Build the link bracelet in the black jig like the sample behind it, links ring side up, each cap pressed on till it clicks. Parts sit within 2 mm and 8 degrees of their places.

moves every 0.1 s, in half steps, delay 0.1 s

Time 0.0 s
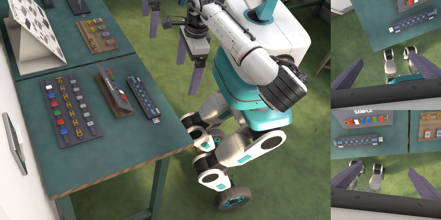C550 R504685504500600500477500597128e529630574 L535679429500600500476500597128e578624369

hold
R500496500 L500496500
R500486500e500486500 L500486500e500486500
R500472500e500470500 L500472500e500470500
R500460500e500460500 L500460500e500460500
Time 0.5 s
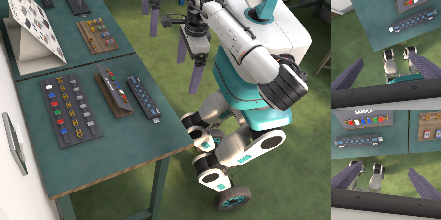C550 R504681504500600500477500597128e529627574 L535675429500600500476500597128e579621369

R500452500e501456497 L500450500e501456502
R500450500e501456497 L500450500e501456502
R500454500e500458500 L500454500e500458500
R500458500e500460500 L500460500e500458500
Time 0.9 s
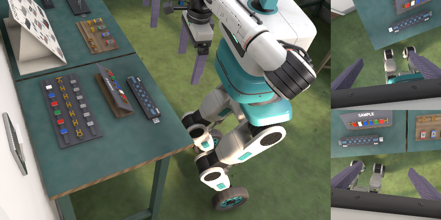C550 R504672504500600500477500597128e529620573 L535666429500600500476500597128e579614369

R500460500e500460500 L500462500e500460500
R500462500e500460500 L500462500e500462500
R500462500e500460500 L500460500e500462500
R500462500e500462500 L500462500e500462500
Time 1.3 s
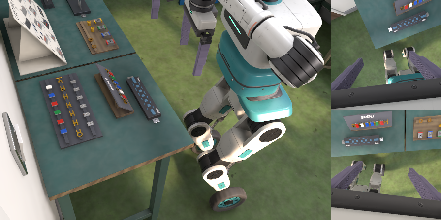C550 R504662504500600500477500597128e529609573 L535656429500600500476500597128e579603369

R500462500e500462500 L500462500e500462500
R500464500e498462501 L500464500e500462500
R500464500e498462501 L500464500e499460498
R500468500e499462503 L500468500e499462498
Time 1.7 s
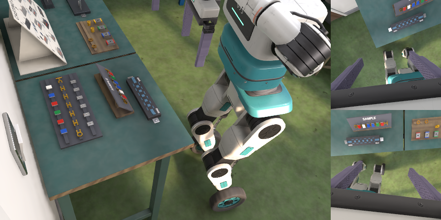C550 R504655504500600500477500597128e529603573 L535649429500600500477500597128e579597369

R500478500e499468503 L500478500e499470498
hold
R500498500 L500498500
hold
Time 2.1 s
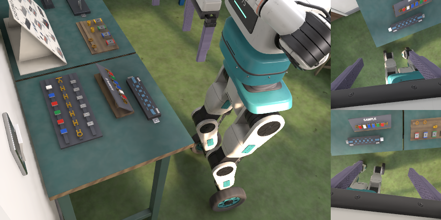C550 R504651504500600500477500597128e529597574 L536645429500600500477500597128e578590369

hold
hold
B500500501
B500500510
B500500526
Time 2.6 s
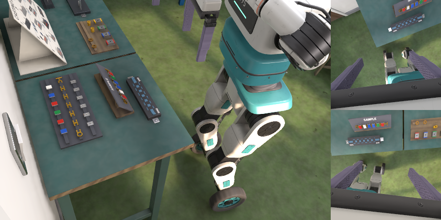C550 R504651504500600500476500597128e528597573 L536645429500600500476500597128e580591369

L501500497 B500500542
R500500496 B501500555
B501500564
B501500568
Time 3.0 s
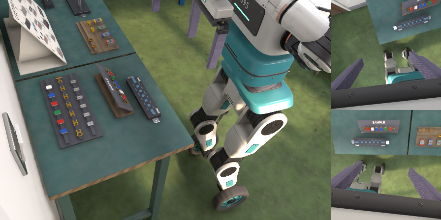C550 R502651491500600500465500594128e519597563 L542645421500600500465500594128e592591366

B500500567
B500500561
B501500551
B501500537
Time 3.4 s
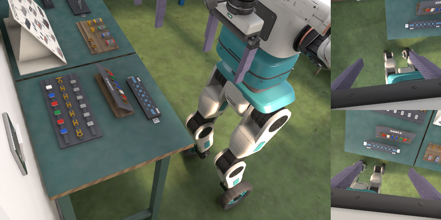C550 R503651469500600500448500585128e505597543 L556645408500600500447500585128e615591364

B500500521
R499500503 B500500510
L499498503 B502500514
L498500501 B505500528
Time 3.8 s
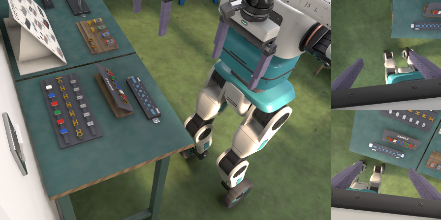C550 R504651460500600500441500581128e500597534 L561645404500600500441500581128e624591365

B508500545
L503502497 B510501557
R501500497 B511501565
B511501569
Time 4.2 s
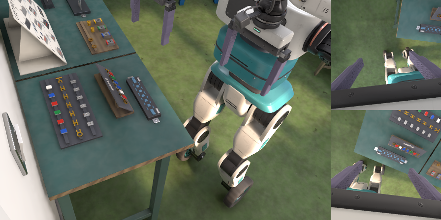C550 R505651446500600500432500573128e492597519 L569645396500600500432500573128e636591365

B511500568
B511500562
B509501553
B506501540
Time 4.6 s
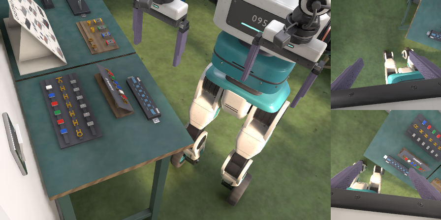C550 R511651421500600500418500558128e484597490 L584645386500600500418500558128e656591369

B504500524
L499498503
R497500503
hold
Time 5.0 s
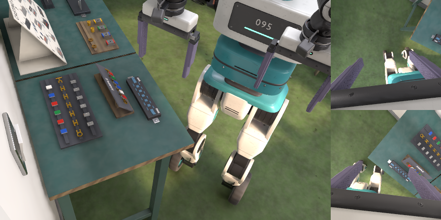C550 R515651412500600500414500551128e482597478 L590645383500600500414500551128e663591372

L500500500
hold
hold
hold
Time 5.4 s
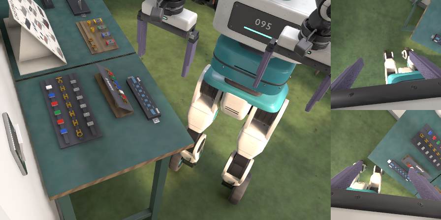C550 R514651413500600500414500551128e482597479 L590645383500600500414500551128e663591372

hold
R489502509500504500500
R474510521500508500460
R450534539500520500460
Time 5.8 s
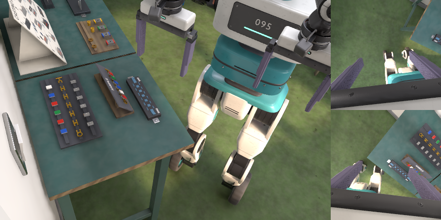C550 R512652415500600500415500553128e480598482 L590645383500600500414500551128e663591372

R428558553500536500460
R417570563500548500500e469552585
R414576566500556500460e477556588
R416576565500562500460e484562585
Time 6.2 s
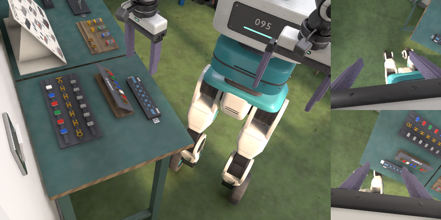C550 R495666427500600500438501578088e474609499 L589645383500600500414500551128e663590372

R416578565503566501460e490564579
R416580565503570501460e498564576
R417580563501574502460e504562575
R417580563501576502466
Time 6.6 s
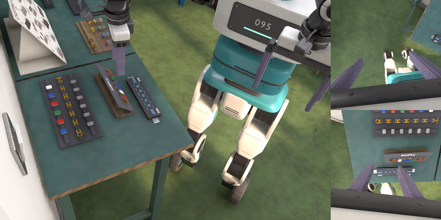C550 R479682440501600500479500598054e473620512 L590645383500600500414500551128e663591372

R417582563501576502500
R418584562501576502500
R420584561501574502500
R419584559501572502500
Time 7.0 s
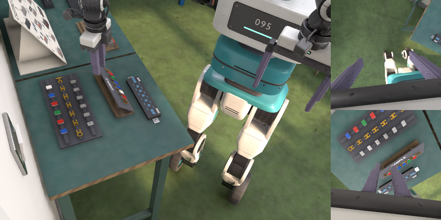C550 R461700454501600500536500593031e476633526 L590645383500600500414500551128e663591372

R419586559500568500500
R420588561498562501500
R421586558499558503500
R428580553501548502500
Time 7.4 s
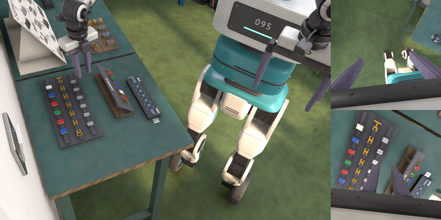C550 R444719467501600500577499564031e478638532 L590645383500600500414500551128e663591372

R437572545501536502500
R457556531499522503500
R476540515499512503500
R491520504
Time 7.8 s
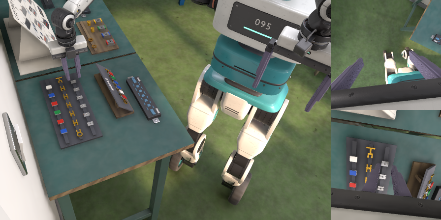C550 R432734476500600500590499543031e477637529 L590645383500600500414500551128e663591372

R497506499
hold
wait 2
R499506498
R501514497
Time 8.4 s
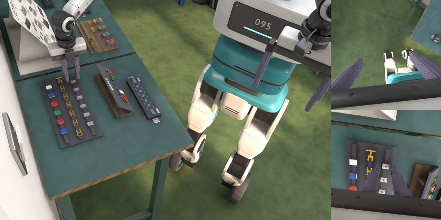C550 R431735476500600500590500543031e477637528 L590645383500600500414500551128e663591372

R502516499
R500512500
R498510501
R500508500
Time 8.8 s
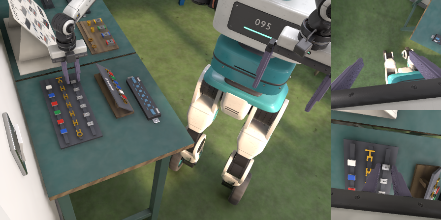C550 R432738476500600500590500543031e476637527 L590645383500600500414500551128e663591372

hold
hold
R500500500500500500469
hold
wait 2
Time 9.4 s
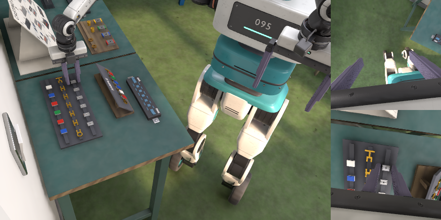C550 R432739476500600500590500543031e476637526 L590645383500600500414500551128e663591372

hold
hold
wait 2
R500492500
R503480501
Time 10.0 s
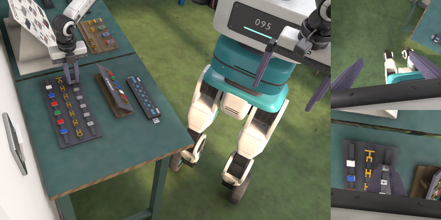C550 R432738476500600500590500543020e476637527 L590645383500600500414500551128e663591372

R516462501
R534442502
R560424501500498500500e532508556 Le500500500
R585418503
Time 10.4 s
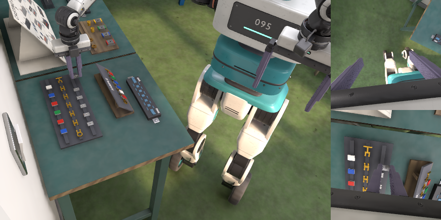C550 R437729476499600500590501543020e479639533 L589645383500600500414500551128e663591372

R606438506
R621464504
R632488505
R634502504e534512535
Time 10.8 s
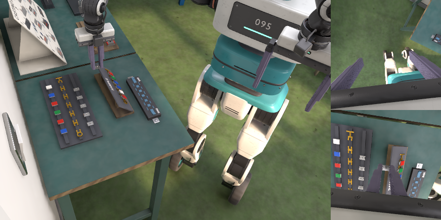C550 R460717477498600500590502544020e488640545 L590645383500600500414500551128e663591372

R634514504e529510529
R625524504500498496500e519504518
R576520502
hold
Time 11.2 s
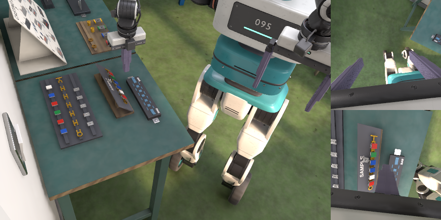C550 R487720478499600500590501545000e494642552 L590645383500600500414500551128e663591372

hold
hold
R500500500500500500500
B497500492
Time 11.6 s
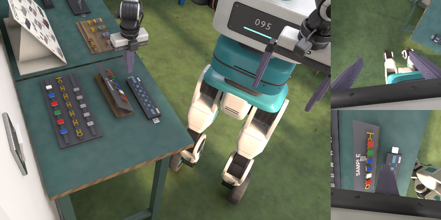C550 R487720478500600500590500544000e494642552 L590645383500600500414500551128e663591372

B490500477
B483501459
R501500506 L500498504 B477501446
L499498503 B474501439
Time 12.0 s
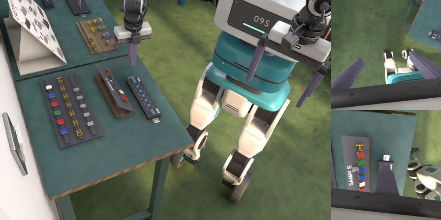C550 R491721492500600500593500537000e501642562 L584645389500600500419500558128e658591371

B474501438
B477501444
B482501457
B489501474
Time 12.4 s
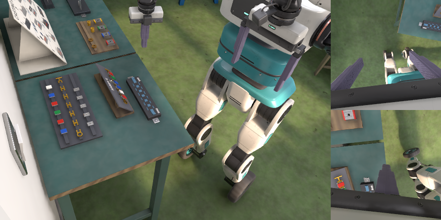C550 R503721523500600500598500518000e530642592 L575645404500600500431500572128e642591373

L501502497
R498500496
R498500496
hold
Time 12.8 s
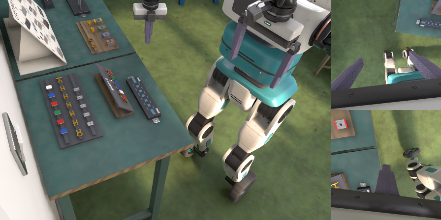C550 R504720525500600500599500517000e532642594 L575645405500600500432500574128e642591373

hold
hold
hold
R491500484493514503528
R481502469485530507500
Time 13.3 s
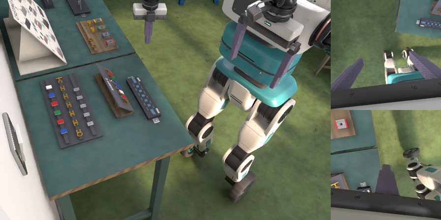C550 R504720525500600500599500517000e532642594 L575645405500600500432500574128e642591373

R475502454480538509500
R468502444476544511500
R461502434475548512500e486510493
R457502425472552511500
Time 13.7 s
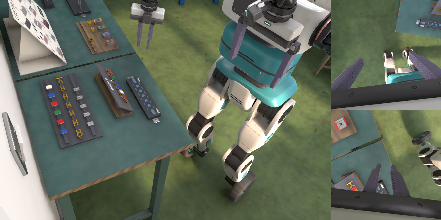C550 R499721516492599488599507489028e531642593 L575645405500600500432500574128e642591373

R452502419471554513500
R450504415469556514500
R449502413469556514500
R451502413470556512500
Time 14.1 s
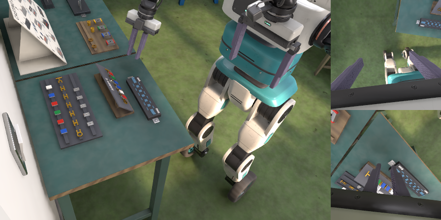C550 R488722499475593474586509450028e521642588 L575645405500600500432500574128e642590373

R453504416472552511500e418478417
R455504422475548512500e424492412 Le500502500
R460506433476544511500e437500417
R466510445479538507500
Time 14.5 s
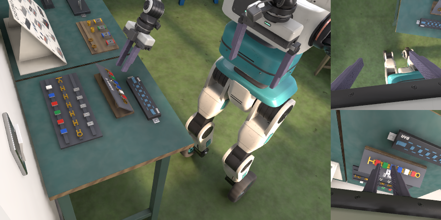C550 R478722481455584470560503420028e504638571 L575645405500600500432500574128e642591373

R470516463485524507500
R477522480493512503500
R488516492
hold
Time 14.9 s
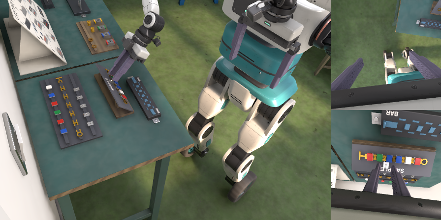C550 R471726472446579471543496410028e496639558 L575645405500600500432500574128e641591373

hold
hold
R497504499503496503500
R494508496509490505500
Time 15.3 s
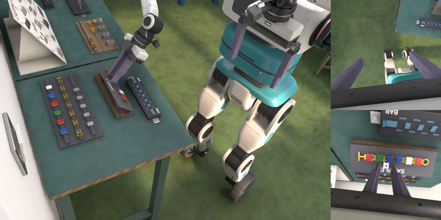C550 R471727472446579471544497410028e496639557 L575645405500600500432500574128e642591373

R494510496
R494508496
R495508498
hold
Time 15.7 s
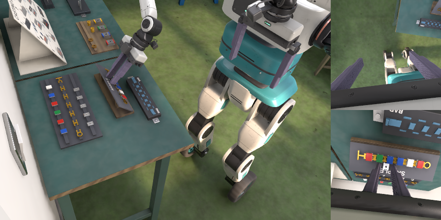C550 R469729471446579471547500412028e495640556 L575645405500600500432500574128e642591373

R500502500
R500500500500500500472
hold
hold
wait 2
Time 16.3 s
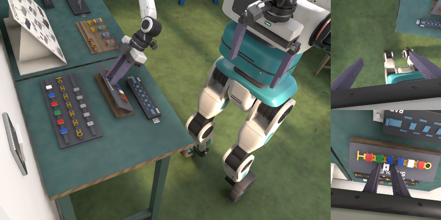C550 R469729471446579471547500412028e495640555 L575645405500600500432500574128e642591373

hold
hold
hold
R503498503
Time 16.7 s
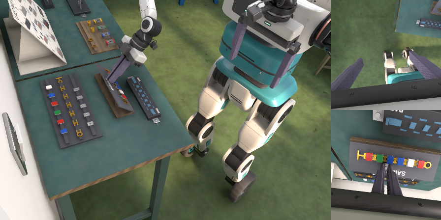C550 R469729471445579471547500412007e495640555 L575645405500600500432500574128e642591373

R509494505
R514484507
R517480508502500499500
R517480508506500489500
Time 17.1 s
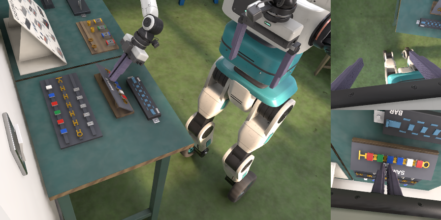C550 R472726472446579472547500412007e496639557 L575645405500600500432500574128e642591373

R517484508511500477500
R528494509518502467500
R540506510520502462500
R550512512520502458500e487480473 Le498500501
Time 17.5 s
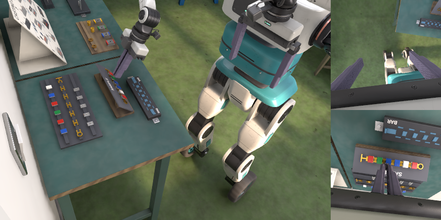C550 R477724474461590480546501411007e496636557 L575645405500600500432500574128e642591373

R555516514522502457500
R557520513522502457500
R554524512520502458500
R542530509518502463500
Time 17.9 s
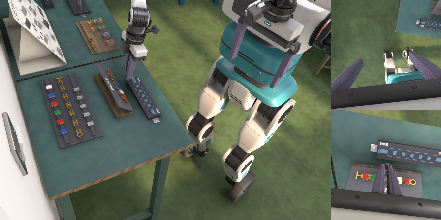C550 R489729477495600498545500411007e492634549 L575645405500600500432500574128e641591373

R527536505514500469500
R516534501509500481500
R510528502
R505516502
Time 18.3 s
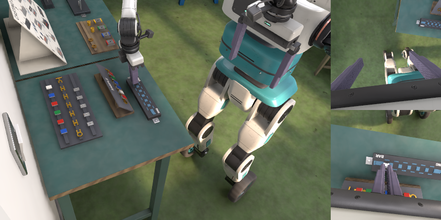C550 R493735478511599505544500410007e490636543 L575645405500600500432500574128e641591373

R503506501500500500500
hold
hold
R499502498
hold
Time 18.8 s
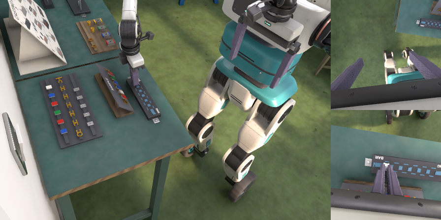C550 R494737478511599505544500410007e490637542 L575645405500600500432500574128e642591373

R500504500
R500506500
R500506500
R500504500
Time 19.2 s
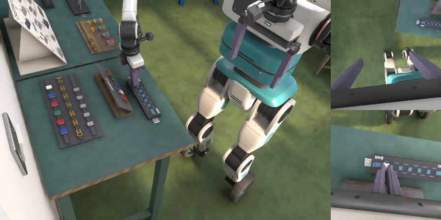C550 R494738478511599505544500410007e490637542 L575645405500600500432500574128e642591373

R500504500
R500506500
hold
hold
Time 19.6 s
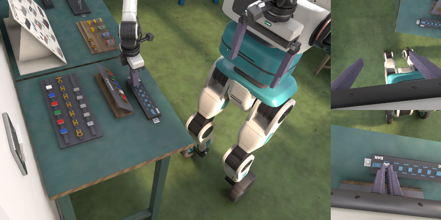C550 R494738478511599505544500410007e490637541 L575645405500600500432500574128e642591373

hold
R498504501500500500517
hold
hold
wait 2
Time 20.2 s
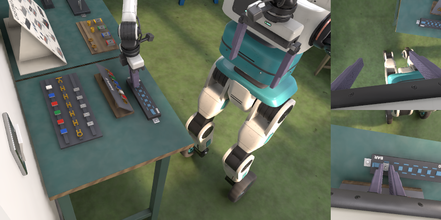C550 R494738478511599505544500410024e490638541 L575645405500600500432500574128e642591373

hold
hold
hold
R500494500
R500486500500496500507
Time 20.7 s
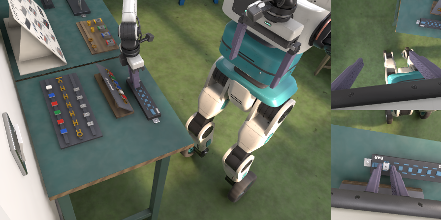C550 R494738478511599505545500410024e490638541 L575645405500600500432500574128e642591373

R500478500498478501500
R500474500496456502500e503484505
R496466502495440503500e502480508 Le500496500
R492460502493430503500e505480515
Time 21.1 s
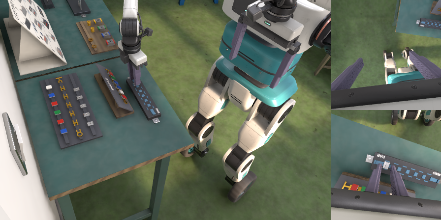C550 R494733478509599505563499423029e490636542 L575645405500600500432500574128e641590373

R486456502493424503500
R479452503494420505500
R477454502494422505500
R477460502495426503500
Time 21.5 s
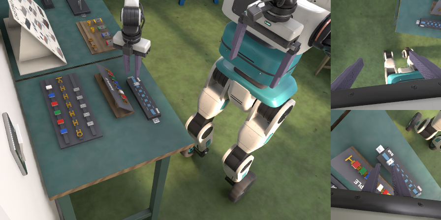C550 R490723478503600503595498470031e492632547 L575645405500600500432500573128e642591373

R481468502496434502500
R487476501496446502500e505490515
R494488501498468501500
hold
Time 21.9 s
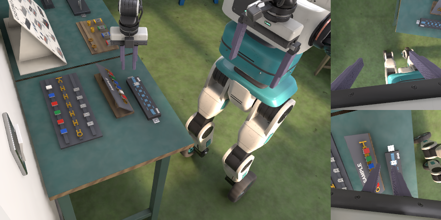C550 R487717479500600500599500514031e493630551 L575645405500600500432500574128e642591373

hold
hold
B501500501
B504500510
R500500500 B511500526
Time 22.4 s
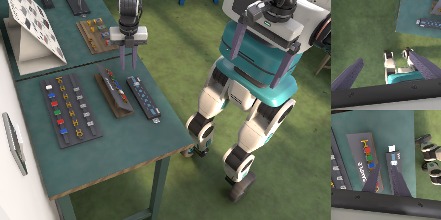C550 R486717478500600500599500516031e492630549 L575645405500600500432500573128e642590373

R501500497 B518501543
L500502496 B523501556
R500500496 B525501562
B525501562
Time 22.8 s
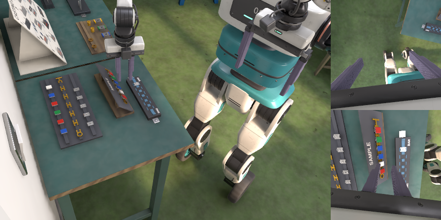C550 R484717459500600500596500527031e482630531 L580645396500600500424500565128e650590372

B522502555
B517501542
B510500525
R500500504498500501500
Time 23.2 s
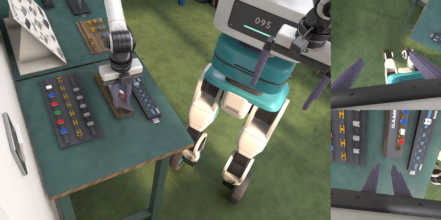C550 R484717428500600501590499543031e469630498 L590645383500600500414500551128e664590372

R498500505 L497498503
hold
hold
hold
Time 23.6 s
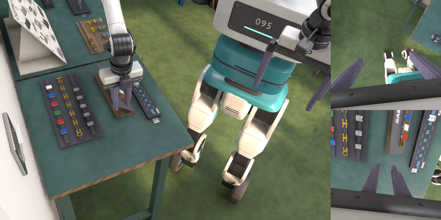C550 R484717428500600500590500544031e469630499 L590645383500600500414500550128e663590372

R483500497
R461504496
R430528492
R408554487500502500500
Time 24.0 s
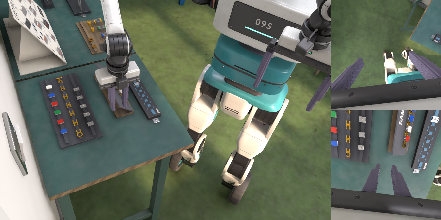C550 R480717427500600500590500544031e469630499 L590645383500600500414500550128e663590372

R403570485
R413572487
R441562492
R469546495
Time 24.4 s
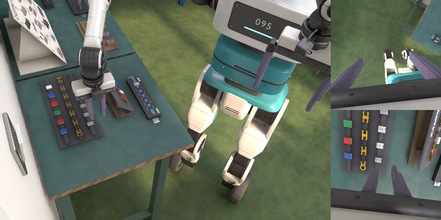C550 R461731425501600501590499543031e469635494 L590645383500600500414500550128e663590372

R485524496
hold
hold
hold
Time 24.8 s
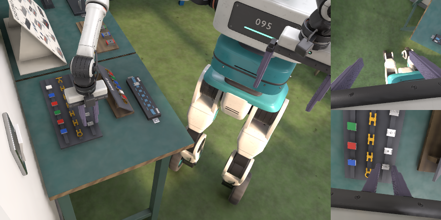C550 R456737424500600500590500543031e469638491 L590645383500600500414500550128e663590372

R501504502500502500500
R499510503
R498510501
R500508500
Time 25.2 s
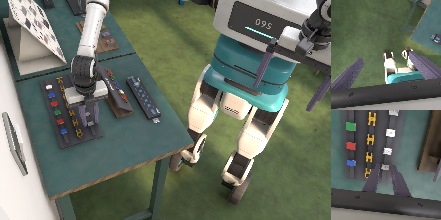C550 R456738425500600500591500542031e469638491 L590645383500600500414500550128e663590372

R500506500
hold
R499502498
R499502498500500500469
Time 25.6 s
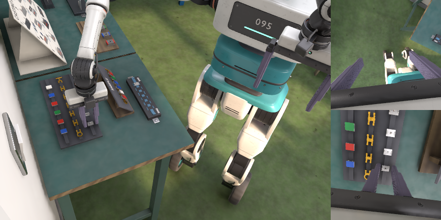C550 R456739425500600500591500542031e469639491 L590645383500600500414500550128e663590372

R500500500
hold
hold
hold
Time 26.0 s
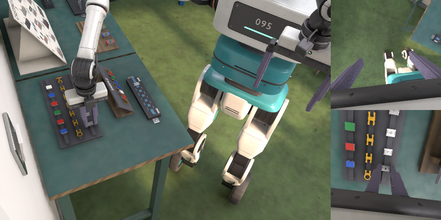C550 R456739424500600500591500542020e469639490 L590645383500600500414500550128e663590372

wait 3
R500492500
R503482501
R514462507e499478516 Le500500500
R531444514
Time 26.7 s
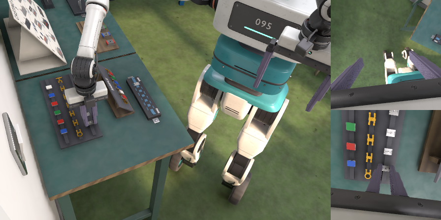C550 R456737424500600500591500542020e469638491 L590645383500600500414500550128e663590372

R554426521
R577420533
R596436541502498499500
R610460546
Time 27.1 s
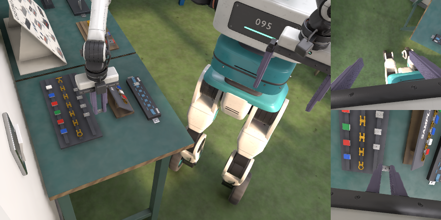C550 R467723429499600500591501542020e469632501 L590645383500600500414500550128e663590372

R616484550
R618502551
R617520549501498497500e502504504
R610536546e498504490
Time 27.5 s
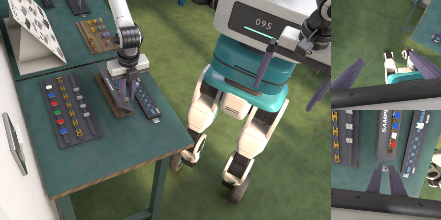C550 R492718439499600500590501543020e470633509 L590645383500600500414500550128e663590372

R581560533
R549580521
R525572511
R511550504
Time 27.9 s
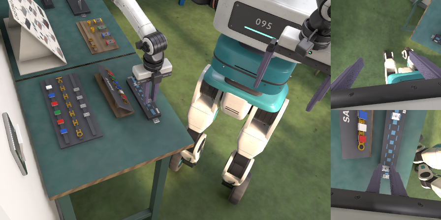C550 R510730447500600501590500544020e470636504 L590645383500600500414500550128e663590372

R503526501
hold
hold
hold
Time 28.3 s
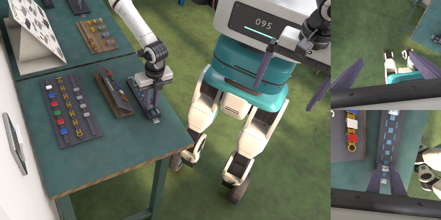C550 R511737447500600500590500544020e469638502 L590645383500600500414500550128e663590372

R498502501
R497504499
R498508501
R500510500
hold
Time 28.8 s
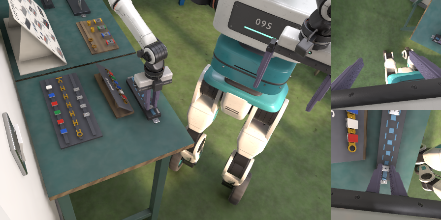C550 R510738447500600500590500544020e469638502 L590645383500600500414500550128e663590372

R500502500
hold
hold
R500500500500500500510
R500500500500500500507
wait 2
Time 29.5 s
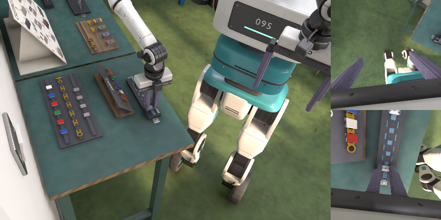C550 R511739447500600500590500544030e469639501 L590645383500600500414500550128e663590372

hold
hold
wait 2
R500494500
R498482501
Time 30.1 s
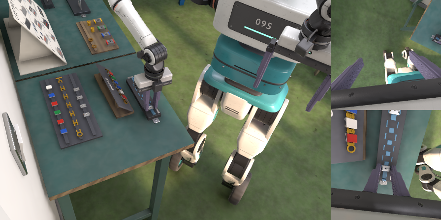C550 R511739447500600500590500544027e469639501 L590645383500600500414500550128e663590372

R492458502
R482436504500500500504
R457420511
R429418517
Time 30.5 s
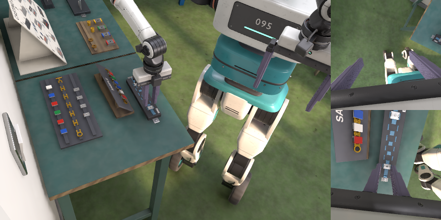C550 R509730448500600500590500544027e470636507 L590645383500600500414500550128e663590372

R402442526
R382472530
R374490532
R371496531
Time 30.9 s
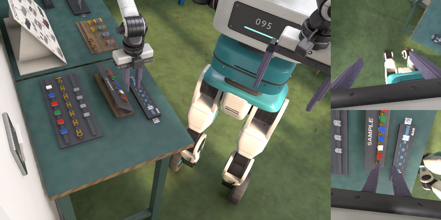C550 R489717453501600500590500544031e475636526 L590645383500600500414500550128e663590372

R369502532501502502500
R372510533
R380534531
R391558526
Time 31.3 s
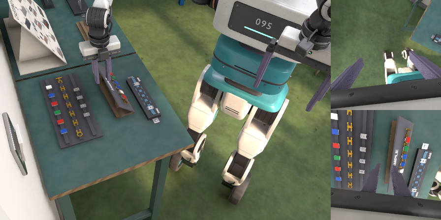C550 R458718461501600500590499543031e478637531 L590645383500600500414500550128e663590372

R404570522
R421568519
R447558514e485496467 Le500500500
R471544504
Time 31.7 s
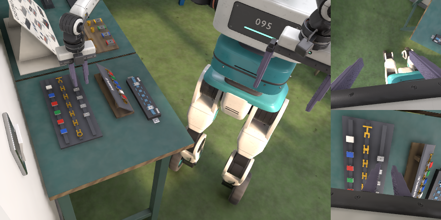C550 R440731465501600500590499543031e476637526 L590645383500600500414500550128e663590372

R487522500
hold
hold
hold
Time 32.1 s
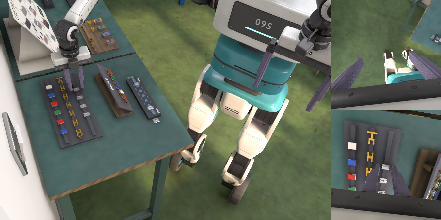C550 R437737466500600500590500543031e474637522 L590645383500600500414500550128e663590372

R500504500
R500510500
R500512500
R500508500
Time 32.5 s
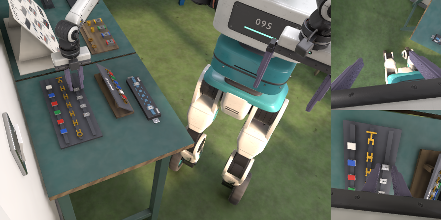C550 R437738466500600500590500543031e474637522 L590645383500600500414500550128e663590372

R500506500
R500506500
hold
hold
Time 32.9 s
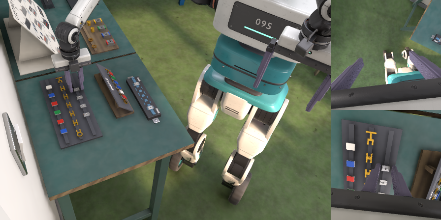C550 R437739466500600500590500543031e474637521 L590645383500600500414500550128e663590372

R500500500500500500469
hold
hold
hold
hold
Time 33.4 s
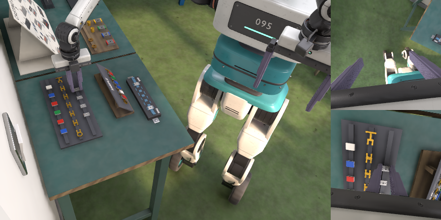C550 R436739466500600500590500543020e474637521 L590645383500600500414500550128e663590372

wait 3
R500492500
R503480501
R516460501
R532442503
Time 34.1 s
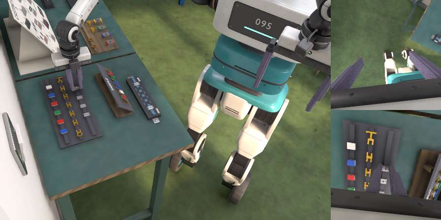C550 R437736466500600500590500543020e474637522 L590645383500600500414500550128e663590372

R560422505
R584416510
R607436512
R622464512501498497500
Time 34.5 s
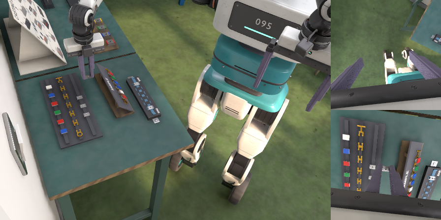C550 R452720467499600500590501543020e480638534 L590645383500600500414500550128e663590372

R631488512
R633504516
R632518514
R625536513
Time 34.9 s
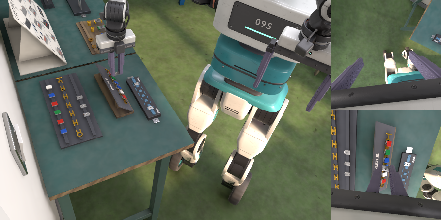C550 R479718470499600500590501544020e487640544 L590645383500600500414500550128e663590372

R595562509
R562582506
R532574503
R514552502
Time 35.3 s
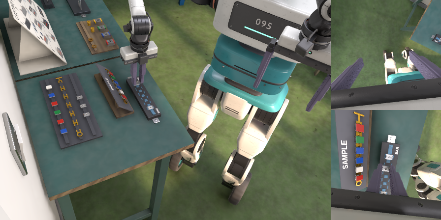C550 R497732472500600501590500544020e485639542 L590645383500600500414500550128e663590372

R504526500
R500508500500498500500
hold
hold
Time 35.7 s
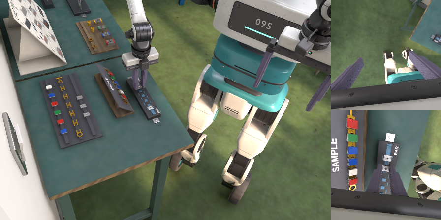C550 R498737472500600500589500545020e483639539 L590645383500600500414500550128e663590372

R500502500
R500506500
R501510502
R500510500
hold
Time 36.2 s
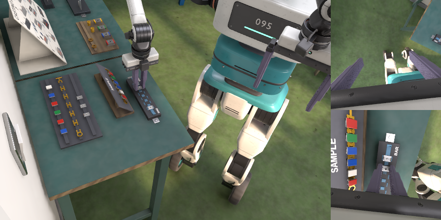C550 R498738472500600501589500545020e482639538 L590645383500600500414500550128e663590372

R500502500
hold
hold
R500502500500500500510
R500502500500500500507
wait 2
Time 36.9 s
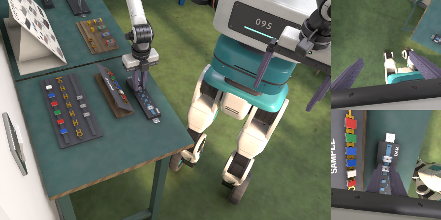C550 R498739472500600500589500545020e482639538 L590645383500600500414500550128e663590372

hold
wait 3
R500494500
R500482500
R492458497
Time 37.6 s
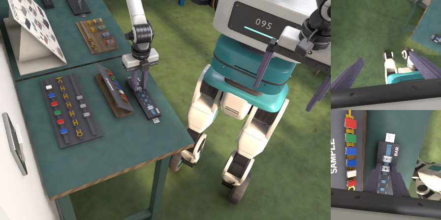C550 R498738472500600500589500545027e482639538 L590645383500600500414500550128e663590372

R482436495500500500504
R459420488
R434418480
R405442471
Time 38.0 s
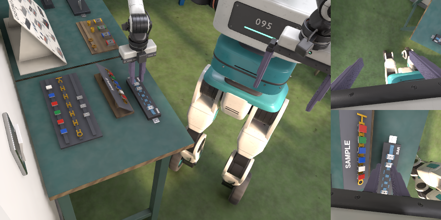C550 R492723471500600500589500545027e486639543 L590645383500600500414500550128e663590372

R387472464500502500500
R377492462
R377504462
R383528466
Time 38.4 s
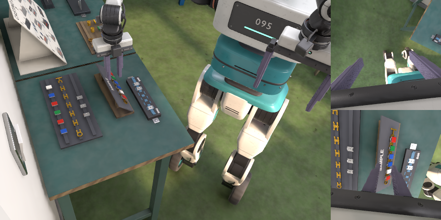C550 R467718463501600500590499544031e480637534 L590645383500600500414500550128e663590372

R394552470501502502500
R411568475
R429572480
R454562486
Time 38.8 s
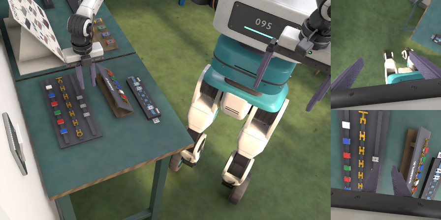C550 R448727457501600501590498543031e475637523 L590645383500600500414500550128e663590372

R475546494
R490524498
hold
R500502500
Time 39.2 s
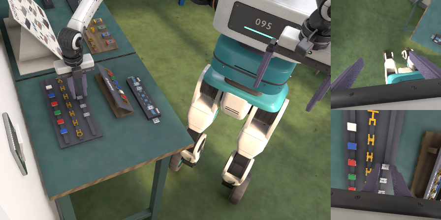C550 R441737456501600501590499543031e472639517 L590645383500600500414500550128e663590372

hold
hold
hold
R498504501
R498510501500502500500
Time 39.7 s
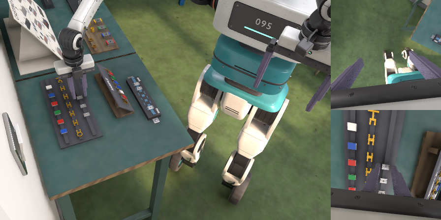C550 R441737456500600500590500543031e472639517 L590645383500600500414500550128e663590372

R500512500
R500508500
R500506500
R500504500
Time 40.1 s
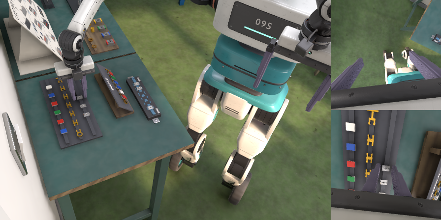C550 R441739456500600500591500542031e472639516 L590645383500600500414500550128e663590372

hold
hold
R500500500500500500469
hold
hold
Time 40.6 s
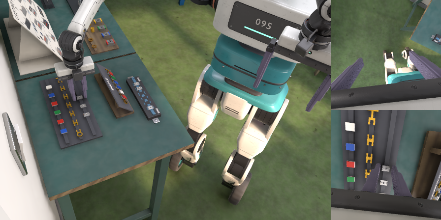C550 R441739456500600500591500542027e472639516 L590645383500600500414500550128e663590372

hold
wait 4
R500494500
R503482501
R515462504
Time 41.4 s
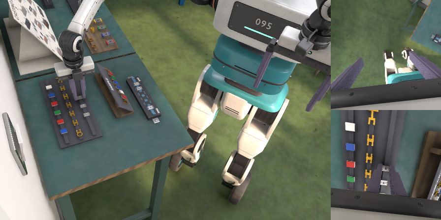C550 R441739456500600501591500542020e472639516 L590645383500600500414500550128e663590372

R534442506
R560424510
R584418514
R603436518500498500500
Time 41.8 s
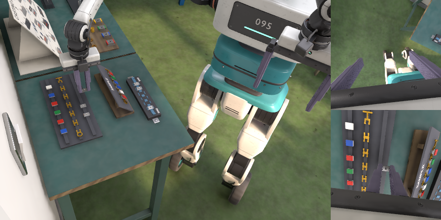C550 R449727457500600500591500542020e475637524 L590645383500600500414500550128e663590372

R620462522501498497500
R627484523501498497500
R630502524e520506528
R629518522501498497500e512506516
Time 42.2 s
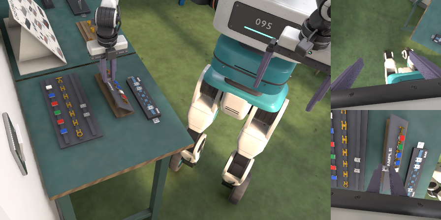C550 R473717461499600500590501543020e480637535 L590645383500600500414500550128e663590372

R622534521e503504501
R591560515
R557582509
R528574504
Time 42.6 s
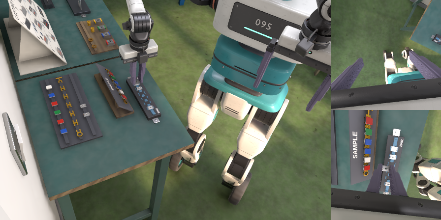C550 R497725465499600500590501544020e481638536 L590645383500600500414500550128e663591372

R512552501
R503526501
R500508500500498500500
hold
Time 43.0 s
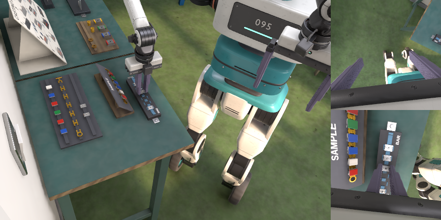C550 R501737466500600500590500544020e478639530 L590645383500600500414500550128e663591372

hold
R500502500
R500504500
R500508500
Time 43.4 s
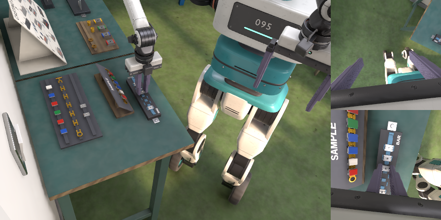C550 R501737466500600501589500545020e478639530 L590645383500600500414500550128e663591372

R500510500
hold
R498502501
hold
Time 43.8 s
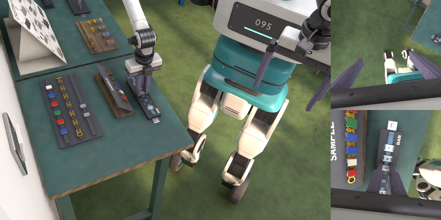C550 R501738466500600500589500545020e477639529 L590645383500600500414500550128e663591372

hold
R500502500
hold
R500502500500500500510
R500502500500500500507
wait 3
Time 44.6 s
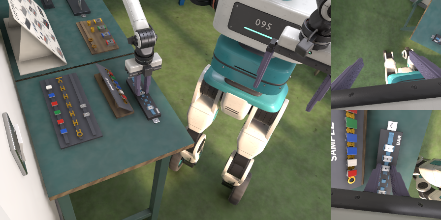C550 R501738466500600500589500545030e477639530 L590645383500600500414500550128e663591372

hold
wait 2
R500492500
R500480500
R495458498
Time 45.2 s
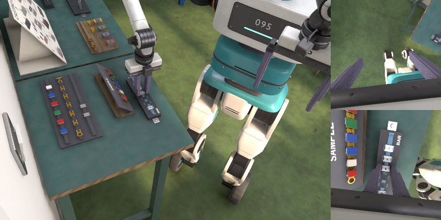C550 R501737466500600501589500545027e478639531 L590645383500600500414500550128e663591372

R484436494500500500504
R462422484
R438420476
R409444465500502500500
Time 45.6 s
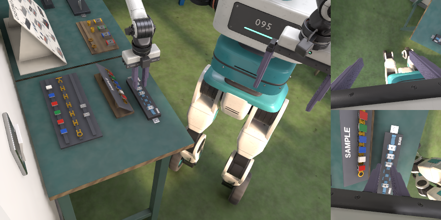C550 R497725464500600500589500545027e480638535 L590645383500600500414500550128e663591372

R388472457
R380492454
R380504454e474494448
R388528457e474492439 Le502496499
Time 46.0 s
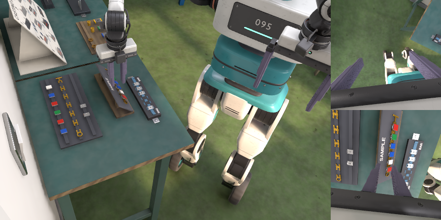C550 R475717456501600500590499544031e477637530 L590645383500600500414500550128e663591372

R398554461e474498435
R412568466499502503500e480506437
R431572475e482506442
R456562485e491510456
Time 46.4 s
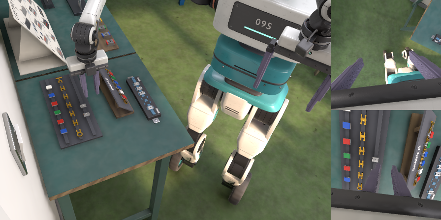C550 R453727447501600500590499543031e472637516 L590645383500600500414500550128e663590372

R476544491
R490524498
hold
R500502500
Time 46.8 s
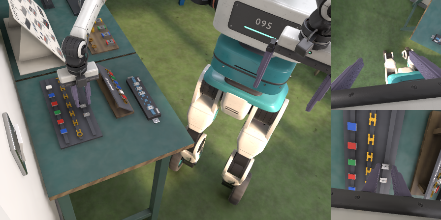C550 R447737445501600500590499543031e470639509 L590645383500600500414500550128e663590372

hold
R500502500
R498506501
R498510501
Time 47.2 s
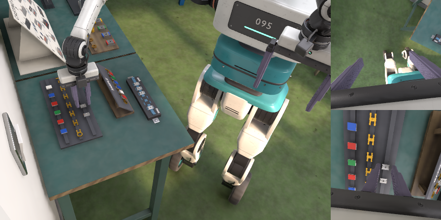C550 R446737445500600500590500543031e470639509 L590645383500600500414500550128e663590372

R500510500
R500508500
R500506500
R500504500
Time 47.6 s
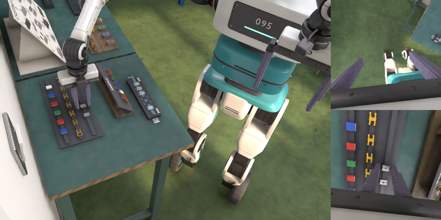C550 R446739445500600500590500543031e470639509 L590645383500600500414500550128e663590372

hold
R500502500
R500502500500500500469
R500500500
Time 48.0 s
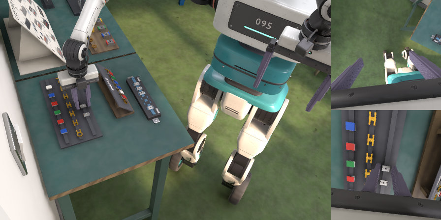C550 R446740445500600500590500543031e470639508 L590645383500600500414500550128e663590372

hold
hold
hold
hold
hold
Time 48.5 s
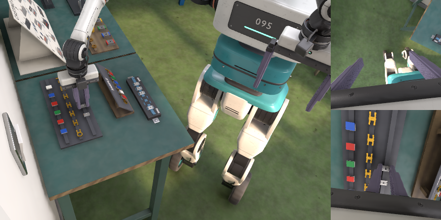C550 R446739445500600500590500543020e470639508 L590645383500600500414500550128e663590372

hold
R500492500
R503482501
R515462504
R533444509
R558426515
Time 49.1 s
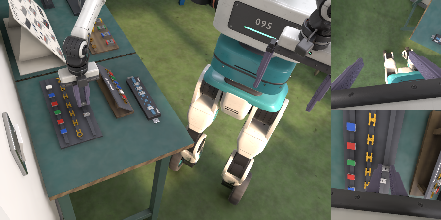C550 R448735446500600500590500543020e471638511 L590645383500600500414500550128e663590372

R582418520
R602434526
R615460530
R623486533501498497500
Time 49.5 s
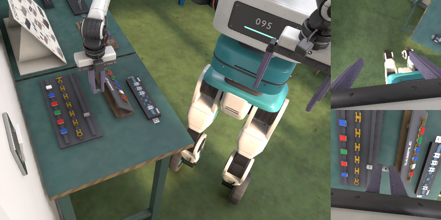C550 R467718450499600499590501543020e475636525 L590645383500600500414500550128e663590372

R627502532
R625520533
R617536530
R587562522501498497500
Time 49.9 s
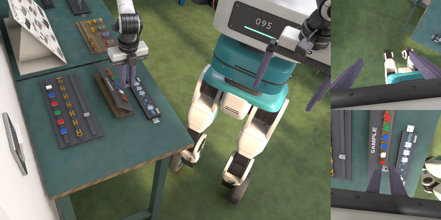C550 R494720457499600500590501544020e477637529 L590645383500600500414500550128e663590372

R554580512
R527574505
R510552502
R503526501
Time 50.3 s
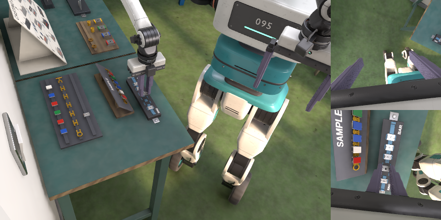C550 R504734460500600500589500545020e475639523 L590645383500600500414500550128e663590372

hold
hold
hold
R500502500
R498504501
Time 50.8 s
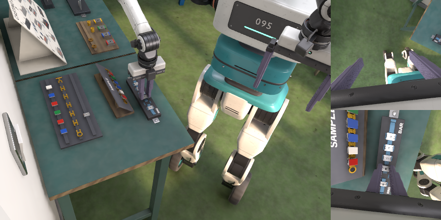C550 R504737460500600500589500545020e474640522 L590645383500600500414500550128e663590372

R498508501e497498493
R500510500e496496491
hold
R500502500
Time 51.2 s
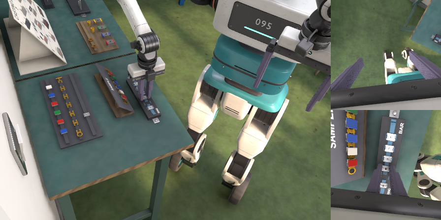C550 R504739460500600500589500545020e474640521 L590645383500600500414500550128e663590372

hold
hold
R500502500500500500510
R500502500500500500507
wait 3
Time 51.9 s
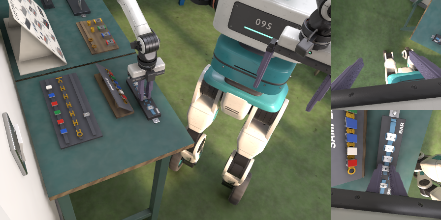C550 R504739460500600500589500545024e474640521 L590645383500600500414500550128e663590372

hold
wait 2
R500494500
R498482501
R495458498
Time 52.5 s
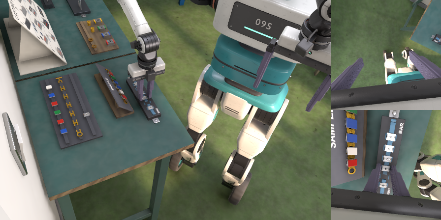C550 R504738460500600500589500545027e474640521 L590645383500600500414500550128e663590372

R486436493500500500504
R466420483
R441418472
R413442459
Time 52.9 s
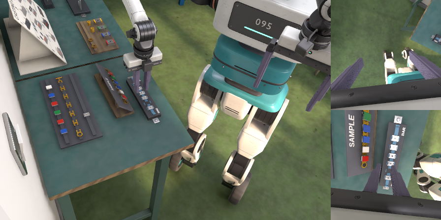C550 R497721456500600500589500545030e476637527 L590645383500600500414500550128e663590372

R392474448502502499500
R384492444
R384504444
R391530449499502503500e480496443
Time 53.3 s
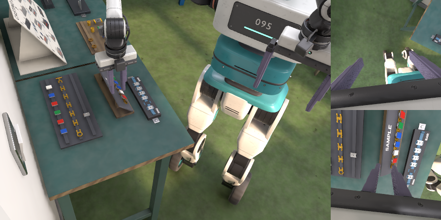C550 R476717446501600501590498544031e474636521 L590645383500600500414500550128e663590372

R401556453e482500438
R415570460e486506436
R430572468
R453560480
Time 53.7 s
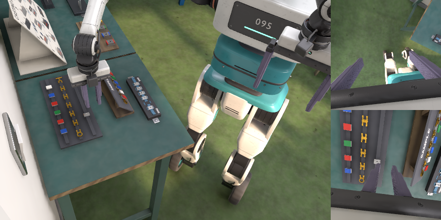C550 R456729437501600500590499543031e470636508 L590645383500600500414500550128e663590372

R478544490
R492524497
R497510499
hold
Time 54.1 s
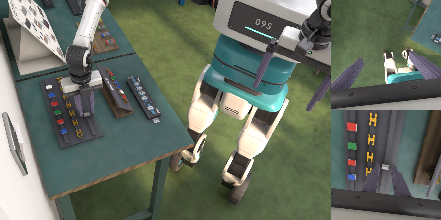C550 R451737435501600500590499543031e469639501 L590645383500600500414500550128e663590372

hold
R500504500
R498510501
R498510501
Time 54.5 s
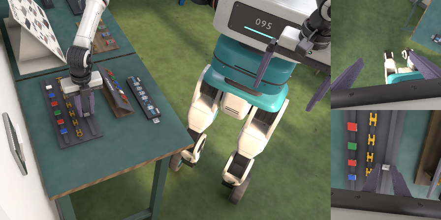C550 R451738435500600500590500543031e469639501 L590645383500600500414500550128e663590372

R500508500
R500506500
R500506500
hold
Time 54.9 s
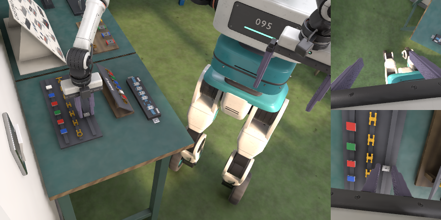C550 R451739435500600500590500543031e469640500 L590645383500600500414500550128e663590372

hold
R500500500500500500469
hold
hold
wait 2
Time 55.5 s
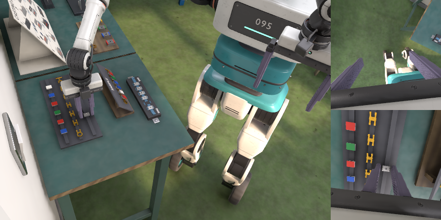C550 R451739435500600500590500543020e469640500 L590645383500600500414500550128e663590372

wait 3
R500492500
R503482501
R516462506
R532444512
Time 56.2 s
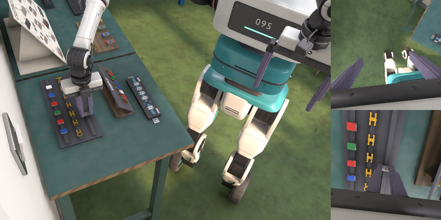C550 R451738435500600500590500543020e469639501 L590645383500600500414500550128e663590372

R557424518
R578418526
R597436534
R612460538
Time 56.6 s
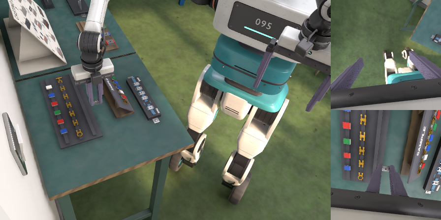C550 R465721439499600499590501543020e471636514 L590645383500600500414500550128e663590372

R620484541501498497500
R623502542
R623520542
R612536538
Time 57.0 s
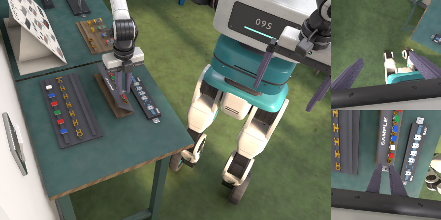C550 R491718448499600499590501544020e473637520 L590645383500600500414500550128e663590372

R583562528e493510475
R551582516501498497500e490510463
R526574508
R511550504
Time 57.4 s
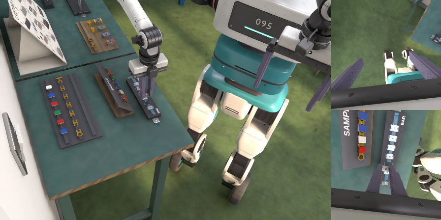C550 R506730453500600500590500545020e472638515 L590645383500600500414500550128e663590372

R503524501
R500508500
hold
hold
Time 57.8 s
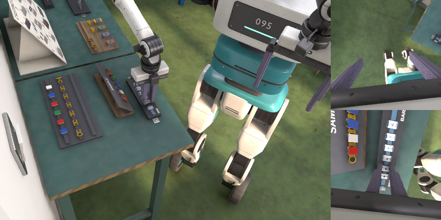C550 R508737454501600500589499545020e471640513 L590645383500600500414500550128e663590372

R498502501
R498504501
R498508501
R500510500
hold
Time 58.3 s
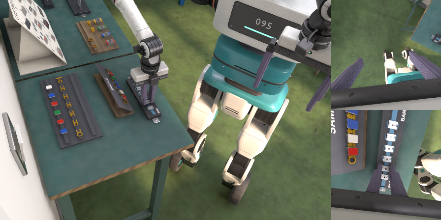C550 R507738454500600500589500545020e471640513 L590645383500600500414500550128e663590372

hold
hold
R500502500500500500510
R500502500500500500507
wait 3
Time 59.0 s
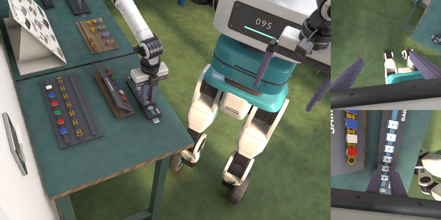C550 R507739454501600500589499545026e471640512 L590645383500600500414500550128e663590372

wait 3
R499494498
R497482499
R492458502501500502500
R483436506503500501497
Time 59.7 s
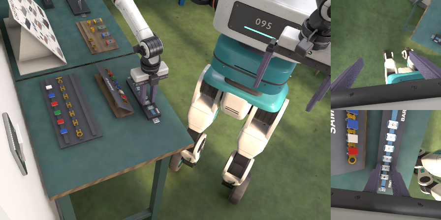C550 R507737454501600500589500545027e471640513 L590645383500600500414500550128e663590372

R457420511503500503500
R430420519506500504500
R403444527509500505500
R380472531511502504500
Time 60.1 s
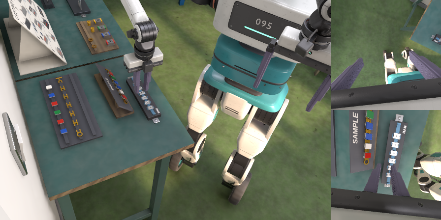C550 R498721456499600502589500545024e475637524 L590645383500600500414500550128e663590372

R372488533511502504500
R371492535511500506500
R371496535512500508500
R370502534510502508500
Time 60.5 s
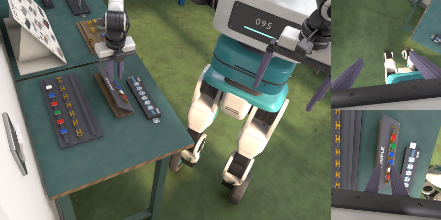C550 R472717463496599510590499544024e478637531 L590645383500600500414500550128e663590372

R375520534510502507500
R376536533510500507500
R380548531510500507500
R384554529510500507500e479500450 Le498500501
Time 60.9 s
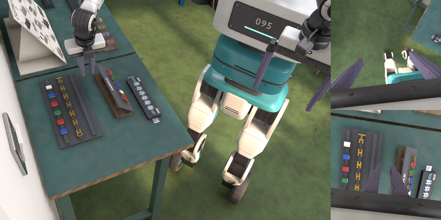C550 R445720471493598517590499543024e476637527 L590645383500600500414500550128e663590372

R392554528508500507500
R404546522505500506500
R435542517504498505500
R462534509
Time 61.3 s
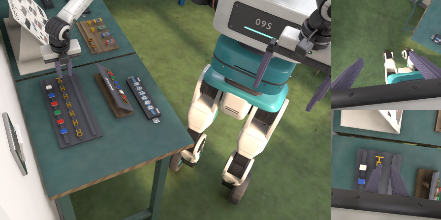C550 R423731477491597522591499542024e472638516 L590645383500600500414500550128e663590372

R484522503
hold
hold
hold
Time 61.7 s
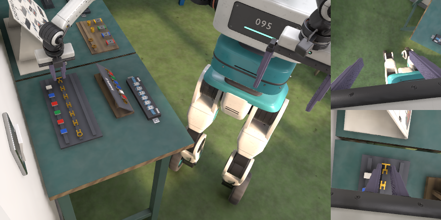C550 R418736478489597523590499543024e471639512 L590645383500600500414500550128e663590372

R500506500
R498512501
R498512501
R500510500
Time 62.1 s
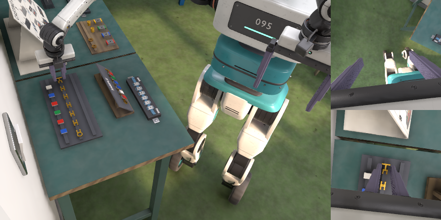C550 R417738478489597523590500543024e471640512 L590645383500600500414500550128e663590372

R502508499
R500506500
R500504500
hold
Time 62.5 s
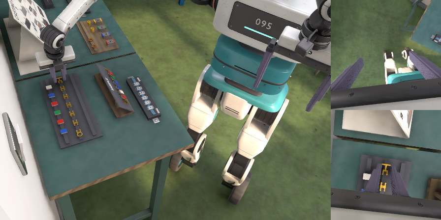C550 R417739478489597523590500543024e471640511 L590645383500600500414500550128e663590372

hold
R500500500500502500476
hold
R500500500500500500500
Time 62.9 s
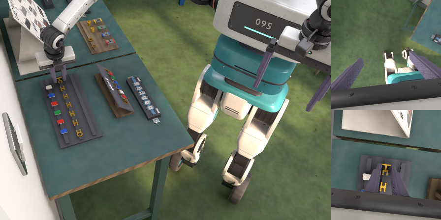C550 R417739478489597523590500543024e471640511 L590645383500600500414500550128e663590372

hold
hold
hold
hold
hold
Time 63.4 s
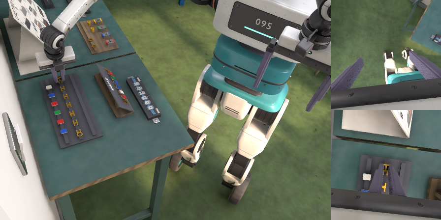C550 R417739478489597523590500543014e471640511 L590645383500600500414500550128e663590372

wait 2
R500492500
R502482499
R518466501
R540452501
R571442507499500498500
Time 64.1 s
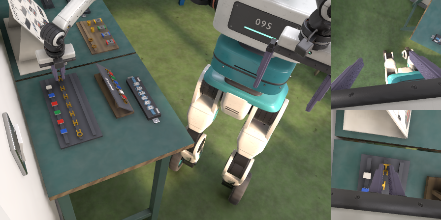C550 R420734478489597523590500543014e472638517 L590645383500600500414500550128e663590372

R596436507497500497500
R607436508
R612442510498500496500
R621462508497500495500
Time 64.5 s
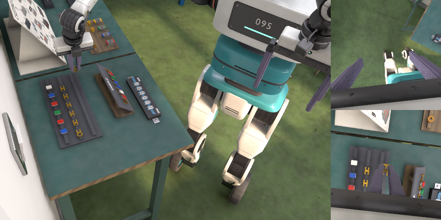C550 R438722479489597521590501543014e478637530 L590645383500600500414500550128e663590372

R627484508497500495500e533510548
R629502509497498495500e528510542
R629510509496498495500e527508534
R628522509e518502525
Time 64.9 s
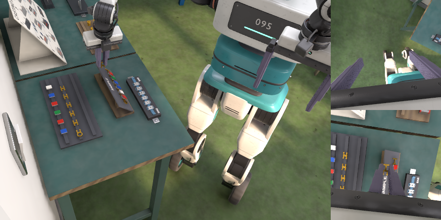C550 R464717481490598518590501544014e485639541 L590645383500600500414500550128e663590372

R619536509497500495500e509502511
R591558506497500495500
R562576505
R534568502
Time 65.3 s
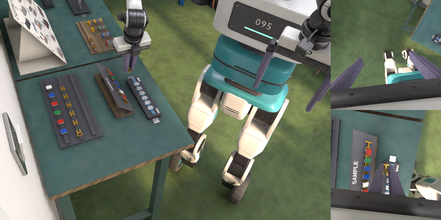C550 R490727483492598516589500545014e485639542 L590645383500600500414500550128e663590372

R516548501
R504524500497500499500
R500508500
hold
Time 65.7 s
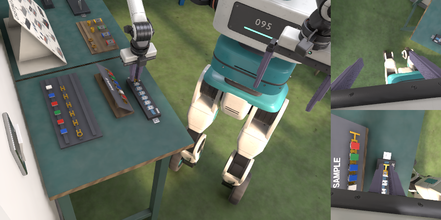C550 R493735483492598516589500545014e483639539 L590645383500600500414500550128e663590372

hold
R502504499
R503508501
R501508502
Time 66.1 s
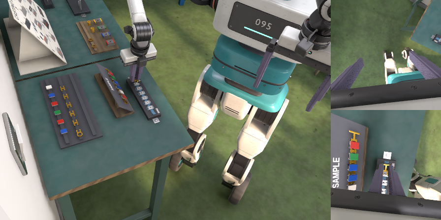C550 R493736483492599515589500545014e483639539 L590645383500600500414500550128e663590372

R500506500
R500504500
R498502501502500499500
R498502501509500505500
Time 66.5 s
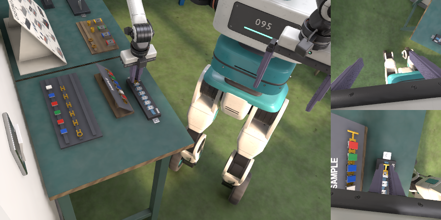C550 R493737483493598516589500545014e483639539 L590645383500600500414500550128e663590372

R500502500515500509500
R502502499511500506500
R501502497505500502500
R500500500
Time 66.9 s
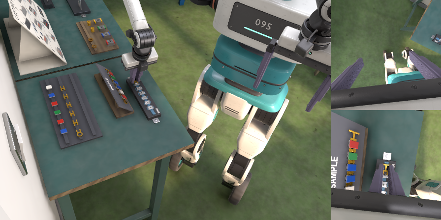C550 R493738483489597523589500545014e478639531 L590645383500600500414500550128e663590372

hold
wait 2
R500500500500500500511
hold
hold
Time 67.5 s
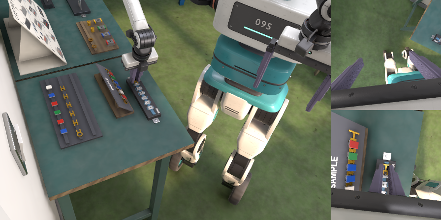C550 R493738483489597523589500545014e478639531 L590645383500600500414500550128e663590372

hold
hold
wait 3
R500492500
R499482498
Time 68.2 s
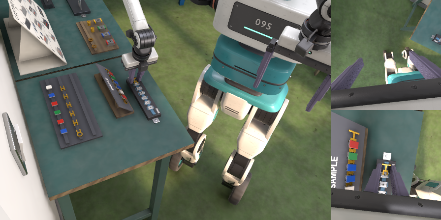C550 R493738483489597523589500545025e478639531 L590645383500600500414500550128e663590372

R492462497497500499500
R483442497497500497500
R460424490491500495500
R435422484486500493500
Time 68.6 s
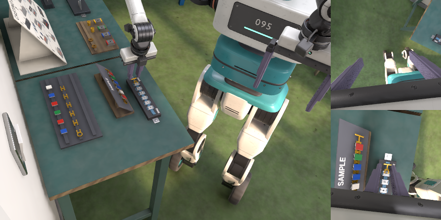C550 R491730482489597521589500545025e481638536 L590645383500600500414500550128e663590372

R410444478482502491500
R390472472480502490500
R379488468478500490500
R378496470478500490500
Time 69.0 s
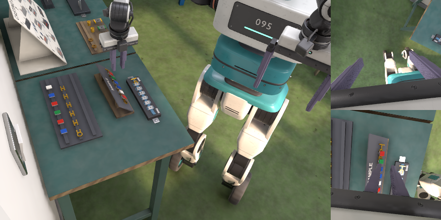C550 R473718478497600509590499544025e487639545 L590645383500600500414500550128e663590372

R383512470475500489500
R385528470475500489500
R390546472478502490500
R397558473481502493500
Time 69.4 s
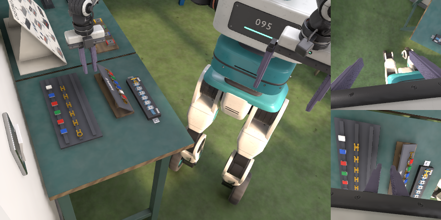C550 R448720471506599491590499544025e483638539 L590645383500600500414500550128e663590372

R405560476483500497500
R418554480488500497500
R446544488493502499500e474502439
R472536493e483502459
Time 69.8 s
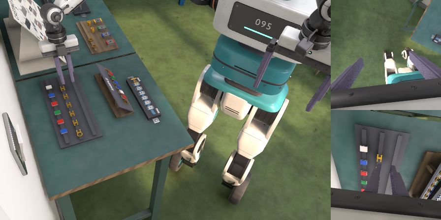C550 R427731466512597479590499544025e475638524 L590645383500600500414500550128e663590372

R490522498499500503500
hold
hold
R500500500500500500500
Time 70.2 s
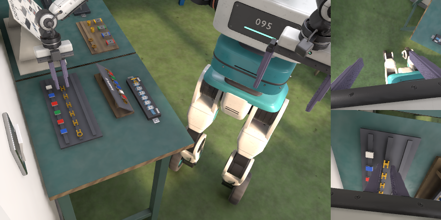C550 R424736465511597477590500543025e473638518 L590645383500600500414500550128e663590372

hold
hold
R498508501
R498514501500502500500
R500514500
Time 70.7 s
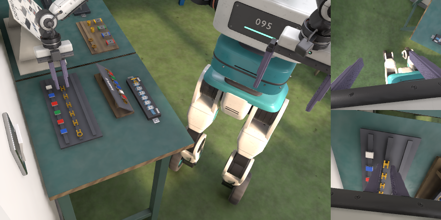C550 R424736465511597477590500543025e473639518 L590645383500600500414500550128e663590372

R500510500
R500508500
R500506500
R500504500
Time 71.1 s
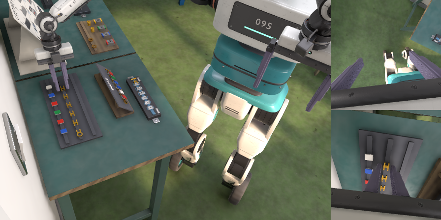C550 R424739465511597477590500543025e472639517 L590645383500600500414500550128e663590372

hold
hold
R500500500500500500475
hold
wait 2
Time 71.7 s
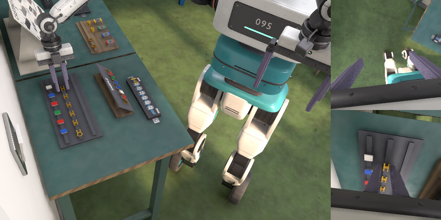C550 R424739465511597477590500543025e472639517 L590645383500600500414500550128e663590372

hold
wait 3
R500492500
R503482501
R519468502
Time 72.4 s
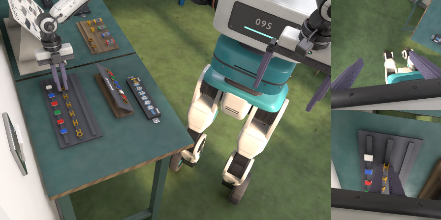C550 R424739465511597477590500543014e472639517 L590645383500600500414500550128e663590372

R539454504
R570442508497498499500
R594436512497498497500
R606436515496500495500
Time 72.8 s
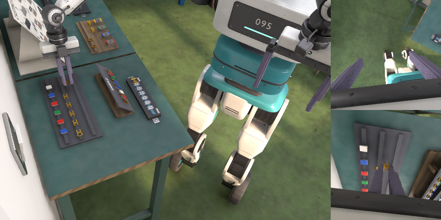C550 R435728466510596476590501543014e480638535 L590645383500600500414500550128e663590372

R610442515495500494500
R617460514495498494500e563520574
R624482515496498495500e564516567
R627498516494498496500e568510561
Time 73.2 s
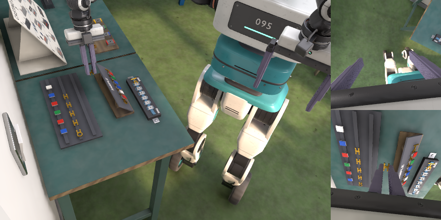C550 R459717469512595472590501543014e494641551 L590645383500600500414500550128e663590372

R627508516493498494500e566504553
R623520514495498494500e564504548
R617536514496498495500
R588556510496498495500
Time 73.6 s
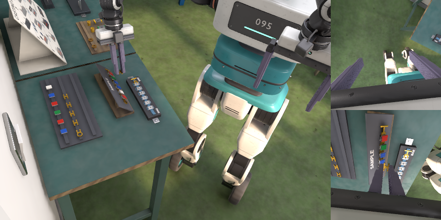C550 R483719472514594469590501544014e505642560 L590645383500600500414500550128e663590372

R556574507
R530566504e491504495
R515546504499500498500
R505522502
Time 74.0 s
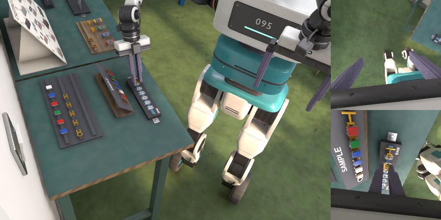C550 R497734474516593467589500545014e508642562 L590645383500600500414500550128e663590372

R501508502
hold
hold
R500504500
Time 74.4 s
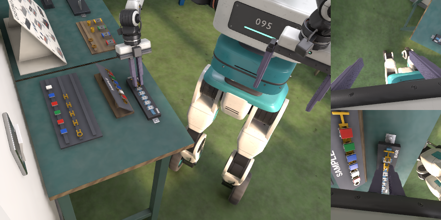C550 R497735474517593467590500544014e507642561 L590645383500600500414500550128e663590372

R500508500
R500510500
R500506500
R499502503
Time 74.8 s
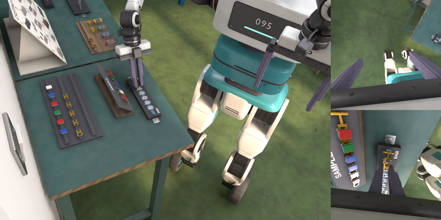C550 R497737474517593467589500545014e506642561 L590645383500600500414500550128e663590372

R497502503501500502500
R499504503511500506500
R501506502522500510500
R500504500517500508500e459484473
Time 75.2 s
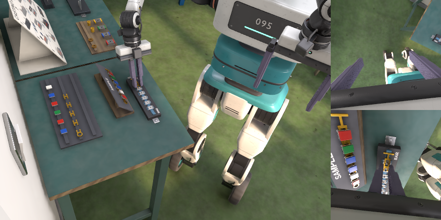C550 R497737475515594470590500545014e505641560 L590645383500600500414500550128e663590372

R499504498
hold
hold
hold
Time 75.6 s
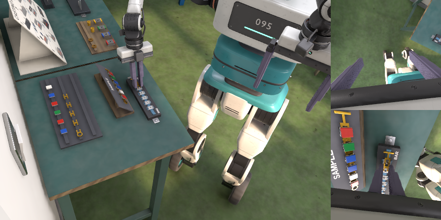C550 R497738475512597477589500545014e500639556 L590645383500600500414500550128e663590372

R500502500500500500511
hold
hold
hold
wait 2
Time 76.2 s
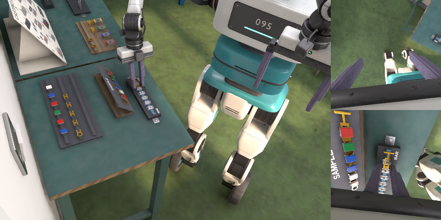C550 R497738475512597477589500545025e500639556 L590645383500600500414500550128e663590372

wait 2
R500494500
R499482498
R495460498
R482440495
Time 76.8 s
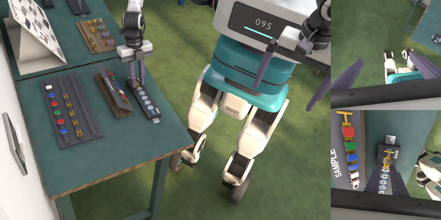C550 R497735474512597477589500545025e500639557 L590645383500600500414500550128e663590372

R462426489
R438422480
R410444473e466510474
R390470467e448508458
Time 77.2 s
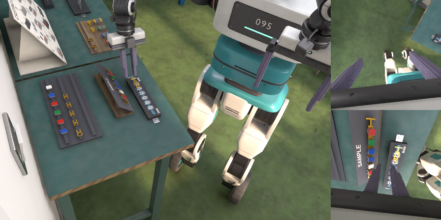C550 R487719471511597477590500545025e501639558 L590645383500600500414500550128e663590372

R382488464500502500500e440502446
R382498464
R383512466
R386528467
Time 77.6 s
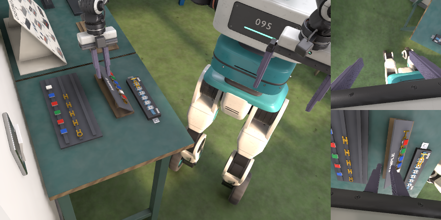C550 R461717464512597477590499544025e489639547 L590645383500600500414500550128e663590372

R391546469
R396558471
R407558475
R422554479
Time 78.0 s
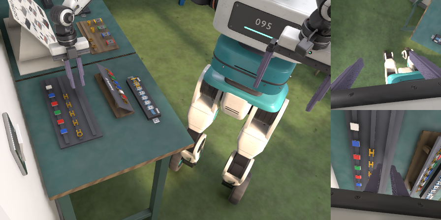C550 R438727457513597477590499544025e477637529 L590645383500600500414500550128e663590372

R448546487
R472536496
R489522501
R498508501501502502500
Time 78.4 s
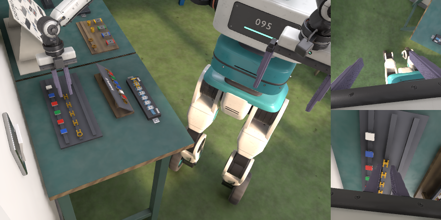C550 R429736455512597477590499544025e472639515 L590645383500600500414500550128e663590372

hold
R498500501
hold
hold
R500506500
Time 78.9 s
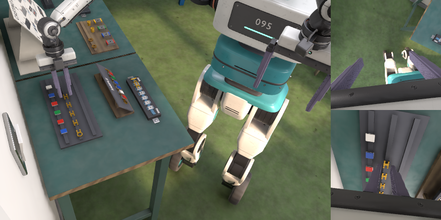C550 R428736455511597477590500543025e472639515 L590645383500600500414500550128e663590372

R500512500
R498514501
R498512501
R500508500
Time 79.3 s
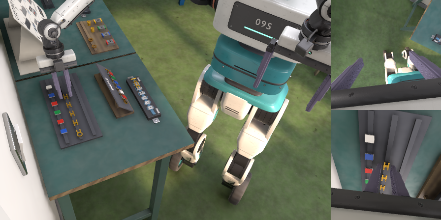C550 R428739455511597477590500543025e472640514 L590645383500600500414500550128e663590372

R502506499
hold
hold
R500500500498502501475
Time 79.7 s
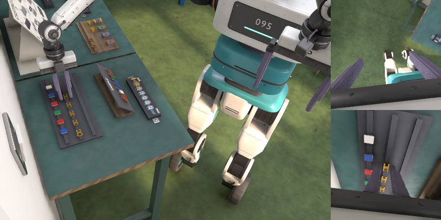C550 R428740455511597477590500543025e472640514 L590645383500600500414500550128e663590372

hold
R498500501500500500500
hold
hold
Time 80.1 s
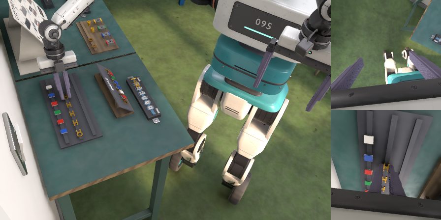C550 R428739455511597477590500543015e472640514 L590645383500600500414500550128e663590372

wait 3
R502492499
R504482500
R517466503
R536454507
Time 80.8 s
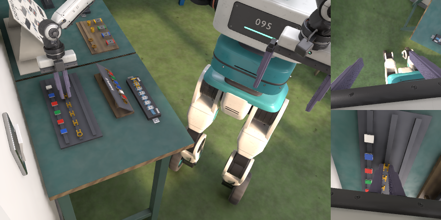C550 R429738455511597477590500543014e472640515 L590645383500600500414500550128e663590372

R568444513497500499500
R592438519497498497500
R604436520496498495500
R609442520496498495500e552508579
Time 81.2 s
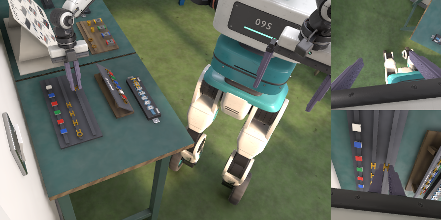C550 R442726457511596475590501543014e478637531 L590645383500600500414500550128e663590372

R614460522496498495500e554514574
R621482523495498494500e555512567
R625498524495498494500e556506560
R625508524495498494500e559506556
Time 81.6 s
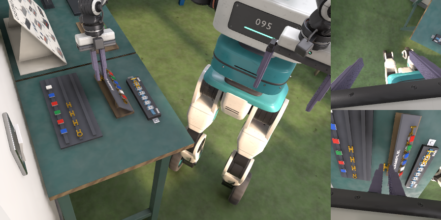C550 R466717462512595472590501544014e490640547 L590645383500600500414500550128e663590372

R621522523495500494500
R611536521496500495500
R585558516497498497500
R555572510497498497500e502500499
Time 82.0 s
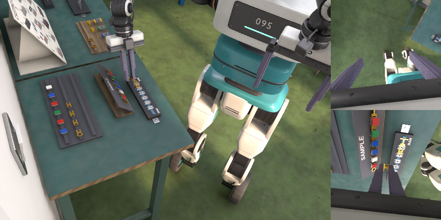C550 R494723467515594468590501544014e502639558 L590645383500600500414500550128e663590372

R529566506e490504493
R512546503e486504489
R504522500
hold
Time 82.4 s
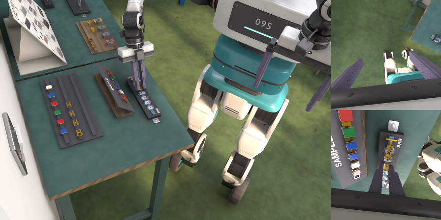C550 R500735468517593467589500545014e500640557 L590645383500600500414500550128e663590372

R498500501
hold
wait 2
R500504500
R501510502e490490493
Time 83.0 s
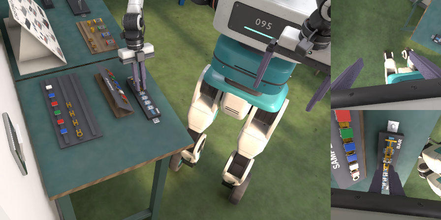C550 R500736468516593467589500545014e500639557 L590645383500600500414500550128e663590372

R500510500e487488491
R500506500e490490493
R499504503e497494499
hold
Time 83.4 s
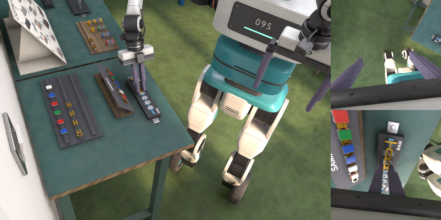C550 R500737468516593467589500545014e498637555 L590645383500600500414500550128e663590372

R500504504511500506500
R501506502522500510500
R500506500517500508500
R499504498506500504500
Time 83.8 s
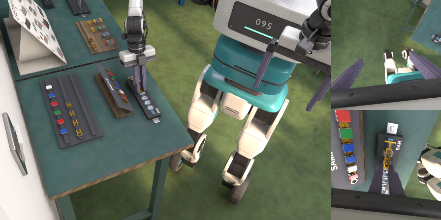C550 R500738468512596476589500545014e494637552 L590645383500600500414500550128e663590372

hold
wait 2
R500504500500500500511
hold
hold
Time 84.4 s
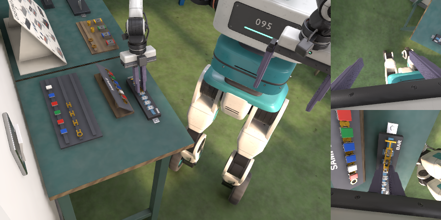C550 R500738468511597477589500545014e492638550 L590645383500600500414500550128e663590372

hold
hold
hold
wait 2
R500494500
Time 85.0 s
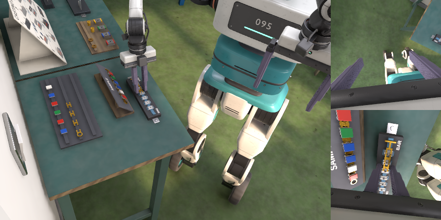C550 R500738468511597478589500545025e492638550 L590645383500600500414500550128e663590372

R499482498
R494460496
R484440494
R464426488
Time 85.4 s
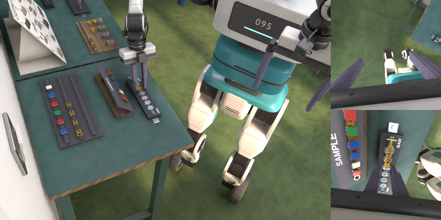C550 R499732468511597477589500545025e494637552 L590645383500600500414500550128e663590372

R442422478e501512502
R414444467
R395470458
R385488456
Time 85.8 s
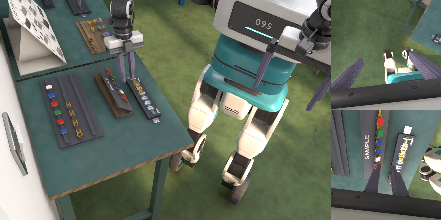C550 R484718463511597477589500545025e494639552 L590645383500600500414500550128e663590372

R383496457500502500500
R386510458
R391528460
R395548463
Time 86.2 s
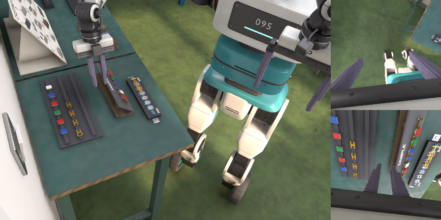C550 R457720452512597477590499544025e480637534 L590645383500600500414500550128e663590372

R399560463
R409560469499502503500
R422554474e475508426
R449544484e482506442
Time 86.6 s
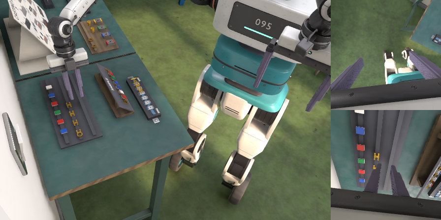C550 R437731445513596477590499544025e472639516 L590645383500600500414500550128e663590372

R472534491
R488520499
hold
hold
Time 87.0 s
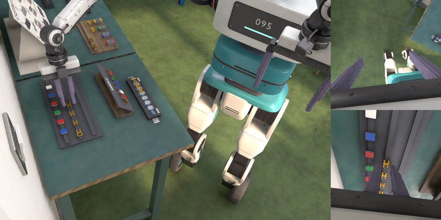C550 R434736444512597477590500544025e471639511 L590645383500600500414500550128e663590372

hold
R498508501
R496514502500502500500
R498514501
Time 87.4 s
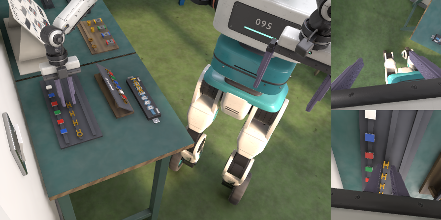C550 R434737444511597477590500543025e471640511 L590645383500600500414500550128e663590372

R500510500
R500508500
R500506500
hold
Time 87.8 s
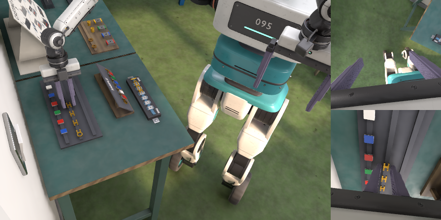C550 R433739444511597477590500543025e471640510 L590645383500600500414500550128e663590372

hold
R500500500500500500475
hold
hold
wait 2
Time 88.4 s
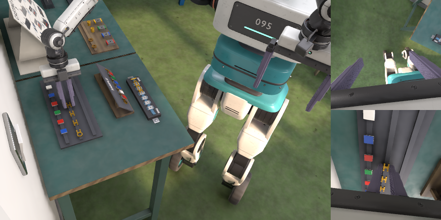C550 R433739444511597477590500543015e471640510 L590645383500600500414500550128e663590372

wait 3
R500492500
R503482501
R518468505
R535454510
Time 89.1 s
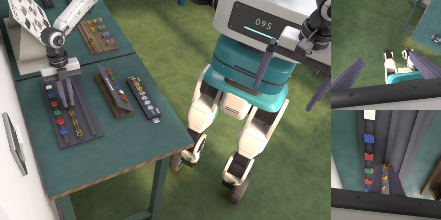C550 R434737444511597477590500543014e471639513 L590645383500600500414500550128e663590372

R565442516497500499500
R590438522497498497500
R602436526496498495500
R606440528496498495500
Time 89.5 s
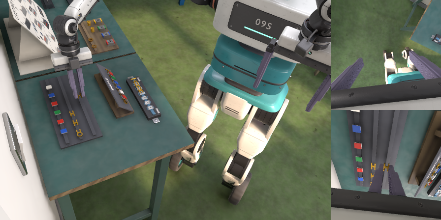C550 R449724448511596475590501543014e478637530 L590645383500600500414500550128e663590372

R613460529496498495500
R619484529496498495500
R622500530495498494500e550512561
R620508531495498494500
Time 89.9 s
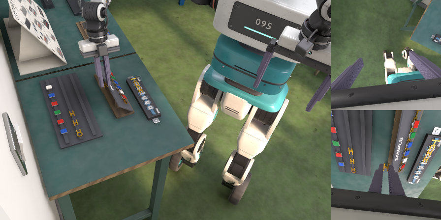C550 R471717454513595472590501544014e485638542 L590645383500600500414500550128e663590372

R618520531496498495500
R611536530496500495500
R582558520496500495500
R550574512
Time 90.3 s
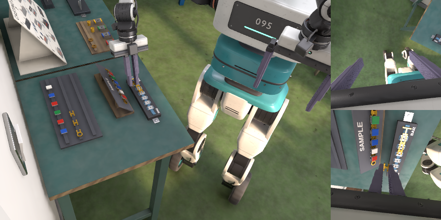C550 R496721460515594468590501544014e496638553 L590645383500600500414500550128e663590372

R525566506499498498500e485504487
R512546503e486504489
R504522500
R501508502500500500500
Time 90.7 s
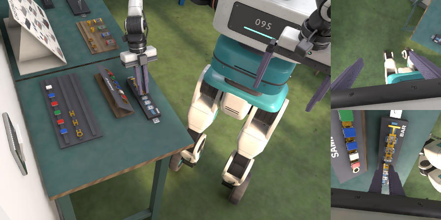C550 R503735462517593467589500545014e493638551 L590645383500600500414500550128e663590372

hold
hold
R498502501
R498508501
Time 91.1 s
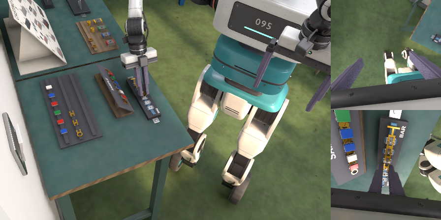C550 R503736462517593467589500545014e493638551 L590645383500600500414500550128e663590372

R500510500e490492492
R500506500e489490490
hold
R499502503503500501500
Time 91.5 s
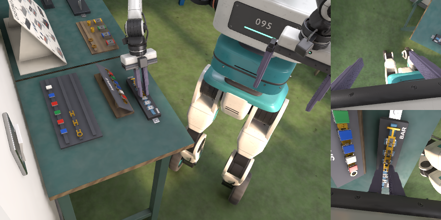C550 R503737462517593467589500545014e491637549 L590645383500600500414500550128e663590372

R499504503511500506500
R501506502520500510500
R500504500517500508500
R499504498
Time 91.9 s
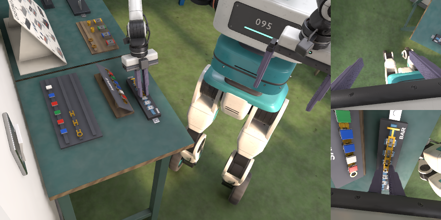C550 R503738462513596475589500545014e488637545 L590645383500600500414500550128e663590372

hold
hold
hold
R500502500500500500511
hold
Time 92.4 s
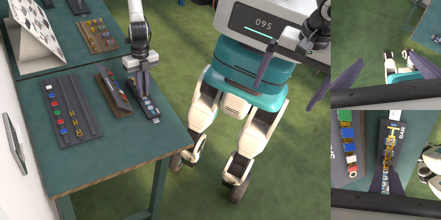C550 R503738462512597478589500545014e486637543 L590645383500600500414500550128e663590372

hold
hold
hold
hold
hold
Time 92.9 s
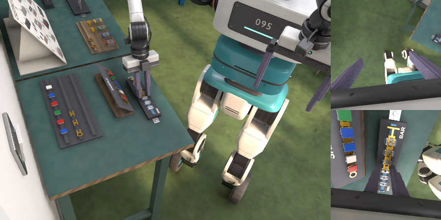C550 R503738462512597478589500545025e486638543 L590645383500600500414500550128e663590372

hold
R500494500
R500482500
R495460498
R486440493
R464426484
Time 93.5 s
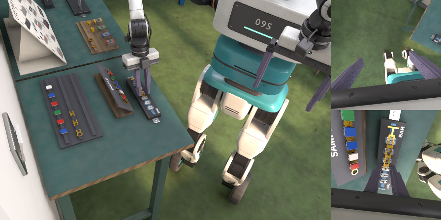C550 R503733462512597477589500545025e488637545 L590645383500600500414500550128e663590372

R442422474500500500500
R417444463
R399472454
R388488448500502500500
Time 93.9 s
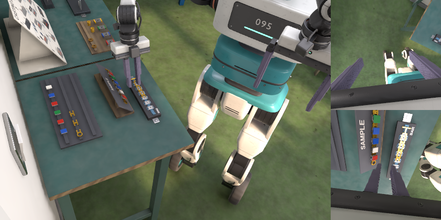C550 R491719457512597477590500545025e488637545 L590645383500600500414500550128e663590372

R386496449
R390512452
R394528452
R398546455
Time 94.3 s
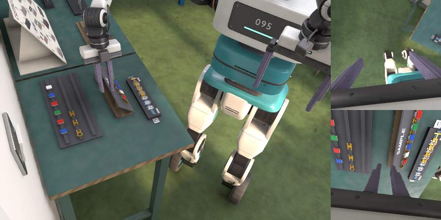C550 R464719445512597477590499544025e476637528 L590645383500600500414500550128e663590372

R402560459e468502420
R413560463499502503500e474504420
R424552469
R449546480
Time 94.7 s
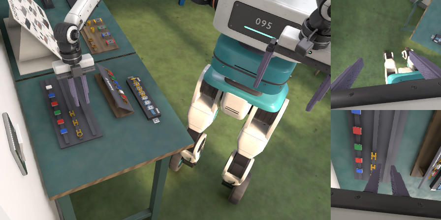C550 R444730436512596477590499544025e471639510 L590645383500600500414500550128e663590372

R473536490
R490522498
R496508502
hold
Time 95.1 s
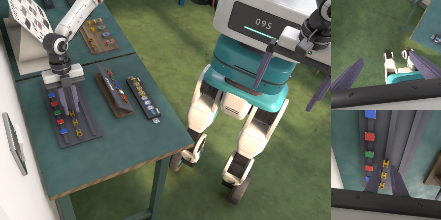C550 R439736434512597477590499543025e470641506 L590645383500600500414500550128e663590372

hold
R498506501
R498512501
R498514501
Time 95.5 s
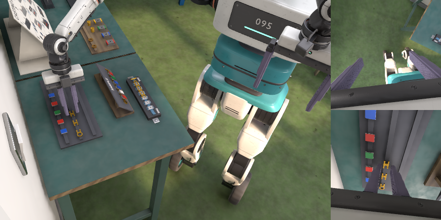C550 R438737434511597477590500543025e470641506 L590645383500600500414500550128e663590372

R498512501
R500508500
R502506499
hold
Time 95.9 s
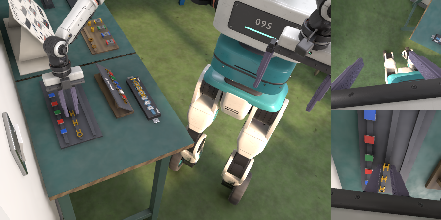C550 R438739434511597477590500543025e470642505 L590645383500600500414500550128e663590372

hold
R500500500500500500475
hold
hold
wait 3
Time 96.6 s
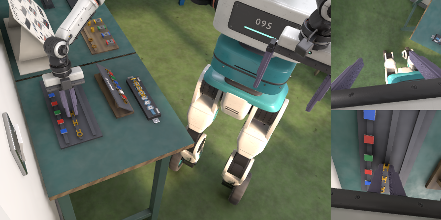C550 R438739434511597477590500543015e470642505 L590645383500600500414500550128e663590372

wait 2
R500492500
R503482501
R516468506
R535454513
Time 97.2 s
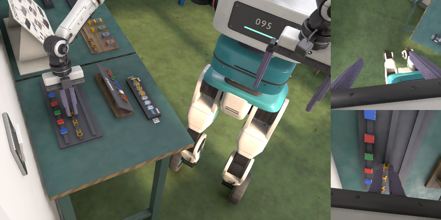C550 R439738434511597477590500543014e470641506 L590645383500600500414500550128e663590372

R565444521497500499500
R588438528497500497500
R598436532496500495500
R604440534496498495500
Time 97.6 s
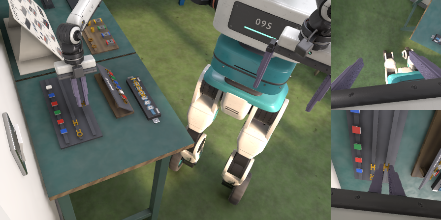C550 R451726438511596475590501543014e473638520 L590645383500600500414500550128e663590372

R609460536496498495500
R614482538496498495500
R619498538495498494500e542506562
R619508538495498494500e543510555
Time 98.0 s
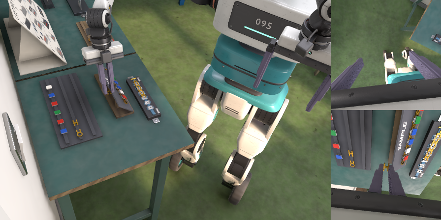C550 R478717447513595471590501544014e483637540 L590645383500600500414500550128e663590372

R616520537496498495500
R606534535497498497500
R578558526497500497500
R549572515497500497500
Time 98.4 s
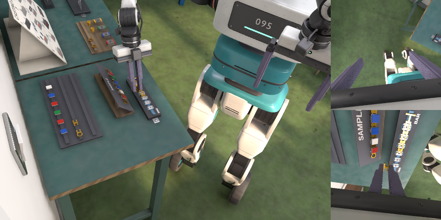C550 R499721454515594469590501545014e489638547 L590645383500600500414500550128e663590372

R526566508
R511546504
R503522503
R501506502
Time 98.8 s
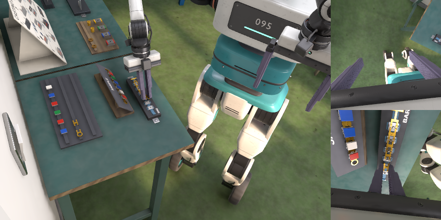C550 R506735456516593467590500545014e487637544 L590645383500600500414500550128e663590372

hold
hold
R499504498
R499510498
R500510500
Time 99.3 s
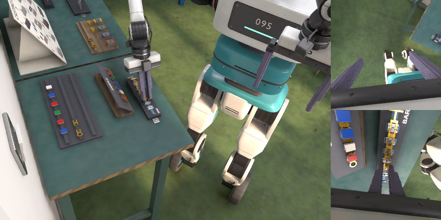C550 R506736456516593467590500545014e486637543 L590645383500600500414500550128e663590372

R498506501
R498504501
R499502503502500499500
R499504503511500506500
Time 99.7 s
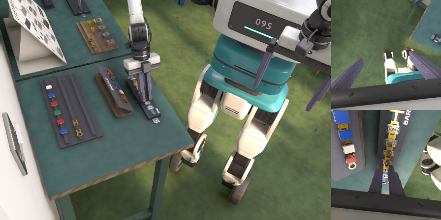C550 R506737456516593467590500545014e485637542 L590645383500600500414500550128e663590372

R498506501520500510500
R499504498517500508500
R499504498
hold
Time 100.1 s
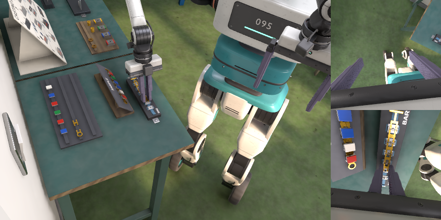C550 R506738456512597477589500545014e481638536 L590645383500600500414500550128e663590372

hold
hold
R501502502500500500511
hold
hold
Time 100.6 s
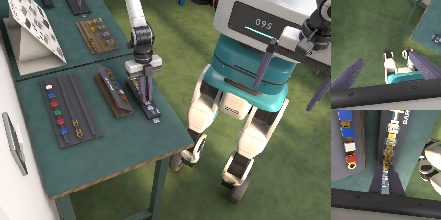C550 R506738456512597477589500545014e481638536 L590645383500600500414500550128e663590372

hold
hold
hold
R500494500
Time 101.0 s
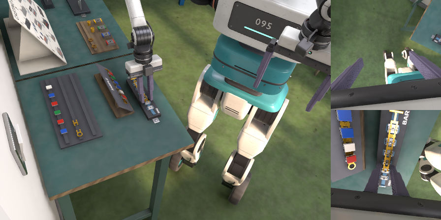C550 R506738456512597477589500545025e481638536 L590645383500600500414500550128e663590372

R499482498
R494460496
R485440491
R466426483
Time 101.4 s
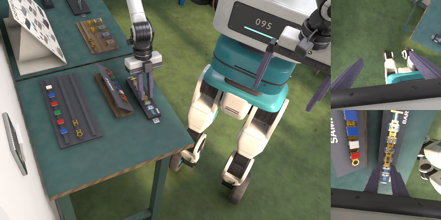C550 R505732456512597477590500545025e482638538 L590645383500600500414500550128e663590372

R443422471e503504503
R419444458e487504477
R401472447e471500456
R392488442500502500500
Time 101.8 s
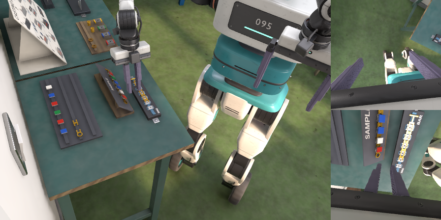C550 R491718448512597477589500545025e483638539 L590645383500600500414500550128e663590372

R390496443
R393512446
R396532447
R399548448
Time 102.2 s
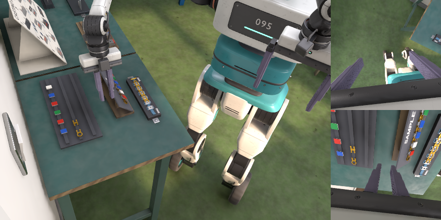C550 R465720435513596477590499544025e474637521 L590645383500600500414500550128e663590372

R405558451e474502415
R414558456
R425550462500502504500
R450544477
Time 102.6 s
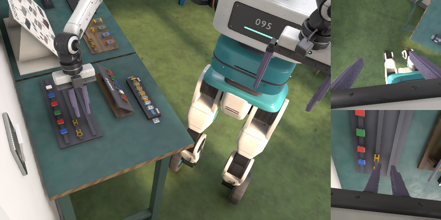C550 R448730426513597477590499544025e470637507 L590645383500600500414500550128e663590372

R473536490
R490522498
R497508499
hold
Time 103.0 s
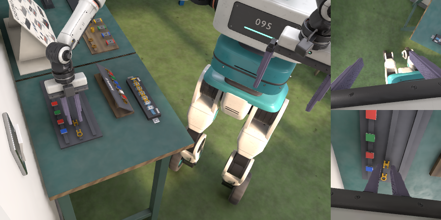C550 R443736423511597477590500543025e469641499 L590645383500600500414500550128e663590372

hold
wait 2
R501500502
hold
hold
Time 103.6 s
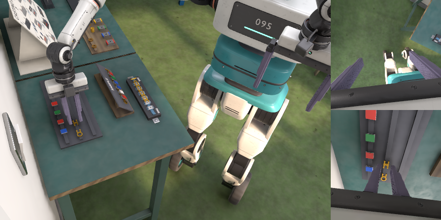C550 R443736424511597477590500543025e469641499 L590645383500600500414500550128e663590372

hold
R498506501
R498512501
R500514500
R502512499
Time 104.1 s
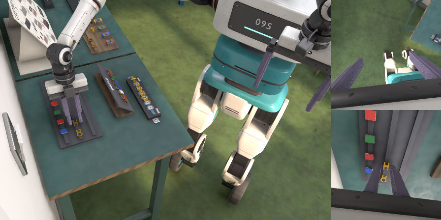C550 R443738424511597477590500543025e469641499 L590645383500600500414500550128e663590372

R500508500
R500504500
R500502500
R500502500500500500475
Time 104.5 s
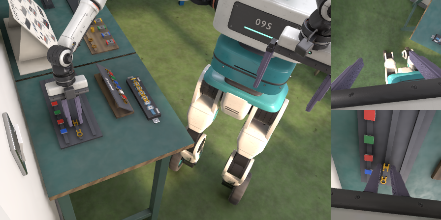C550 R443739424511597477590500543025e469642498 L590645383500600500414500550128e663590372

hold
hold
hold
hold
hold
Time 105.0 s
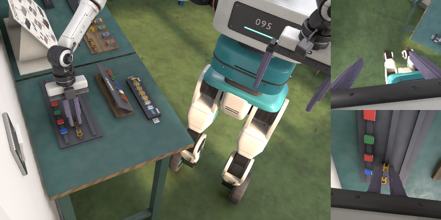C550 R443740424511597477590500543015e469642498 L590645383500600500414500550128e663590372

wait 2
R500492500
R503482501
R516468506
R535454513499500498500
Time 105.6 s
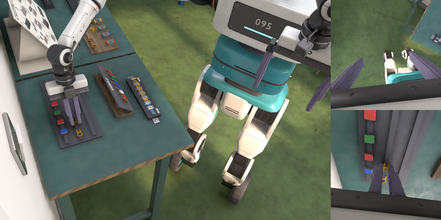C550 R444737424511597477590500543014e469640501 L590645383500600500414500550128e663590372

R562444524
R585440536497498497500
R597438539494498496500
R600442540
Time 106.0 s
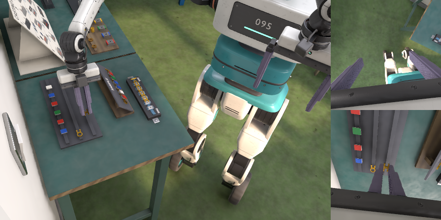C550 R456726429511596476590501543014e471637513 L590645383500600500414500550128e663590372

R607458541496498495500
R613480545496498495500
R614496547496500495500
R614508547496500495500
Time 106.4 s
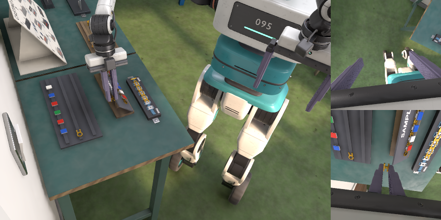C550 R479717438513595472590501544014e477637530 L590645383500600500414500550128e663590372

R613522545496498495500
R604536540496498495500e526506537
R577556528496498495500
R546572518
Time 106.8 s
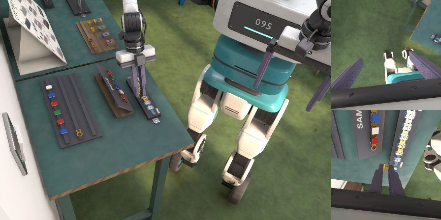C550 R502722447515594468590501544014e484638540 L590645383500600500414500550128e663591372

R524566509
R511546504
R503522503
hold
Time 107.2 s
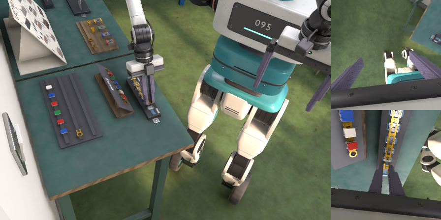C550 R509735450516593468589500545014e481639537 L590645383500600500414500550128e663591373

hold
R500500500
hold
R500506500
R500510500
R500510500
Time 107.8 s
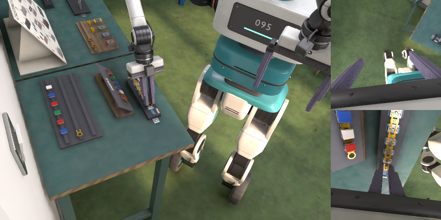C550 R509736450516593468589500545014e481639536 L590645383500600500414500550128e663591373

R500506500
R499502503
R499502503
R499504503511500506500
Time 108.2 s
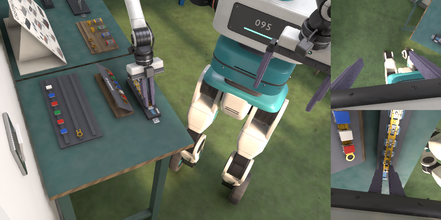C550 R509737450516593468589500545014e481639536 L590645383500600500414500550128e663591373

R498506501520500510500
R500506500517500508500
hold
hold
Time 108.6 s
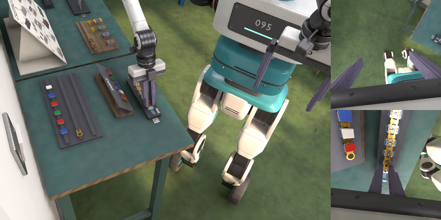C550 R509738450512597477589500545014e477640529 L590645383500600500414500550128e663591372

hold
hold
R500504500500500500511
hold
hold
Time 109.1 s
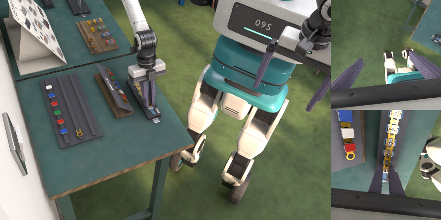C550 R509738450511597477589500545014e477640529 L590645383500600500414500550128e663591373

hold
hold
hold
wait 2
R500494500
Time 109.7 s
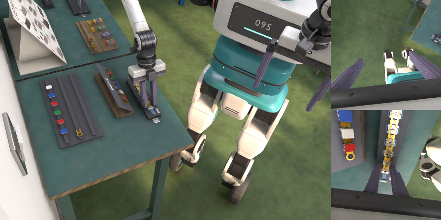C550 R509738450511597477589500545025e477640528 L590645383500600500414500550128e663591373

R499482498
R496460495
R485440491503502501504
R466424478506502504500
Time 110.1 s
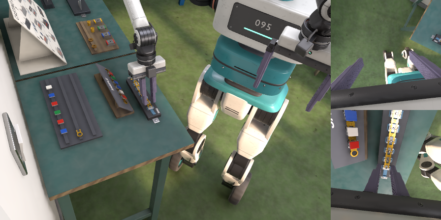C550 R508730449511597478590500544025e478639531 L590645383500600500414500550128e663591373

R446422465508500503500
R424444449509500505500e478488453
R405472438511502506500e468486431
R396488433511502506500e469486418
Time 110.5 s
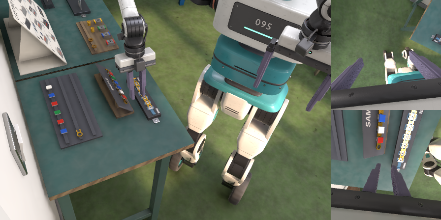C550 R495718441508598483590500544029e476637527 L590645383500600500414500550128e663590372

R394498432511500506500e472490416
R397514435511502506500e479494411
R403534437510502508500e483500406
R406550440510502508500e491506405
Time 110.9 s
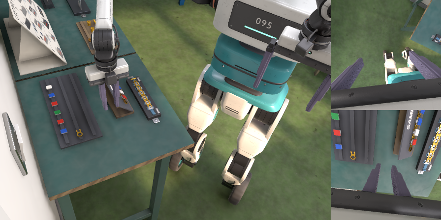C550 R473719427505600492590499543029e470635508 L590645383500600500414500550128e663590372

R408560443510502507500
R417560450507500506500
R430554458505500506500
R452544472
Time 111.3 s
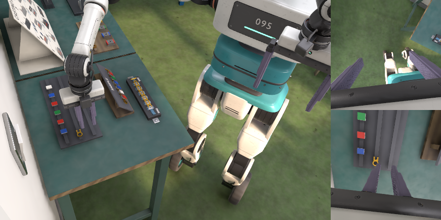C550 R453732414502600500591498542029e470640482 L590645383500600500414500550128e663590372

R474536486
R489522496
hold
hold
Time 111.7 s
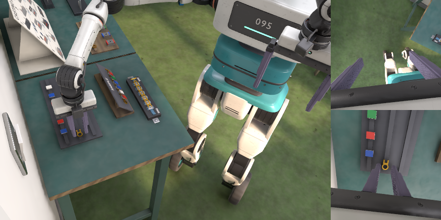C550 R449737412501600500591499542029e471643478 L590645383500600500414500550128e663590372

hold
R496508502
R496514502
R498514501
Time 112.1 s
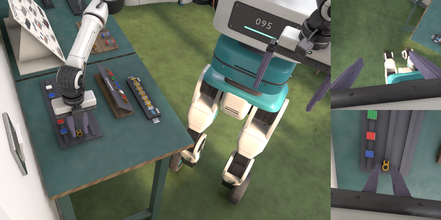C550 R449738412500600500591500542029e471643479 L590645383500600500414500550128e663590372

R500510500
R500508500
R500506500
hold
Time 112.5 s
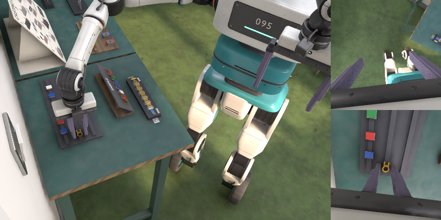C550 R449740412500600500591500542029e471644478 L590645383500600500414500550128e663590372

hold
R500500500500500500471
hold
hold
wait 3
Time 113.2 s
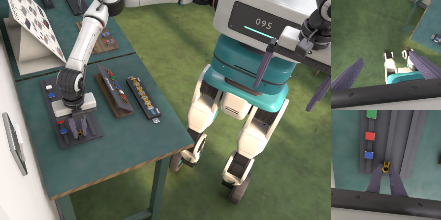C550 R449740412500600500591500542018e471644478 L590645383500600500414500550128e663590372

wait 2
R500492500
R503482501
R514466507
R532454516503498501500
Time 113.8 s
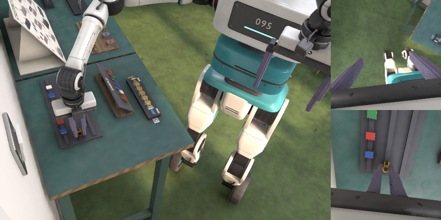C550 R449738412500600500591500542018e471643479 L590645383500600500414500550128e663590372

R557442529
R583438541504500500500
R594436547
R600440549504502500500e499472547
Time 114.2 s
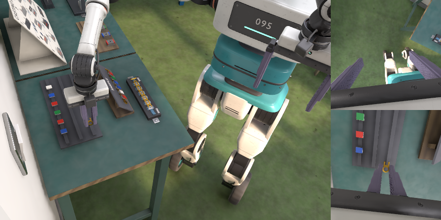C550 R463725419498600501590501543018e469636492 L590645383500600500414500550128e663590372

R605458551506500499500e500478538
R611478554506500499500e501490526
R612496556506500499500e501498513
R612510556504500500500
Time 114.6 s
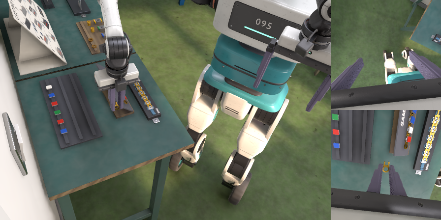C550 R486717430497600504590501543018e469633498 L590645383500600500414500550128e663590372

R610524553504502500500
R602540550504502500500
R574562536504500500500
R545576521
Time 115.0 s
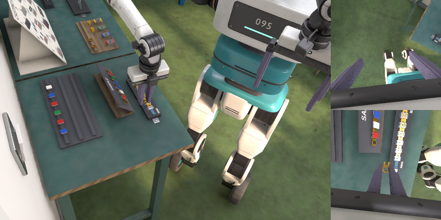C550 R509723441496600507591501542018e469637494 L590645383500600500414500550128e663590372

R522568510e503524472
R508548503
R503522501
R500506500
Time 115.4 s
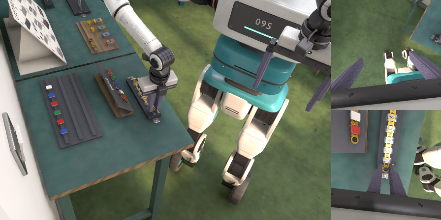C550 R513736443496600508591501542018e469640490 L590645383500600500414500550128e663590372

hold
hold
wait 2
R499500498
hold
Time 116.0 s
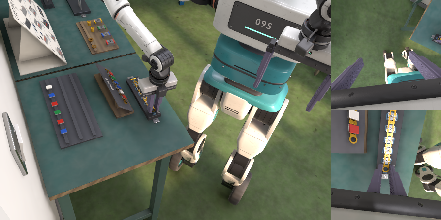C550 R513736443496600507591500542018e469641490 L590645383500600500414500550128e663590372

hold
hold
R502504499
R503508501502500499500
R501508502
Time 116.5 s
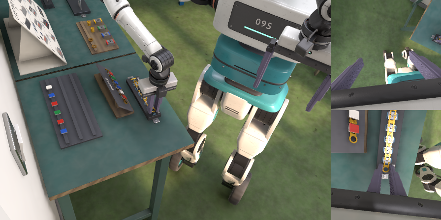C550 R513737443496600508591500542018e469641490 L590645383500600500414500550128e663590372

R500506500
R499504498
R501502497498500501500
R501502497489500496500
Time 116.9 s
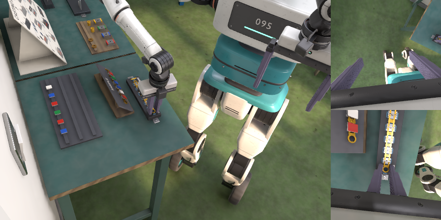C550 R513738443496600508591500542018e469642489 L590645383500600500414500550128e663590372

R501502497483500492500
R500502500488500492500
hold
hold
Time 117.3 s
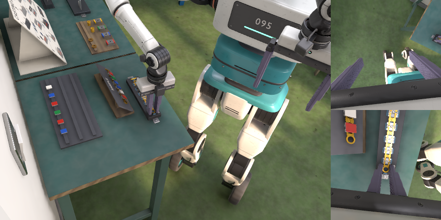C550 R513739443500600500591500542018e469642496 L590645383500600500414500550128e663590372

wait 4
R501500502
hold
hold
hold
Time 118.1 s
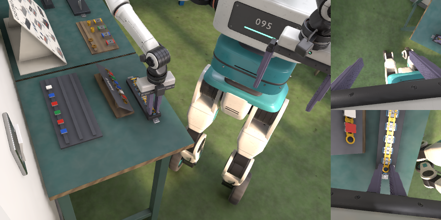C550 R513739443500600500591500542018e469642497 L590645383500600500414500550128e663590372

R500502500500500500510
R500502500500500500507
hold
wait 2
R500500500
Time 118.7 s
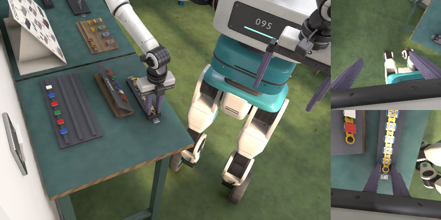C550 R513739443500600500591500542025e469642497 L590645383500600500414500550128e663590372

hold
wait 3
R500492500
R498480501
R494458501
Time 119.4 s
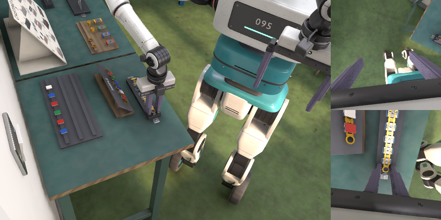C550 R513738443500600500591500542025e469642497 L590645383500600500414500550128e663590372

R484436499500500500506
R456422500
R428422502
R400446502
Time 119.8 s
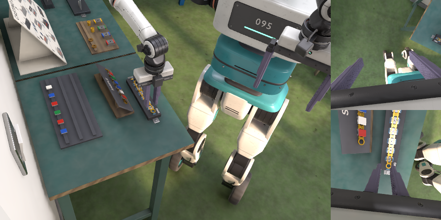C550 R508725443500600500591500542025e470637504 L590645383500600500414500550128e663590372

R378474503
R369488503
R367494504501498502500
R369502503
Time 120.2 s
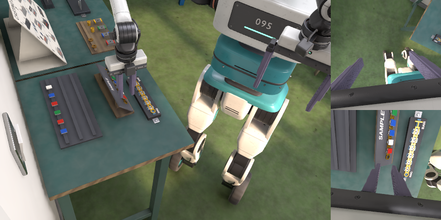C550 R480717444501600500591499542031e472635518 L590645383500600500414500550128e663590372

R370514505e498496492
R374530503e494496477 Le500496500
R376544502
R376550502
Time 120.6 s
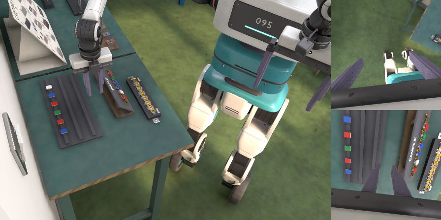C550 R456720445501600500590499543031e472635516 L590645383500600500414500550128e663590372

R378550503
R388548501
R403544501
R434540500
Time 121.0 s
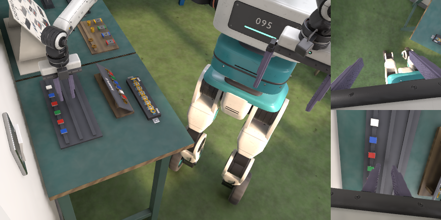C550 R430730445501600500590499543031e470638504 L590645383500600500414500550128e663590372

R464534499
R484520499501498502500
hold
hold
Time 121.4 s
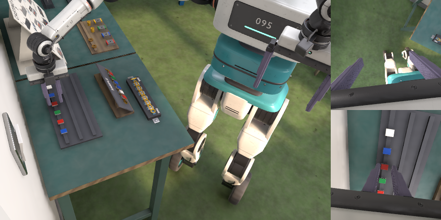C550 R420737446501600500590499543031e469642495 L590645383500600500414500550128e663590372

hold
R499506498
R497512499
R499512498
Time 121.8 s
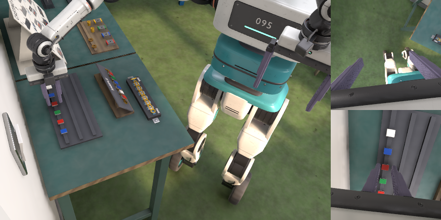C550 R420738445500600500590500544031e469643494 L590645383500600500414500550128e663590372

R500510500
R500508500
R500506500
hold
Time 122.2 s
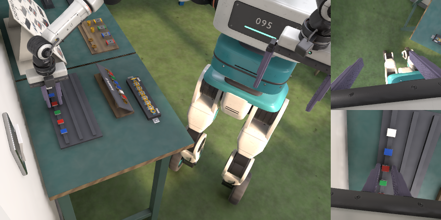C550 R420740445500600500590500544031e469644494 L590645383500600500414500550128e663590372

hold
R500500500500500500469
hold
hold
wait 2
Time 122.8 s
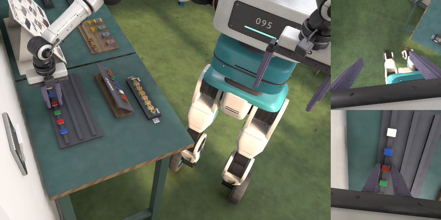C550 R420740445500600500590500544020e469644494 L590645383500600500414500550128e663590372

hold
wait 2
R500492500
R503482501
R519466509
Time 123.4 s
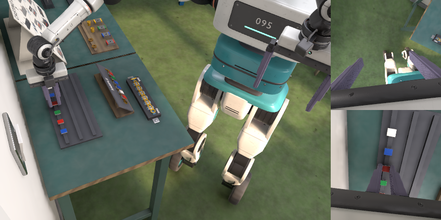C550 R420738445500600500590500544020e469643495 L590645383500600500414500550128e663590372

R542454520
R571448534
R594448542
R608446547
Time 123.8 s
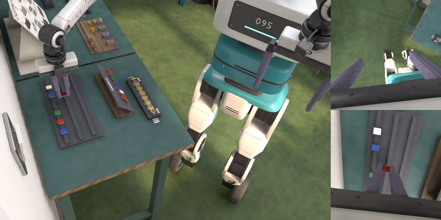C550 R434727452499600500590501544020e471637513 L590645383500600500414500550128e663590372

R613446549501498497500
R618454551
R621468552e545510583
R623486556e548516575
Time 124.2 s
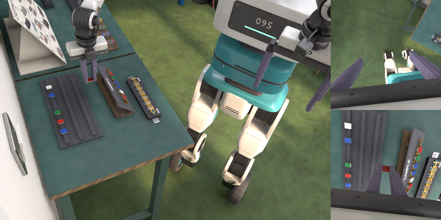C550 R456718461499600500590501544020e477636529 L590645383500600500414500550128e663590372

R623502556e548516570
R624514555e548512561
R622528554e546506552
R596554541e529500529
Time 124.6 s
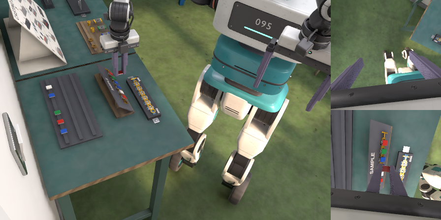C550 R482719473499600500590501544020e488640545 L590645383500600500414500550128e663590372

R564578528e506492508
R536574516e491494491
R518554509e489498485
R506528504e493502490
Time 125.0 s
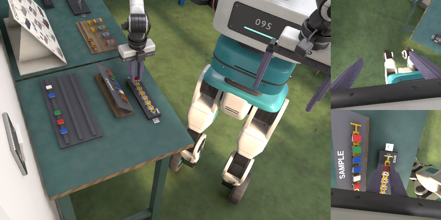C550 R495733478500600501590500544020e490639548 L590645383500600500414500550128e663590372

hold
hold
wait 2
R500502500
R500506500
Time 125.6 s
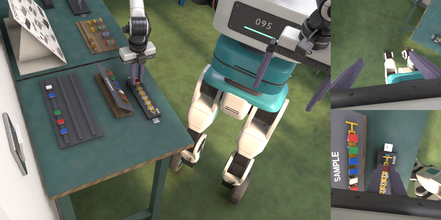C550 R495736478500600500590500544020e489639547 L590645383500600500414500550128e663590372

R500508500
R500508500
R498506501
hold
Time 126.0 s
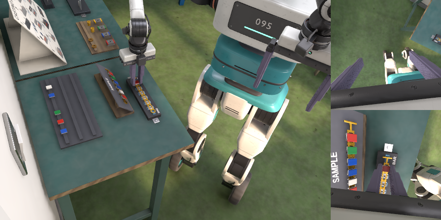C550 R495737478500600500590500544020e489639546 L590645383500600500414500550128e663590372

hold
R500502500500498500510
R500502500500498500507
R500502500500500500500
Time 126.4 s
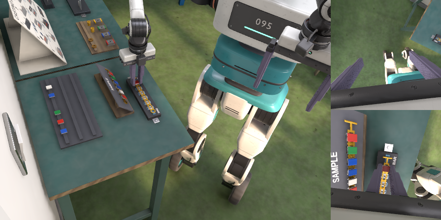C550 R495737478500600500589500545020e489639546 L590645383500600500414500550128e663590372

hold
hold
hold
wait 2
R500492500
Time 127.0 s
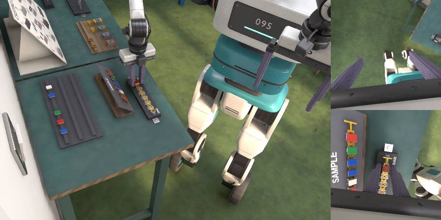C550 R495737478500600500589500545027e489639546 L590645383500600500414500550128e663590372

R497480499
R491458495
R479436488500500500504
R455424470
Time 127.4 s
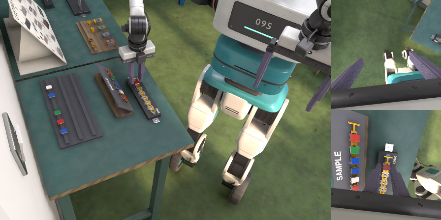C550 R494733478500600500589500545027e490639548 L590645383500600500414500550128e663590372

R429428456
R407450442
R392474433500502500500
R388492428
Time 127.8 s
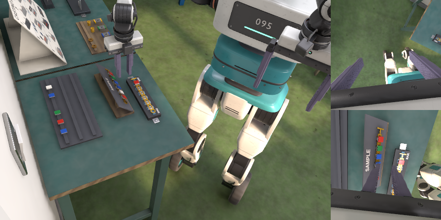C550 R480718469501600500589499545031e486638543 L590645383500600500414500550128e663590372

R387502427501502502500
R389522430
R391540431
R393552435e467500401
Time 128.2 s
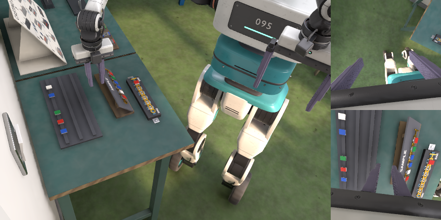C550 R456719454501600501590498544031e475636524 L590645383500600500414500550128e663590372

R394554437e476502395
R400552441
R412548448499502503500
R440544466
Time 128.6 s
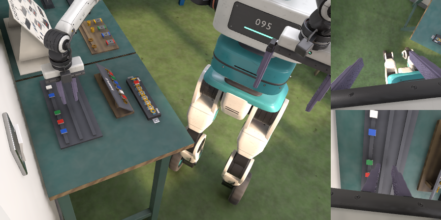C550 R434730440502600501590498544031e469638500 L590645383500600500414500550128e663590372

R466536483
R484522494
hold
R498502501499500503500
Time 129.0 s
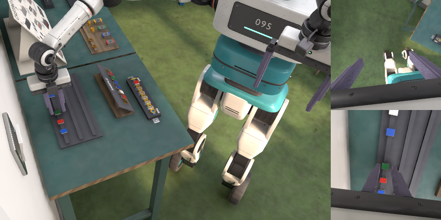C550 R425737435501600500590499543031e470643488 L590645383500600500414500550128e663590372

hold
hold
R498506501
R496510502
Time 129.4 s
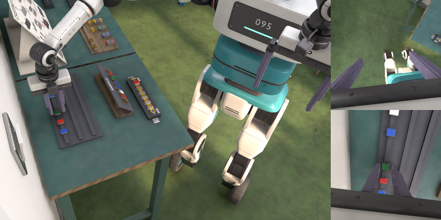C550 R425737435500600500590500543031e470642489 L590645383500600500414500550128e663590372

R498512501
R500510500
R500508500
R500504500
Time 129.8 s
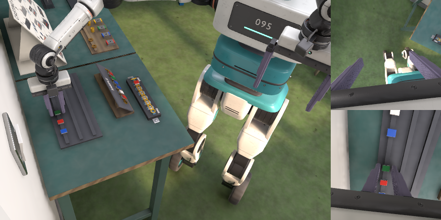C550 R425739435500600500590500543031e470644488 L590645383500600500414500550128e663590372

R500502500
R500502500500500500469
hold
hold
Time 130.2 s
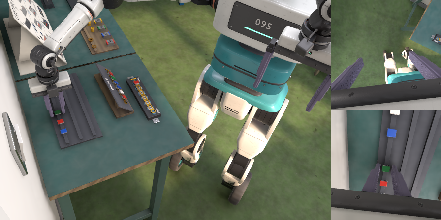C550 R424740435500600500590500543031e470644488 L590645383500600500414500550128e663590372

hold
hold
hold
R500492500
R503482503
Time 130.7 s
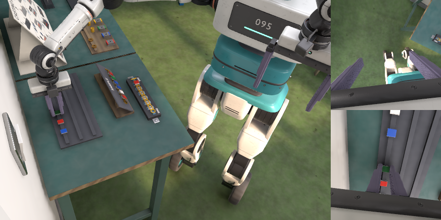C550 R425740435500600500590500543020e470644488 L590645383500600500414500550128e663590372

R520466510
R541454523
R570446536
R594446547
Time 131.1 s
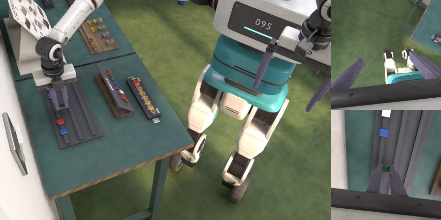C550 R433730439499600500590501543020e469638501 L590645383500600500414500550128e663590372

R607446554
R610446557
R614456560501498497500
R618468560
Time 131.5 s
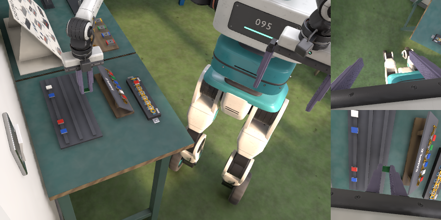C550 R453720449499600499590501543020e473636518 L590645383500600500414500550128e663590372

R622486563
R622502563503498497500
R622516563
R616526561e538508553
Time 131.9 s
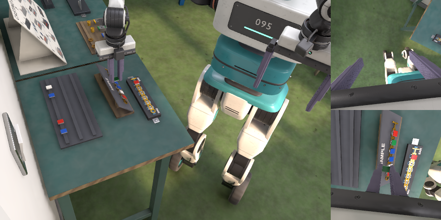C550 R479718463499600499590501544020e481638535 L590645383500600500414500550128e663590372

R593552549e524506528
R563578531e503502503
R534576517
R515556509
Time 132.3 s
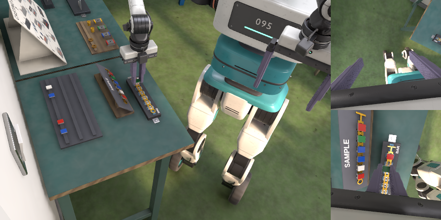C550 R497730472500600500590500544020e485638542 L590645383500600500414500550128e663590372

R506530504
hold
hold
hold
hold
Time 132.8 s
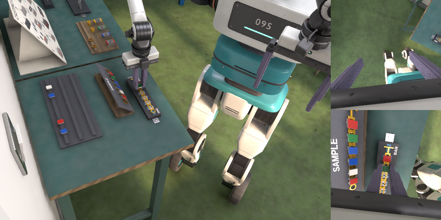C550 R498736472500600500590500544020e483638540 L590645383500600500414500550128e663590372

R497502499
R497506499
R500508500
R500508500
hold
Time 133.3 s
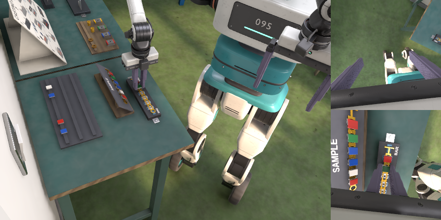C550 R498737472500600500590500544020e483638539 L590645383500600500414500550128e663590372

R500502500
hold
hold
R500502500500498500510
R500502500500498500507
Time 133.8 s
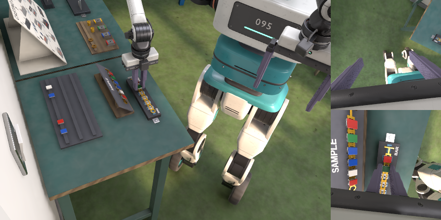C550 R498737472500600500589500545020e483638539 L590645383500600500414500550128e663590372

R500502500500500500500
hold
hold
hold
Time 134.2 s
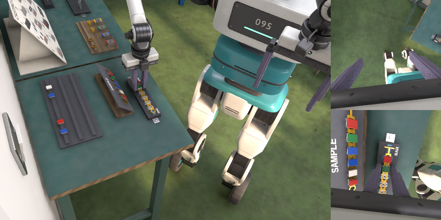C550 R498738472500600500589500545027e483638539 L590645383500600500414500550128e663590372

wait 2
R500492500
R498480501
R490456498
R475434494500500500504
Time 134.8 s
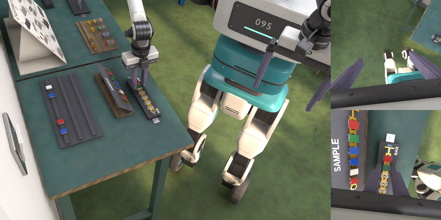C550 R497733472500600500589500545027e484638541 L590645383500600500414500550128e663590372

R446424488
R415428482
R389450479
R372476475
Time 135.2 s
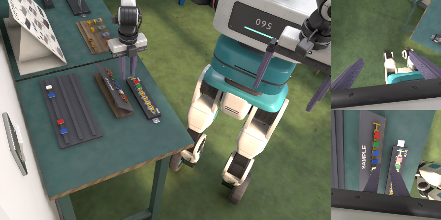C550 R484719469500600500589500545030e486638544 L590645383500600500414500550128e663590372

R366492472501502502500
R366500472
R368520473
R371540474
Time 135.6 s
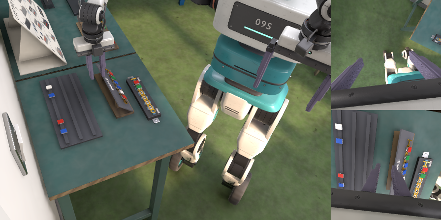C550 R455718463501600500590499544031e480637535 L590645383500600500414500550128e663590372

R374552475e462498418
R376554476499502503500e466498408 Le500496500
R384552478
R396548480
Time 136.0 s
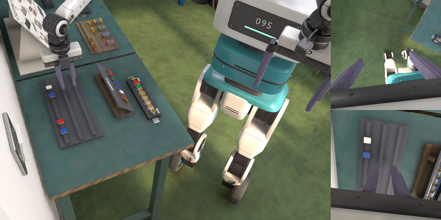C550 R428728458501600500590499543031e472637517 L590645383500600500414500550128e663590372

R428544487
R459536492
R482522499
hold
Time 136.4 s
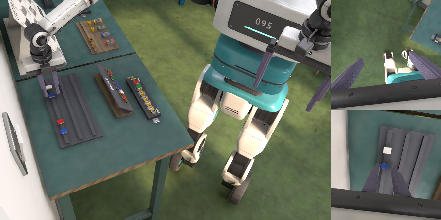C550 R415736455501600500590499543031e469641500 L590645383500600500414500550128e664590372

R498502501
hold
hold
R498506501
R498510501
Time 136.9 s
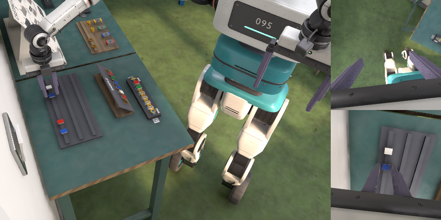C550 R415737456500600500590500543031e469642499 L590645383500600500414500550128e663590372

R500512500
R500510500
R500508500
hold
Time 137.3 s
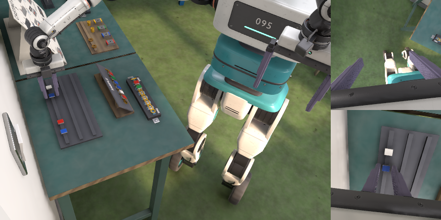C550 R415739456500600500590500543031e469643498 L590645383500600500414500550128e663590372

R500502500
R500500500500502500469
hold
R500500500
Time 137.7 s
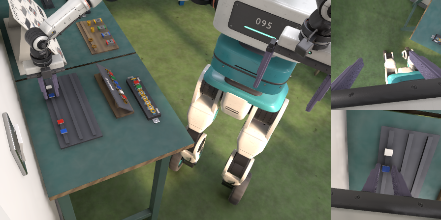C550 R415740456500600500590500543031e469643498 L590645383500600500414500550128e663590372

hold
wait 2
R500492500
R503484501
R519470502
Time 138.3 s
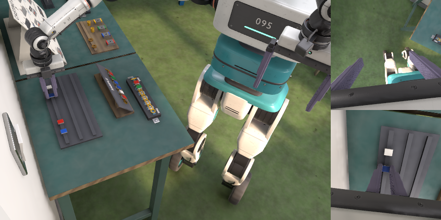C550 R415739456500600500591500542020e469643498 L590645383500600500414500550128e663590372

R540458506
R569452510
R594454514
R607454512501498497500
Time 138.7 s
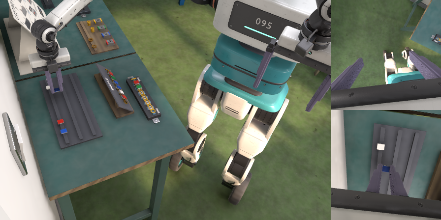C550 R423731457499600500591501542020e471638510 L590645383500600500414500550128e663590372

R614452513501498497500
R616452513
R619458514
R621474515501498497500
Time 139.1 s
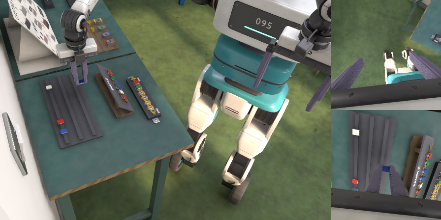C550 R447721460499600500590501543020e476636527 L590645383500600500414500550128e663590372

R624490515e525510539
R624502515e521510530
R624510515e516508521
R624522515501498497500
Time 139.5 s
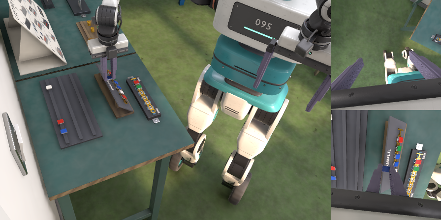C550 R473717463498600500590502544020e481638537 L590645383500600500414500550128e663590373

R615534515
R589556512
R558572506
R530566504
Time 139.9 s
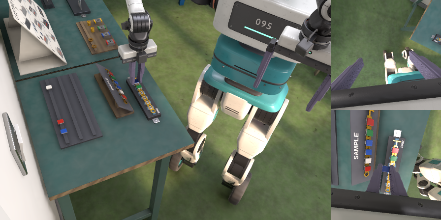C550 R498727466499600500590501545020e480638534 L590645383500600500414500550128e663590373

R514548502
R505524502
R500508500
hold
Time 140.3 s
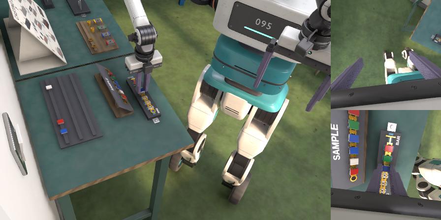C550 R501736466500600500589500545020e478639531 L590645383500600500414500550128e663590373

hold
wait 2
R500502500
R500504500
R500506500
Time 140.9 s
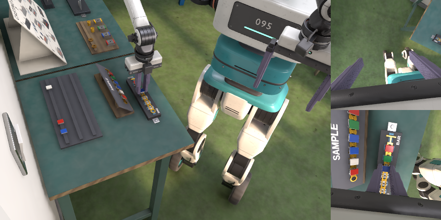C550 R501736466500600500590500545020e478639531 L590645383500600500414500550128e663590373

R500508500
hold
hold
hold
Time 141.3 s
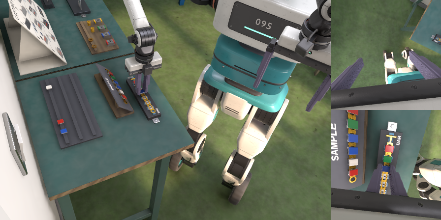C550 R501737466500600500590500545020e478639530 L590645383500600500414500550128e663590373

R500502500500500500510
R500502500500500500507
hold
hold
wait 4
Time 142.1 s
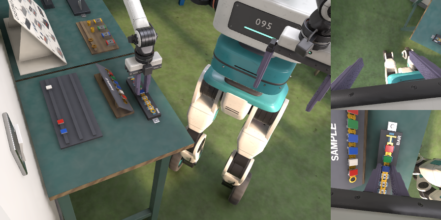C550 R501737466500600500590500545027e478639530 L590645383500600500414500550128e663590373

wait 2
R500492500
R500480500
R493456494
R483434486500500500504
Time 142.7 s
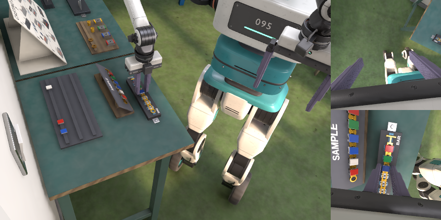C550 R501735466500600500590500545027e478639531 L590645383500600500414500550128e663590373

R458424466
R434430447
R412452428
R399476419
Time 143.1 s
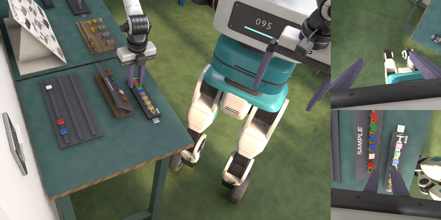C550 R492720459500600500590500545030e478637531 L590645383500600500414500550128e663590373

R393492415e469484419 Le500500500
R393502415500502500500e472482416
R393520417e478488409
R400542421
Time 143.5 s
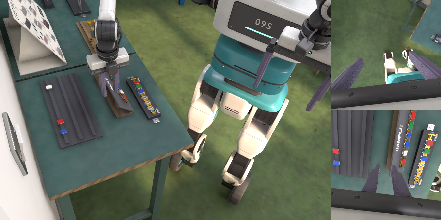C550 R470717441501600500590499544031e472634514 L590645383500600500414500550128e663590373

R400552421
R400556423
R408552430
R419548438
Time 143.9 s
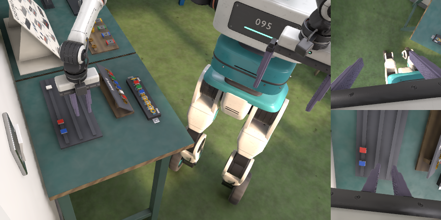C550 R448727424501600501590498544031e469636492 L590645383500600500414500550128e663590373

R442542456
R468538478
R483524492
hold
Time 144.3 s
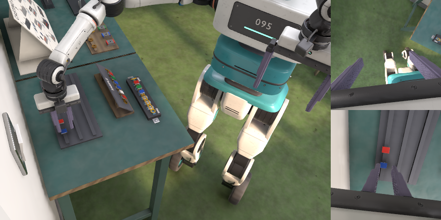C550 R436736414501600501590499544031e472643474 L590645383500600500414500550128e663590373

hold
hold
R496502502500502500500
R495504503
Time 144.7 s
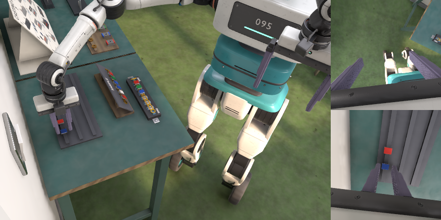C550 R435737414500600500590500544031e472644474 L590645383500600500414500550128e663590373

R498506501500502500500
R500506500
R500506500
R500508500
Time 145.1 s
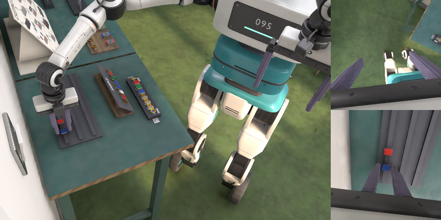C550 R434738414500600500591500542031e473645473 L590645383500600500414500550128e663590373

R500508500
R500506500
R499506498
hold
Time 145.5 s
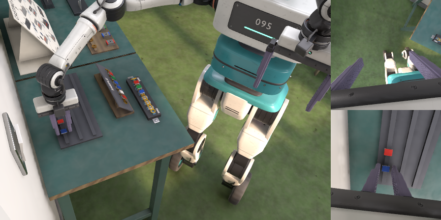C550 R434739414500600500591500542031e473646473 L590645383500600500414500550128e663590373

R500502500
hold
R499500503500500500469
hold
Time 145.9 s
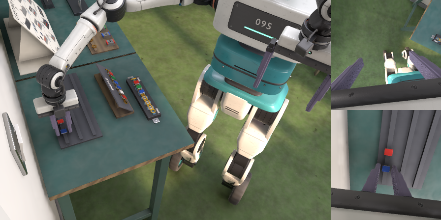C550 R434740414500600500591500543031e473646473 L590645383500600500414500550128e663590373

R500500500
hold
hold
hold
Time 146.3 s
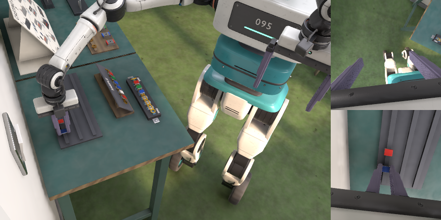C550 R434740414500600500590500543020e473646473 L590645383500600500414500550128e663590373

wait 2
R500492500
R503482501
R518468511
R539456526
R562450544
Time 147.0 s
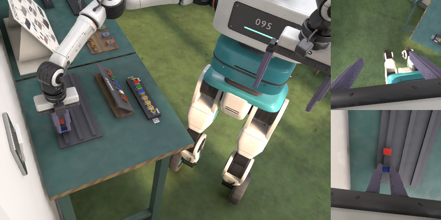C550 R436736415500600500590500543020e472643476 L590645383500600500414500550128e663590373

R582450554e485458593
R596450564
R602448568501498497500
R608452571
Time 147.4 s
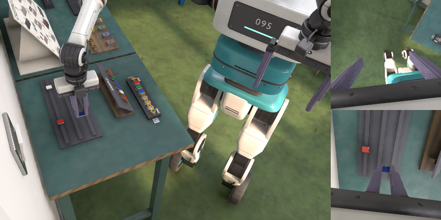C550 R455724428499600499590501543020e469634502 L590645383500600500414500550128e663590373

R610462572
R611480574
R614498575504498498500
R615512577
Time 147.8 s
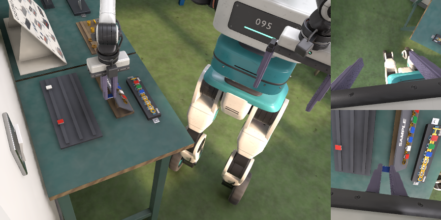C550 R479717443499600499590501543020e473635519 L590645383500600500414500550128e663590373

R614520575
R593546563
R564576543501498497500
R538578524
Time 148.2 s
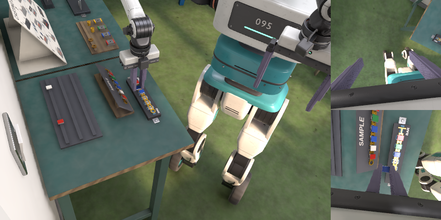C550 R499722457499600500590501544020e475637525 L590645383500600500414500550128e663590373

R520560510
R509534505
R501514502
R498502501
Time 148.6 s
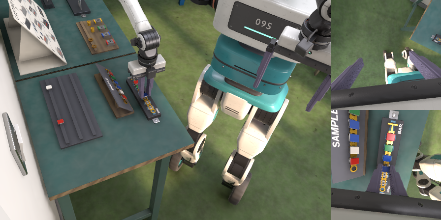C550 R505736460500600500589500545020e474639522 L590645383500600500414500550128e663590373

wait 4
R499500498
hold
R499498498
hold
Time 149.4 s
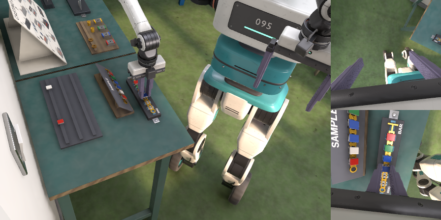C550 R504736460500600500589500545020e474639522 L590645383500600500414500550128e663590373

hold
R500504500
R499508503
R499508503
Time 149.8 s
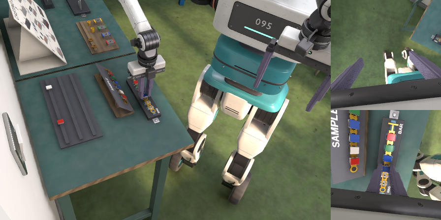C550 R504736460500600500589500545020e474639522 L590645383500600500414500550128e663590373

R500508500
hold
hold
hold
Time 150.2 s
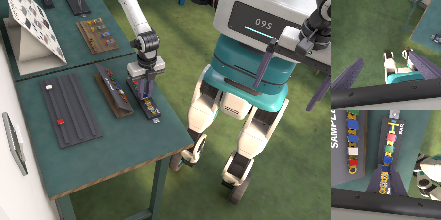C550 R504737460500600500589500545020e474640522 L590645383500600500414500550128e663590373

R501502502500500500510
R501502502500500500507
hold
hold
hold
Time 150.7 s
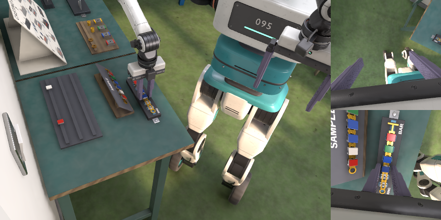C550 R504737460500600500589500545029e474640522 L590645383500600500414500550128e663590373

hold
hold
hold
R500492500
R499480498
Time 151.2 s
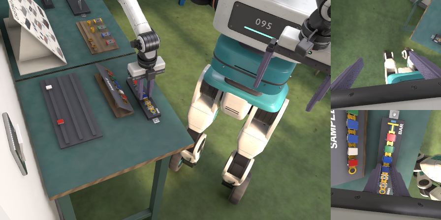C550 R504737460500600500589500545027e474640522 L590645383500600500414500550128e663590373

R491458500
R476438500500500500504
R449426504
R419428506
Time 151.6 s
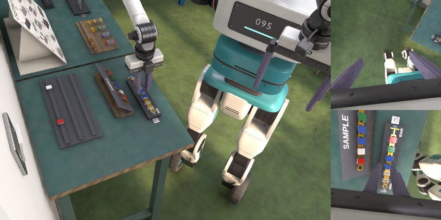C550 R498725460500600500589500545027e477638530 L590645383500600500414500550128e663590373

R393450507
R377476506e515504522
R368490506e505504506
R367494508501502502500e499500494
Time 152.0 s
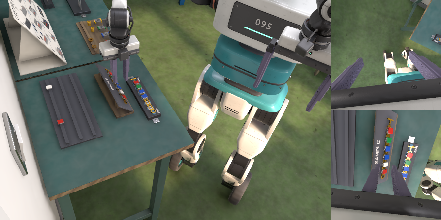C550 R473717462501600500589499545031e481638536 L590645383500600500414500550128e663590373

R369504508e490496483
R371516507
R374530508
R375542507
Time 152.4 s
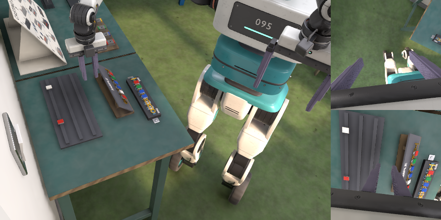C550 R449719463501600500590499544031e478637532 L590645383500600500414500550128e663590373

R376550509e470496435
R378552508e471498423
R386548506e475504417
R401544506
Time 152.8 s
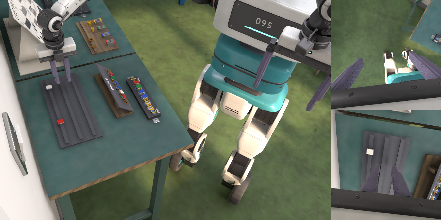C550 R420730466501600500590499544031e471637513 L590645383500600500414500550128e664590372

R431536503
R463534502
R484522499
hold
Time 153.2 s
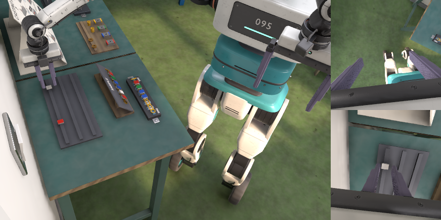C550 R410736466501600500590499544031e470641503 L590645383500600500414500550128e663590373

hold
hold
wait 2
R501500502
hold
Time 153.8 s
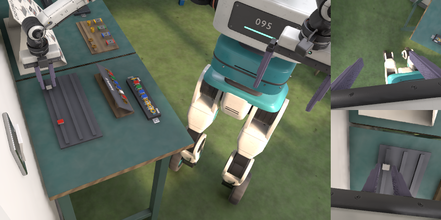C550 R410737466500600500590500544031e470641502 L590645383500600500414500550128e663590373

hold
hold
R498506501500502500500
R499512503
R500512500500502500500
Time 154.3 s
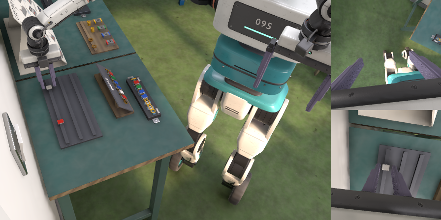C550 R410738466500600500590500543031e470642502 L590645383500600500414500550128e663590373

R500510500
R500508500
hold
R498502501
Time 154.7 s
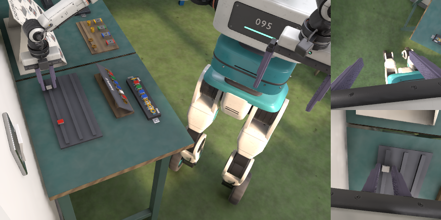C550 R410740466500600500590500543031e470643501 L590645383500600500414500550128e663590373

R498502501500500500469
hold
hold
hold
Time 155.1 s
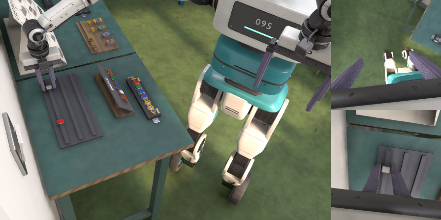C550 R410740466500600500590500543020e470643501 L590645383500600500414500550128e663590373

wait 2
R500492500
R504482500
R523468498
R547456496
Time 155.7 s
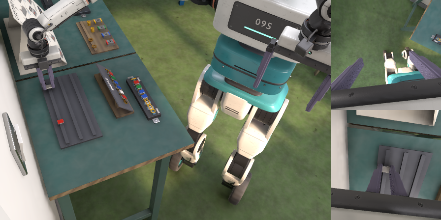C550 R410738466500600500590500543020e470642502 L590645383500600500414500550128e663590373

R575454492
R598456488
R614456485
R625454484
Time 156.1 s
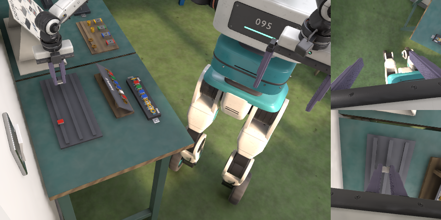C550 R425729465499600500590501543020e473637518 L590645383500600500414500550128e663590373

R629454484501498497500
R629456484
R631470484
R635488482500498496500
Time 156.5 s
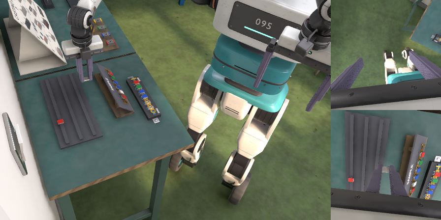C550 R452719461498600500590502543020e478637530 L590645383500600500414500550128e663590373

R637502483
R638508485
R637514483
R636522484501498497500
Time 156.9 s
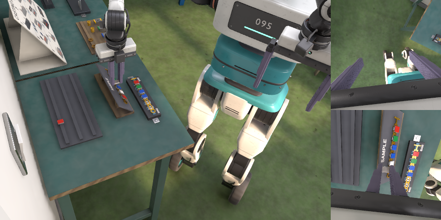C550 R481718457499600500590501544020e478637531 L590645383500600500414500550128e663590373

R611546488e472496434 Le500500500
R577574491
R545576492
R524562500
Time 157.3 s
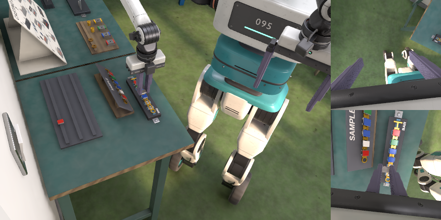C550 R505730454499600501589500545020e472638515 L590645383500600500414500550128e663590373

R509534500
R502512499
hold
hold
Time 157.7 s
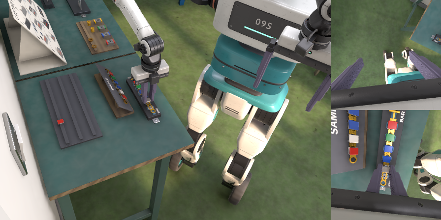C550 R507736454500600500589500545020e471639513 L590645383500600500414500550128e663590373

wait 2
R500502500
R501506502
R501508502
R500508500
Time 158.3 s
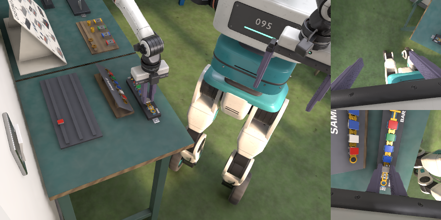C550 R507736454500600500589500545020e471639512 L590645383500600500414500550128e663590373

hold
hold
hold
R500502500500500500510
R500502500500500500507
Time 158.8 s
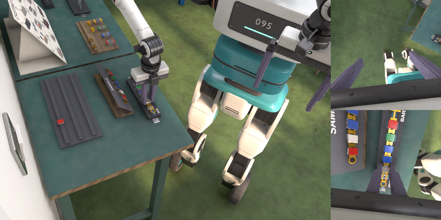C550 R507737454500600500589500545020e471639512 L590645383500600500414500550128e663590373

hold
hold
hold
hold
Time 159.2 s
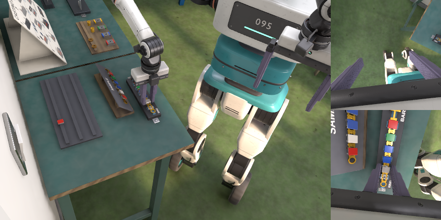C550 R507738454500600500589500545027e471639512 L590645383500600500414500550128e663590373

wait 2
R500492500
R498480501
R492456497
R481434491500500500504
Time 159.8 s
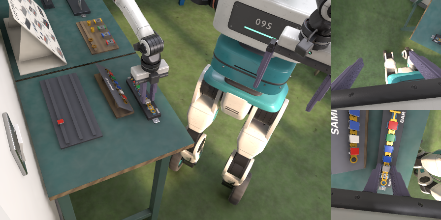C550 R507734454500600500589500545027e471639513 L590645383500600500414500550128e663590373

R452424482
R423428472
R396452460
R382476453
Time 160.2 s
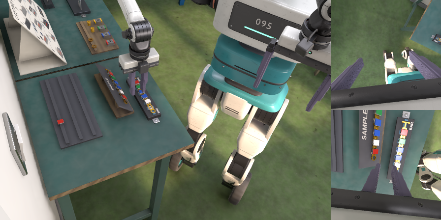C550 R494719449500600500589500545031e473636519 L590645383500600500414500550128e663590373

R374492450
R374500450e490488454
R377520453e487490444
R380540454e488500435
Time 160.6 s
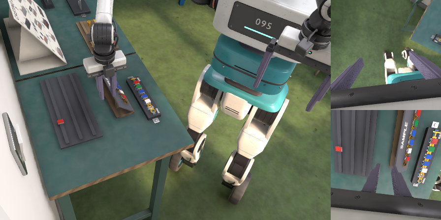C550 R464719437501600501589499545031e471633510 L590645383500600500414500550128e663590373

R382554455e490508425
R384556454
R390552458
R404550465
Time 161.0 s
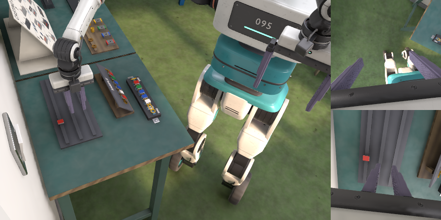C550 R442728429501600501589499545031e469635496 L590645383500600500414500550128e663590373

R434544476
R463536486
R484522494
hold
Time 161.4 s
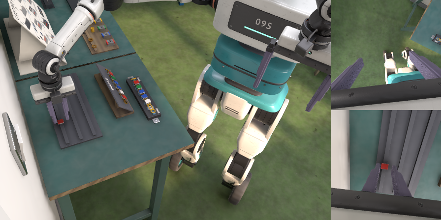C550 R430736424501600501589499545031e470642482 L590645383500600500414500550128e663590373

hold
hold
R498506501500502500500
R498512501500506500500
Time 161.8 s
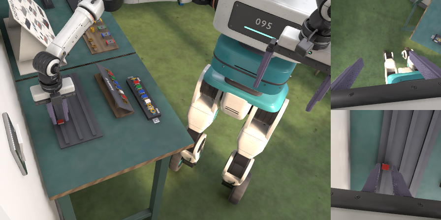C550 R430737425500600500590500544031e471642481 L590645383500600500414500550128e663590373

R498512501
R500510500
R502508499
R500506500
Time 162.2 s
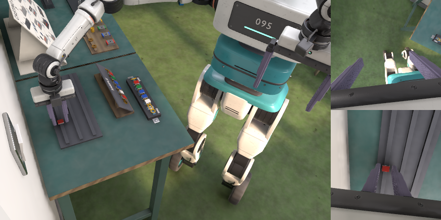C550 R430739425500600500591500542031e471644481 L590645383500600500414500550128e663590373

hold
hold
R500500500500500500469
hold
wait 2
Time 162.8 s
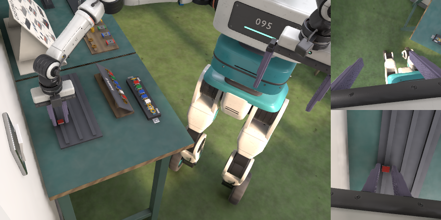C550 R429740425500600500591500542030e471644480 L590645383500600500414500550128e663590373

hold
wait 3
R500492500
R504482500
R518470505
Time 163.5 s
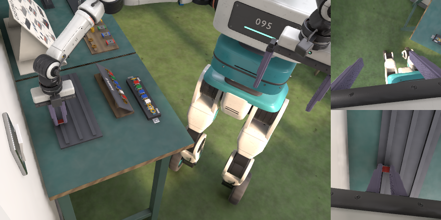C550 R429739425500600500591500542020e471644481 L590645383500600500414500550128e663590373

R536460512
R566452520
R592450528
R605452531
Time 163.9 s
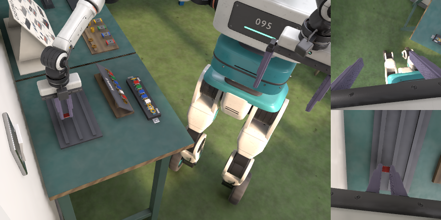C550 R438731427499600500591501542020e469638490 L590645383500600500414500550128e663590373

R610454533501498497500
R610454533
R610458533e508486547
R614472533
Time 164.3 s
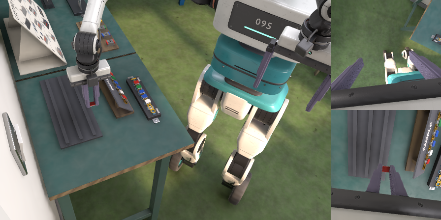C550 R461721434499600500590501543020e470634506 L590645383500600500414500550128e663590373

R617490534
R617504534501498497500
R617512534
R614522533
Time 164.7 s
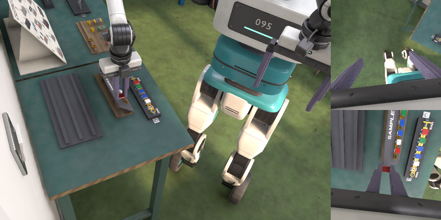C550 R486717441499600500590501544020e471633513 L590645383500600500414500550128e663590373

R605536531
R576558522502498499500
R545572512e493516457
R523564507e495510469
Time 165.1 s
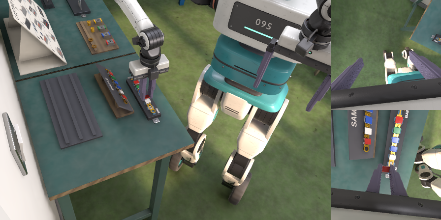C550 R507725447499600500589501545020e470636508 L590645383500600500414500550128e663590373

R510544502e497508484
R504522500e497506495
hold
R500500500
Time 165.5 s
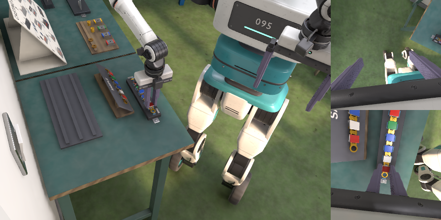C550 R510736448500600500589500545020e469638503 L590645383500600500414500550128e663590373

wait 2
R500502500
R500506500
R500508500
R498508501
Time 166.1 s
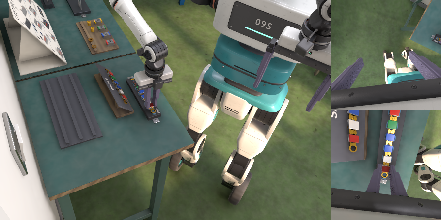C550 R510737448500600501589500545020e469639502 L590645383500600500414500550128e663590373

R498506501
R500502500
hold
hold
R500502500500500500510
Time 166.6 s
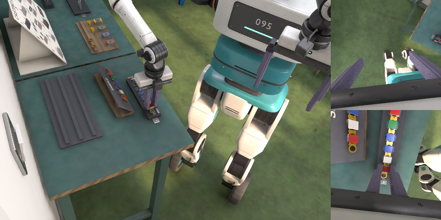C550 R510737448500600500589500545020e469639502 L590645383500600500414500550128e663590373

R500502500500500500507
hold
hold
hold
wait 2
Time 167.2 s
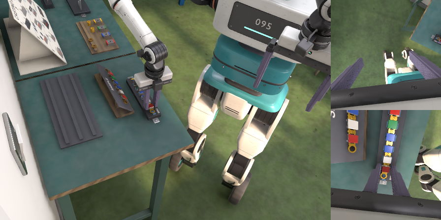C550 R510737448500600501589500545027e469639502 L590645383500600500414500550128e663590373

hold
R500492500
R500484500500500500473
R500484500
R500488500
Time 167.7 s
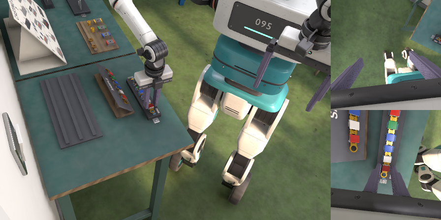C550 R510735448500600500589500545027e469638503 L590645383500600500414500550128e663590373

hold
hold
R499504498
R499508498
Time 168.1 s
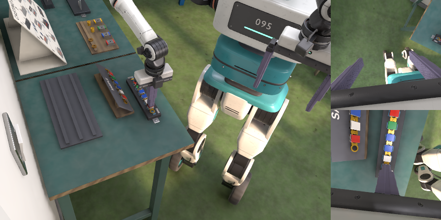C550 R510734448500600501589500545000e470638503 L590645383500600500414500550128e663590373

R500510500
R501510502
hold
R501504502499500498500
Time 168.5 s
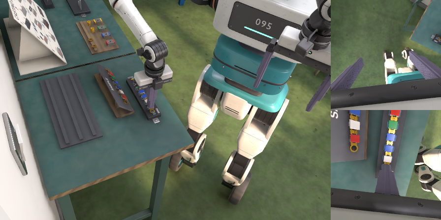C550 R510736448499600500589500545000e469638503 L590645383500600500414500550128e663590373

hold
hold
R500508500
R500512500
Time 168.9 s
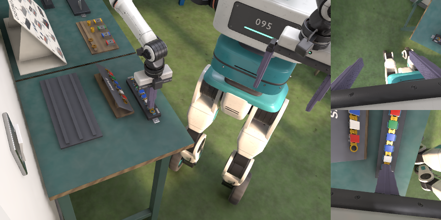C550 R510736448500600500589500545000e470638504 L590645383500600500414500550128e663590373

R501522502
R501530502
R501530502
hold
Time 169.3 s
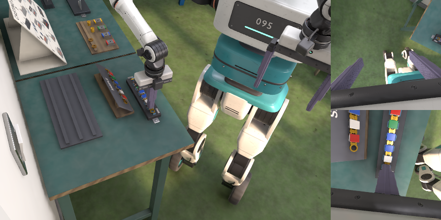C550 R510736447499600500589501545000e469639503 L590645383500600500414500550128e663590373

R501522502
R501514502
R501508502
R501506502
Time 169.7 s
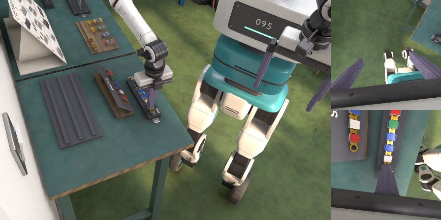C550 R510736447500600500589500545000e469639503 L590645383500600500414500550128e663590373

R501504502
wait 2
R500500504
R498494510
R490492522
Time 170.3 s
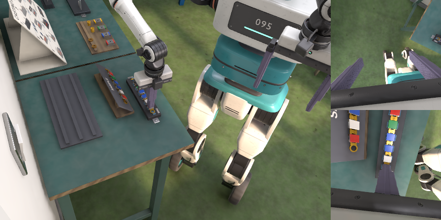C550 R510736448500600500589500545000e470639504 L590645383500600500414500550128e663590373

R485496534
R485502529
R491506515
R498510505
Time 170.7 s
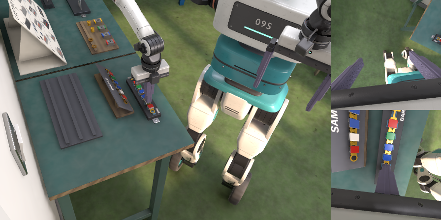C550 R507735454500600500589500545000e471639513 L590645383500600500414500550128e663590373

R498514501
R498522501
R498530501
R500530500
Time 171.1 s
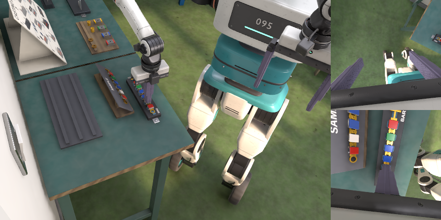C550 R507736454500600500589500545000e471639513 L590645383500600500414500550128e663590373

hold
R499522503
R499514503
R499508503
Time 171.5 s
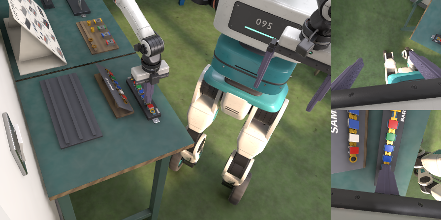C550 R507736454500600500589500545000e471639512 L590645383500600500414500550128e663590373

R498506501
R498504501
hold
hold
R499500503
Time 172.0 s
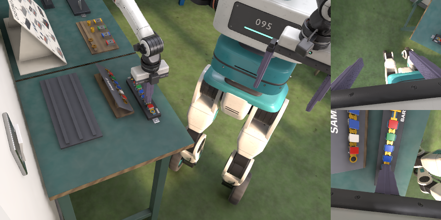C550 R507736454500600500589500545000e471639513 L590645383500600500414500550128e663590373

R497494508
R490492520
R482496533
R485502529
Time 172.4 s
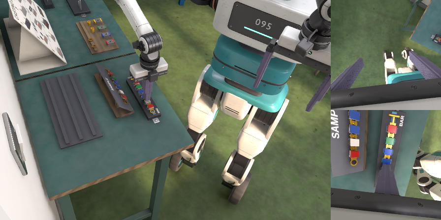C550 R506735457500600500589500545000e472639517 L590645383500600500414500550128e663590373

R492506517
R498510505
R498514501
R500522500
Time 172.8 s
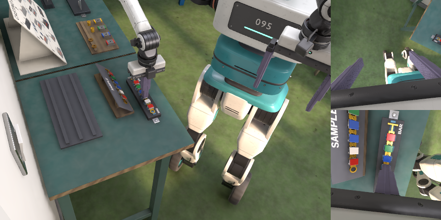C550 R504736460500600500589500545000e474639523 L590645383500600500414500550128e663590373

R500530500
R500530500
hold
R498522501
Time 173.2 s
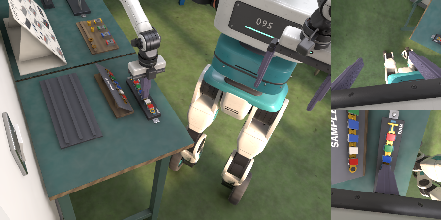C550 R504736460499600500589501545000e474639522 L591645383500600500414500550128e663590373

R498514501
R498508501
R500506500
R500504500
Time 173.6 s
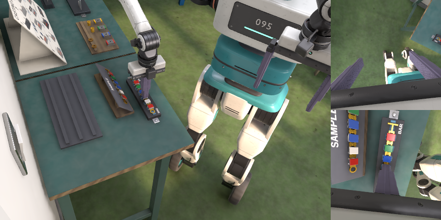C550 R504736460500600500589500545000e474639522 L590645383500600500414500550128e663590373

hold
hold
R498500501
R496494506
R488492521
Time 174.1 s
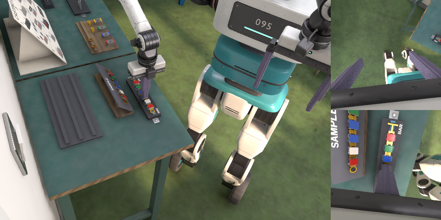C550 R504735461500600500589500545000e475639524 L590645383500600500414500550128e663590373

R483496534
R487502528
R493506514
R498510505
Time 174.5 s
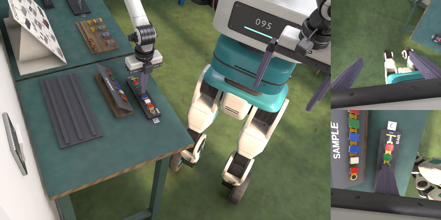C550 R501735466500600500589500545000e478639531 L590645383500600500414500550128e663590373

R499514503
R499522503
R499530503
R499530503
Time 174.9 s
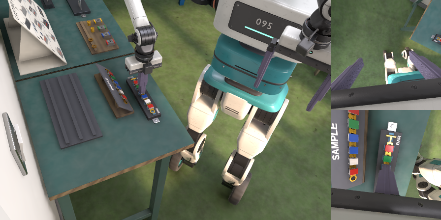C550 R501736466500600499589501545000e478639531 L590645383500600500414500550128e663590373

R499528503
R499522503
R499514503
R499508503
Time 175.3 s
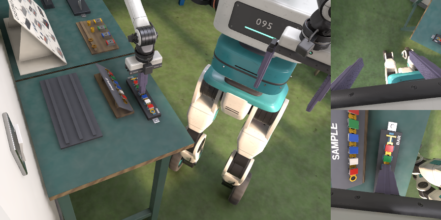C550 R501736466500600500589500545000e478639531 L590645383500600500414500550128e663590373

R499506503
R498504501
hold
hold
R499500503
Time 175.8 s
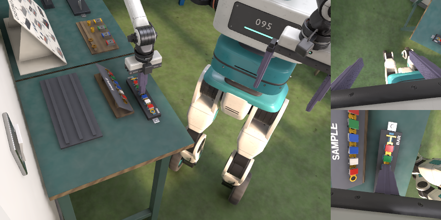C550 R501736466500600500589500545000e478639531 L590645383500600500414500550128e663590373

R497494508
R489492523
R482496533
R487502528
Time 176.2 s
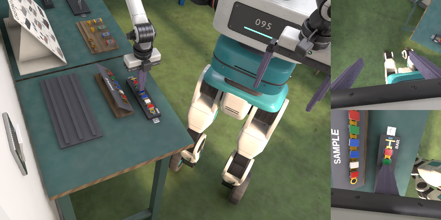C550 R499735469500600500589500545000e480638535 L590645383500600500414500550128e663590373

R491506515
R496510506
R498514501
R500522500
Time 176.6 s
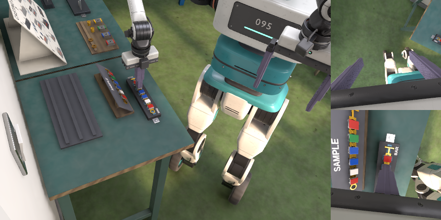C550 R498736472500600500589500545000e483638540 L590645383500600500414500550128e663590373

R501530502
R500530500
hold
R500522500
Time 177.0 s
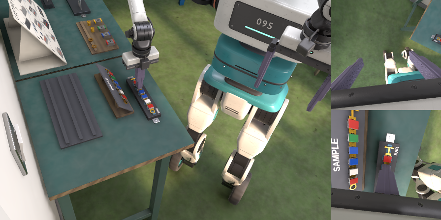C550 R498736472499600500589501545000e483638539 L591645383500600500414500550128e663590373

R501514502
R501508502
R500504500
hold
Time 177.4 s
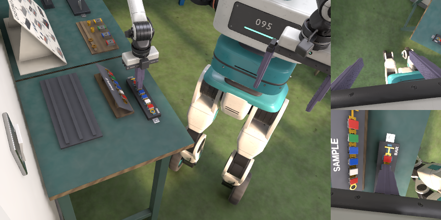C550 R498736472500600500589500545000e483638539 L590645383500600500414500550128e663590373

hold
hold
R499500503
R497494508
R490492522
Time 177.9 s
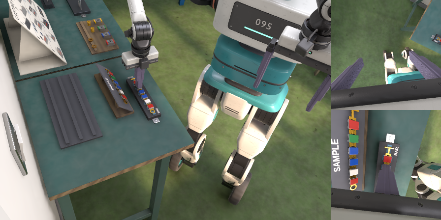C550 R498735473500600500589500545000e484638541 L590645383500600500414500550128e663590373

R484496532
R487502528e528498531
R491506515e513502514
R495510504e502504499
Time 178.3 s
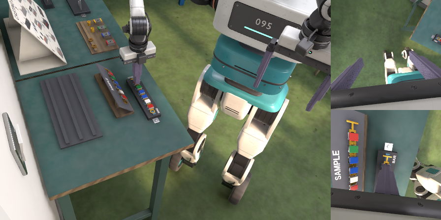C550 R495735479500600500589500545000e489637547 L590645383500600500414500550128e663590373

R498514501
R500522500
R500530500
R500530500
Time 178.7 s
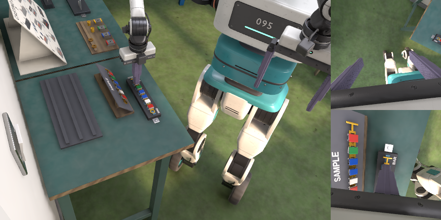C550 R495736479500600500589500545000e489637547 L591645383500600500414500550128e663590373

hold
R500522500
R501514502
R500508500
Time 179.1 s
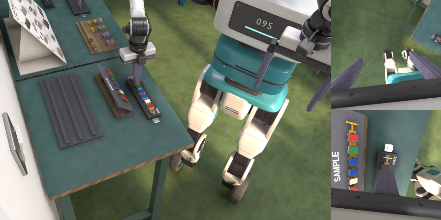C550 R495736479500600500589500545000e489637546 L590645383500600500414500550128e663590372

R500506500
R500504500
hold
hold
R500500500
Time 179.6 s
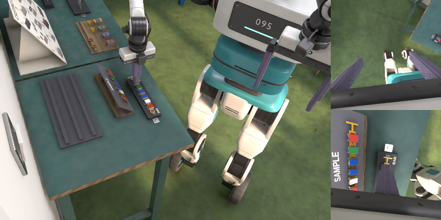C550 R495736479500600500589500545000e489637547 L590645383500600500414500550128e663590373

R498490501
R494470501
R488448499500500500540
R478422499500500500540e526504528
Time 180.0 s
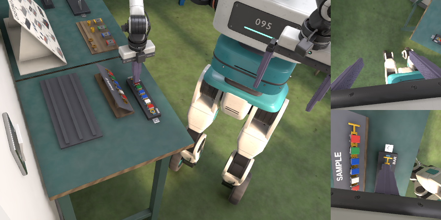C550 R494733479500600500589500545000e490637548 L590645383500600500414500550128e663590373

R468406502500500500540e528508527
R466408503500500500540e520510519
R469420503502500499540e506512504
R477452502502500499540e498508496
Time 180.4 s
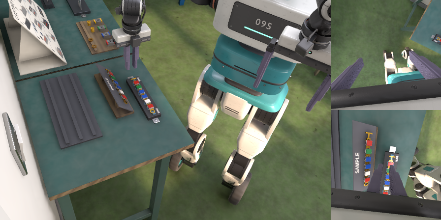C550 R488712479500600499589500545040e496639554 L590645383500600500414500550128e663590373

R485484500e497498499
hold
hold
hold
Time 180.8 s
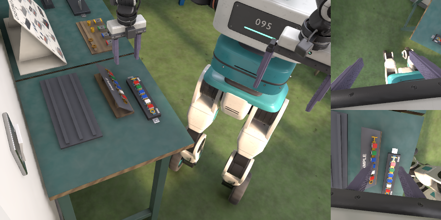C550 R485708479501600500589500545070e496639553 L590645383500600500414500550128e663590373

R500500500
hold
hold
hold
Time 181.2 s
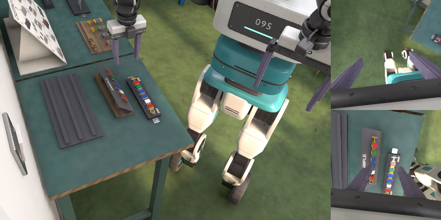C550 R485708479500600500589500545070e496639553 L590645383500600500414500550128e663590373

hold
hold
hold
hold
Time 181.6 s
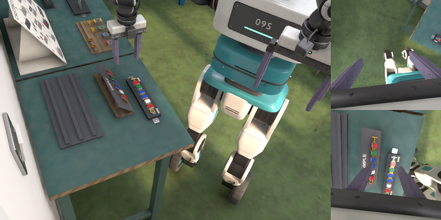C550 R485708479500600500589500545070e496639553 L590645383500600500414500550128e663590373

done
